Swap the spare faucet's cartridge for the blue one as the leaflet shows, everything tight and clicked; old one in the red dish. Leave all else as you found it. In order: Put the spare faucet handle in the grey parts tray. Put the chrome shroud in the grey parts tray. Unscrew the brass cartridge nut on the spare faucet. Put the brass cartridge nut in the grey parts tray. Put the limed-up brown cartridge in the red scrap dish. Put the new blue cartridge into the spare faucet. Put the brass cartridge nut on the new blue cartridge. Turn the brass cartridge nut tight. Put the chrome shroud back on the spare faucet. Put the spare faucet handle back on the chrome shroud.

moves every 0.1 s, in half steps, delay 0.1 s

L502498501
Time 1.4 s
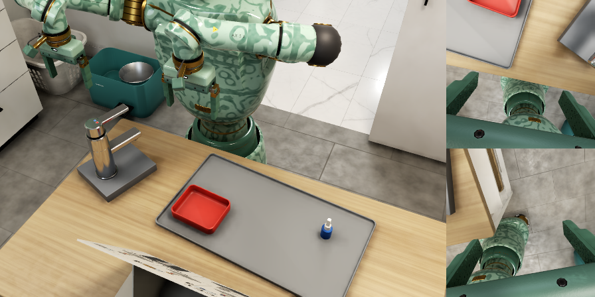C545 R396700515500600501410500543110e361662576 L480690471500600501410499544110e553645470

B501499500
R502498501 B505496500
B510492500
B515488500
B518485500
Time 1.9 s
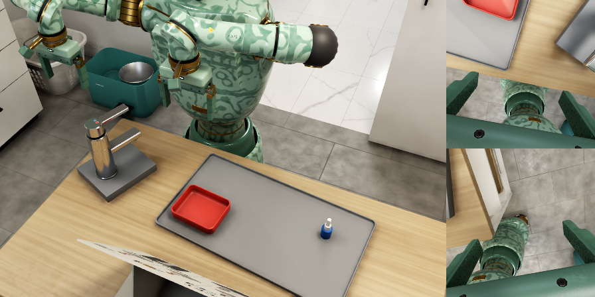C545 R393699513500600501410500544110e359662574 L477689469500600501410499544110e550645469

B519484500
B519484500
B517486500
L500500500 B514488500
B511491500
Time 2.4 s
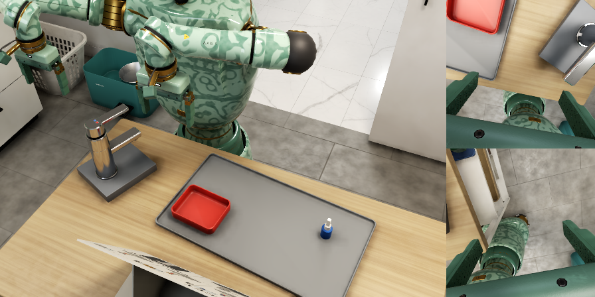C545 R381700508500600501410500544110e347662569 L465690464500600501410500544110e539645464

B506495500
hold
R503498503
hold
hold
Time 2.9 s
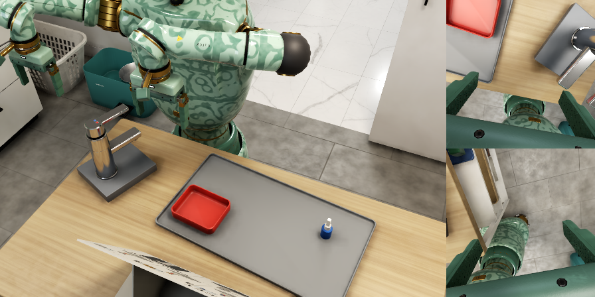C545 R378699507500600501410500544110e343662568 L463689463500600501410499544110e535645462

hold
hold
hold
R502492501 L500492503e502486507
R502476504e505476507 L502476504e503462518
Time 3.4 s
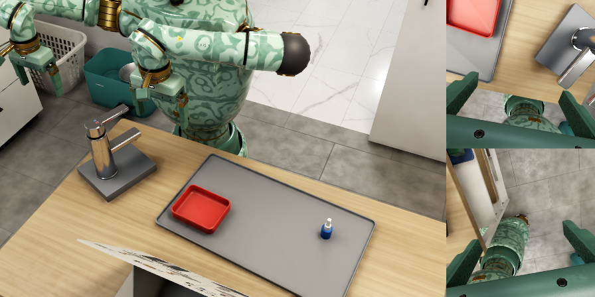C545 R378700507500600501410500544110e343662568 L463689463500600501410499544110e535645462

R503460505499500502500e509458511 L503458505e503444527
R502450504e511450509 L503450505499500502500e502440528
R502452501e510452506 L502454501e502446523
R498456499e510452506 L500458497e497450519
R498466499e509456505 L500464497e497456516
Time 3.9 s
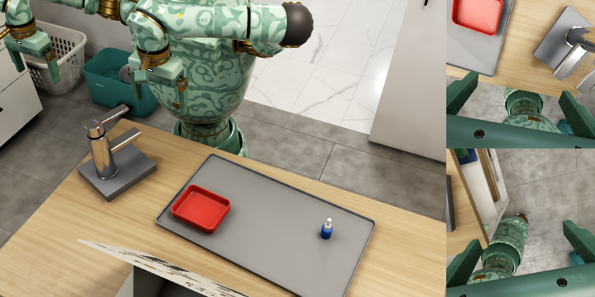C545 R379688507500600500410500544110e346651570 L463678463499600500410499544110e536631469

R498480499501500498500e506466505 L500480500501500498500e498466509
R500494497 L498494499e497482503
hold
hold
hold
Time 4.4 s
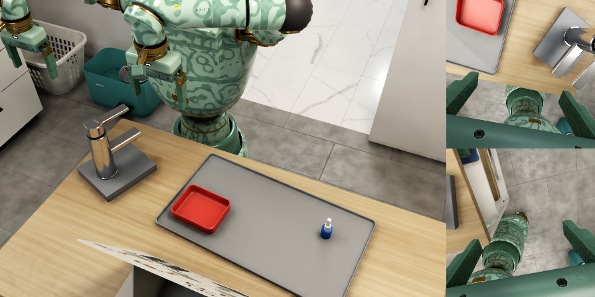C545 R378685507500600501410500544110e347644570 L463675463500600501410500544110e535624471

hold
L486504501499504502496
L464514498497510500460
L436520498498516499460
L412522498500522500483
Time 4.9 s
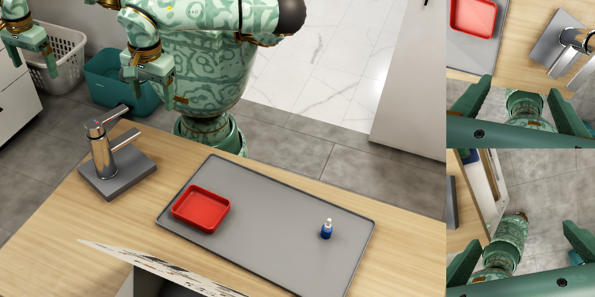C545 R378685507500600501410500544110e347644570 L457677462500600500412500548067e532625470

L399520497499524502500
L396516498499526502500
L399510497499524502500
L406504498499522502500
L431502501499518502500
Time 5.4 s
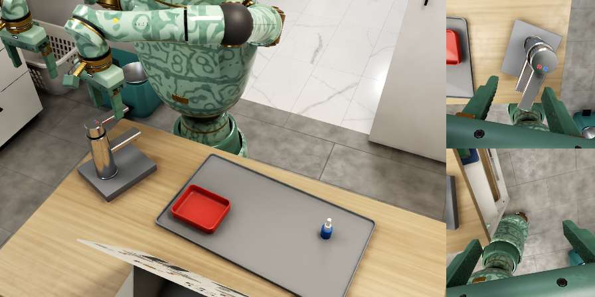C545 R378685507500600501410500544110e347644570 L430681462500600501425500566060e505631470

L457500500499512502500
L482498500
L496498499
hold
hold
hold
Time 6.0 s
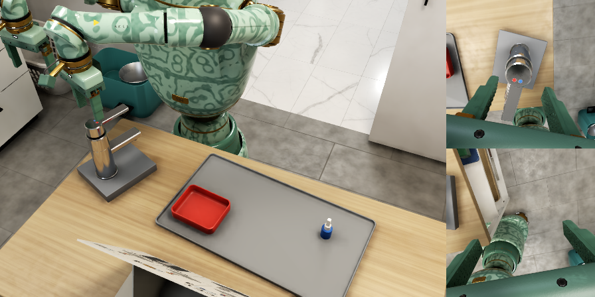C545 R378685507500600501410500544110e347644570 L422682462500600500430500572060e494634473

hold
hold
L500496503
hold
L502498501
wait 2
L501506498
L501516498500500500496
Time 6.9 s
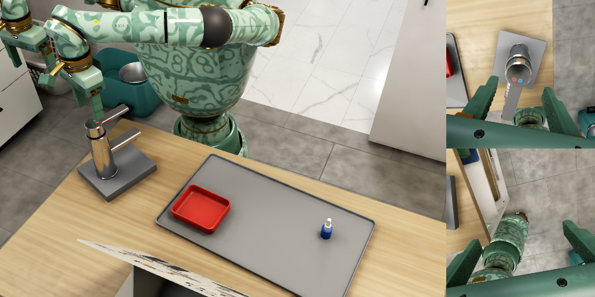C545 R378685507500600501410500544110e347644570 L422681462500600500430500572060e494634473

L501530496
L502540491500502500500
L502544494
L501544498
L502532501
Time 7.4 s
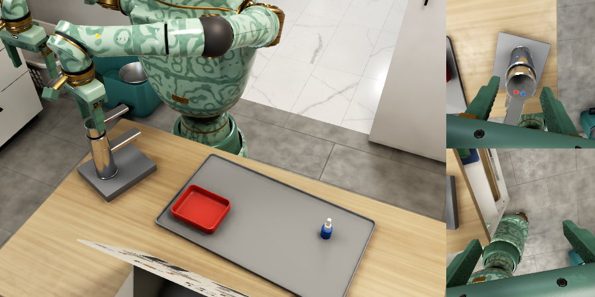C545 R378685507500600501410500544110e347644570 L422690460500600500431500572056e495639470

L502518501
L502508501
hold
hold
L500498500500500500460
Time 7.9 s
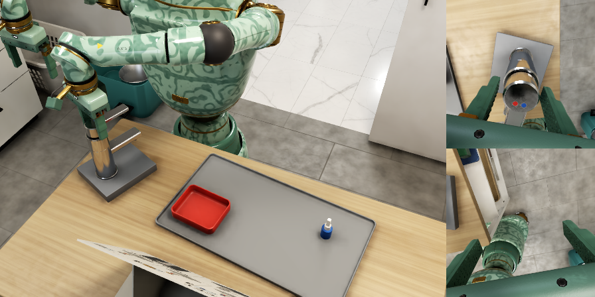C545 R378685507500600501410500544110e347644570 L422695460500600500431500572056e495641469

L500498500500500500460
L502498501498500499460
L502498501498500499490
L502498501500500500490
L502496501498500499490
L502490501
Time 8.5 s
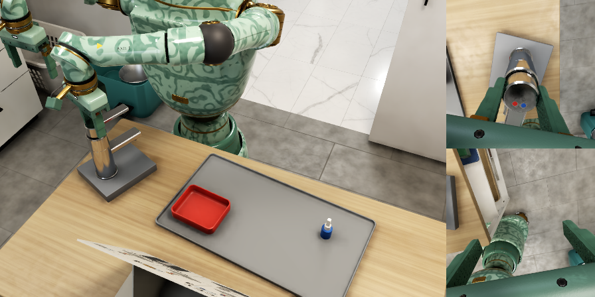C545 R378685507500600501410500544110e347644570 L422695460500600500431499572041e495641469

L502478501
L502470501500500500500
L500468500
L502470501
L502482501
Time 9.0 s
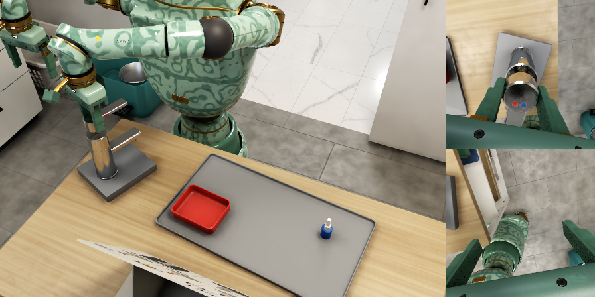C545 R378685507500600501410500544110e347644570 L422690460500600500431500572041e494639470

hold
hold
hold
L517496496499498502500
L535494490499496502500
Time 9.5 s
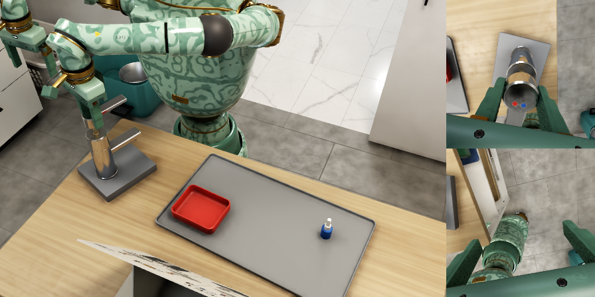C545 R378685507500600501410500544110e347644570 L423688460500600500431500572041e494638471

L561492479497492503500
L581494470497490503500
L594498468497488503500
L597502467497488503500
L597508467497488503500
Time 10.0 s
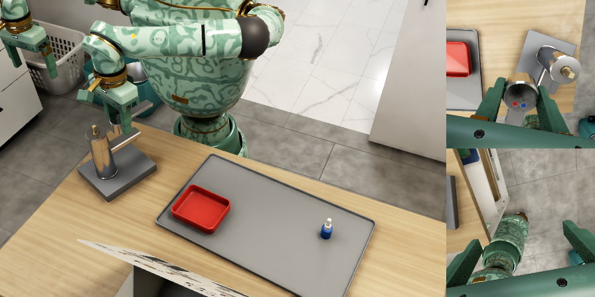C545 R378685507500600501410500544110e347644570 L442687453496600496425500566041e513636465

L595512466497488500500
L595514466497488500500
L594518468496488502500
L594522468496488502500
L594524468496488502500
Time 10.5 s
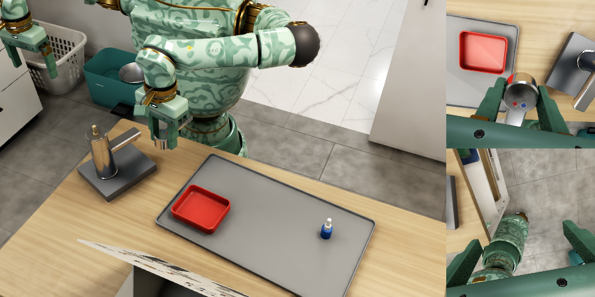C545 R378685507501600501410500544110e347644570 L467691443494600492418500557041e539639463

L593528466496488502500
L591530468496486502500
L590534469496488502500
L587538469496488502500
L584544470496488502500
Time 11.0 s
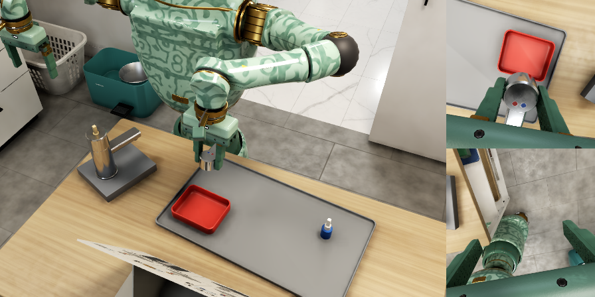C545 R378685507500600501410500544110e347644570 L492700433492599488412499548041e562648467

L583550471494488500500
L578556474494488500500
L571562476494488500500
L561570479494488500500
L548574484496488502500
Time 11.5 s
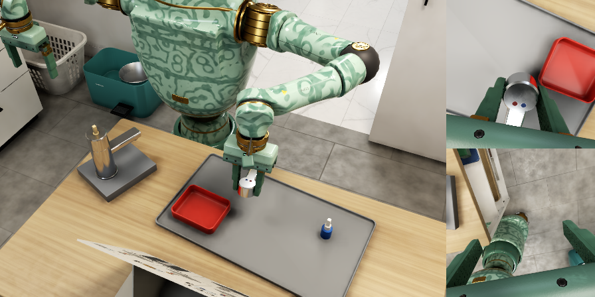C545 R378685507500600501410500544110e347644570 L513715425493598482407500537041e577660474

L533572489496490502500
L519566493496492502500
L510554498
L503540500e497504497
L500522500
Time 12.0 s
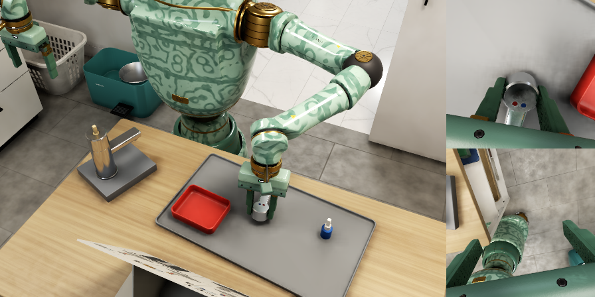C545 R378685507500600501410500544110e347644570 L520733423493598479405500530041e582667477

R500500503 L499510502
hold
hold
hold
L500504503500500500514
hold
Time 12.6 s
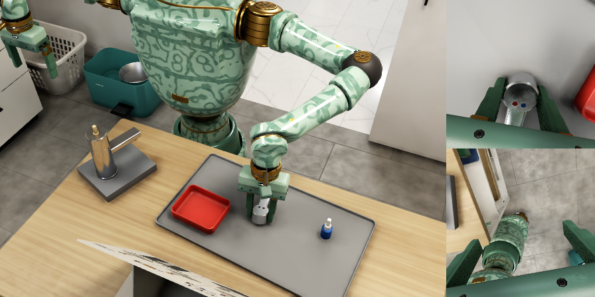C545 R378685507500600501410500544110e347644570 L520735422493597479405500531041e581667476

hold
hold
L500492503
L502480504
L498462509
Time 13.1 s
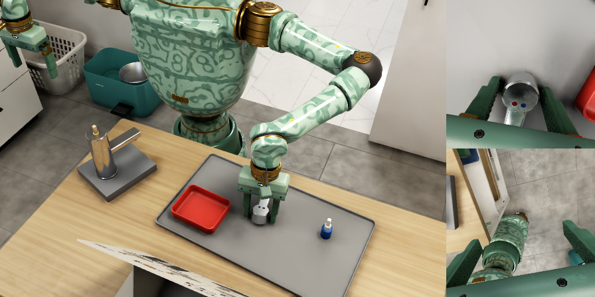C545 R378685507500600501410500544110e347644570 L520735423493597479405500531055e581667477

L491442513
L477426517503504500500
L460418519504506498500
L446416520505506497503
Re501500498 L436420522507508498500e457454471
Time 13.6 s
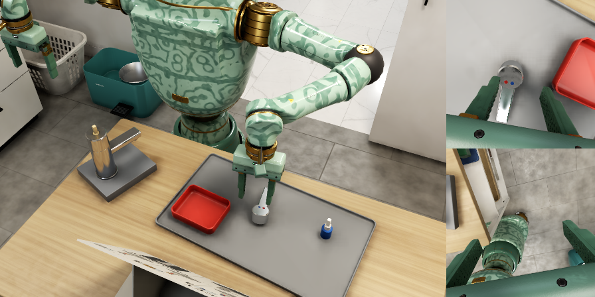C545 R378685507500600501410500544110e347644570 L515719427493598480406500533055e581663476

L428426525507508498505e451450471
L424434527505508497500e440450469
L417442529504508498500e437452472
L413450531506508500500e430454474
L412456532507508498500
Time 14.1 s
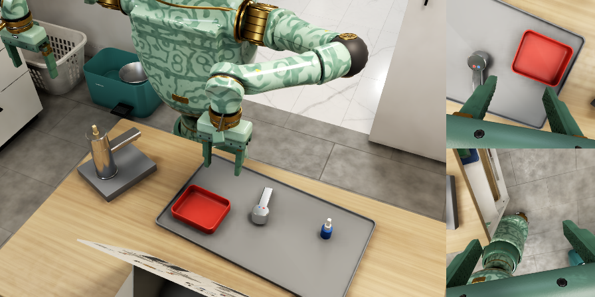C545 R378685507500600501410500544110e347644570 L495700434494599485408500540063e566650469

L409462532505508497500
L407470534504508498500
L405474534506506500500
L405478534506506500500
L405482534504508498500
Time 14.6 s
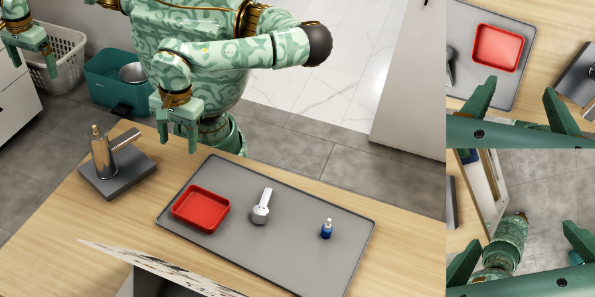C545 R378685507500600501410500544110e347644570 L470691443496600492411500546063e544639464

L403488535504508498500
L402492534504508498500
L403494533504508498500
L403498535504508498500
L409500532503508500500
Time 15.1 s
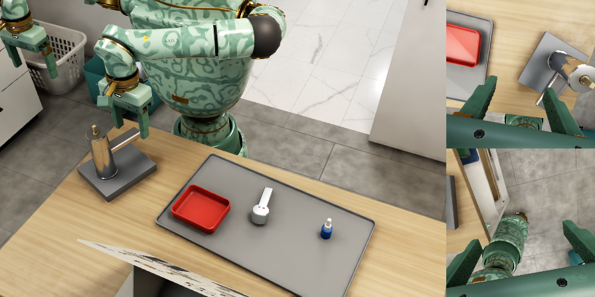C545 R378685507500600501410500544110e347644570 L444688453499600496415501552063e517635465

L416502530503506500500
L432504523503506500500
L454502516
L477500509502502501500
L493500502
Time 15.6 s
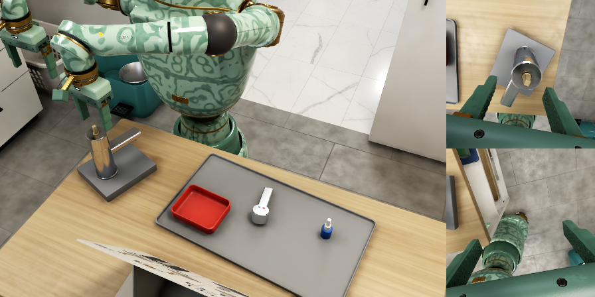C545 R378685507500600501410500544110e347644570 L423688460500600499418500557063e496637471

hold
hold
hold
L500508500
L500520500
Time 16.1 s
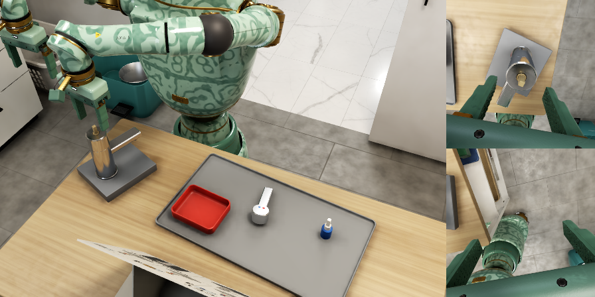C545 R378685507500600501410500544110e347644570 L422688460500600500418500557063e495637471

L500534500
L502546501
L502552501
L502548501
L502536501
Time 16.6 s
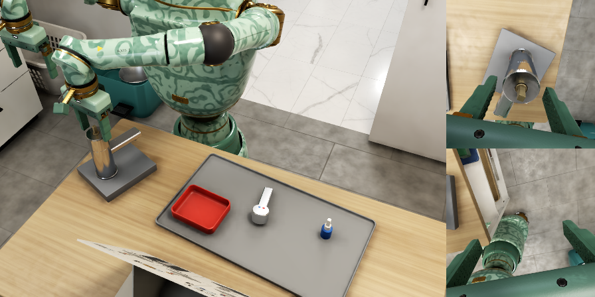C545 R378685507500600501410500544110e347644571 L422699460500600500418500557063e495642469

L502522501
L500510500
hold
hold
L502498501500500500460
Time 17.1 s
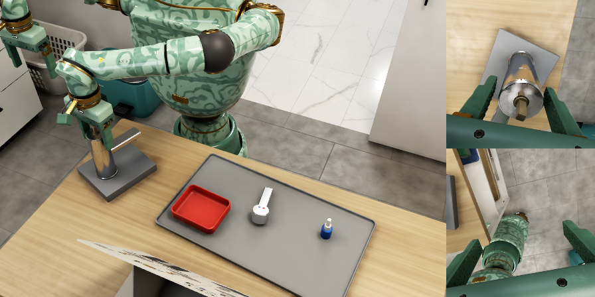C545 R378685507500600501410500544110e347644571 L422704460500600500418500557063e495645467

L502498501500500500460
L502498501500500500460
L502498501500500500490
L502498501500500500490
L502496501500500500490
L502492501
L502482501
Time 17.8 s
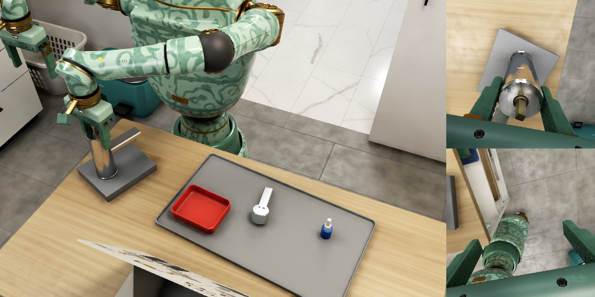C545 R378685507500600501410500544110e347644571 L422704460500600500418500557049e495645467

L502474501
L500460500
L500448500
L502442501
L502446501
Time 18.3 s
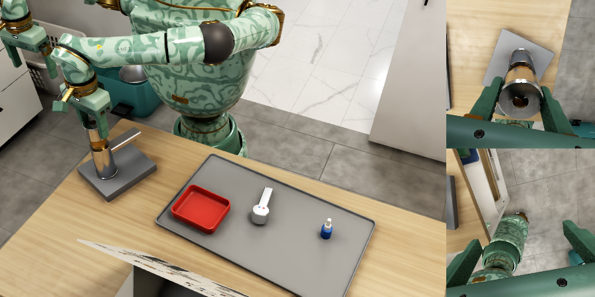C545 R378685507500600501410500544110e347644570 L422694460500600500418500557049e495641469

L500458500
L499474502
L502486501
hold
hold
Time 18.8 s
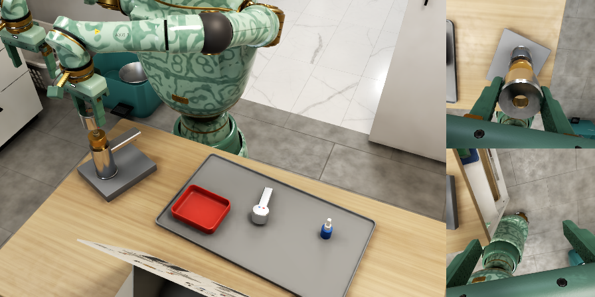C545 R378685507500600501410500544110e347644570 L422686460500600500418500557049e494637472

hold
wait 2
L516496500500498500500
L535494496
L562494493500494500500
L584494488500492500500
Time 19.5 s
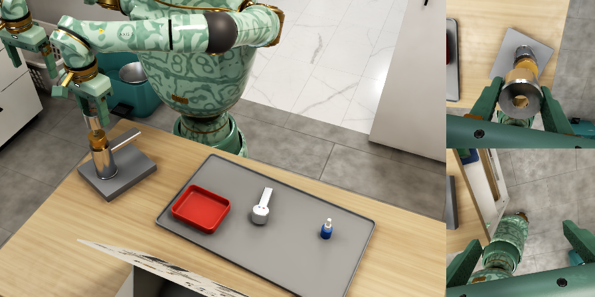C545 R378685507500600501410500544110e347644571 L426686460500600500418500557049e498636470

L597498489500492500500
L600506488501492498500
L600512488501492498500
L597516489501492498500
L597520489501492498500
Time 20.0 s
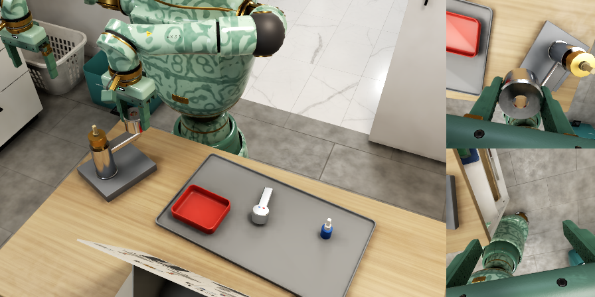C545 R378685507501600501410500544110e347644571 L451687456499600499413499550049e524634464

L597524489500492497500
L597530489500492497500
L595534487501492498500
L591538489501492498500
L591544489501492498500
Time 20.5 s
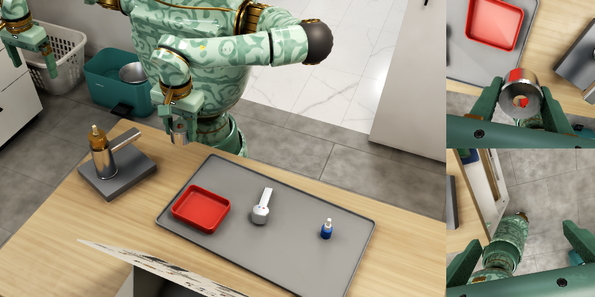C545 R378685507501600501410500544110e347644571 L476694452499600499410500543049e549640465

L586550489501492498500
L583554490501492498500
L577560490498492499500
L570568492498492499500
L558576494500492500500
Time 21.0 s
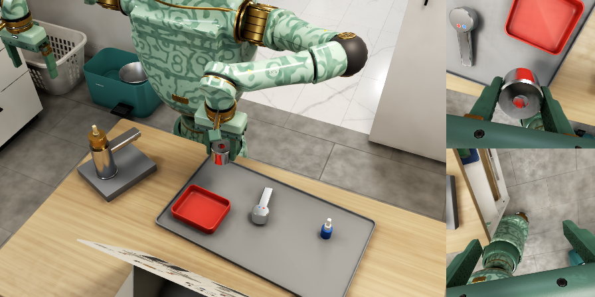C545 R378685507500600501410500544110e347644571 L499708449500600500407500536049e570652470

L544578495500492500500
L530574496498494499500
L517568499498494499500
L507554501
L504538501
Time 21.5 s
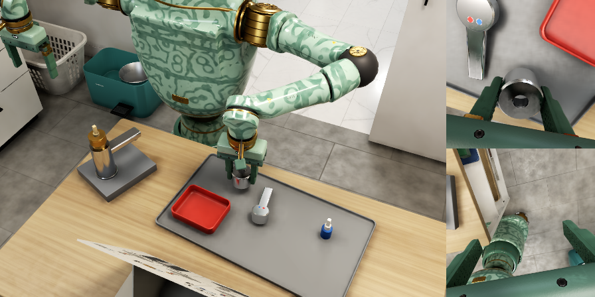C545 R378685507500600501410500544110e347644571 L510729447500600500405500530049e577663473

L502522501
L499510502
hold
hold
L499504502500500500513
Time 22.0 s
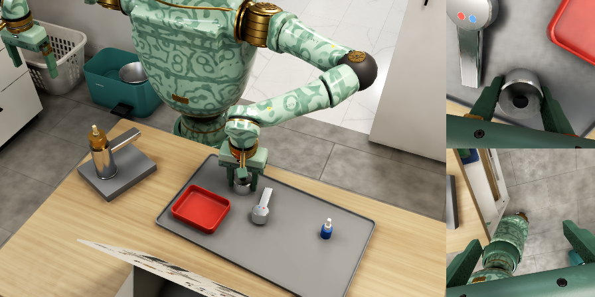C545 R378685507500600501410500544110e347644570 L511735447500600500405500530049e577665473

hold
L500504500
hold
L502496501
L500486500
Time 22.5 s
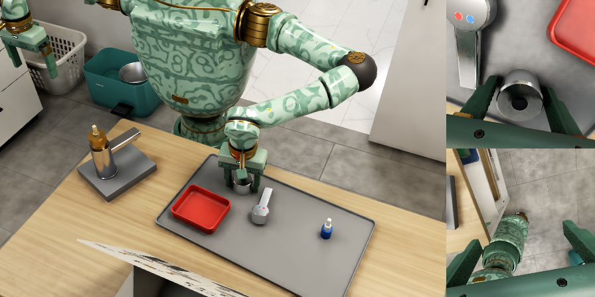C545 R378685507500600501410500544110e347644571 L510735447500600500405500530062e577665473

L499472502
L495450503500504500500e499476502
L487432502500510500500
L473420503500520500500
L458416506501530498497
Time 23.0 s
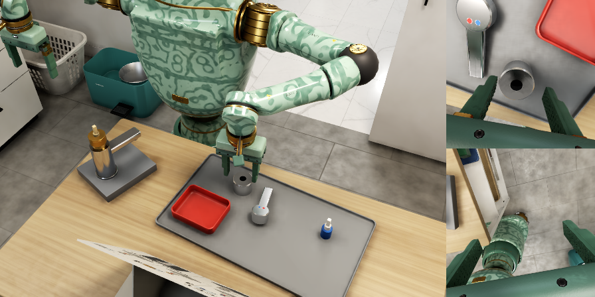C545 R378685507500600501410500544110e347644571 L508723447500600499406500535062e577661473

L444418507501534498500
L435422508500536500495
L428430510500536500500
L421438511500536500500
L416446512502536501500
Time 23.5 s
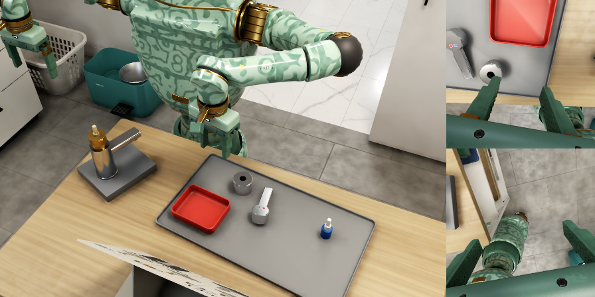C545 R378685507500600501410500544110e347644570 L492702450500600499423501564054e564649468

L413452512502536501500
L410460512500536500500
L406468514500536500500
L403474514500536500500
L402480513499536502500
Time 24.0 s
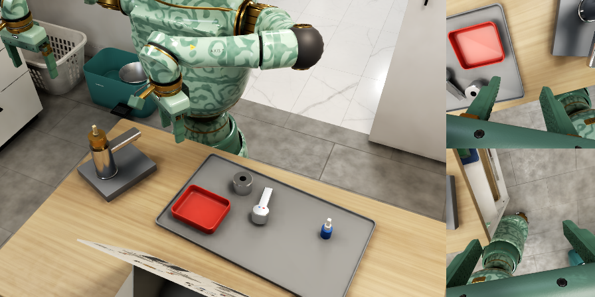C545 R378685507500600501410500544110e347644570 L467691454501600500449500586054e541640463

L402486513499536502500
L402490513499536502500
L402494513499536502500
L402498513499534502500
L407502512499532502500
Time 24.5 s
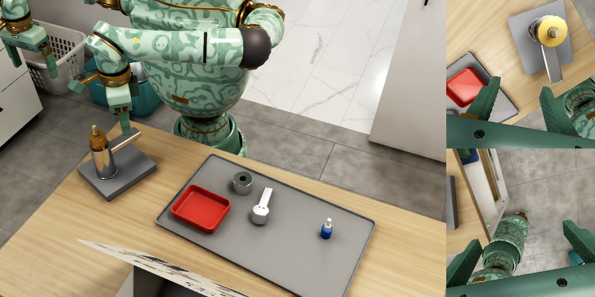C545 R378685507500600501410500544110e347644570 L439688458501600500482500598054e514640463

L417504510499530502500
L438502507499524502500
L462502504499514502500
L483500501499506502500
hold
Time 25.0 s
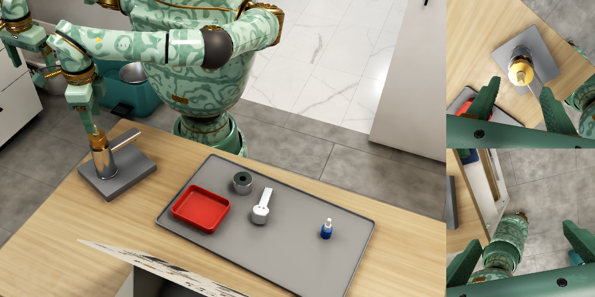C545 R378685507500600501410500544110e347644570 L422688460500600500503500600054e494644468

hold
hold
hold
L502506501500504500500
L502512501500510500500
L501522498500516500500
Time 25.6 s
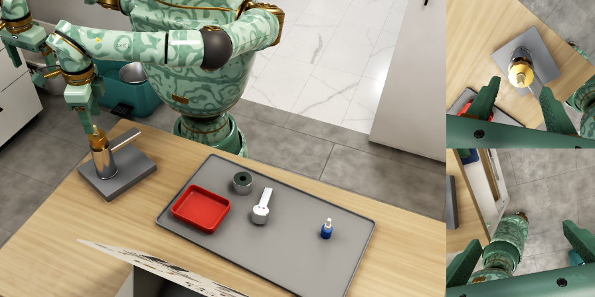C545 R378685507500600501410500544110e347644571 L422689460500600500504500600054e494644468

L501530498500524500500
L500534500500528500500
L502536501500528500500
L502536501500528500500
L502534501500528500500
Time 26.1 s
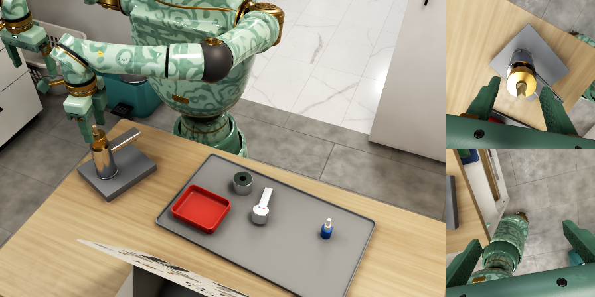C545 R378685507500600501410500544110e347644571 L422697460500600500526500597054e494651466

L500524500500520500500
L500516500500520500500
L500508503500550500500
L502502501500586500500
L502500501500602500500
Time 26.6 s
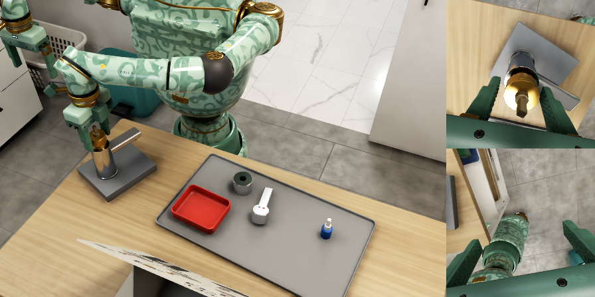C545 R378685507500600501410500544110e347644571 L422703460500600500554500584054e494658464

L500498500500604500500
L500498500500606497500
L502500501500604497500
L500500503500586500500
L500500503500562500500
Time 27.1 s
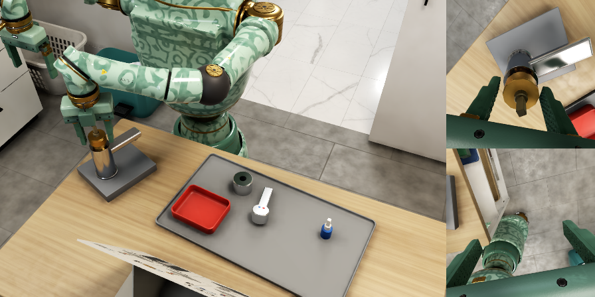C545 R378685507500600501410500544110e347644571 L422703460500600501600500501054e493667464

L500498500500534500500
hold
hold
L502500501500500500460
L502500501500500500460
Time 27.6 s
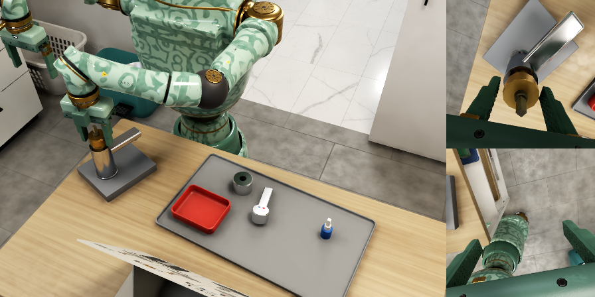C545 R378685507500600501410500544110e347644571 L422703460500600501596500472054e492669465

L502500501500500500460
L502498501498498499490
L502498501498492499490
L502498501500458500490
L502498501499420502500e505480497
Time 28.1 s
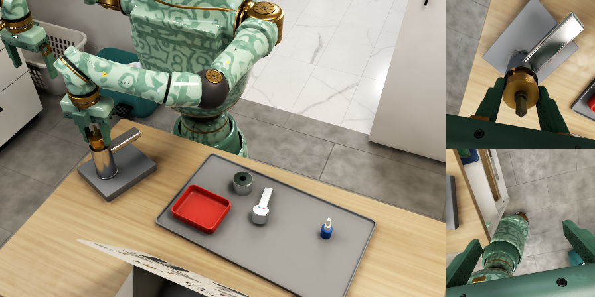C545 R378685507500600501410500544110e347644571 L422703460500600501596500474041e492669465

L502498501499402502500
L502498501499398502500
L502498501499398502500
L500498500499398502500
L500498500499400502500
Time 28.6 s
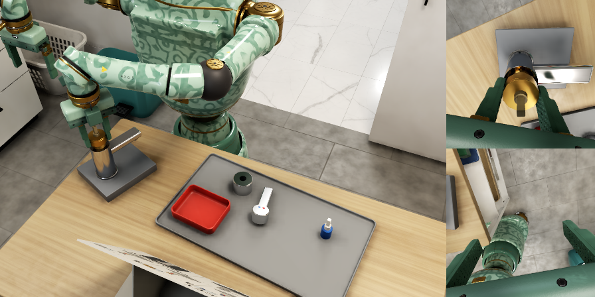C545 R378685507500600501410500544110e347644570 L422703460500600501582500557041e494661464

L500498500499400502500
L500498500497398500500
L500498500497398500500
L498498499497400500500
L498498499497400500500
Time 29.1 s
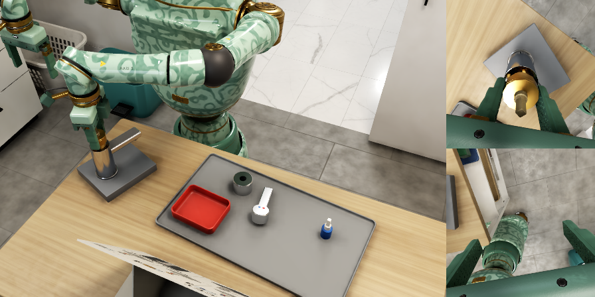C545 R378685507500600501410500544110e347644570 L422703460500600501500499600041e495652465

L498498499497400500500
L500498497497398500500
L500498497496400499500
L500498497496400499500
L500496497496400499500
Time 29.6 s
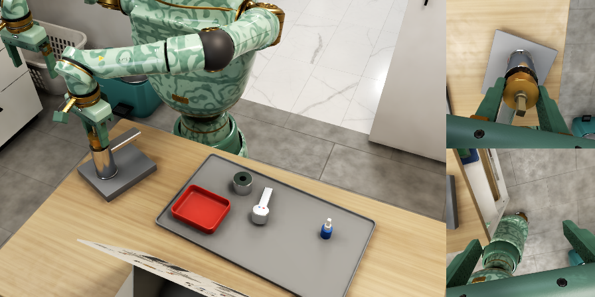C545 R378685507500600501410500544110e347644571 L422703461500600501418499558041e495644468

L500496497496398499500e497478513
L501496498496400499500e498490506
L503496497497402497500
L503496497498418499500
L503496497498438499500
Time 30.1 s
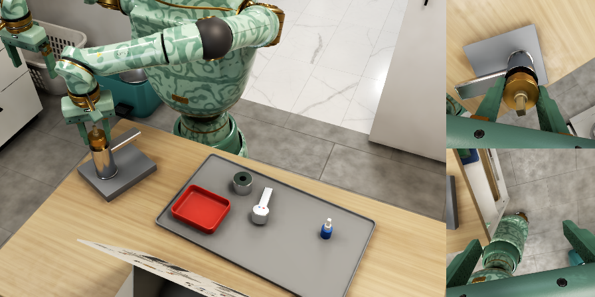C545 R378685507500600501410500544110e347644571 L422703460499600500405500467041e494639471

L503496497498466499500
hold
hold
L503496497498502499512
hold
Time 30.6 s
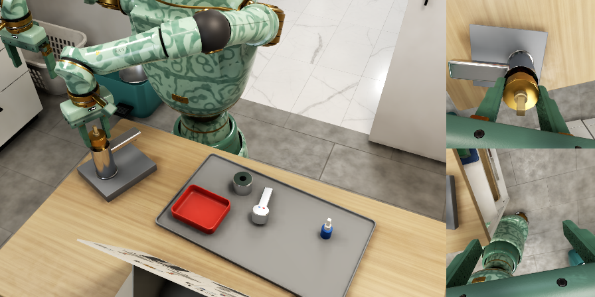C545 R378685507500600501410500544110e347644571 L422703460500600500419500441041e493636472

hold
hold
L500500503498508499500
L500500503500546500500
L500500503501588498500
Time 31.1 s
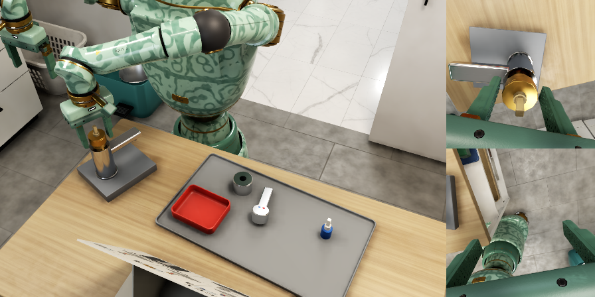C545 R378685507500600501410500544110e347644570 L422703460500600500418500443053e493636472

L502500501501608498500
L500500500500610500500
L500500500500608500500
L502500501501610498500
L502500501501610498500
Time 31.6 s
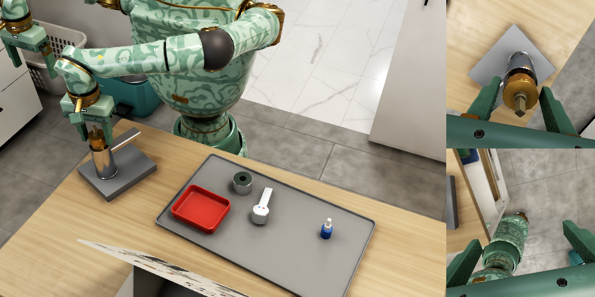C545 R378685507500600501410500544110e347644571 L422703460500600500406500534053e495645468

L500500500500608500500
L502498501498610499500
L502498501498608499500
L499500502501608498500
L500500500501610498500
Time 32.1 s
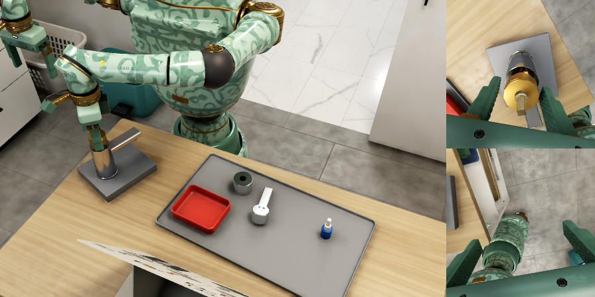C545 R378685507500600501410500544110e347644571 L422703460500600500482500598053e495655465

L502500501500610500500
L502500501500610500500
L502500501498610499500e487540500
L500500503498608499500
L500500500500608497500
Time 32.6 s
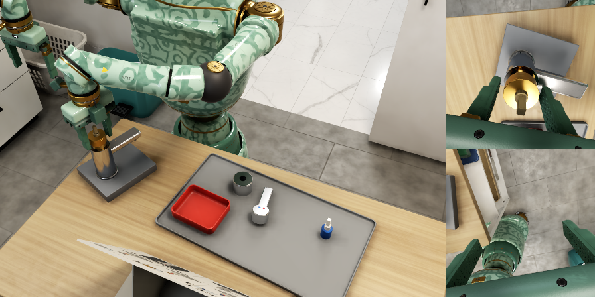C545 R378685507500600501410500544110e347644571 L422703460499600500576500565053e493665464

L500500500500610497500
L500500503501610498500e493518505
L502500501500608500500e500504500
L503500500500608500500e504496498
L503500500501608498500e500502500
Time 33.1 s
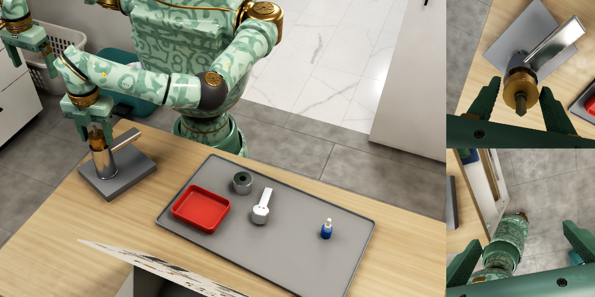C545 R378685507500600501410500544110e347644570 L422703460500600500594500467053e491671465

L502498501501610498500e497502500
L499498502500608500500e500498500
L500498500500590500500
L502498501500566500500e501498498
L502500501500536500500
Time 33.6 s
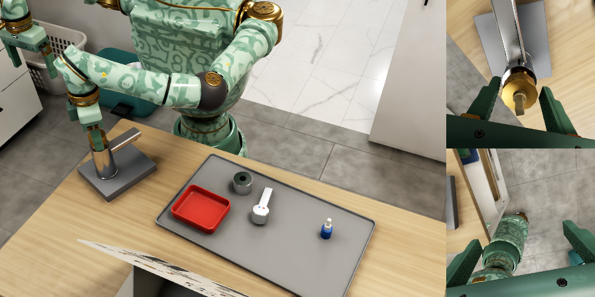C545 R378685507500600501410500544110e347644571 L422703460500600500526500403053e491671465

hold
hold
L502498501500500500460
L502500501500500500460
L501500498500500500460
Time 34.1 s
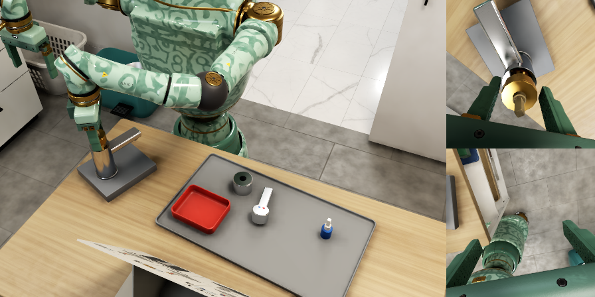C545 R378685507500600501410500544110e347644570 L422703460500600500510500400041e491671465

hold
L501500498500492500500
L501500498500452500500
L501498498500410500500
L501498498499392502500
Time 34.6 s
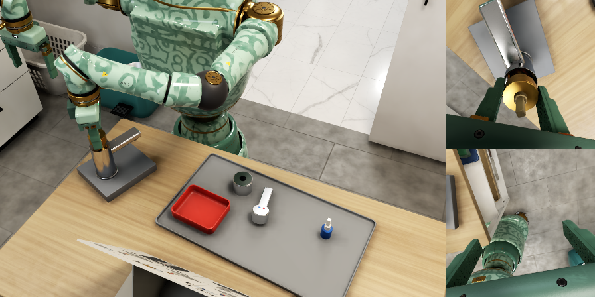C545 R378685507500600501410500544110e347644570 L422703460500600501524500403041e492669464

L501498498499390502500
L501498498499388502500
L501498498499388502500
L501498498497388500500
L501498498497388500500
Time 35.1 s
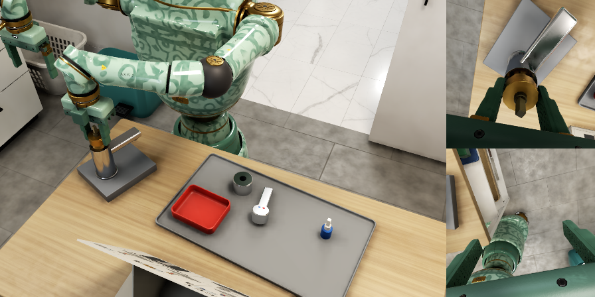C545 R378685507500600501410500544110e347644570 L422703461500600501595500470041e494659464

L501498498497388500500
L501498498499390502500
L501498498499388502500
L501498498499388502500
L503498500499388502500
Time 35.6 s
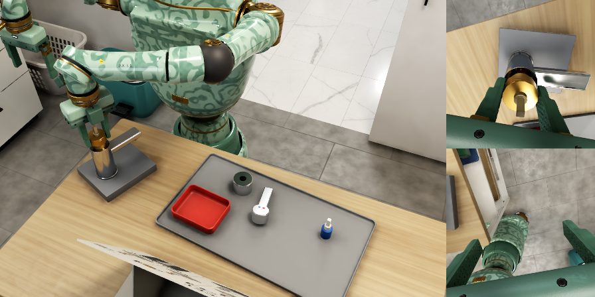C545 R378685507500600501410500544110e347644570 L422703460500600501574500567041e495650466

Re500500500 L503498500497388500500e500458516
L503498500497388500500
L503498500497388500500
L503498500497388500500e499480510
L503498500497388500500e498488506
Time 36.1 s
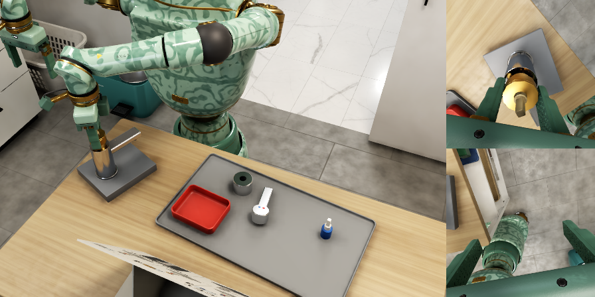C545 R378685507500600501410500544110e347644570 L422703460500600501479499598041e494641470

L503498500497390500500e500494503
L502498501497388500500e499498502
L502498501497388500500e499498502
L502498501497390500500e496496502
L502498501498390499500e497496503
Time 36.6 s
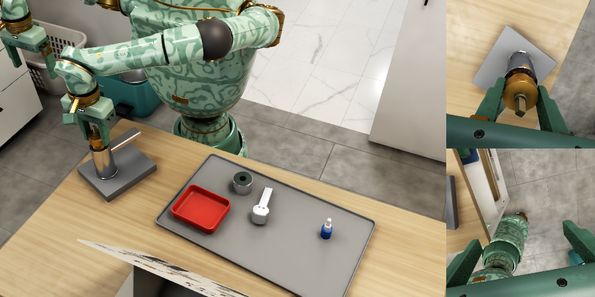C545 R378685507500600501410500544110e347644570 L422703460499600501405499530041e494640470

L502498501498394499500e496500502
L502498501498410499500
L500498503498434499500
L500498503498464499500
hold
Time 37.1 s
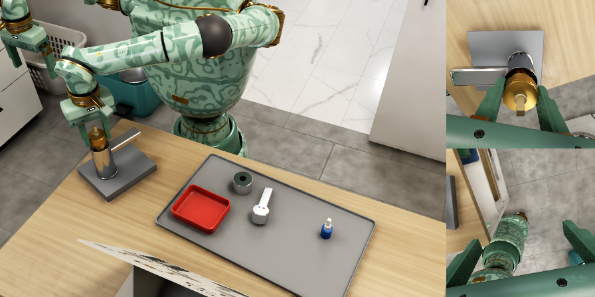C545 R378685507500600501410500544110e347644570 L422703460500600500416500446041e494638471

hold
L500498503498500499512
hold
hold
hold
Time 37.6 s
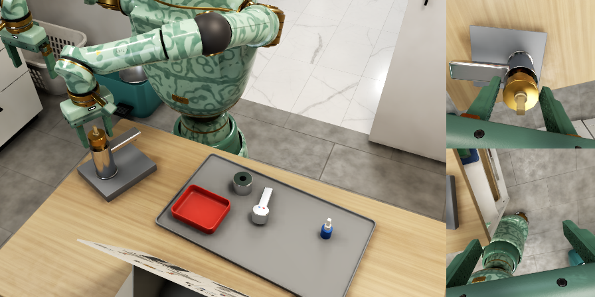C545 R378685507500600501410500544110e347644570 L422703460500600500419500441053e493637472

L501498498500508500500
L501498498500546500500
L502500501501588498500
L502500501501606498500
L501500498500610500500
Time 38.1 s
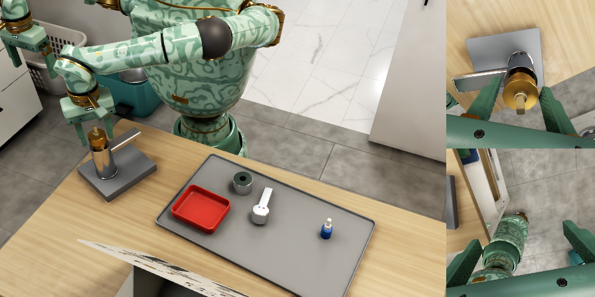C545 R378685507500600501410500544110e347644570 L422703460500600500404500472053e494640470

L500500500500610500500
L502500501500610500500
L502500501501608498500
L500500500500610497500
L499500502498610499500
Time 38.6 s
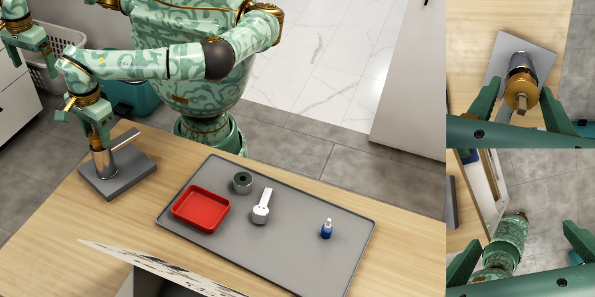C545 R378685507500600501410500544110e347644570 L422702460500600500428500569053e495650466

L500500503500608500500
L502500501501610498500
L500500500500610497500
L499500502500608500500
L502500501500608500500
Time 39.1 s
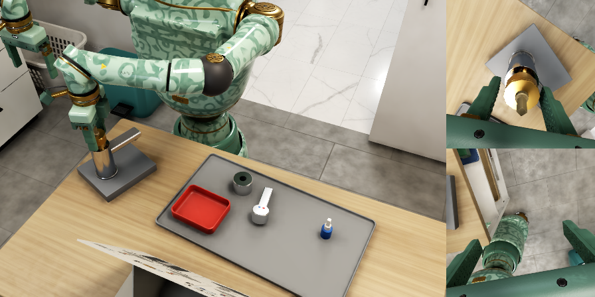C545 R378685507500600501410500544110e347644570 L422703460500600500524500597053e494660464

L503500500498608499500e489538501
L502500501500610497500
L499500502501610498500
L499498502500608500500
L502500501500608500500e497508500
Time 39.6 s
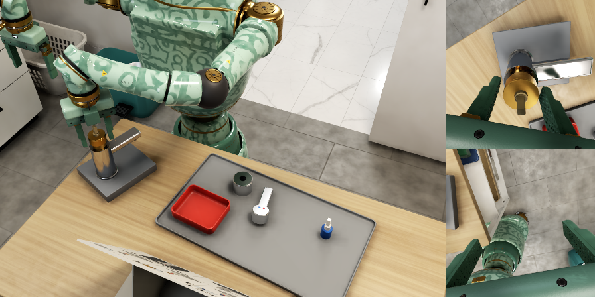C545 R378685507500600501410500544110e347644570 L422703460500600501596500528053e492669465

L502500501498610499500e501494498
L502498501498610499500e500496500
L502498501501608498500e499500502
L502500501501608498500e500498500
L500500500501606498500e500496500
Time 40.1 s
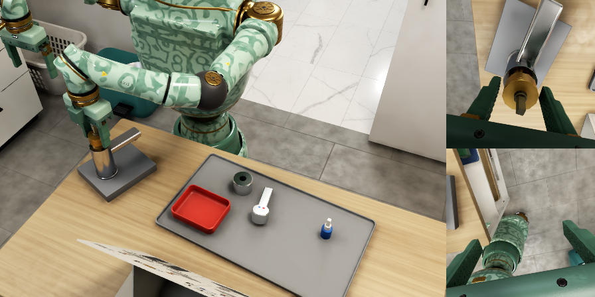C545 R378685507500600501410500544110e347644571 L422702460500600500573500432053e491670465

L500498500500590500500e501496498
L502498501500568500500
L502498501500536500500
hold
hold
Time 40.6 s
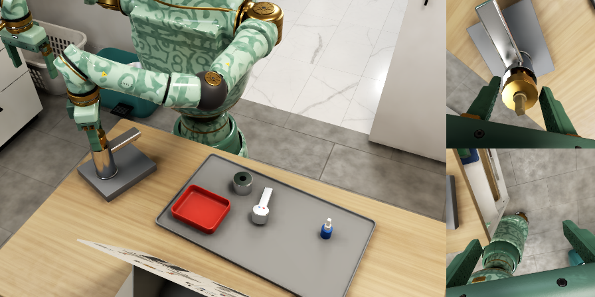C545 R378685507500600501410500544110e347644570 L422703460500600500510500401053e491670465

L500500500500500500460
L502500501500500500460
L502498501500500500460
L501498498500500500490
L501498498500492500490
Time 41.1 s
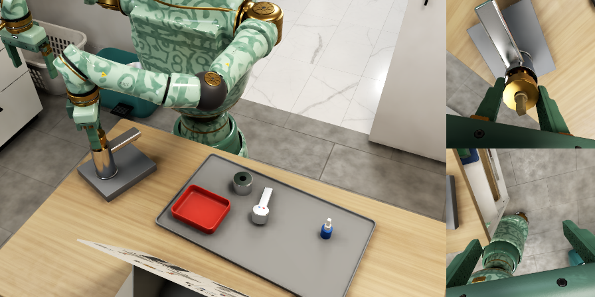C545 R378685507500600501410500544110e347644570 L422703460500600500510500400041e491671465

L501498498500452500490
L501498498499412502500
L503498500499394502500
L503498500499388502500
L503498500499388502500
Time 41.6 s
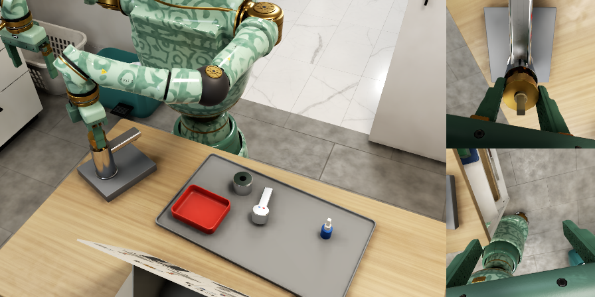C545 R378685507500600501410500544110e347644570 L422703460500600501560501420041e493666464

L502498501499390502500
L502498501499388502500
L502498501500388500500
L502498501500390500500
L500498500499390502500
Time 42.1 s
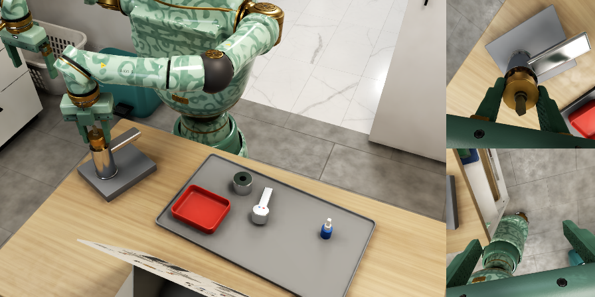C545 R378685507500600501410500544110e347644570 L422703460500600501599500512041e495656465

L500498500499392502500
L500498500499392502500
L500496500497390500500e498458514
L500496500497390500500
L500496500497390500500
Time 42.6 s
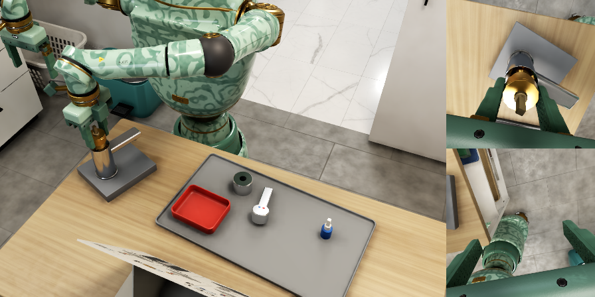C545 R378685507500600501410500544110e347644570 L422703460500600501540499592041e495646467

L500496500497390500500
L500496500497390500500e497476513
L500496500497392500500e498490506
L500496500497392500500e502492504
L501496498497390500500e499496502
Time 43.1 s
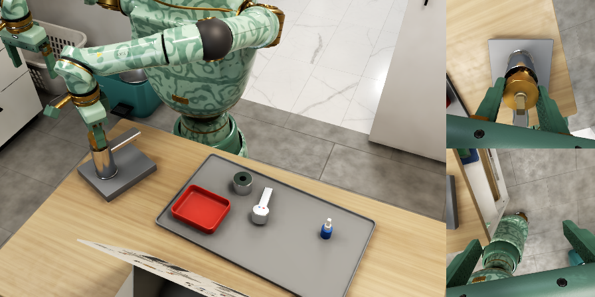C545 R378685507500600501410500544110e347644570 L422703460500600501441499580041e494640470

L501496498496390499500e497496503
L501496498496390499500e497496503
L501496498496390499500e497496503
L501496498498394499500e497502500
L501496498498412499500
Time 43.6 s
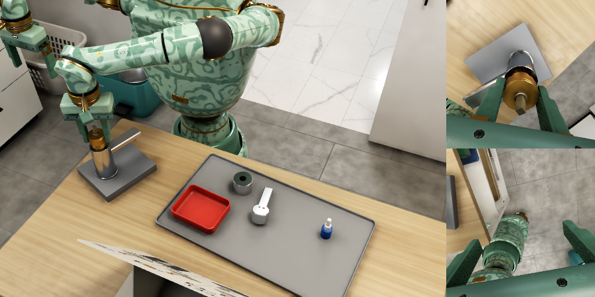C545 R378685507500600501410500544110e347644571 L422703460499600500401500489041e494639470

L501496498498434499500
L501496498498462499500
hold
hold
L503496500498502499512
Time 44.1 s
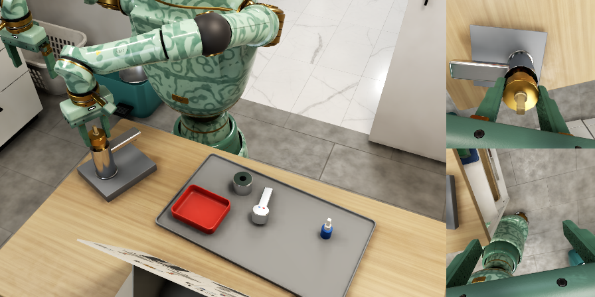C545 R378685507500600501410500544110e347644571 L422703460500600500419500441041e493638472

hold
hold
hold
L500500500500508500500
L500500500500546500500
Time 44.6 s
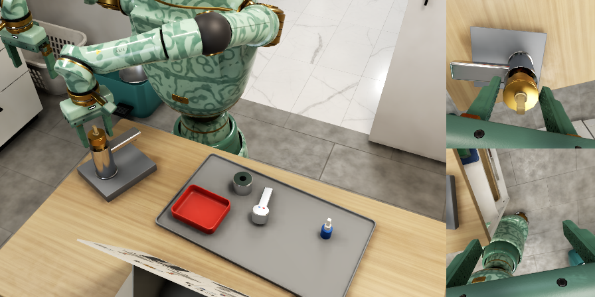C545 R378685507500600501410500544110e347644570 L422702460500600500419500442053e493637472

L500500503501588498500
L502500501501606498500
L500500500500610500500
L500500500500610500500
L502500501500610500500
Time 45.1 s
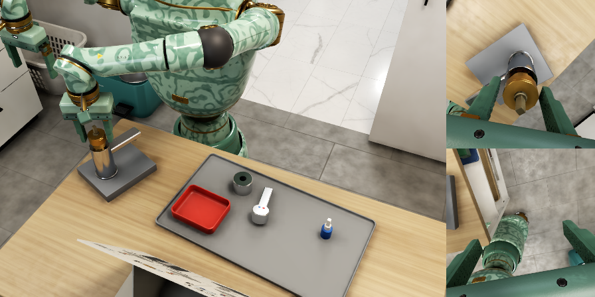C545 R378685507500600501410500544110e347644571 L422702460500600500401500514053e495644468

L502500501501608498500
L502500501500610497500
L500500500498610499500
L502500501500610500500
L502500501501610498500
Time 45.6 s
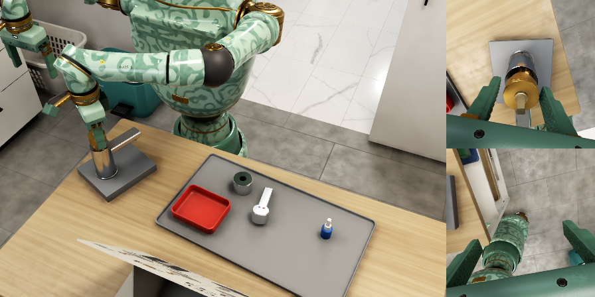C545 R378685507500600501410500544110e347644571 L422702460500600500462500592053e495654465

L500500500500610497500
L499500502500610500500
L500500503500608500500
L502500501498608499500
L502498501500610497500e489538504
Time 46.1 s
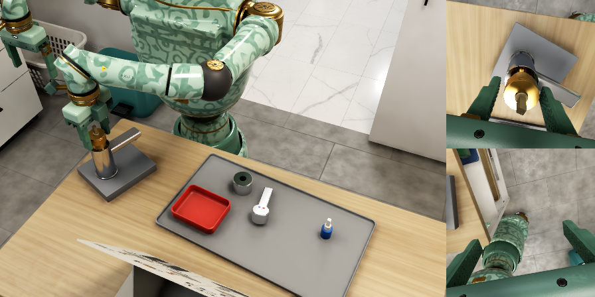C545 R378685507500600501410500544110e347644571 L422702460499600500561500579053e494663464

L502498501501610498500
L500500500501608498500e492522503
L500500500500608500500e499506502
L502500501500610500500e500498500
L502500501498610499500e500496500
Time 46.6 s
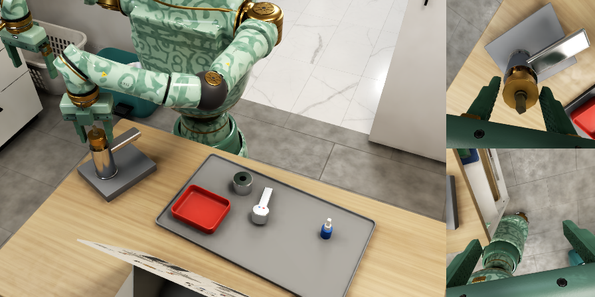C545 R378685507500600501410500544110e347644570 L422702460500600501599500488053e491670465

L502500501498610499500e500500500
L502498501501610498500e500500500
L502498501501606498500e500498500
L500498500500588500500
L500498500500566500500e500500500
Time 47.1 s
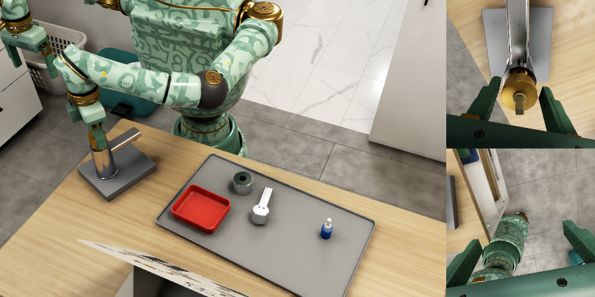C545 R378685507500600501410500544110e347644570 L422702460500600500540500408053e491670465

L502500501500536500500
L502498501500512500500
hold
L500500500500498500460
L500500500500498500460
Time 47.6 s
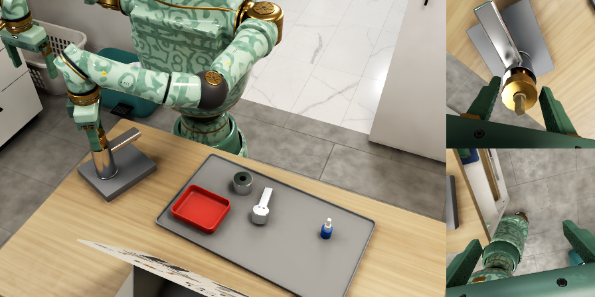C545 R378685507500600501410500544110e347644570 L422702460500600500509500400053e491670465

L501500498500500500460
hold
L501500498500492500500
L501498498500456500500
L501498498500416500500
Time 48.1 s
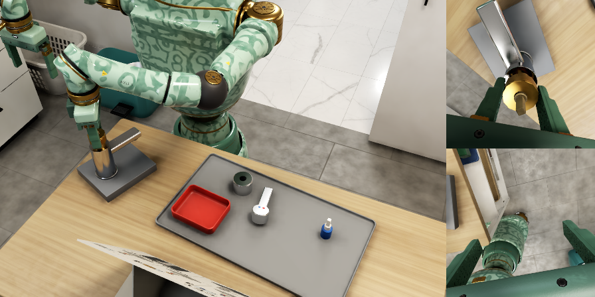C545 R378685507500600501410500544110e347644571 L422702460500600500516500401042e491670465

L501498498499396502500
L501498498499394502500
L501498498499394502500
L501498498499394502500
L501498498499394502500
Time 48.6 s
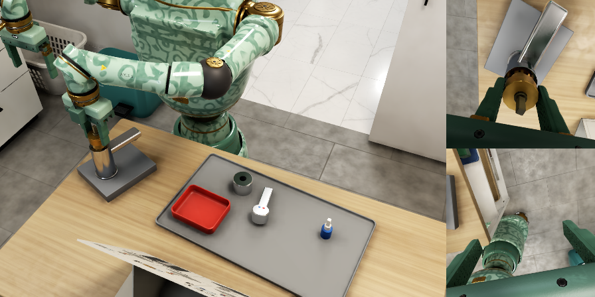C545 R378685507500600501410500544110e347644570 L422702460500600501590500456042e494661464

L501496498499394502500
L501496498499394502500
L501496498499394502500
L501496498499394502500
L501496498497394500500
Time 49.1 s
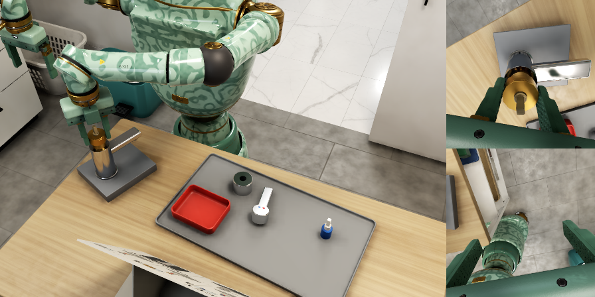C545 R378685507500600501410500544110e347644570 L422702460500600501586500550041e495652465

L501496498497394500500
L503494500499394502500
L503494500499392502500
L503494500497394500500e499456520
L503494500497394500500
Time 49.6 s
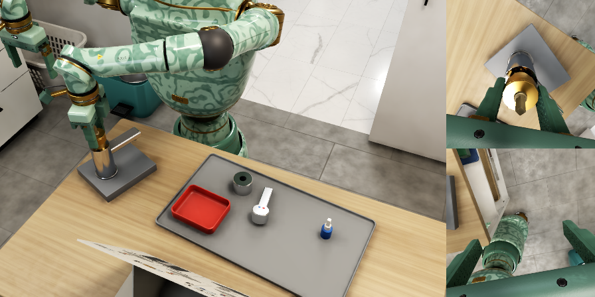C545 R378685507500600501410500544110e347644570 L422702460500600501505499600041e495644468

L503494500497394500500e496480510
L503494500497394500500e500494503
L502494501497394500500e502498501
L502494501497394500500e497500500
L502492501497396500500e499492504
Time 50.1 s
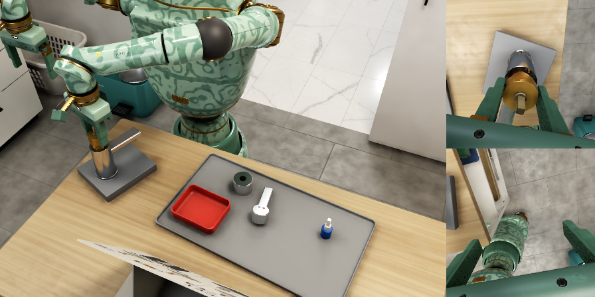C545 R378685507500600501410500544110e347644570 L422702460500600501419499558041e494640470

L502492501497396500500e497494503
L502492501497398500500e499496502
L502496501498416499500e497502500
L502500501500438500500e500506497
L500500500500466500500
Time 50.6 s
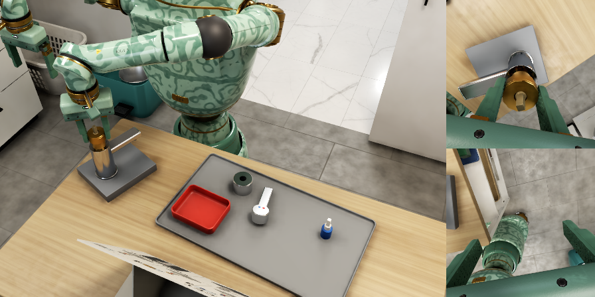C545 R378685507500600501410500544110e347644571 L422701460500600500403500474041e494639471

L500498500500488500500
hold
hold
L502490501
L502478501
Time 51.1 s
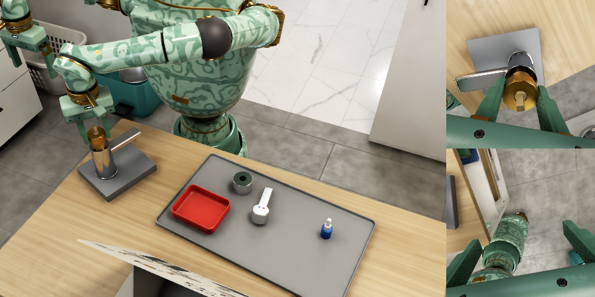C545 R378685507500600501410500544110e347644570 L422701460500600500406500465041e494639471

L502460501
L502446501
L506442502
L514446502e513482503
L541460498e541490486
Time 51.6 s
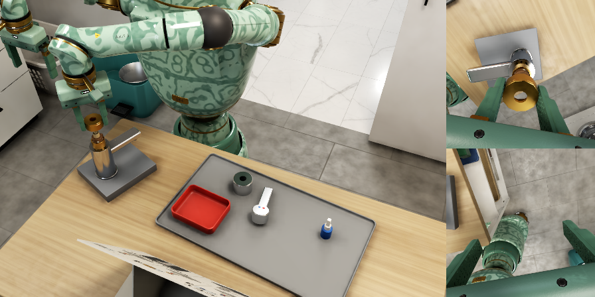C545 R378685507500600501410500544110e347644570 L423689460500600500406500465041e494634473

L568474498
L588492496500502500500
L598506497
L600516497501502498500
L599524498
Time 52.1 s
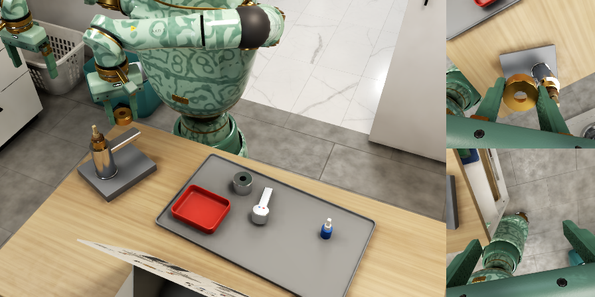C545 R378685507500600501410500544110e347644570 L443686459499600499406499466041e514631467

L598532497501502498500
L595538497
L591544499501502498500
L588550499
L584556498501502498500
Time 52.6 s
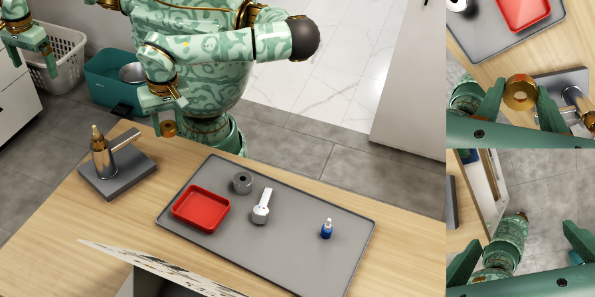C545 R378685507501600501410500544110e347644570 L469696458500600499405499468041e539636464

L579562500
L571570500501502498500
L561576500
L551582499
L540584500500502500500
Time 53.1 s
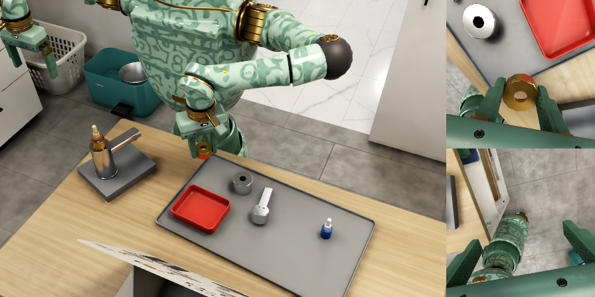C545 R378685507500600501410500544110e347644570 L488715457500600500405500469041e558649465

L524580500
L513570500
L506554502
L503538503
L502522501498502499500
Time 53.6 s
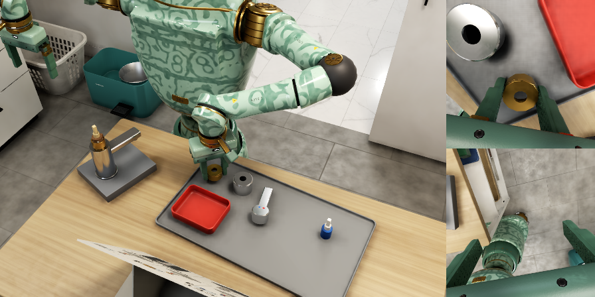C545 R378685507500600501410500544110e347644570 L493734456500600500405500470041e563660464

L500508500
L500502500500500500500
hold
hold
L500500500500500500512
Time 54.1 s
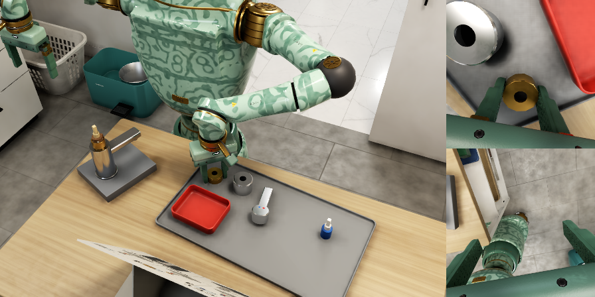C545 R378685507500600501410500544110e347644570 L493737456500600500404500471041e562662464

hold
hold
hold
L500492503
L499480502500502500500
L493458502500508500500
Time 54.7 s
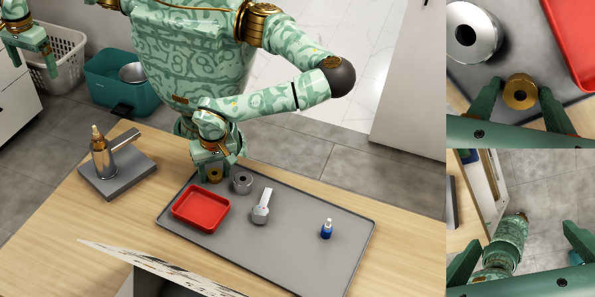C545 R378685507500600501410500544110e347644570 L493736456500600500404500471053e562662464

L483430501500518500500
L470412501500526500492
L459408502500532500500
L449408504500536500485
L442412503500536500500
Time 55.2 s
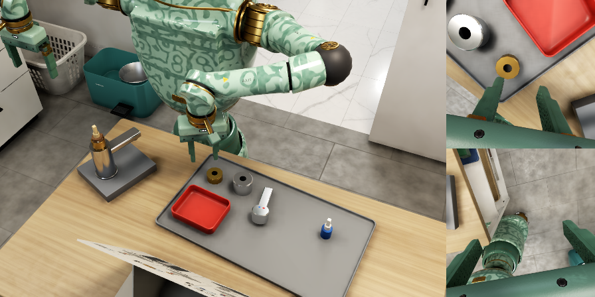C545 R378685507500600501410500544110e347644570 L485715457500600500400500492032e559653464

L432420502500536500500
L424428503501536498500
L417438505501536498500
L411446505500536500500
L407456504499536502500
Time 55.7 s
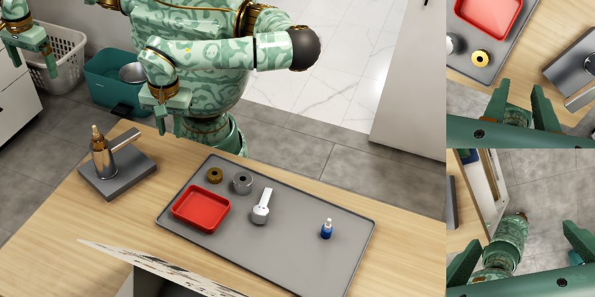C545 R378685507500600501410500544110e347644570 L465695458501600500404501527030e540641462

L401466504499536502500
L398478505499536502500
L397486503500536500500
L400492503500534500500e398520515
L404498504499532502500
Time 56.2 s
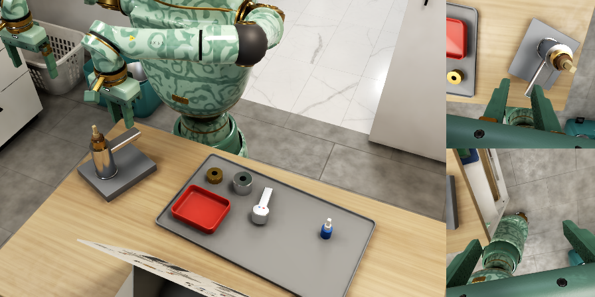C545 R378685507500600501410500544110e347644570 L437688459501600501419500558030e512639464

L422504504499526502500
L448504502499518502500
L474502499497510503500
L493502499
hold
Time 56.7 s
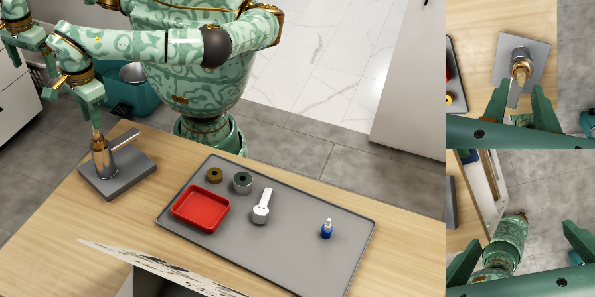C545 R378685507500600501410500544110e347644570 L422688460500600500431500572030e494643469

hold
hold
L500506500500500500495
L500512500500500500492
L500522500
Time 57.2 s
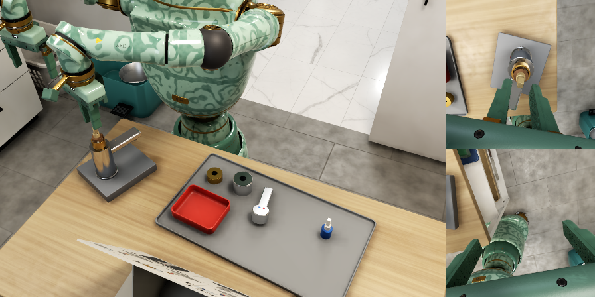C545 R378685507500600501410500544110e347644570 L422690460500600500431500572022e494644468

L500530500
L500526500
L502516501
L502508501
hold
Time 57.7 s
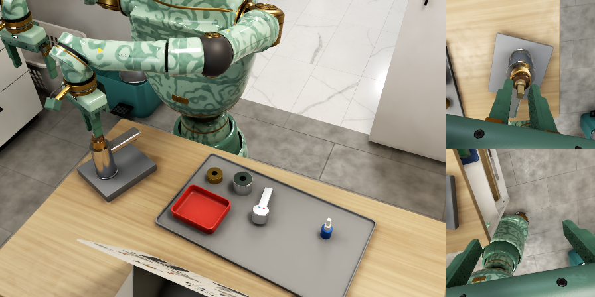C545 R378685507500600501410500544110e347644570 L422696460500600500431500572022e494647467

hold
L502498501500500500478
hold
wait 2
L500498500
L500490500
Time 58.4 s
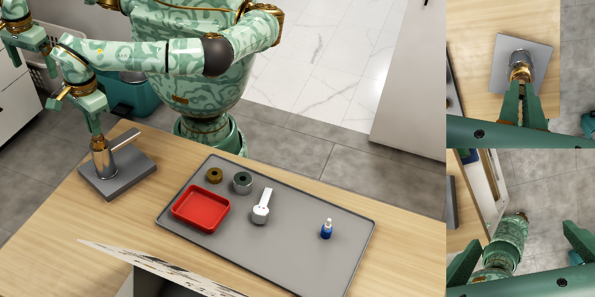C545 R378685507500600501410500544110e347644570 L422696460500600500430500572007e494648467

L502480501
L502466501
L502454501
L510450498500498500500
L522456490500494500500
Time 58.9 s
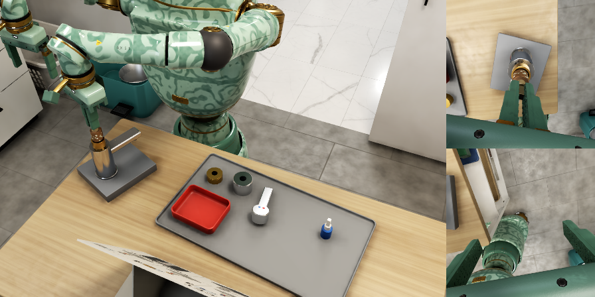C545 R378685507500600501410500544110e347644570 L422689460500600500430500572007e494644468

L548468478500488500500
L571482466500484500500
L585498463500480500500
L591510459501478498500
L591520459501478498500
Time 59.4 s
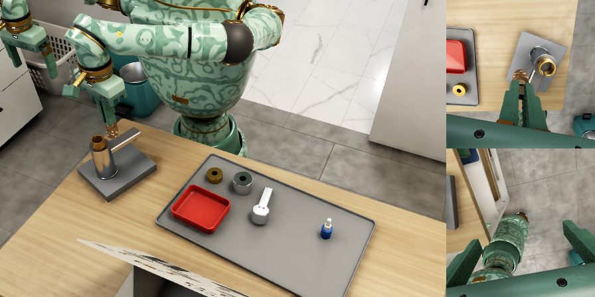C545 R378685507500600501410500544110e347644570 L436682453499600499422500563007e508639465

L588528460501478498500
L586536461501478498500
L584542461498478499500
L581548464498480499500
L577552466501480498500
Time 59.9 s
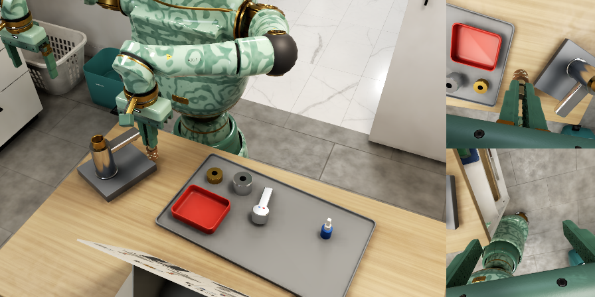C545 R378685507500600501410500544110e347644570 L460691441500600499411500545007e530643460

L573560468501478498500
L569566469500478500500
L559568474500480500500e552548500
L548564478500482500500
L533548486500486500500
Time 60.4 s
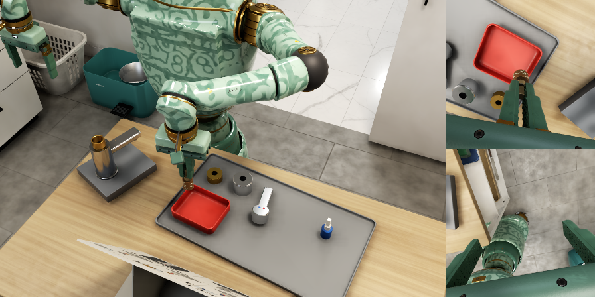C545 R378685507500600501410500544110e347644570 L478708432500600500404500527007e546654459

L519530493498492499500
L508512499
L503502500
hold
hold
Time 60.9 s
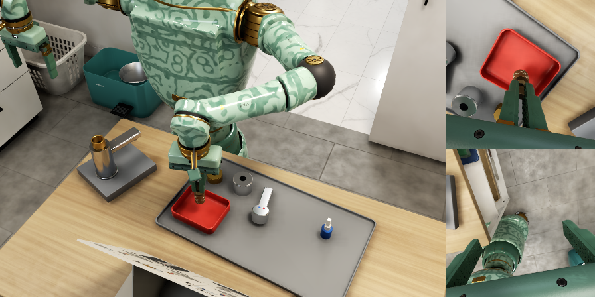C545 R378685507500600501410500544110e347644570 L483715430501600500402501520007e550659460

L499506502
L499514502
L500528503
L502536501
L502532501
L500524500
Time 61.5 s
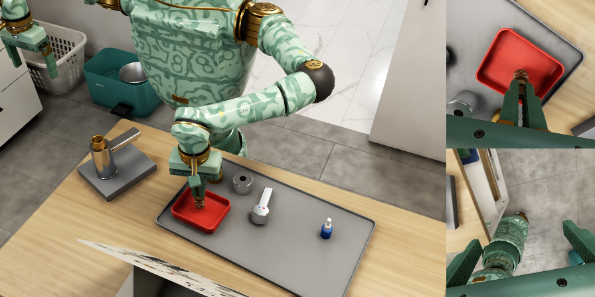C545 R378685507500600501410500544110e347644570 L483721430501600500402501520007e550661459

L500514500
L500508503
hold
L502502501
hold
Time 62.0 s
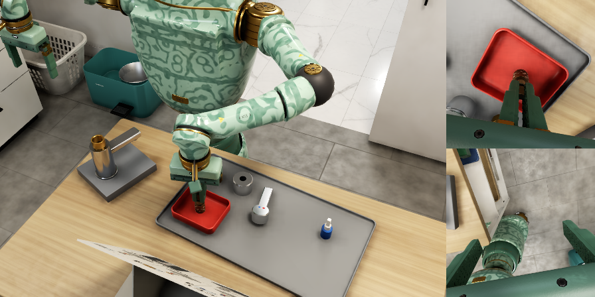C545 R378685507500600501410500544110e347644570 L483725430500600499402500520007e550663459

hold
L500502500500500500521
hold
hold
hold
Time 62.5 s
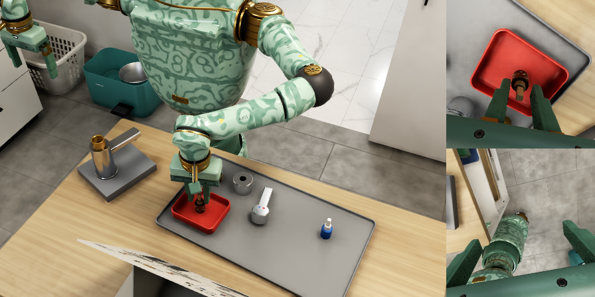C545 R378685507500600501410500544110e347644570 L483725430500600500402500520028e550664459

L502492501
L502482501
L504466501
L508452499
L526448494500504500500
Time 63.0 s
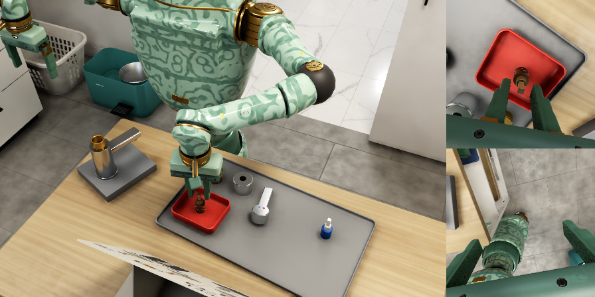C545 R378685507500600501410500544110e347644570 L484720430500600500402500520028e550662459

L556460487500508500500
L578474483500512500500
L592486479502514501500
L597494476501516498503
L599500474501516498500
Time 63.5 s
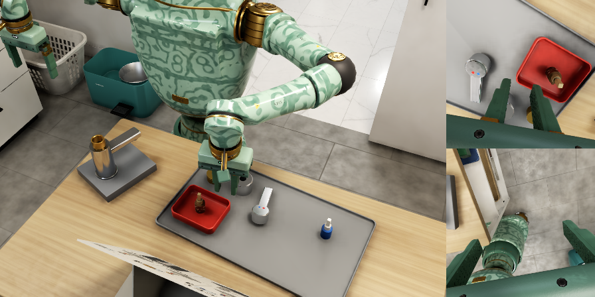C545 R378685507500600501410500544110e347644570 L502712425499600500405499530028e562660464

L597504476501516498500
L599506477501516498500
L600506476500514500500
L599508477498514499500
L599510477498516499500
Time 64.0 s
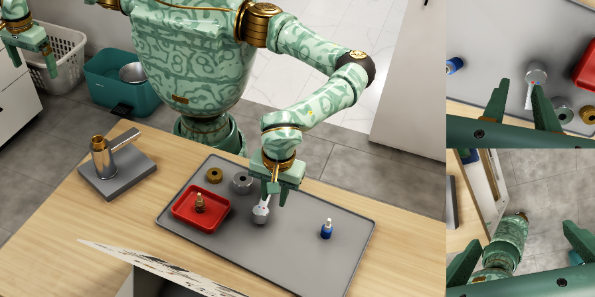C545 R378685507500600501410500544110e347644570 L529714418499600500410499544031e576664472

L596512477501516498500
L593512478501514498500
L585512481498512499500
L567508484498510499500
L546504490
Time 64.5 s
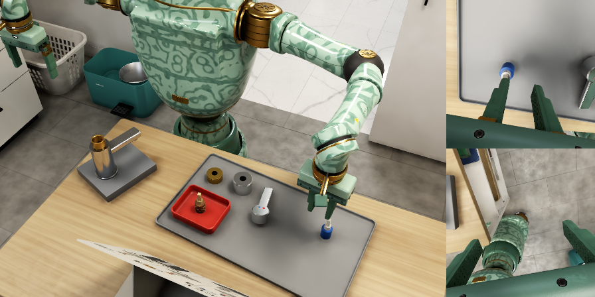C545 R378685507500600501410500544110e347644570 L554717411499600500417499555031e583667478

L524502494498504499500
hold
hold
hold
hold
hold
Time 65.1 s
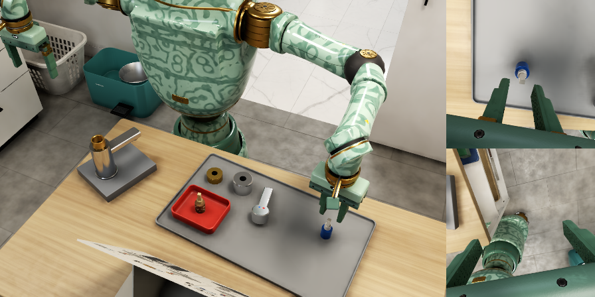C545 R378685507500600501410500544110e347644570 L558718410500600499418500558031e583668478

hold
L498500499
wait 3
L499504502500496500495
L497512500500492500492
L497524500500492500500
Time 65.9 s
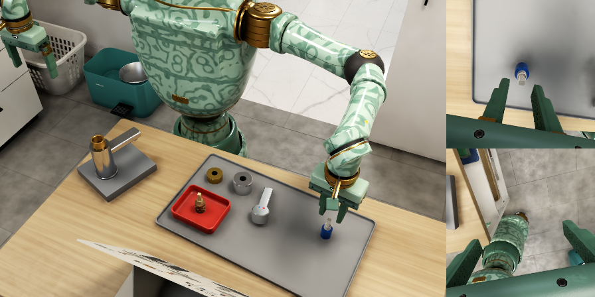C545 R378685507500600501410500544110e347644570 L558718410500600500418500557030e583668478

L498534499500492500500
L498530499
L500520500
L502510501500500500500
hold
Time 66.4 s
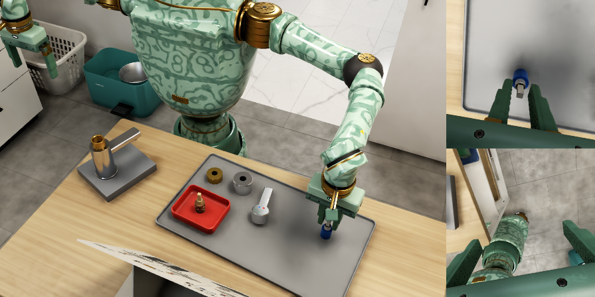C545 R378685507500600501410500544110e347644570 L557725409500600500415500552023e583670478

hold
L499498502500500500477
hold
hold
hold
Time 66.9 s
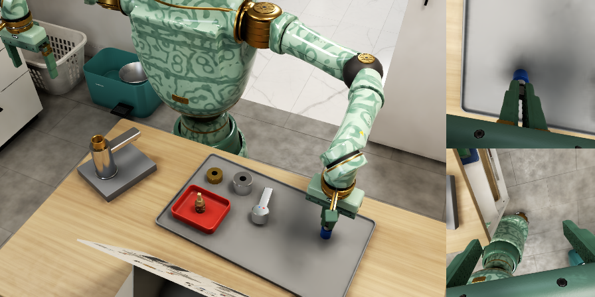C545 R378685507500600501410500544110e347644570 L557726409500600500415500552007e583670478

L502498501
L502488501
L499474502
L485454505
L468436512500502500500
L447430518500504500500e492474493
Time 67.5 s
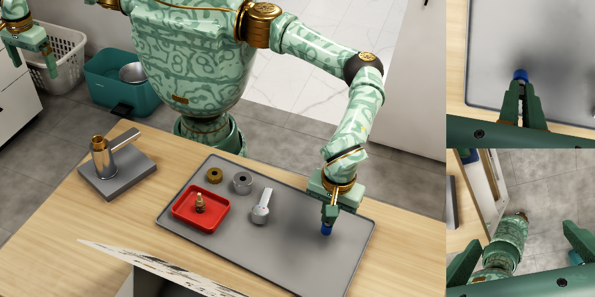C545 R378685507500600501410500544110e347644570 L556720410500600500415500552007e583668478

L432434523500504500500
L423440528502504501500
L417446532502506501500
L412452532500506500500
L409458532500506500500
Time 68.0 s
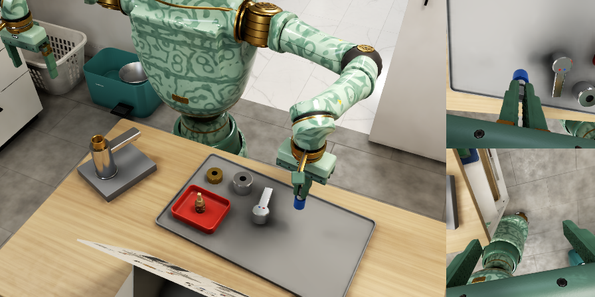C545 R378685507500600501410500544110e347644570 L538703417500600499417500556007e580662475

L407462534
L407468534502504501500
L407472534502506501500
L406474535502506501500
L403478535502506501500
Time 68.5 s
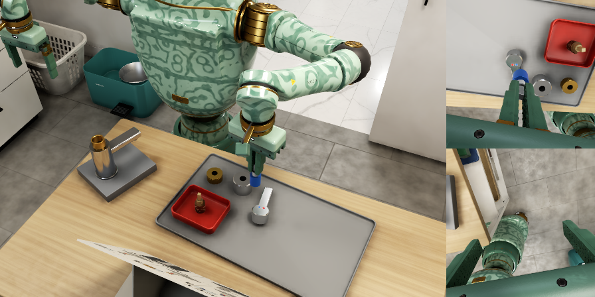C545 R378685507500600501410500544110e347644570 L513694426500600500420500559007e570656469

L403482535500504500500
L403484535499504502500
L405484534499506502500
L403488535502506501500
L403490535502504501500
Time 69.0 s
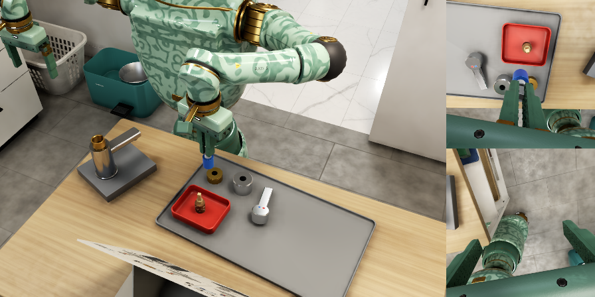C545 R378685507500600501410500544110e347644570 L487689436500600500423501563007e553648463

L403492535499504502500
L403494535499506502500
L403494535
L403496535500504503500
L403498535499506502500
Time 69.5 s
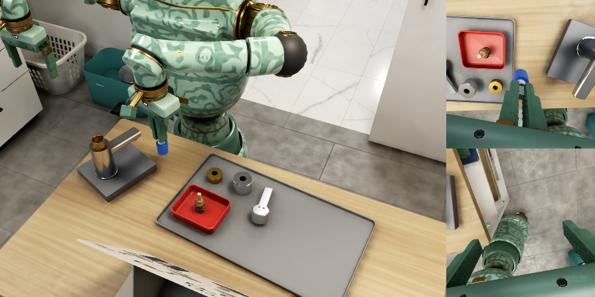C545 R378685507500600501410500544110e347644570 L460687446501600500425500566007e531643460

L403500535499506502500
L406500535499506502500
L407502534
L416502530500504503500
L428502525500504503500
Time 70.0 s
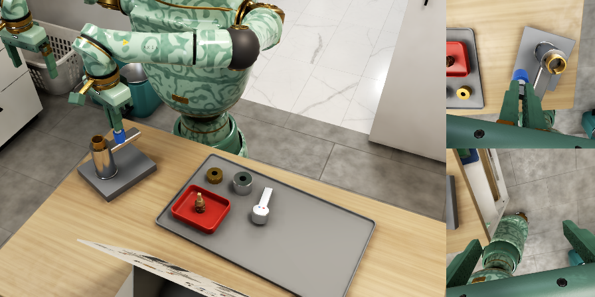C545 R378685507500600501410500544110e347644570 L434687456501600500428500570007e506641465

L449500519499504502500
L468500512
L485500505
hold
hold
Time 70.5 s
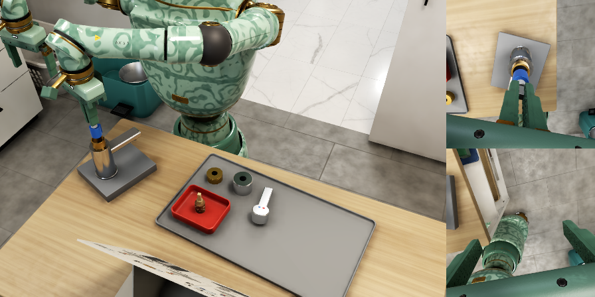C545 R378685507500600501410500544110e347644570 L422688461500600500430500572007e493642469

hold
hold
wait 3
L503500500
L503502500
L502508501
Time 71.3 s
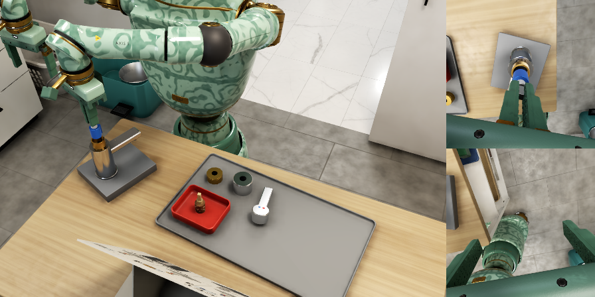C545 R378685507500600501410500544110e347644571 L422688460500600500430500572007e494642469

L502514501
L500518500
L500520500
L502522501
L502524501
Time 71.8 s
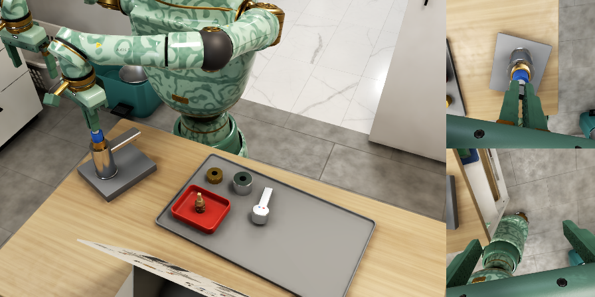C545 R378685507500600501410500544110e347644571 L422693460500600500430500572007e494645468

L502518501
L502508501
hold
L500504500
hold
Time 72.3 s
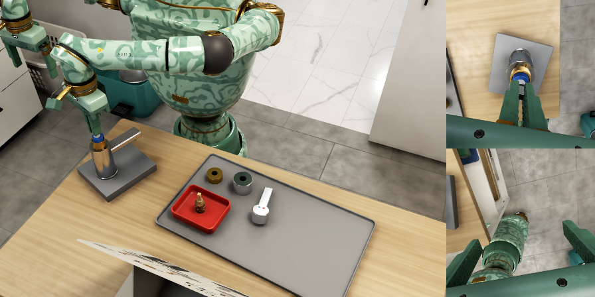C545 R378685507500600501410500544110e347644571 L422696460500600500430500572007e495647467

hold
L503504500500500500521
hold
hold
hold
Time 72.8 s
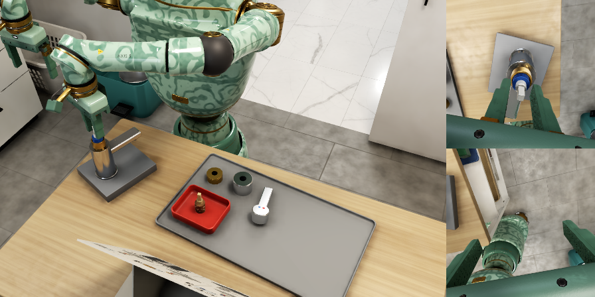C545 R378685507500600501410500544110e347644570 L422696460500600500430500572028e495647467

L499492502
L499482502
L504466501
L510448501500498500500
L530448499500490500500
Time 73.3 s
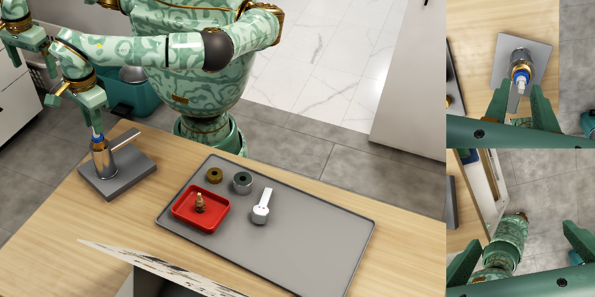C545 R378685507500600501410500544110e347644571 L422691460500600500430500572028e495645468

L559464498500478500500
L582486497500470500512
L595504497500466500500
L599516498500466500514
L599524498501464498500
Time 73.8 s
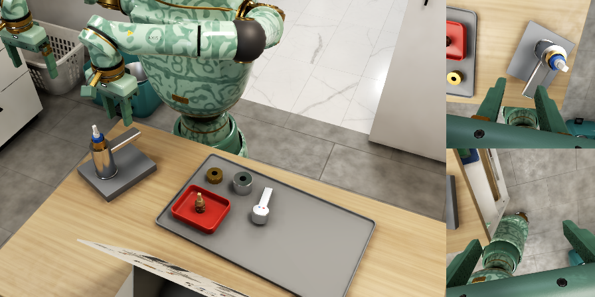C545 R378685507500600501410500544110e347644571 L441686459499600499415500553053e511637465

L599530498501464498500
L596536499503464500500
L594542499503464500500
L591546499501464498500
L586552498501464498500
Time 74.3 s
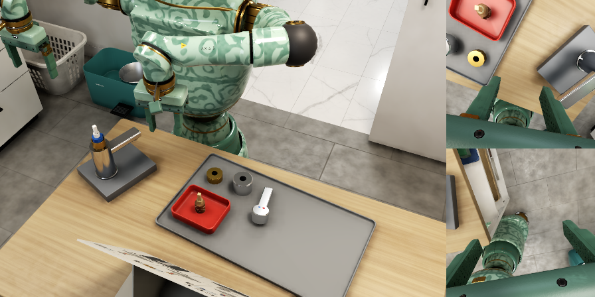C545 R378685507501600501410500544110e347644571 L467696458499600500402499522054e538639463

L584558498500464500500
L575566499500464500500
L567572499501466498500
L555576500501468498500
L543578500498468499500
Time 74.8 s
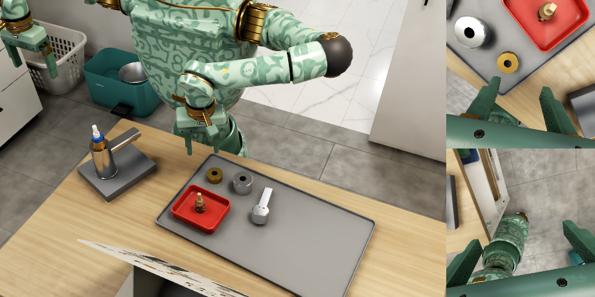C545 R378685507500600501410500544110e347644571 L488714457500600500401500488054e558648465

L527568499498474499500
L514546502500482500500
L504524501500490500500
L502508501
hold
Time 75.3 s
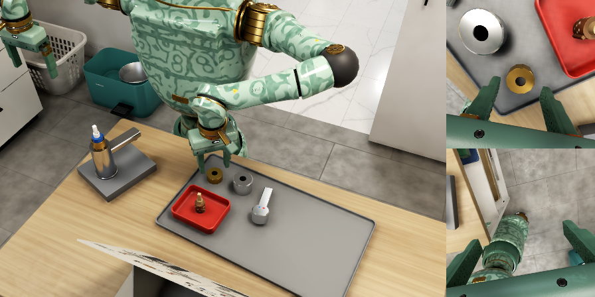C545 R378685507500600501410500544110e347644571 L493727457500600500404500470054e563655465

hold
hold
L500508500500502500500
L500518500
L502532501500504500500
L503540500
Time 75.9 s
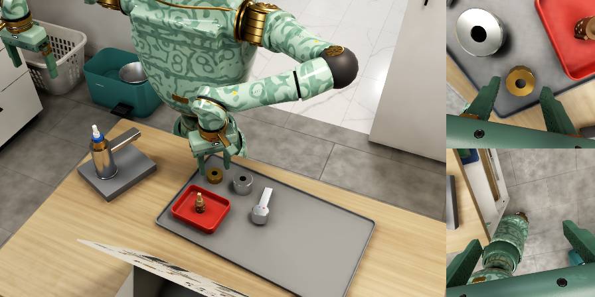C545 R378685507500600501410500544110e347644571 L493729456500600500404500471054e563656465

L502534501
L500520500
L500508500
hold
hold
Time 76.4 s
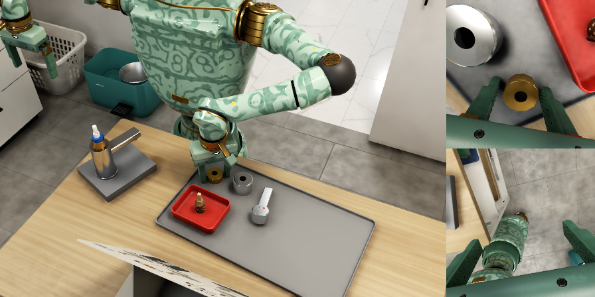C545 R378685507500600501410500544110e347644571 L493736456500600500404500473054e562660464

L502500501500500500460
L500500500500500500460
L499500502500500500460
hold
L499498502
L499486502
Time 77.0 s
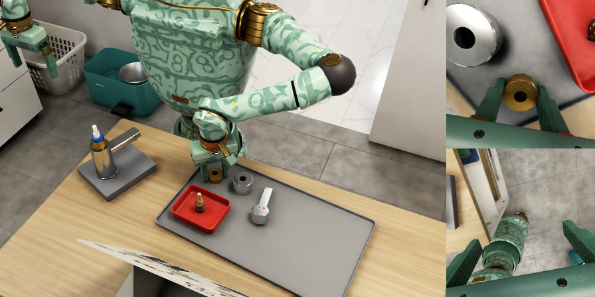C545 R378685507500600501410500544110e347644570 L493736456500600500404500473042e562660464

L494468500
L483440501
L472416502
L463406503
L455406503
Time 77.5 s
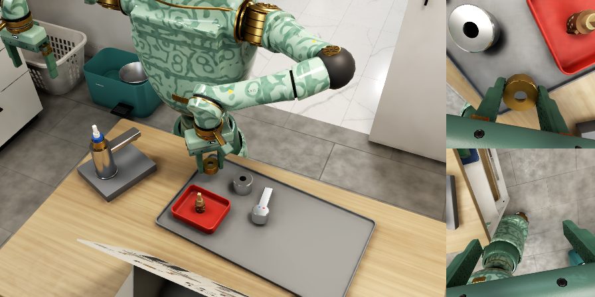C545 R378685507500600501410500544110e347644571 L489724457500600500404500473042e560654464

L445410503
L436416503
L428424504
L422432504
L417442505
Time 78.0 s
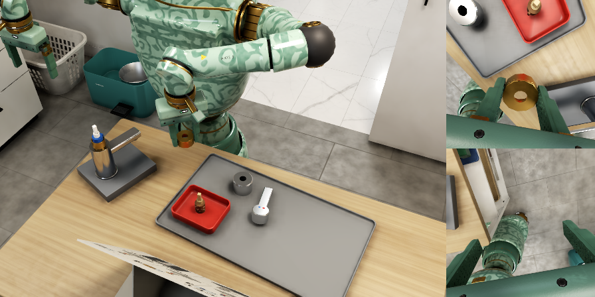C545 R378685507500600501410500544110e347644570 L474701457501600500404501473042e546639464

L410450504
L404460504
L401470504
L400480506
L400488506
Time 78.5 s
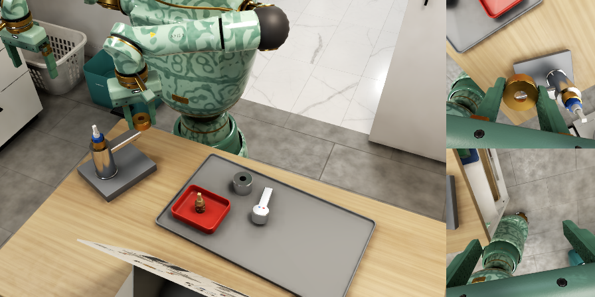C545 R378685507500600501410500544110e347644570 L448689459501600501404501473042e520631466

L404496504
L412500504
L438502502
L462502501
L484502500
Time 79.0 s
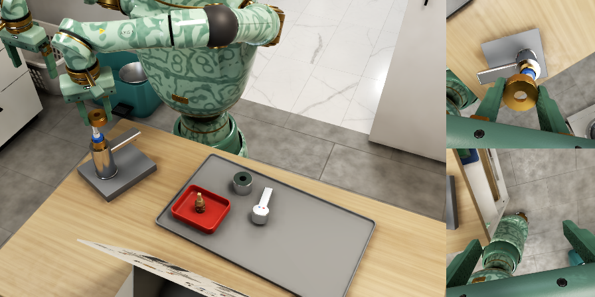C545 R378685507500600501410500544110e347644570 L424687461501600501404501473042e496633472

L498500499499500502500
hold
hold
L500502500
L498506499
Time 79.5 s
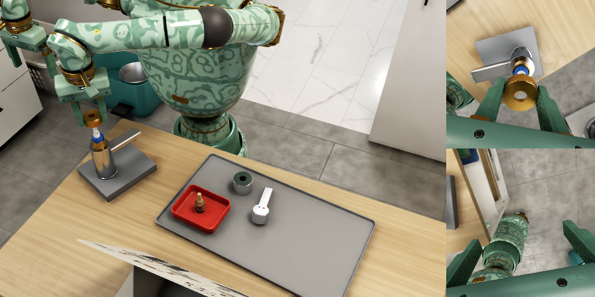C545 R378685507500600501410500544110e347644571 L422688461500600500404500473042e494634473

L498514499
L500524500
L500532500
L500536500
L502536501
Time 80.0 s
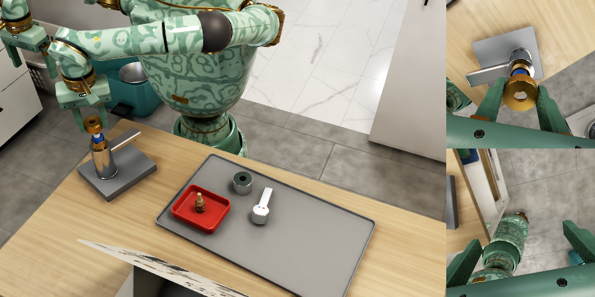C545 R378685507500600501410500544110e347644571 L422693460500600500404500473042e494637472

L502532501
L502524501
L502518501
L502512501
L500506500500508500500
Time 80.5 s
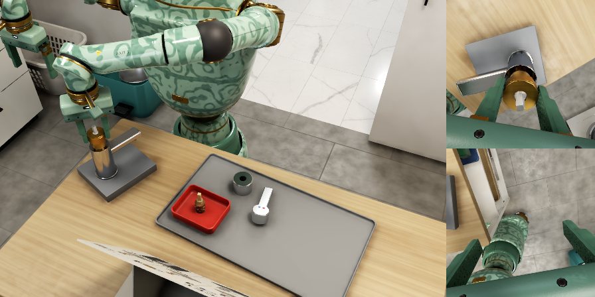C545 R378685507500600501410500544110e347644571 L422702460500600500404500473042e494641470

L499502502500546500500
L499502502500588500500
L499504502500608500500
L500504500500610500500
L500504500501610498500
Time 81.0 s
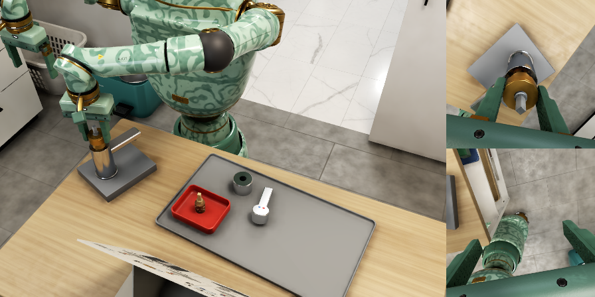C545 R378685507500600501410500544110e347644570 L422702460500600500404500527041e495646467

L500504500500612497500
L500504500500610497500
L500504500500612497500
L500504500500612497500
L500504500498612499500
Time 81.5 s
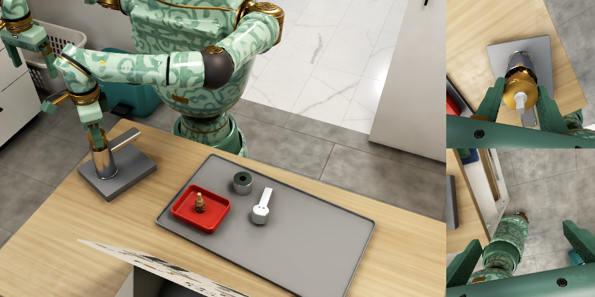C545 R378685507500600501410500544110e347644571 L422702460500600500474499597041e494656465

L500504500498612499500
L500504500500612497500e492544501
L500504500500610497500
L500504500500610497500
L501504498501612498500
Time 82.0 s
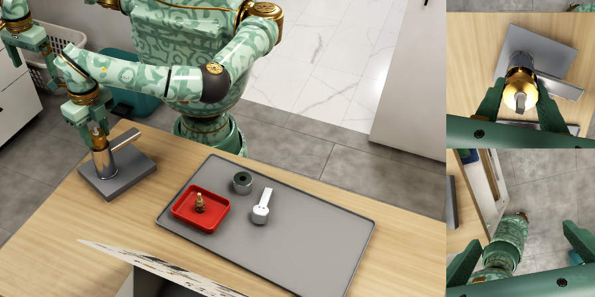C545 R378685507500600501410500544110e347644570 L422702460500600500571500571041e492665464

L501504498501612498500e493522502
L501504498500610497500e496510502
L501504498500610497500e496504502
L501504498500612497500e499500502
L501504498500612497500e497496500
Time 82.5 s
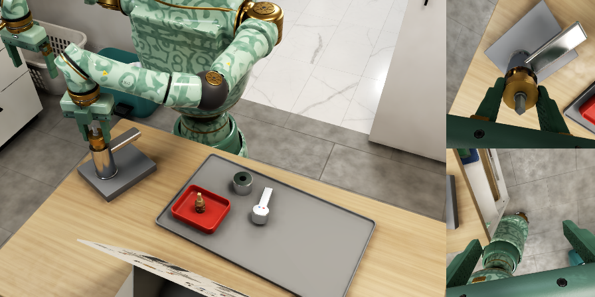C545 R378685507500600501410500544110e347644570 L422702460499600500597501475041e491670465

L500504497498612496500e499500502
L500504497498612496500e496502502
L500504497498612496500e499500502
L500504497497608497500e499502502
L500504497498590499500e499502502
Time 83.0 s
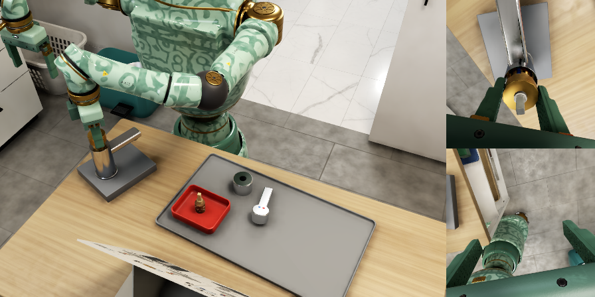C545 R378685507500600501410500544110e347644570 L422702460499600501526501404041e491670465

L500504497498568499500
L500504497498538499500
hold
hold
L500504497498500499512
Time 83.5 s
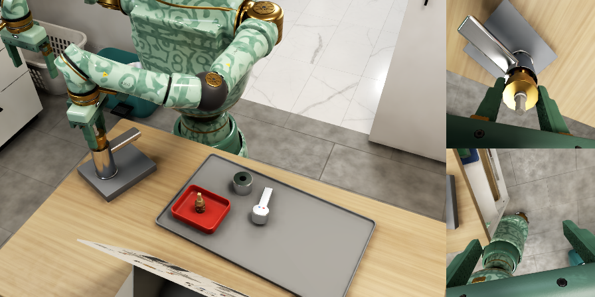C545 R378685507500600501410500544110e347644571 L422702460499600501475501403041e491671465

hold
hold
hold
L502498501498492499500
L500498503497454500500
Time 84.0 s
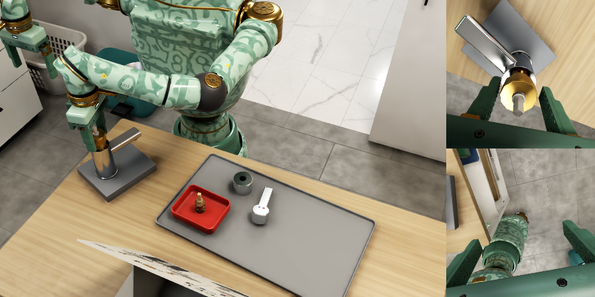C545 R378685507500600501410500544110e347644570 L422703460500600500476500403053e491671465

L500498503499414502500
L502498501500394503500
L502498501500390503500
L502498501500392500500
L502498501500392500500
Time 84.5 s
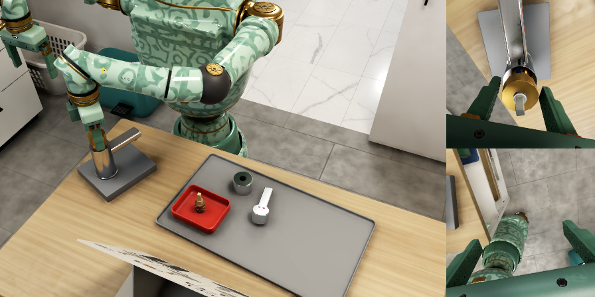C545 R378685507500600501410500544110e347644571 L422703460500600500549500413053e493664464

L502498501499390502500
L502498501499390502500
L500496503500390503500
L499496502499392502500
L500498500500392500500
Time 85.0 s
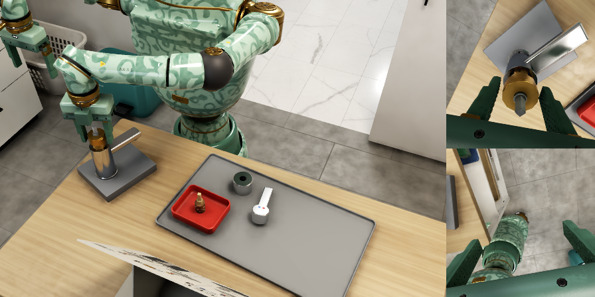C545 R378685507500600501410500544110e347644571 L422703460500600500600500499053e495654465

L502498501500390500500
L502498501499390502500
L502498501499392502500e500460513
L500498503502392501500
L500496503502390501500
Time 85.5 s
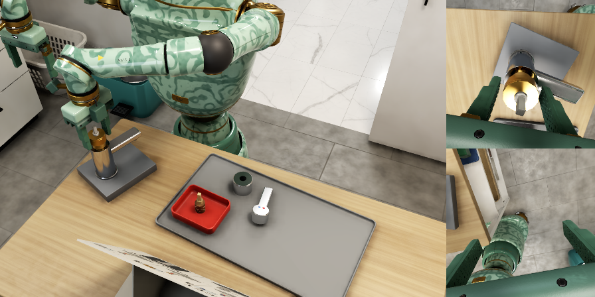C545 R378685507500600501410500544110e347644571 L422703460500600500552500585053e494645468

L500498500500390500500
L500498500499392502500e498488506
L502498501499390502500e503498500
L502500501500390500500e503502500
L502498501500392500500e501504498
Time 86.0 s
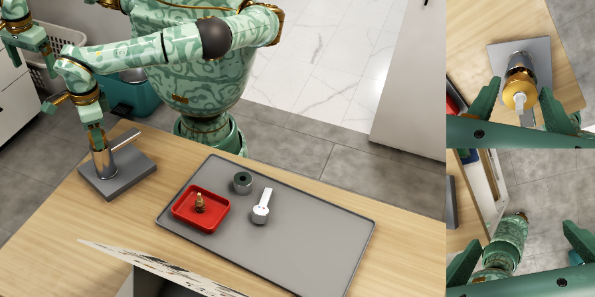C545 R378685507500600501410500544110e347644570 L422702460500600500452500588053e494639471

L499498502499390502500e503500500
L500498500499390502500e499496502
L502498501500394500500e499498502
L502500501500412500500e501504498
L500498500499434502500
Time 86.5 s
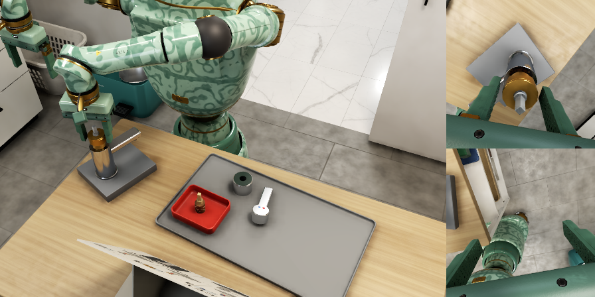C545 R378685507500600501410500544110e347644571 L422702460500600500400500504053e494639471

L500498500499464502500
L500498503500488500500
hold
L502500501500502500460
L500498500500502500460
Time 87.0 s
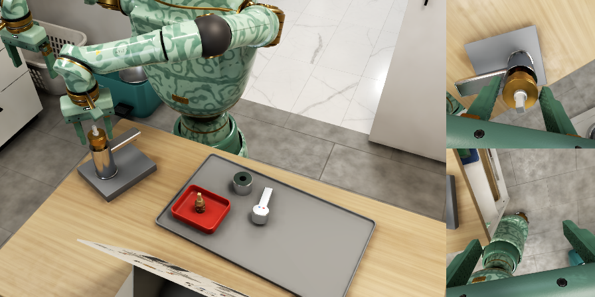C545 R378685507500600501410500544110e347644570 L422702460500600500404500472053e493638471

L502498501500500500460
L500498500500500500490
L500498500500508500490
L500498500500546500490
L500498500500588500500
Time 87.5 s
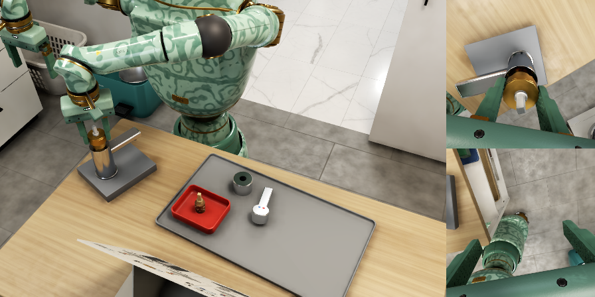C545 R378685507500600501410500544110e347644570 L422702460500600500403500475041e494639471

L500498500500608500500
L500498500501610498500
L500498500501610498500
L500498500501612498500
L500500500501610498500
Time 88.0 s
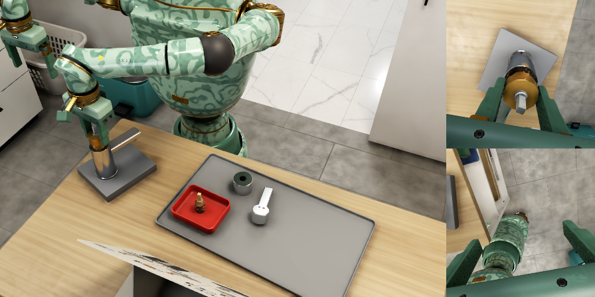C545 R378685507500600501410500544110e347644570 L422702460500600500423500564041e495648467

L500500500500610497500
L500500500500610497500
L500500500500612500500
L500500500500612500500
L500500500500610497500
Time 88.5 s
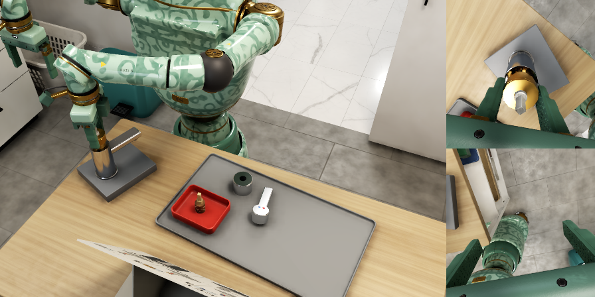C545 R378685507500600501410500544110e347644570 L422702460500600500517500599041e494657464

L500500500500610497500
L500500500501610498500
L500500500501610498500
L500500500501610498500
L500500500500608497500
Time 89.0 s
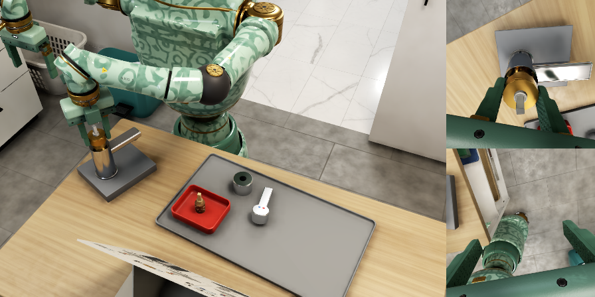C545 R378685507500600501410500544110e347644570 L422702460500600500594500535041e493666464

L500500500500610497500e490516505
L500500500500610497500e496498502
L500500500500610497500e496498502
L503500500500610497500e497498500
L503500500498610496500e499496502
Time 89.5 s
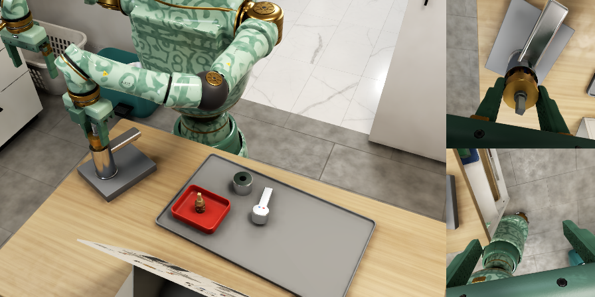C545 R378685507500600501410500544110e347644570 L422702460499600500578501437041e491671465

L503500500498610496500e496498502
L501500498498606496500e496498502
L501500498497588497500e500494500
L501500498498568499500
L501500498498538499500
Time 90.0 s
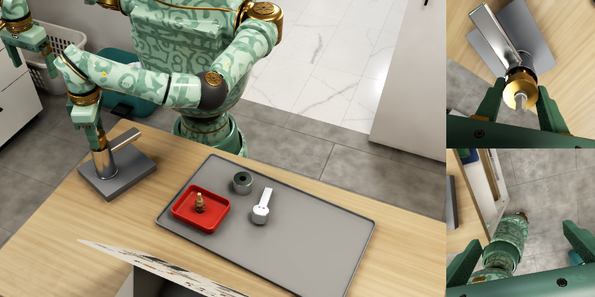C545 R378685507500600501410500544110e347644570 L422702460500600501492501400041e491670465

hold
hold
L501500498498500499512
hold
hold
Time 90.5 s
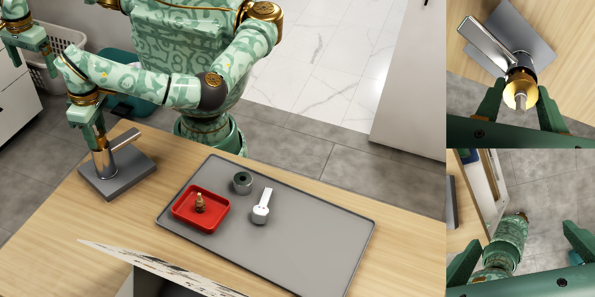C545 R378685507500600501410500544110e347644570 L422702460500600501475501403043e491671465

hold
L500498503500492500500
L500498503499452502500
L502498501499412502500
L502498501499394502500
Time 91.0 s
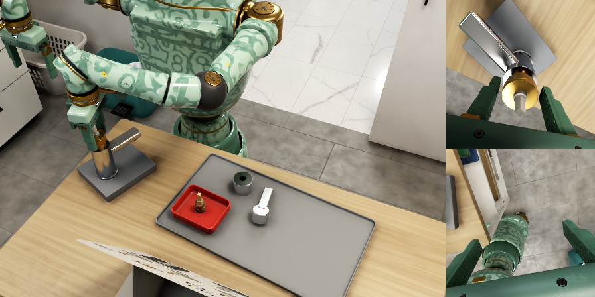C545 R378685507500600501410500544110e347644570 L422703460500600500490500401053e491670465

L502498501500390500500
L502498501500390500500
L502498501499392502500
L502498501499392502500
L502498501500390503500
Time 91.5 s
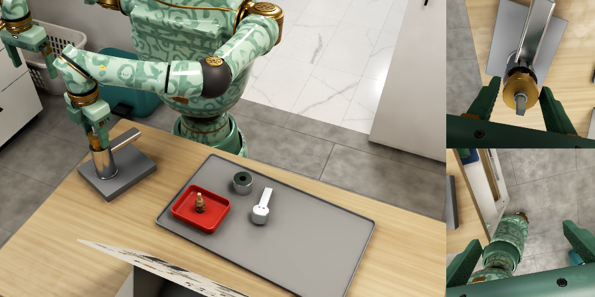C545 R378685507500600501410500544110e347644570 L422703460500600500580499440053e494660464

L499498502500390503500
L499498502500390500500
L500498503500392500500e498458511
L502498501499392502500
L502498501499390502500
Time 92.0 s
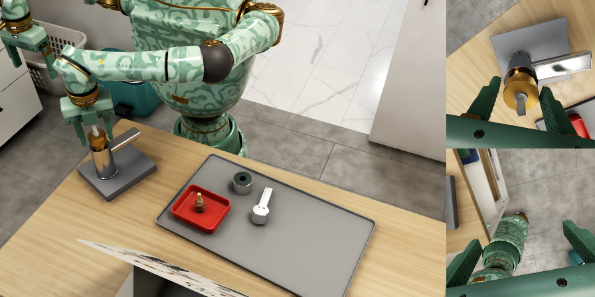C545 R378685507500600501410500544110e347644570 L422703460500600500592500539053e494650466

L502498501500390500500
L500498500500392500500
L500498500499392502500
L502498501499392502500
L500498503500390500500e498492506
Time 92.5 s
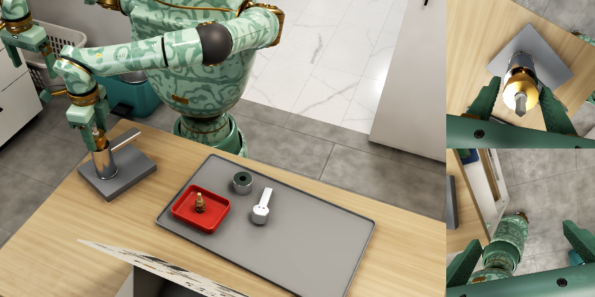C545 R378685507500600501410500544110e347644570 L422703460500600500513500599053e494641470

L500498503500390500500e498504499
L500498500499390502500e504502498
L502498501499392502500e503498500
L502500501499392502500e501502498
L500500500499390502500e500500500
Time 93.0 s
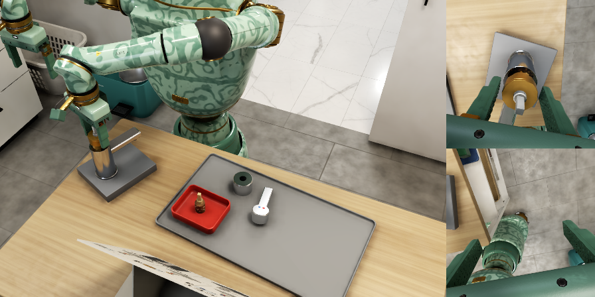C545 R378685507500600501410500544110e347644570 L422702460500600500421500561053e494640470

L500500500502394501500e500500500
L502498501502410501500e499496502
L502500501500434500500e503506497
L500498500497464500500
hold
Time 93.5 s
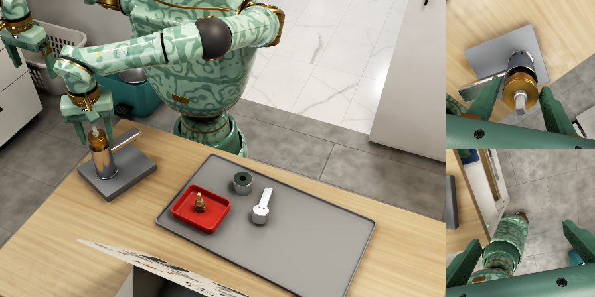C545 R378685507500600501410500544110e347644570 L422703460500600500402500478053e494640470

L500498503
L500498503500500500460
L502498501502500501460
L500500500502500501460
L500500500500502500490
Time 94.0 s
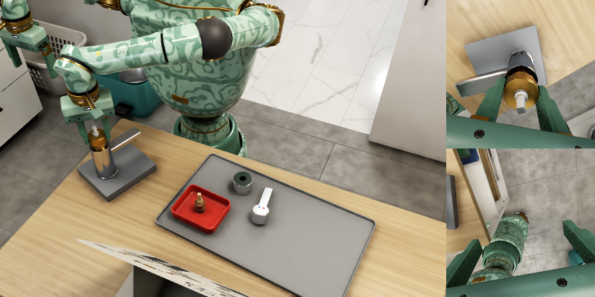C545 R378685507500600501410500544110e347644570 L422703460500600500404500473041e494640470

L500500500500508500490
L500500500500546500490
L500500500500588500500
L500500500500608500500
L498500499501612498500
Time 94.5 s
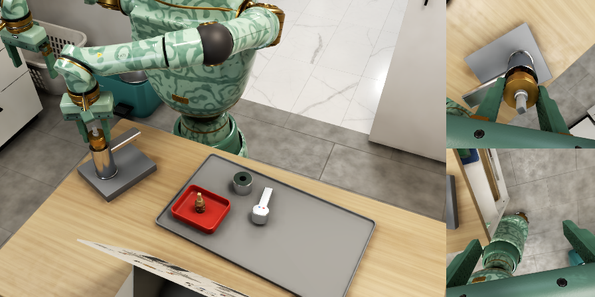C545 R378685507500600501410500544110e347644570 L422703461500600500400500506041e494643469

L498500499501612498500
L498500499501610498500
L498500499500612497500
L498500499500612497500
L497500500500612497500
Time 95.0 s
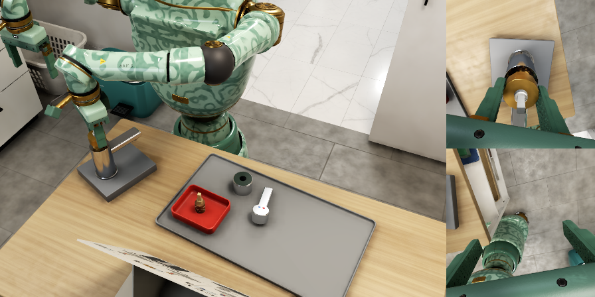C545 R378685507500600501410500544110e347644570 L422702460500600500455500589041e495653465

L497500500500612500500
L497500500500612500500
L497500500500612500500
L499500502501612498500
L499500502501610498500
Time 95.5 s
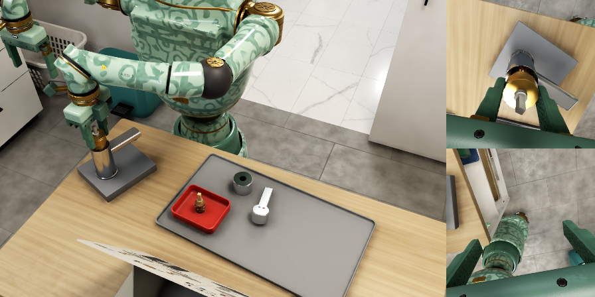C545 R378685507500600501410500544110e347644570 L422702460500600500555500584041e494662464

L499500502501612498500e486540504
L499500502501612498500
L499500502500610497500e490518505
L500500503500610497500e497504503
L500502503500612497500e496498502
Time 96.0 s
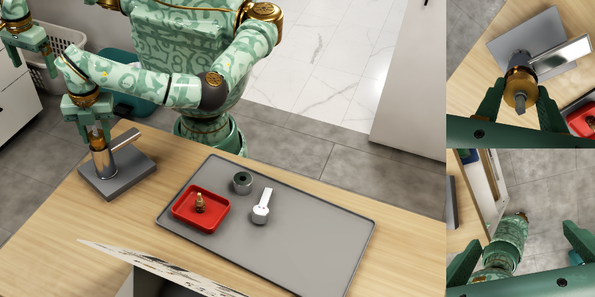C545 R378685507500600501410500544110e347644570 L422702460499600500600501495041e491671465

L500502503500612497500e496498502
L502502501500610497500e497496500
L502502501498610496500e497496500
L502502501498610496500e496498502
L503500500498608496500e496498502
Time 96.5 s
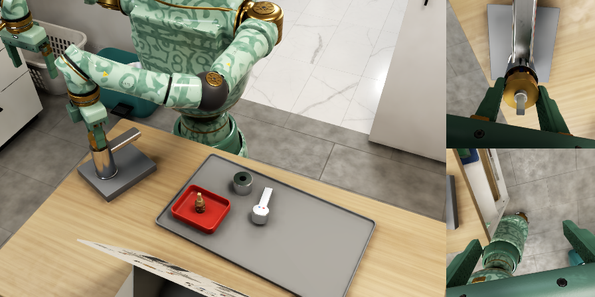C545 R378685507500600501410500544110e347644570 L422703460499600501546501411041e492671465

L503500500498590496500e499498502
L503500500497566497500
L503500500497536497500
L503500500498514499500
hold
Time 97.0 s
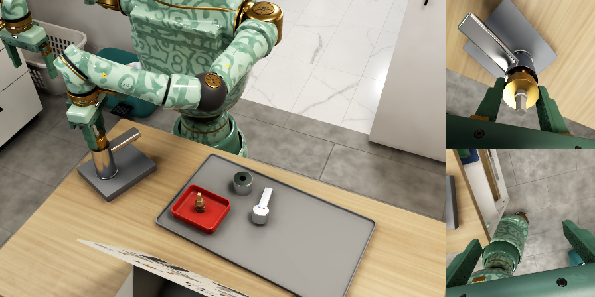C545 R378685507500600501410500544110e347644571 L422703460500600501476501403041e491671465

hold
L503500500498498499512
hold
L502500501497492500500
L499498502499454502500
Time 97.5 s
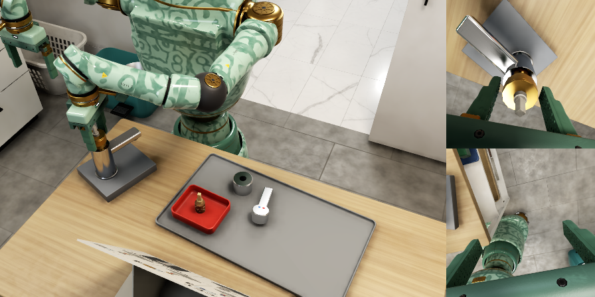C545 R378685507500600501410500544110e347644570 L422703460500600500475500403053e491671465

L499498502500412500500
L502498501500392500500
L502498501499390502500
L502498501499392502500
L502498501499390502500
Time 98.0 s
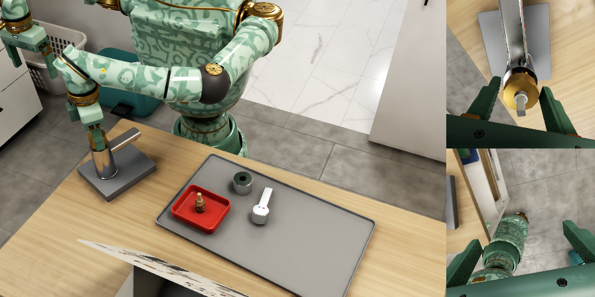C545 R378685507500600501410500544110e347644570 L422703460500600500549500413053e493664464

L500498500500390503500
L500498500500392503500
L502498501500390500500
L502498501500390500500
L500498503499390502500
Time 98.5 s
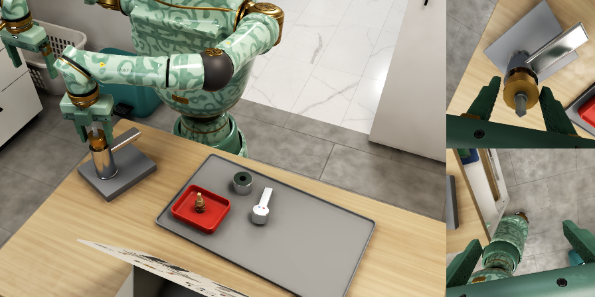C545 R378685507500600501410500544110e347644570 L422703460500600500600500498053e494655465

L502498501499390502500
L502498501500392500500
L502498501500392500500
L500498500499390502500
L502498501499390502500e497464516
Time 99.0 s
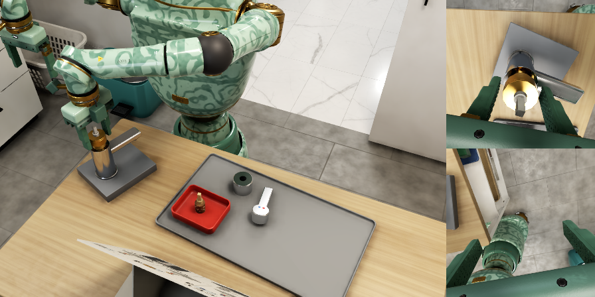C545 R378685507500600501410500544110e347644570 L422703460500600500552500585053e494646468

L500498503500390500500
L500498503500392500500e499484510
L500498500499392502500e500494503
L501498498499390502500e503498500
L502498501499390502500e503504497
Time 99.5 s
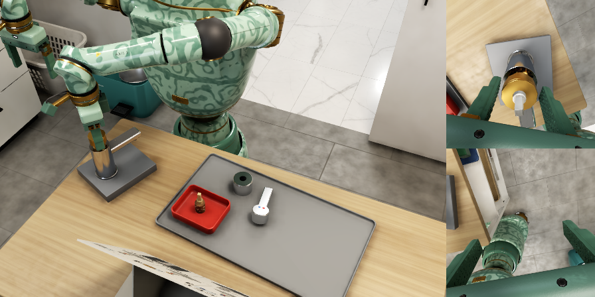C545 R378685507500600501410500544110e347644570 L422703460500600500452500588053e493640471

L500500503499390502500e503506497
L500500500500390500500e502500501
L500498500502394501500e500494503
L502498501499412502500e501500498
L502498501499434502500
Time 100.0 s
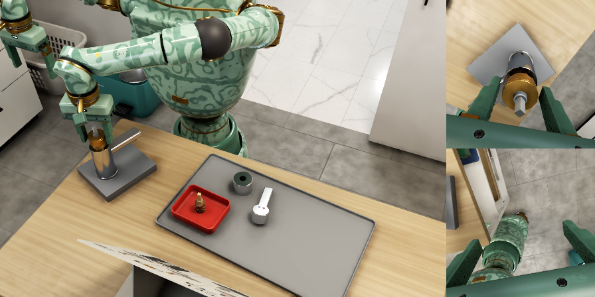C545 R378685507500600501410500544110e347644570 L422703460500600500400500504053e493639471

L502500501500464500500
hold
hold
L502498501500500500460
L500498500500500500460
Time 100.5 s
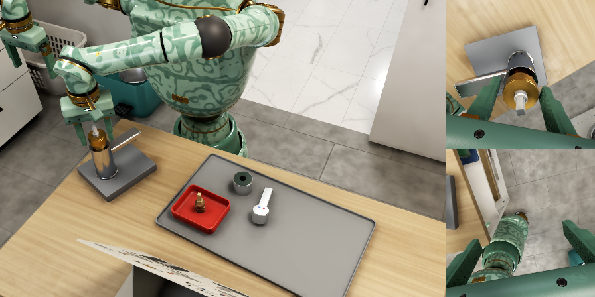C545 R378685507500600501410500544110e347644571 L422703460500600500404500473053e493639471

L500500500500500500460
L500500500500500500490
L500500500500508500490
L500500500500544500490
L500500500500582500500
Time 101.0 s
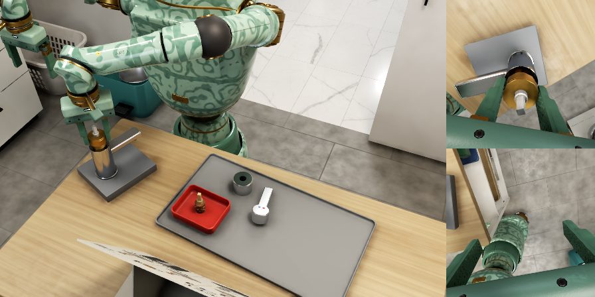C545 R378685507500600501410500544110e347644571 L422703460500600500403500475041e493639471

L500500500500600500500
L500500500500602500500
L500500500501604498500
L500500500501604498500
L500500500501604498500
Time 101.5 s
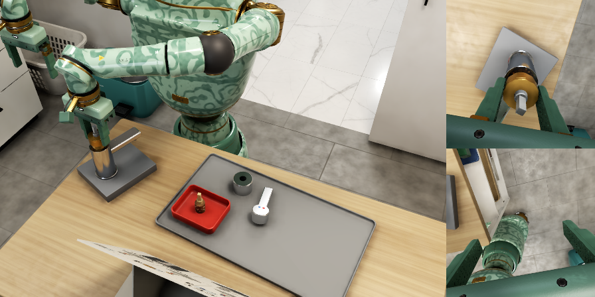C545 R378685507500600501410500544110e347644571 L422703460500600500419500558041e495647467

L500500500501604498500
L500500500500604497500
L499500502498604499500
L499500502498604499500
L499500502500604497500
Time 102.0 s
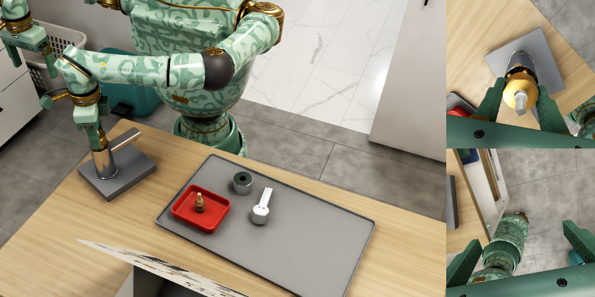C545 R378685507500600501410500544110e347644571 L422703460500600500503500600041e495656465

L499500502500604497500
L499502502500602500500
L499502502501604498500
L499502502501604498500e487540502
L499502502501604498500
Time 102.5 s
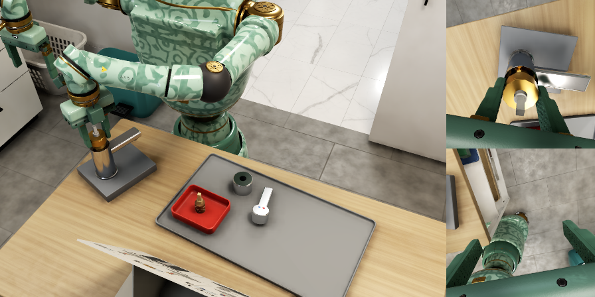C545 R378685507500600501410500544110e347644571 L422703460500600500584500554041e493665464

L499502502501600498500
L499502502501586498500e493512505
L499502502501564498500
L502502501500538497500
L500502500501518498500
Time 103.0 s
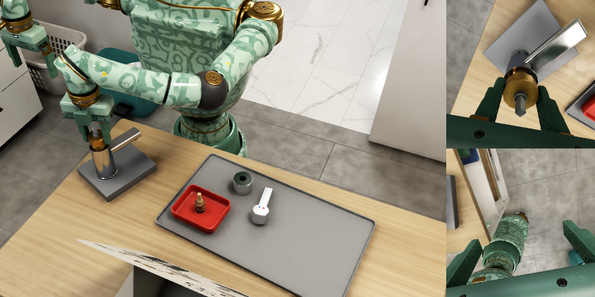C545 R378684507500600501410500544110e347644570 L422703460500600500597500478042e491671465

L500502500
hold
L500502500498502499511
hold
hold
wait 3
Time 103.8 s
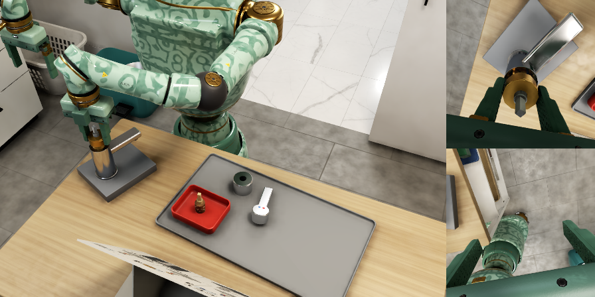C545 R378685507500600501410500544110e347644571 L422703460500600500596500471043e491671465

hold
hold
L500496503500494500500
L500498503500458500500
L502498501499420502500
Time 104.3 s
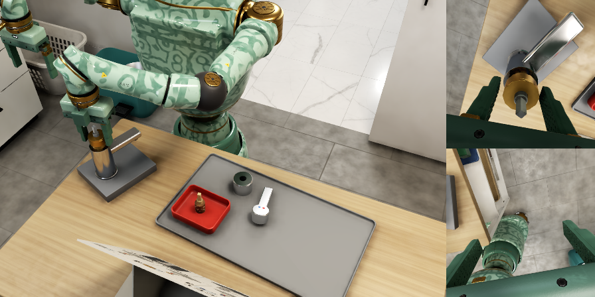C545 R378685507500600501410500544110e347644571 L422703460500600500596500472054e491671465

L503498500499402502500
L502498501499398502500
L500498500500398503500
L500498500502400501500
L502498501500400500500
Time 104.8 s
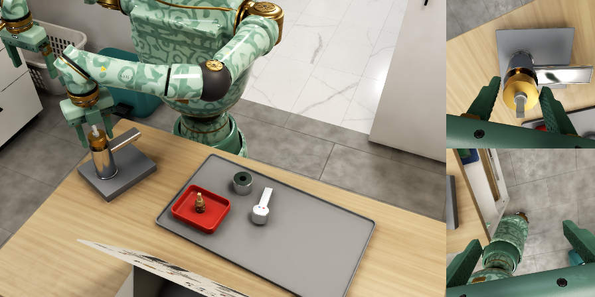C545 R378685507500600501410500544110e347644571 L422703460500600500583500556054e493662464

L502498501499398502500
L502498501499398502500
L502498501502402501500
L500498503502418501500
L502496501500440500500
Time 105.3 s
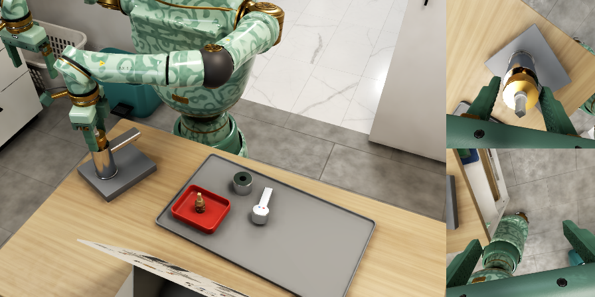C545 R378685507500600501410500544110e347644571 L422703460500600500502500600054e494653465

L502488501500468500500
L500476500
L500456500
L502442501500500500500
L514438499500496500500
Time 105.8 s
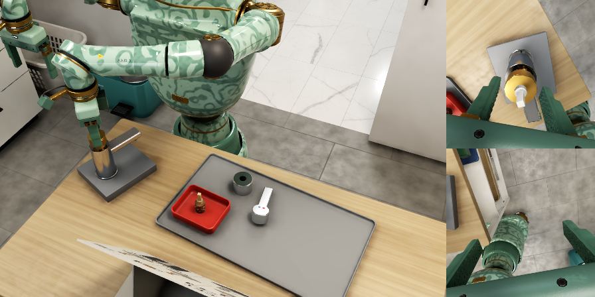C545 R378685507500600501410500544110e347644571 L422698460500600501473500596054e494648467

L531446498500492500500
L558464494500484500500
L583482490500478500504
L595496487500474500500
L598506487500472500508
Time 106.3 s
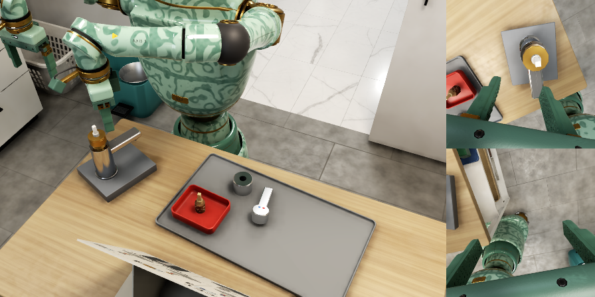C545 R378685507501600501410500544110e347644571 L434686459500600500462500593055e506639465

L598512487501472498500
L600516488501472498500
L600522488501472498500
L600524488501472498500
L597526489501472498500
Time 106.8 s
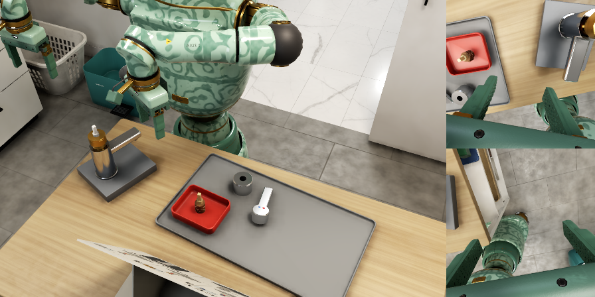C545 R378685507501600501410500544110e347644571 L460690455499600500439500579063e533638462

L594530489501472498500
L594534489500472500500
L594538489500472500500
L591542489501472498500
L589548489501472498500
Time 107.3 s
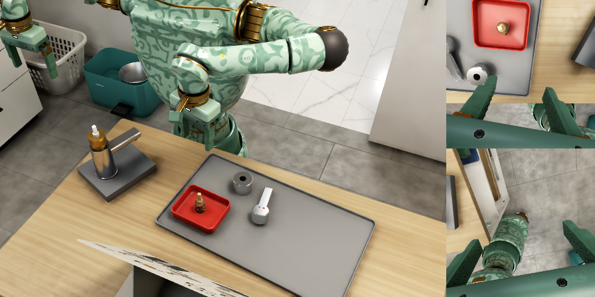C545 R378685507501600501410500544110e347644571 L486698451499600500421499561063e558645466

L583556490500472497500
L574560490500472497500
L559564493500474500500
L544564498500478500500
L527550499498484499500
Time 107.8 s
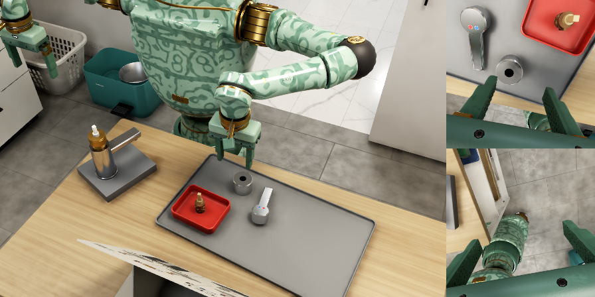C545 R378685507500600501410500544110e347644571 L507714448499600500407499538063e575656473

L513532500498490499500
L504514501
L502502501500498500500
L500498500
hold
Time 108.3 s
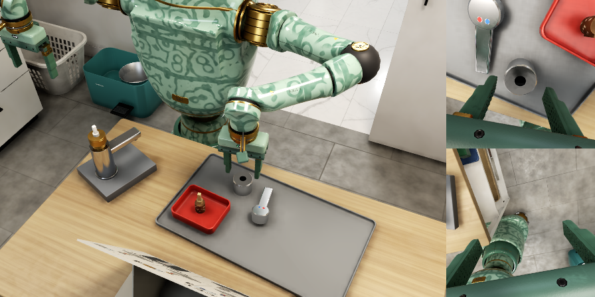C545 R378685507500600501410500544110e347644571 L510722447500600500404500529063e578660474

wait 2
L502506501
L502514501
L500526500
L501536498
L503540500
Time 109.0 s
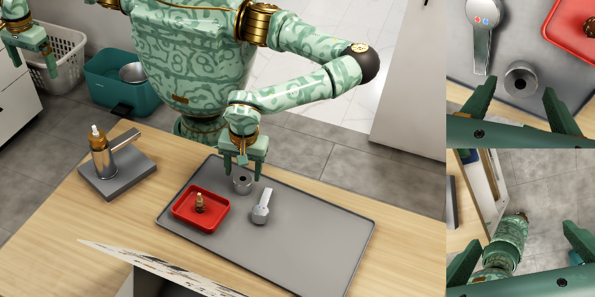C545 R378685507500600501410500544110e347644571 L510725447500600500404500529063e578661474

L502538501
L500528503
L499516502
L502508501
hold
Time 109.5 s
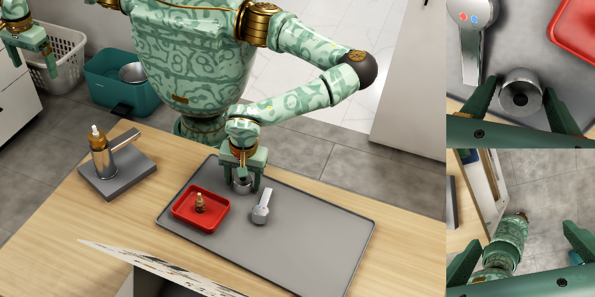C545 R378685507500600501410500544110e347644571 L510734447500600500404500530063e577664473

hold
L500498500500500500460
L500498500500500500460
L500498500500500500460
hold
hold
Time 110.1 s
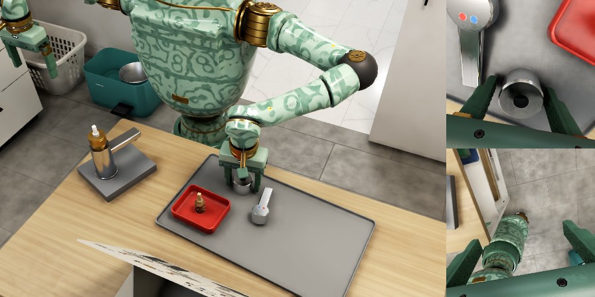C545 R378685507500600501410500544110e347644571 L511734447500600500404500529063e577664473

L499500502500500500460
L499498502500500500490
L499488502500502500490
L496472502500502500490
L485448503500504500500
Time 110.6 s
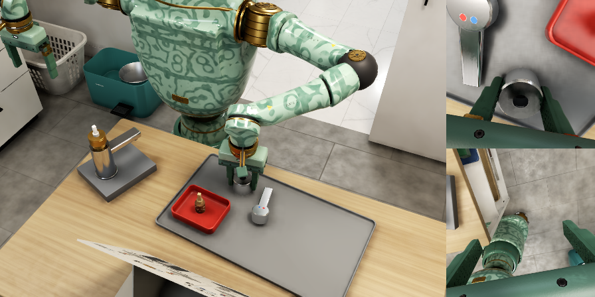C545 R378685507500600501410500544110e347644571 L510732447500600500405500530049e577664473

L472426505500508500500
L461416506501512498500
L452416506501514498500
L442420508500512500500
L434424509500512500500
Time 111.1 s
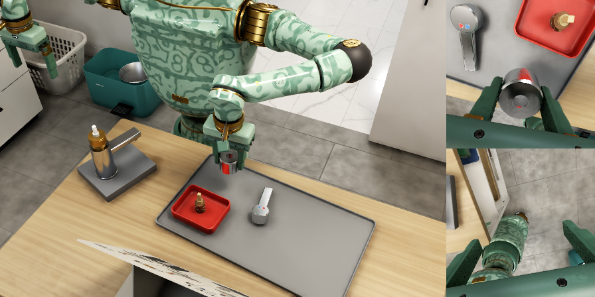C545 R378685507500600501410500544110e347644571 L501712448500600500408500539049e572656470

L428430510500514500500
L426436510502514501500
L419444512502512501500
L416452512499512502500
L410460512499514502500
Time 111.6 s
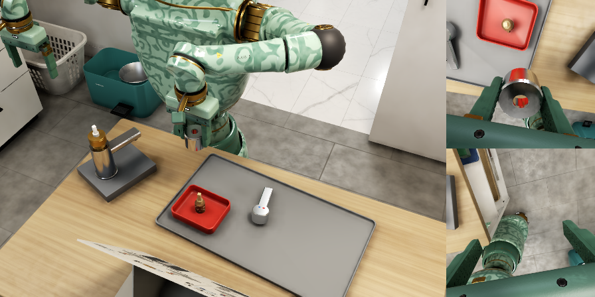C545 R378685507500600501410500544110e347644570 L480695452500600500413500550049e554643465

L409466514499514502500
L407472512500514500500
L405476513500514500500
L402484513499512502500
L402488513499512502500
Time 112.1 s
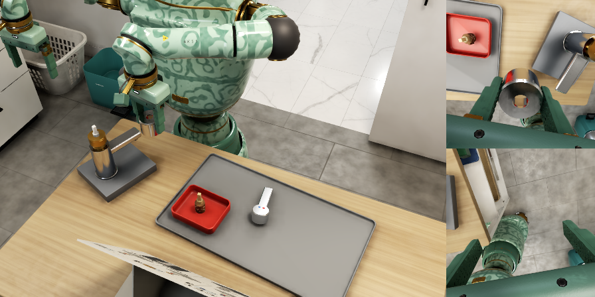C545 R378685507500600501410500544110e347644570 L454687455501600501421500561049e529635464

L405494513499512502500
L405498513499514502500
L410500512500512503500
L421502511499510502500
L444504507497508503500
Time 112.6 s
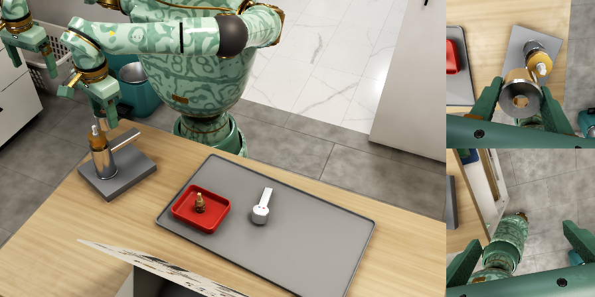C545 R378685507500600501410500544110e347644570 L428686459501600501428500570049e502636468

L468502504
L487500500499502502500
hold
hold
hold
L502504501
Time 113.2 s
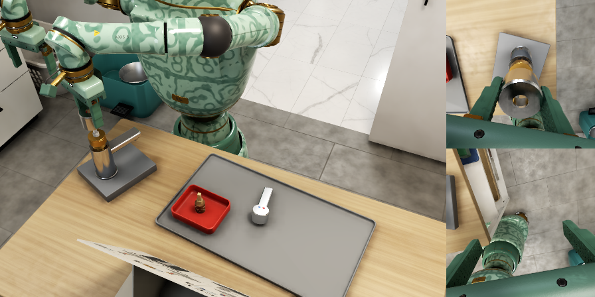C545 R378685507500600501410500544110e347644570 L422686460500600500431500572049e494638471

L500510500
L500520500
L500530500
L502538501
L502544501
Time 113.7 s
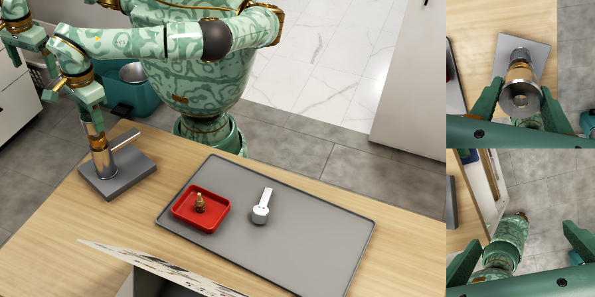C545 R378685507500600501410500544110e347644571 L422691460500600500431500572049e494641470

L502544501
L502540501
L502532501
L502526501
L500522500
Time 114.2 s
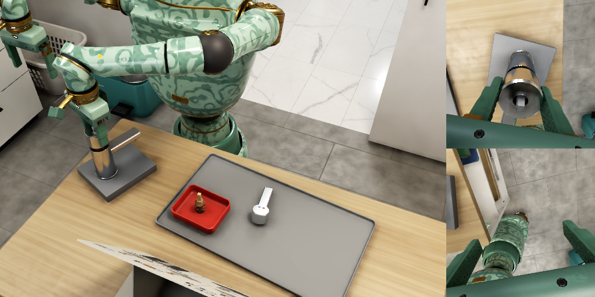C545 R378685507500600501410500544110e347644571 L422702460500600500431500572049e495646467

L500520500
L500522500
L500524500
L500524500
hold
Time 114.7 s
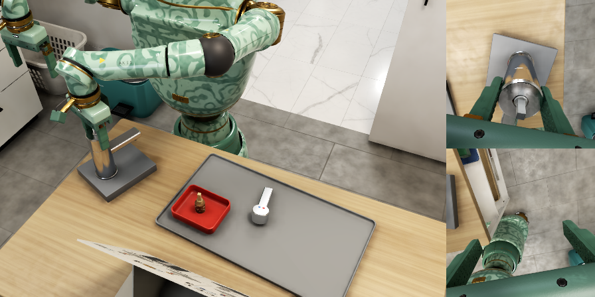C545 R379685507500600501410500544110e347644570 L422704460499600500430500572049e495648467

hold
L500516500
L500510500
L500502500
L500496500
L500494500
hold
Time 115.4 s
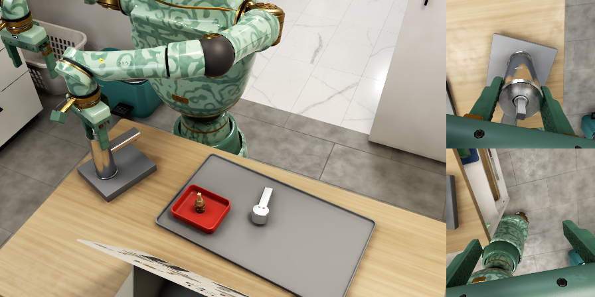C545 R378685507500600501410500544110e347644570 L422704460499600500430500572049e495648467

hold
L500494500501500498513
hold
hold
hold
L502494501
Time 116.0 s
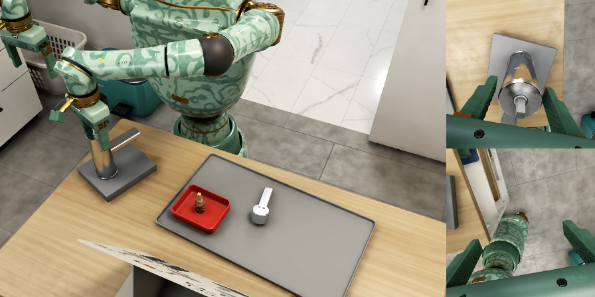C545 R378685507500600501410500544110e347644571 L422703460500600501430499572062e495647467

L502482501
L502464501
L500444500
L506436500
L517438496499498502500
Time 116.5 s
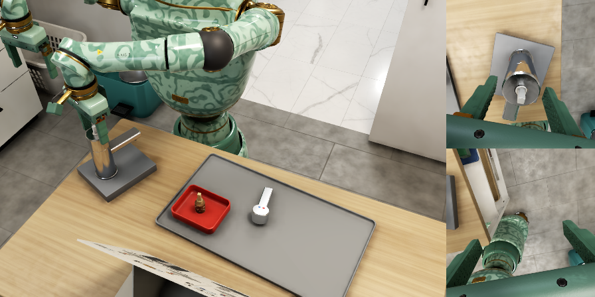C545 R378685507500600501410500544110e347644571 L422696460500600501430499572062e494644468

L540452487496494502500
L569470478496490502500
L589486471497490503500
L597498467497488503500
L598508469497488503496
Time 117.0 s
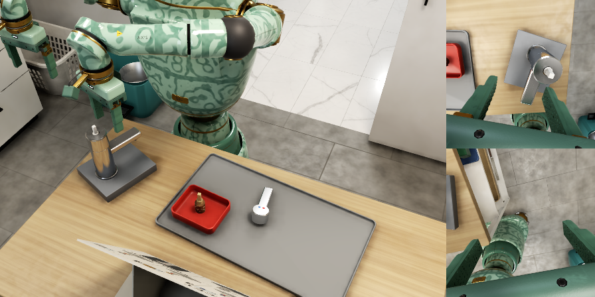C545 R378685507500600501410500544110e347644571 L435685455498600498426500568062e509636466

L600512470496488502500
L601516468496486502500
L600518467496486502500
L598522469496488502500
L598524469496488502500
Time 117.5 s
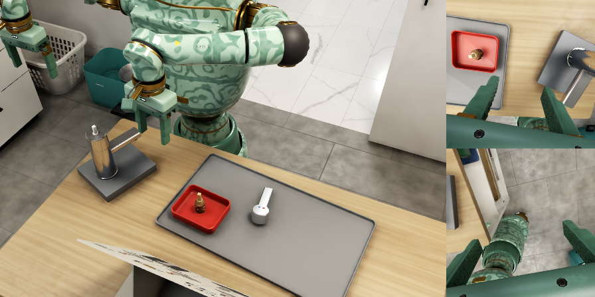C545 R378685507501600501410500544110e347644571 L462688446495600493419500558058e536639462

L598528469496488502500
L597530467496486502500
L596532469496486502500
L593534472496488502500
L590538472496488502500
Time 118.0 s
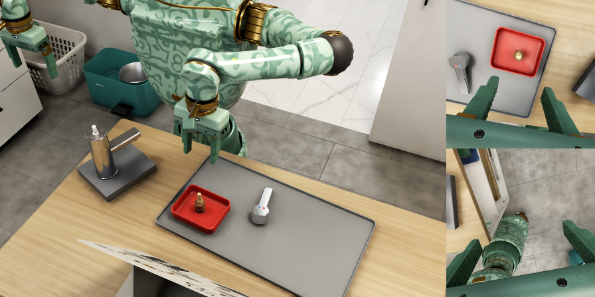C545 R378685507500600501410500544110e347644571 L488696436493599488412500548058e561648466

L589544471494488500500
L586550471494488500500
L580558474494486500500
L569562478496486502500
L554566483496490502500
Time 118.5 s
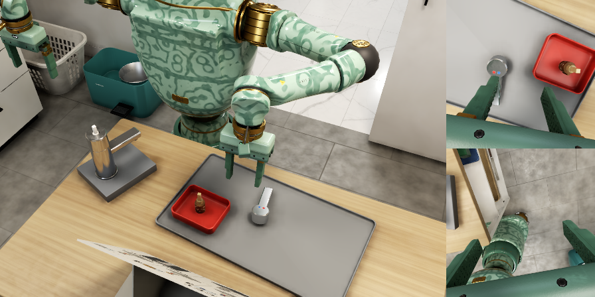C545 R378685507500600501410500544110e347644571 L512709428493598483407500537058e578660475

L536558489494492500500
L520542496496494499500
L510522498497496500500
L503508500
hold
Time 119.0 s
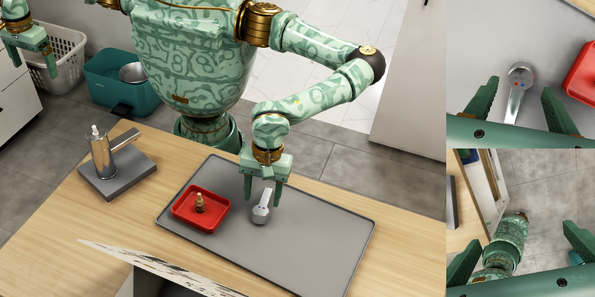C545 R378685507500600501410500544110e347644571 L520723425493598479405500531058e584665479

hold
hold
L500504500
L500514497500500500497
L500526494
L497536492
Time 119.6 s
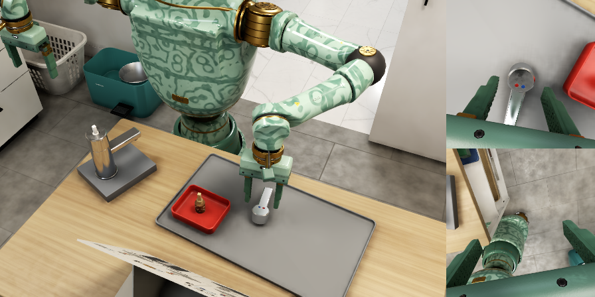C545 R378685507500600501410500544110e347644571 L520724425493597479405500530055e583666479

L497540492e494502492
L498536493
L498524496
L500516497
hold
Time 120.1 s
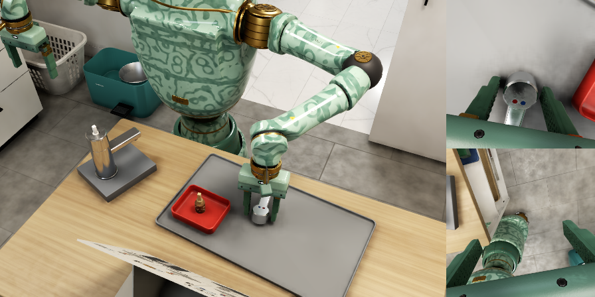C545 R378685507500600501410500544110e347644570 L520734422493598479405500530055e581667476

L500502500
hold
L500498503500500500460
L502498501500500500460
L500498500500500500460
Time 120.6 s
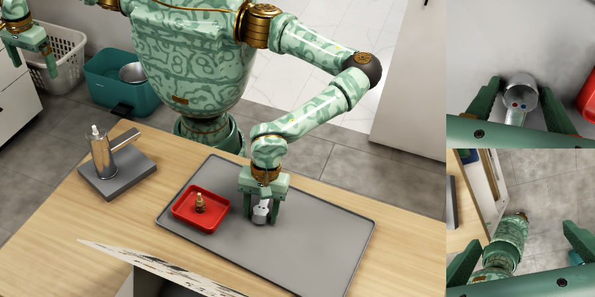C545 R378685507500600501410500544110e347644570 L520735422493598479405500530051e581667476

L500500500500500500490
L499492502500500500490
L497480503500500500490
L488460505502502501500
L477436509503506500500
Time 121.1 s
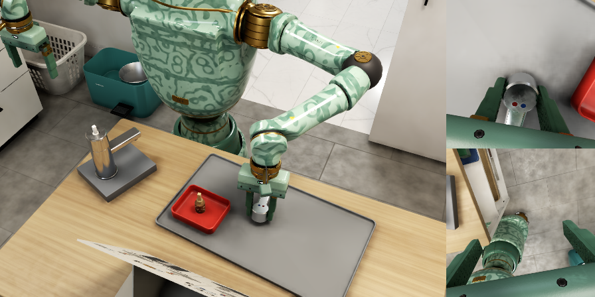C545 R378685507500600501410500544110e347644570 L519732423493598479405500531042e581667476

L463422515504510498500
L452416519505512497500
L442418521505512497500
L435424523505512497500
L427430527505512497500
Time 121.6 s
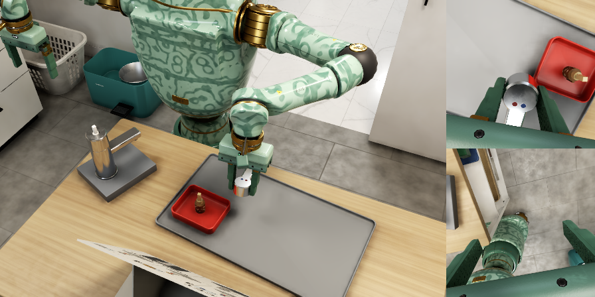C545 R378685507500600501410500544110e347644570 L507711427493598483408500540042e576660473

L423436528506512500500e444450476
L421444530506512500500
L417450532504512498500
L414456532504512498500
L412462532505512497500
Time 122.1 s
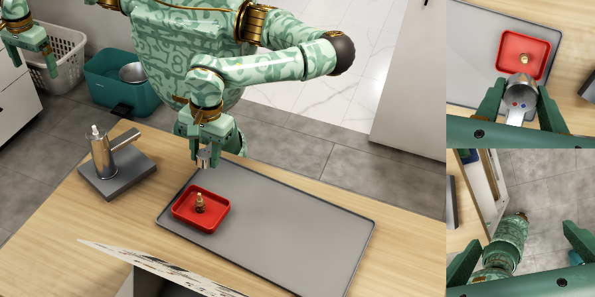C545 R378685507500600501410500544110e347644570 L485696436494599489413500550042e560647466

L410468534504512498500
L408474537504512498500
L408478537504512498500
L406482535504512498500
L406488535504512498500
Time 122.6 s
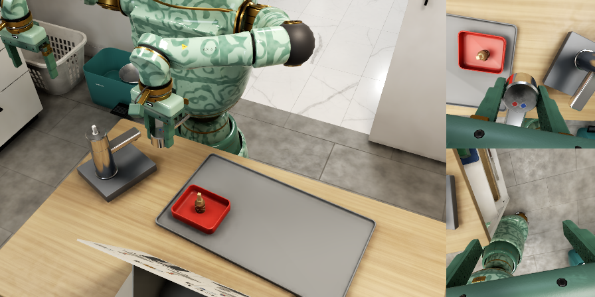C545 R378685507500600501410500544110e347644570 L460689445496600494419500559042e537638463

L406492535504512498500
L406494535504512498500
L407496534504512498500
L413500533503510497500
L421502530501510498500
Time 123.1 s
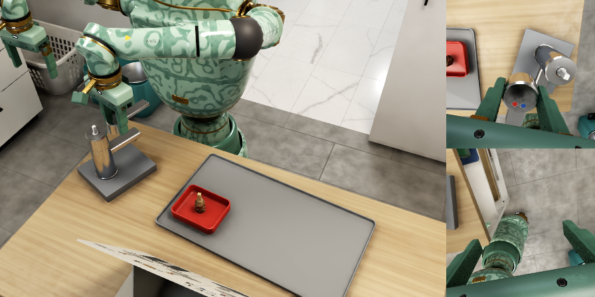C545 R378685507500600501410500544110e347644570 L435687455499600499427500568042e510636466

L437502525501508498500
L459500514500506500500
L478500507
hold
hold
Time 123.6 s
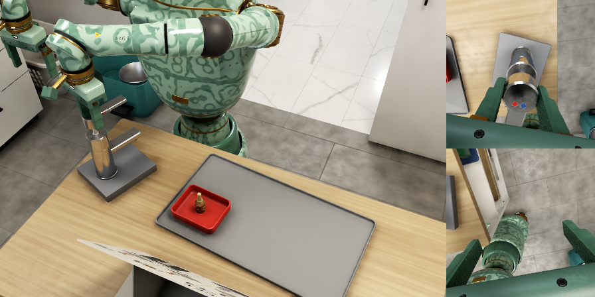C545 R378685507500600501410500544110e347644570 L422688460500600500430500572042e494638471

L502498501
hold
hold
L502502501
L500510500
L500518500501502498500
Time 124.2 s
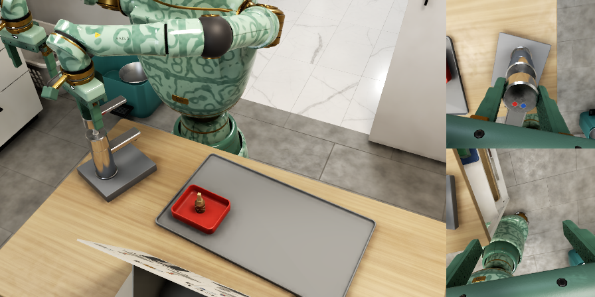C545 R378685507500600501410500544110e347644570 L422688460500600500430500572042e494638471

L502524501
L502526501
L501526498
L501524498
L503518500
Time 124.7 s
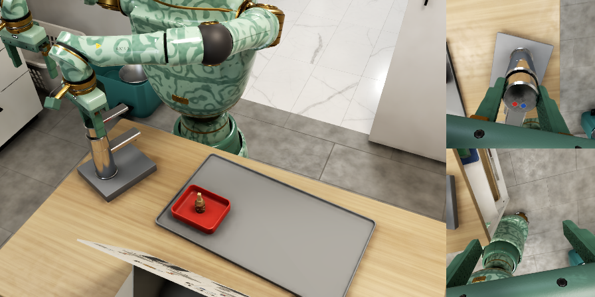C545 R378685507500600501410500544110e347644570 L422695460500600500431500572042e494642469

L501522498500500500500
hold
L501522498
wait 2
L501514498
L501508498
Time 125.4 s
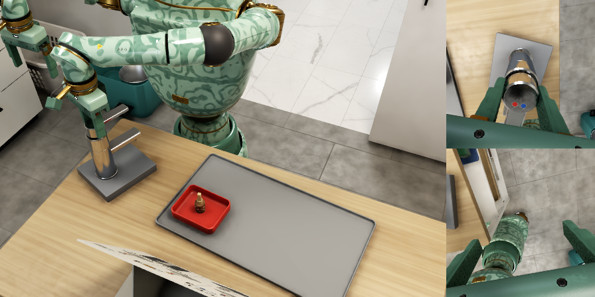C545 R378685507500600501410500544110e347644570 L422695460499600500431499572041e495642469

L501502498
L501496498
L501494498
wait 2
L501494498498500499517
hold
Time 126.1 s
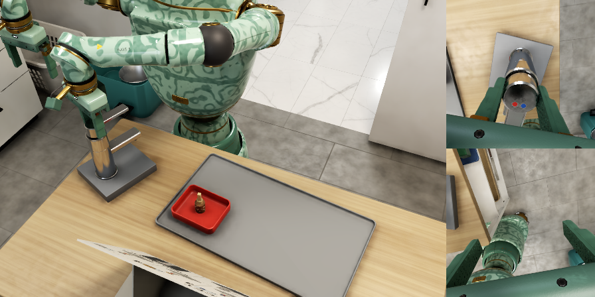C545 R378685507500600501410500544110e347644570 L422695460500600500431499572041e495642469

hold
hold
L502494501
L502486501
L502470501
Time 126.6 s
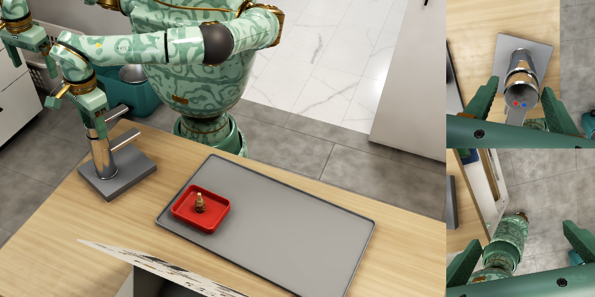C545 R378685507500600501410500544110e347644570 L422694460500600500431500572058e495641469

L502454501
L514448499500500500505
L534454498
L559466496500500500515
L582482491
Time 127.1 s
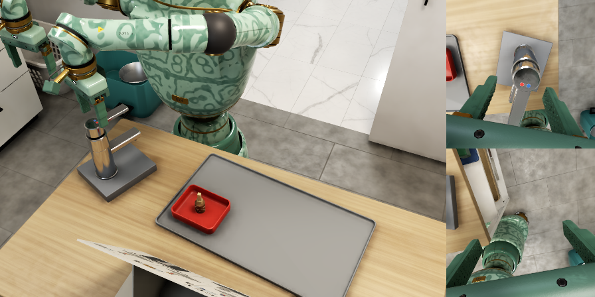C545 R378685507500600501410500544110e347644570 L425683460500600500431500572063e497636471

L591496489
L594506489
L593512490
L590514491
L576514492
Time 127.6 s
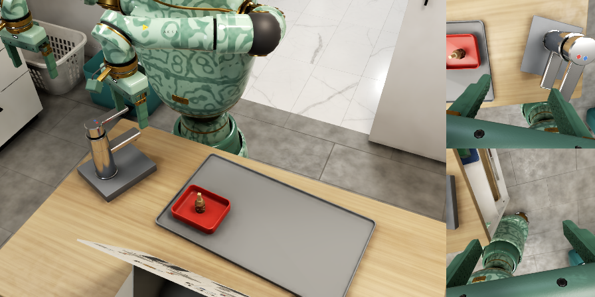C545 R378685507501600501410500544110e347644570 L449682456499600499431500572079e521634465

L554510496
L530506499
L511502499501500498500
L503500500
hold
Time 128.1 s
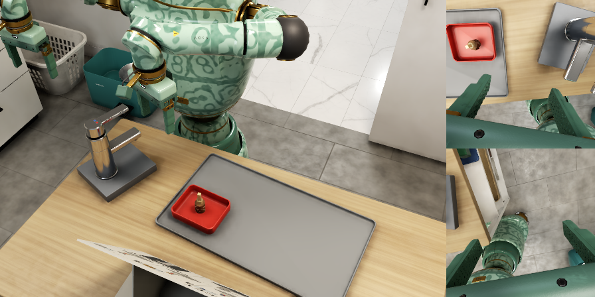C545 R378685507500600501410500544110e347644570 L461684455500600500431500572079e534636464

hold
hold
hold
hold
hold
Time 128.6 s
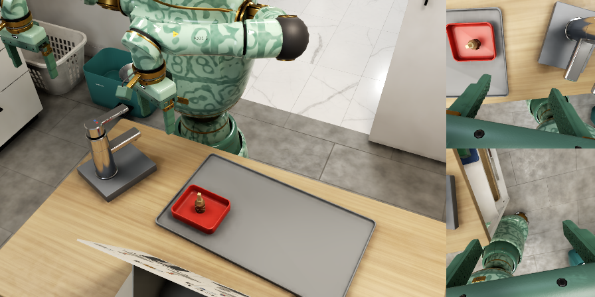C545 R378685507500600501410500544110e347644570 L461685455500600500431500572079e533636464

hold
hold
hold
hold
hold
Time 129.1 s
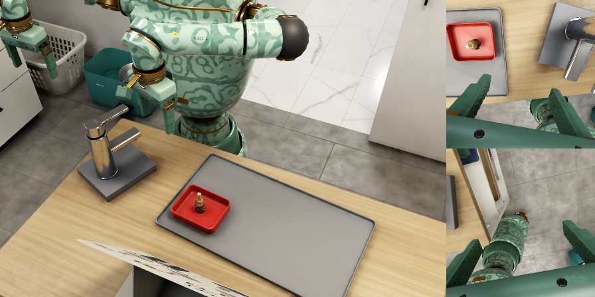C545 R378685507500600501410500544110e347644570 L461685455500600500431500572079e533636464

done
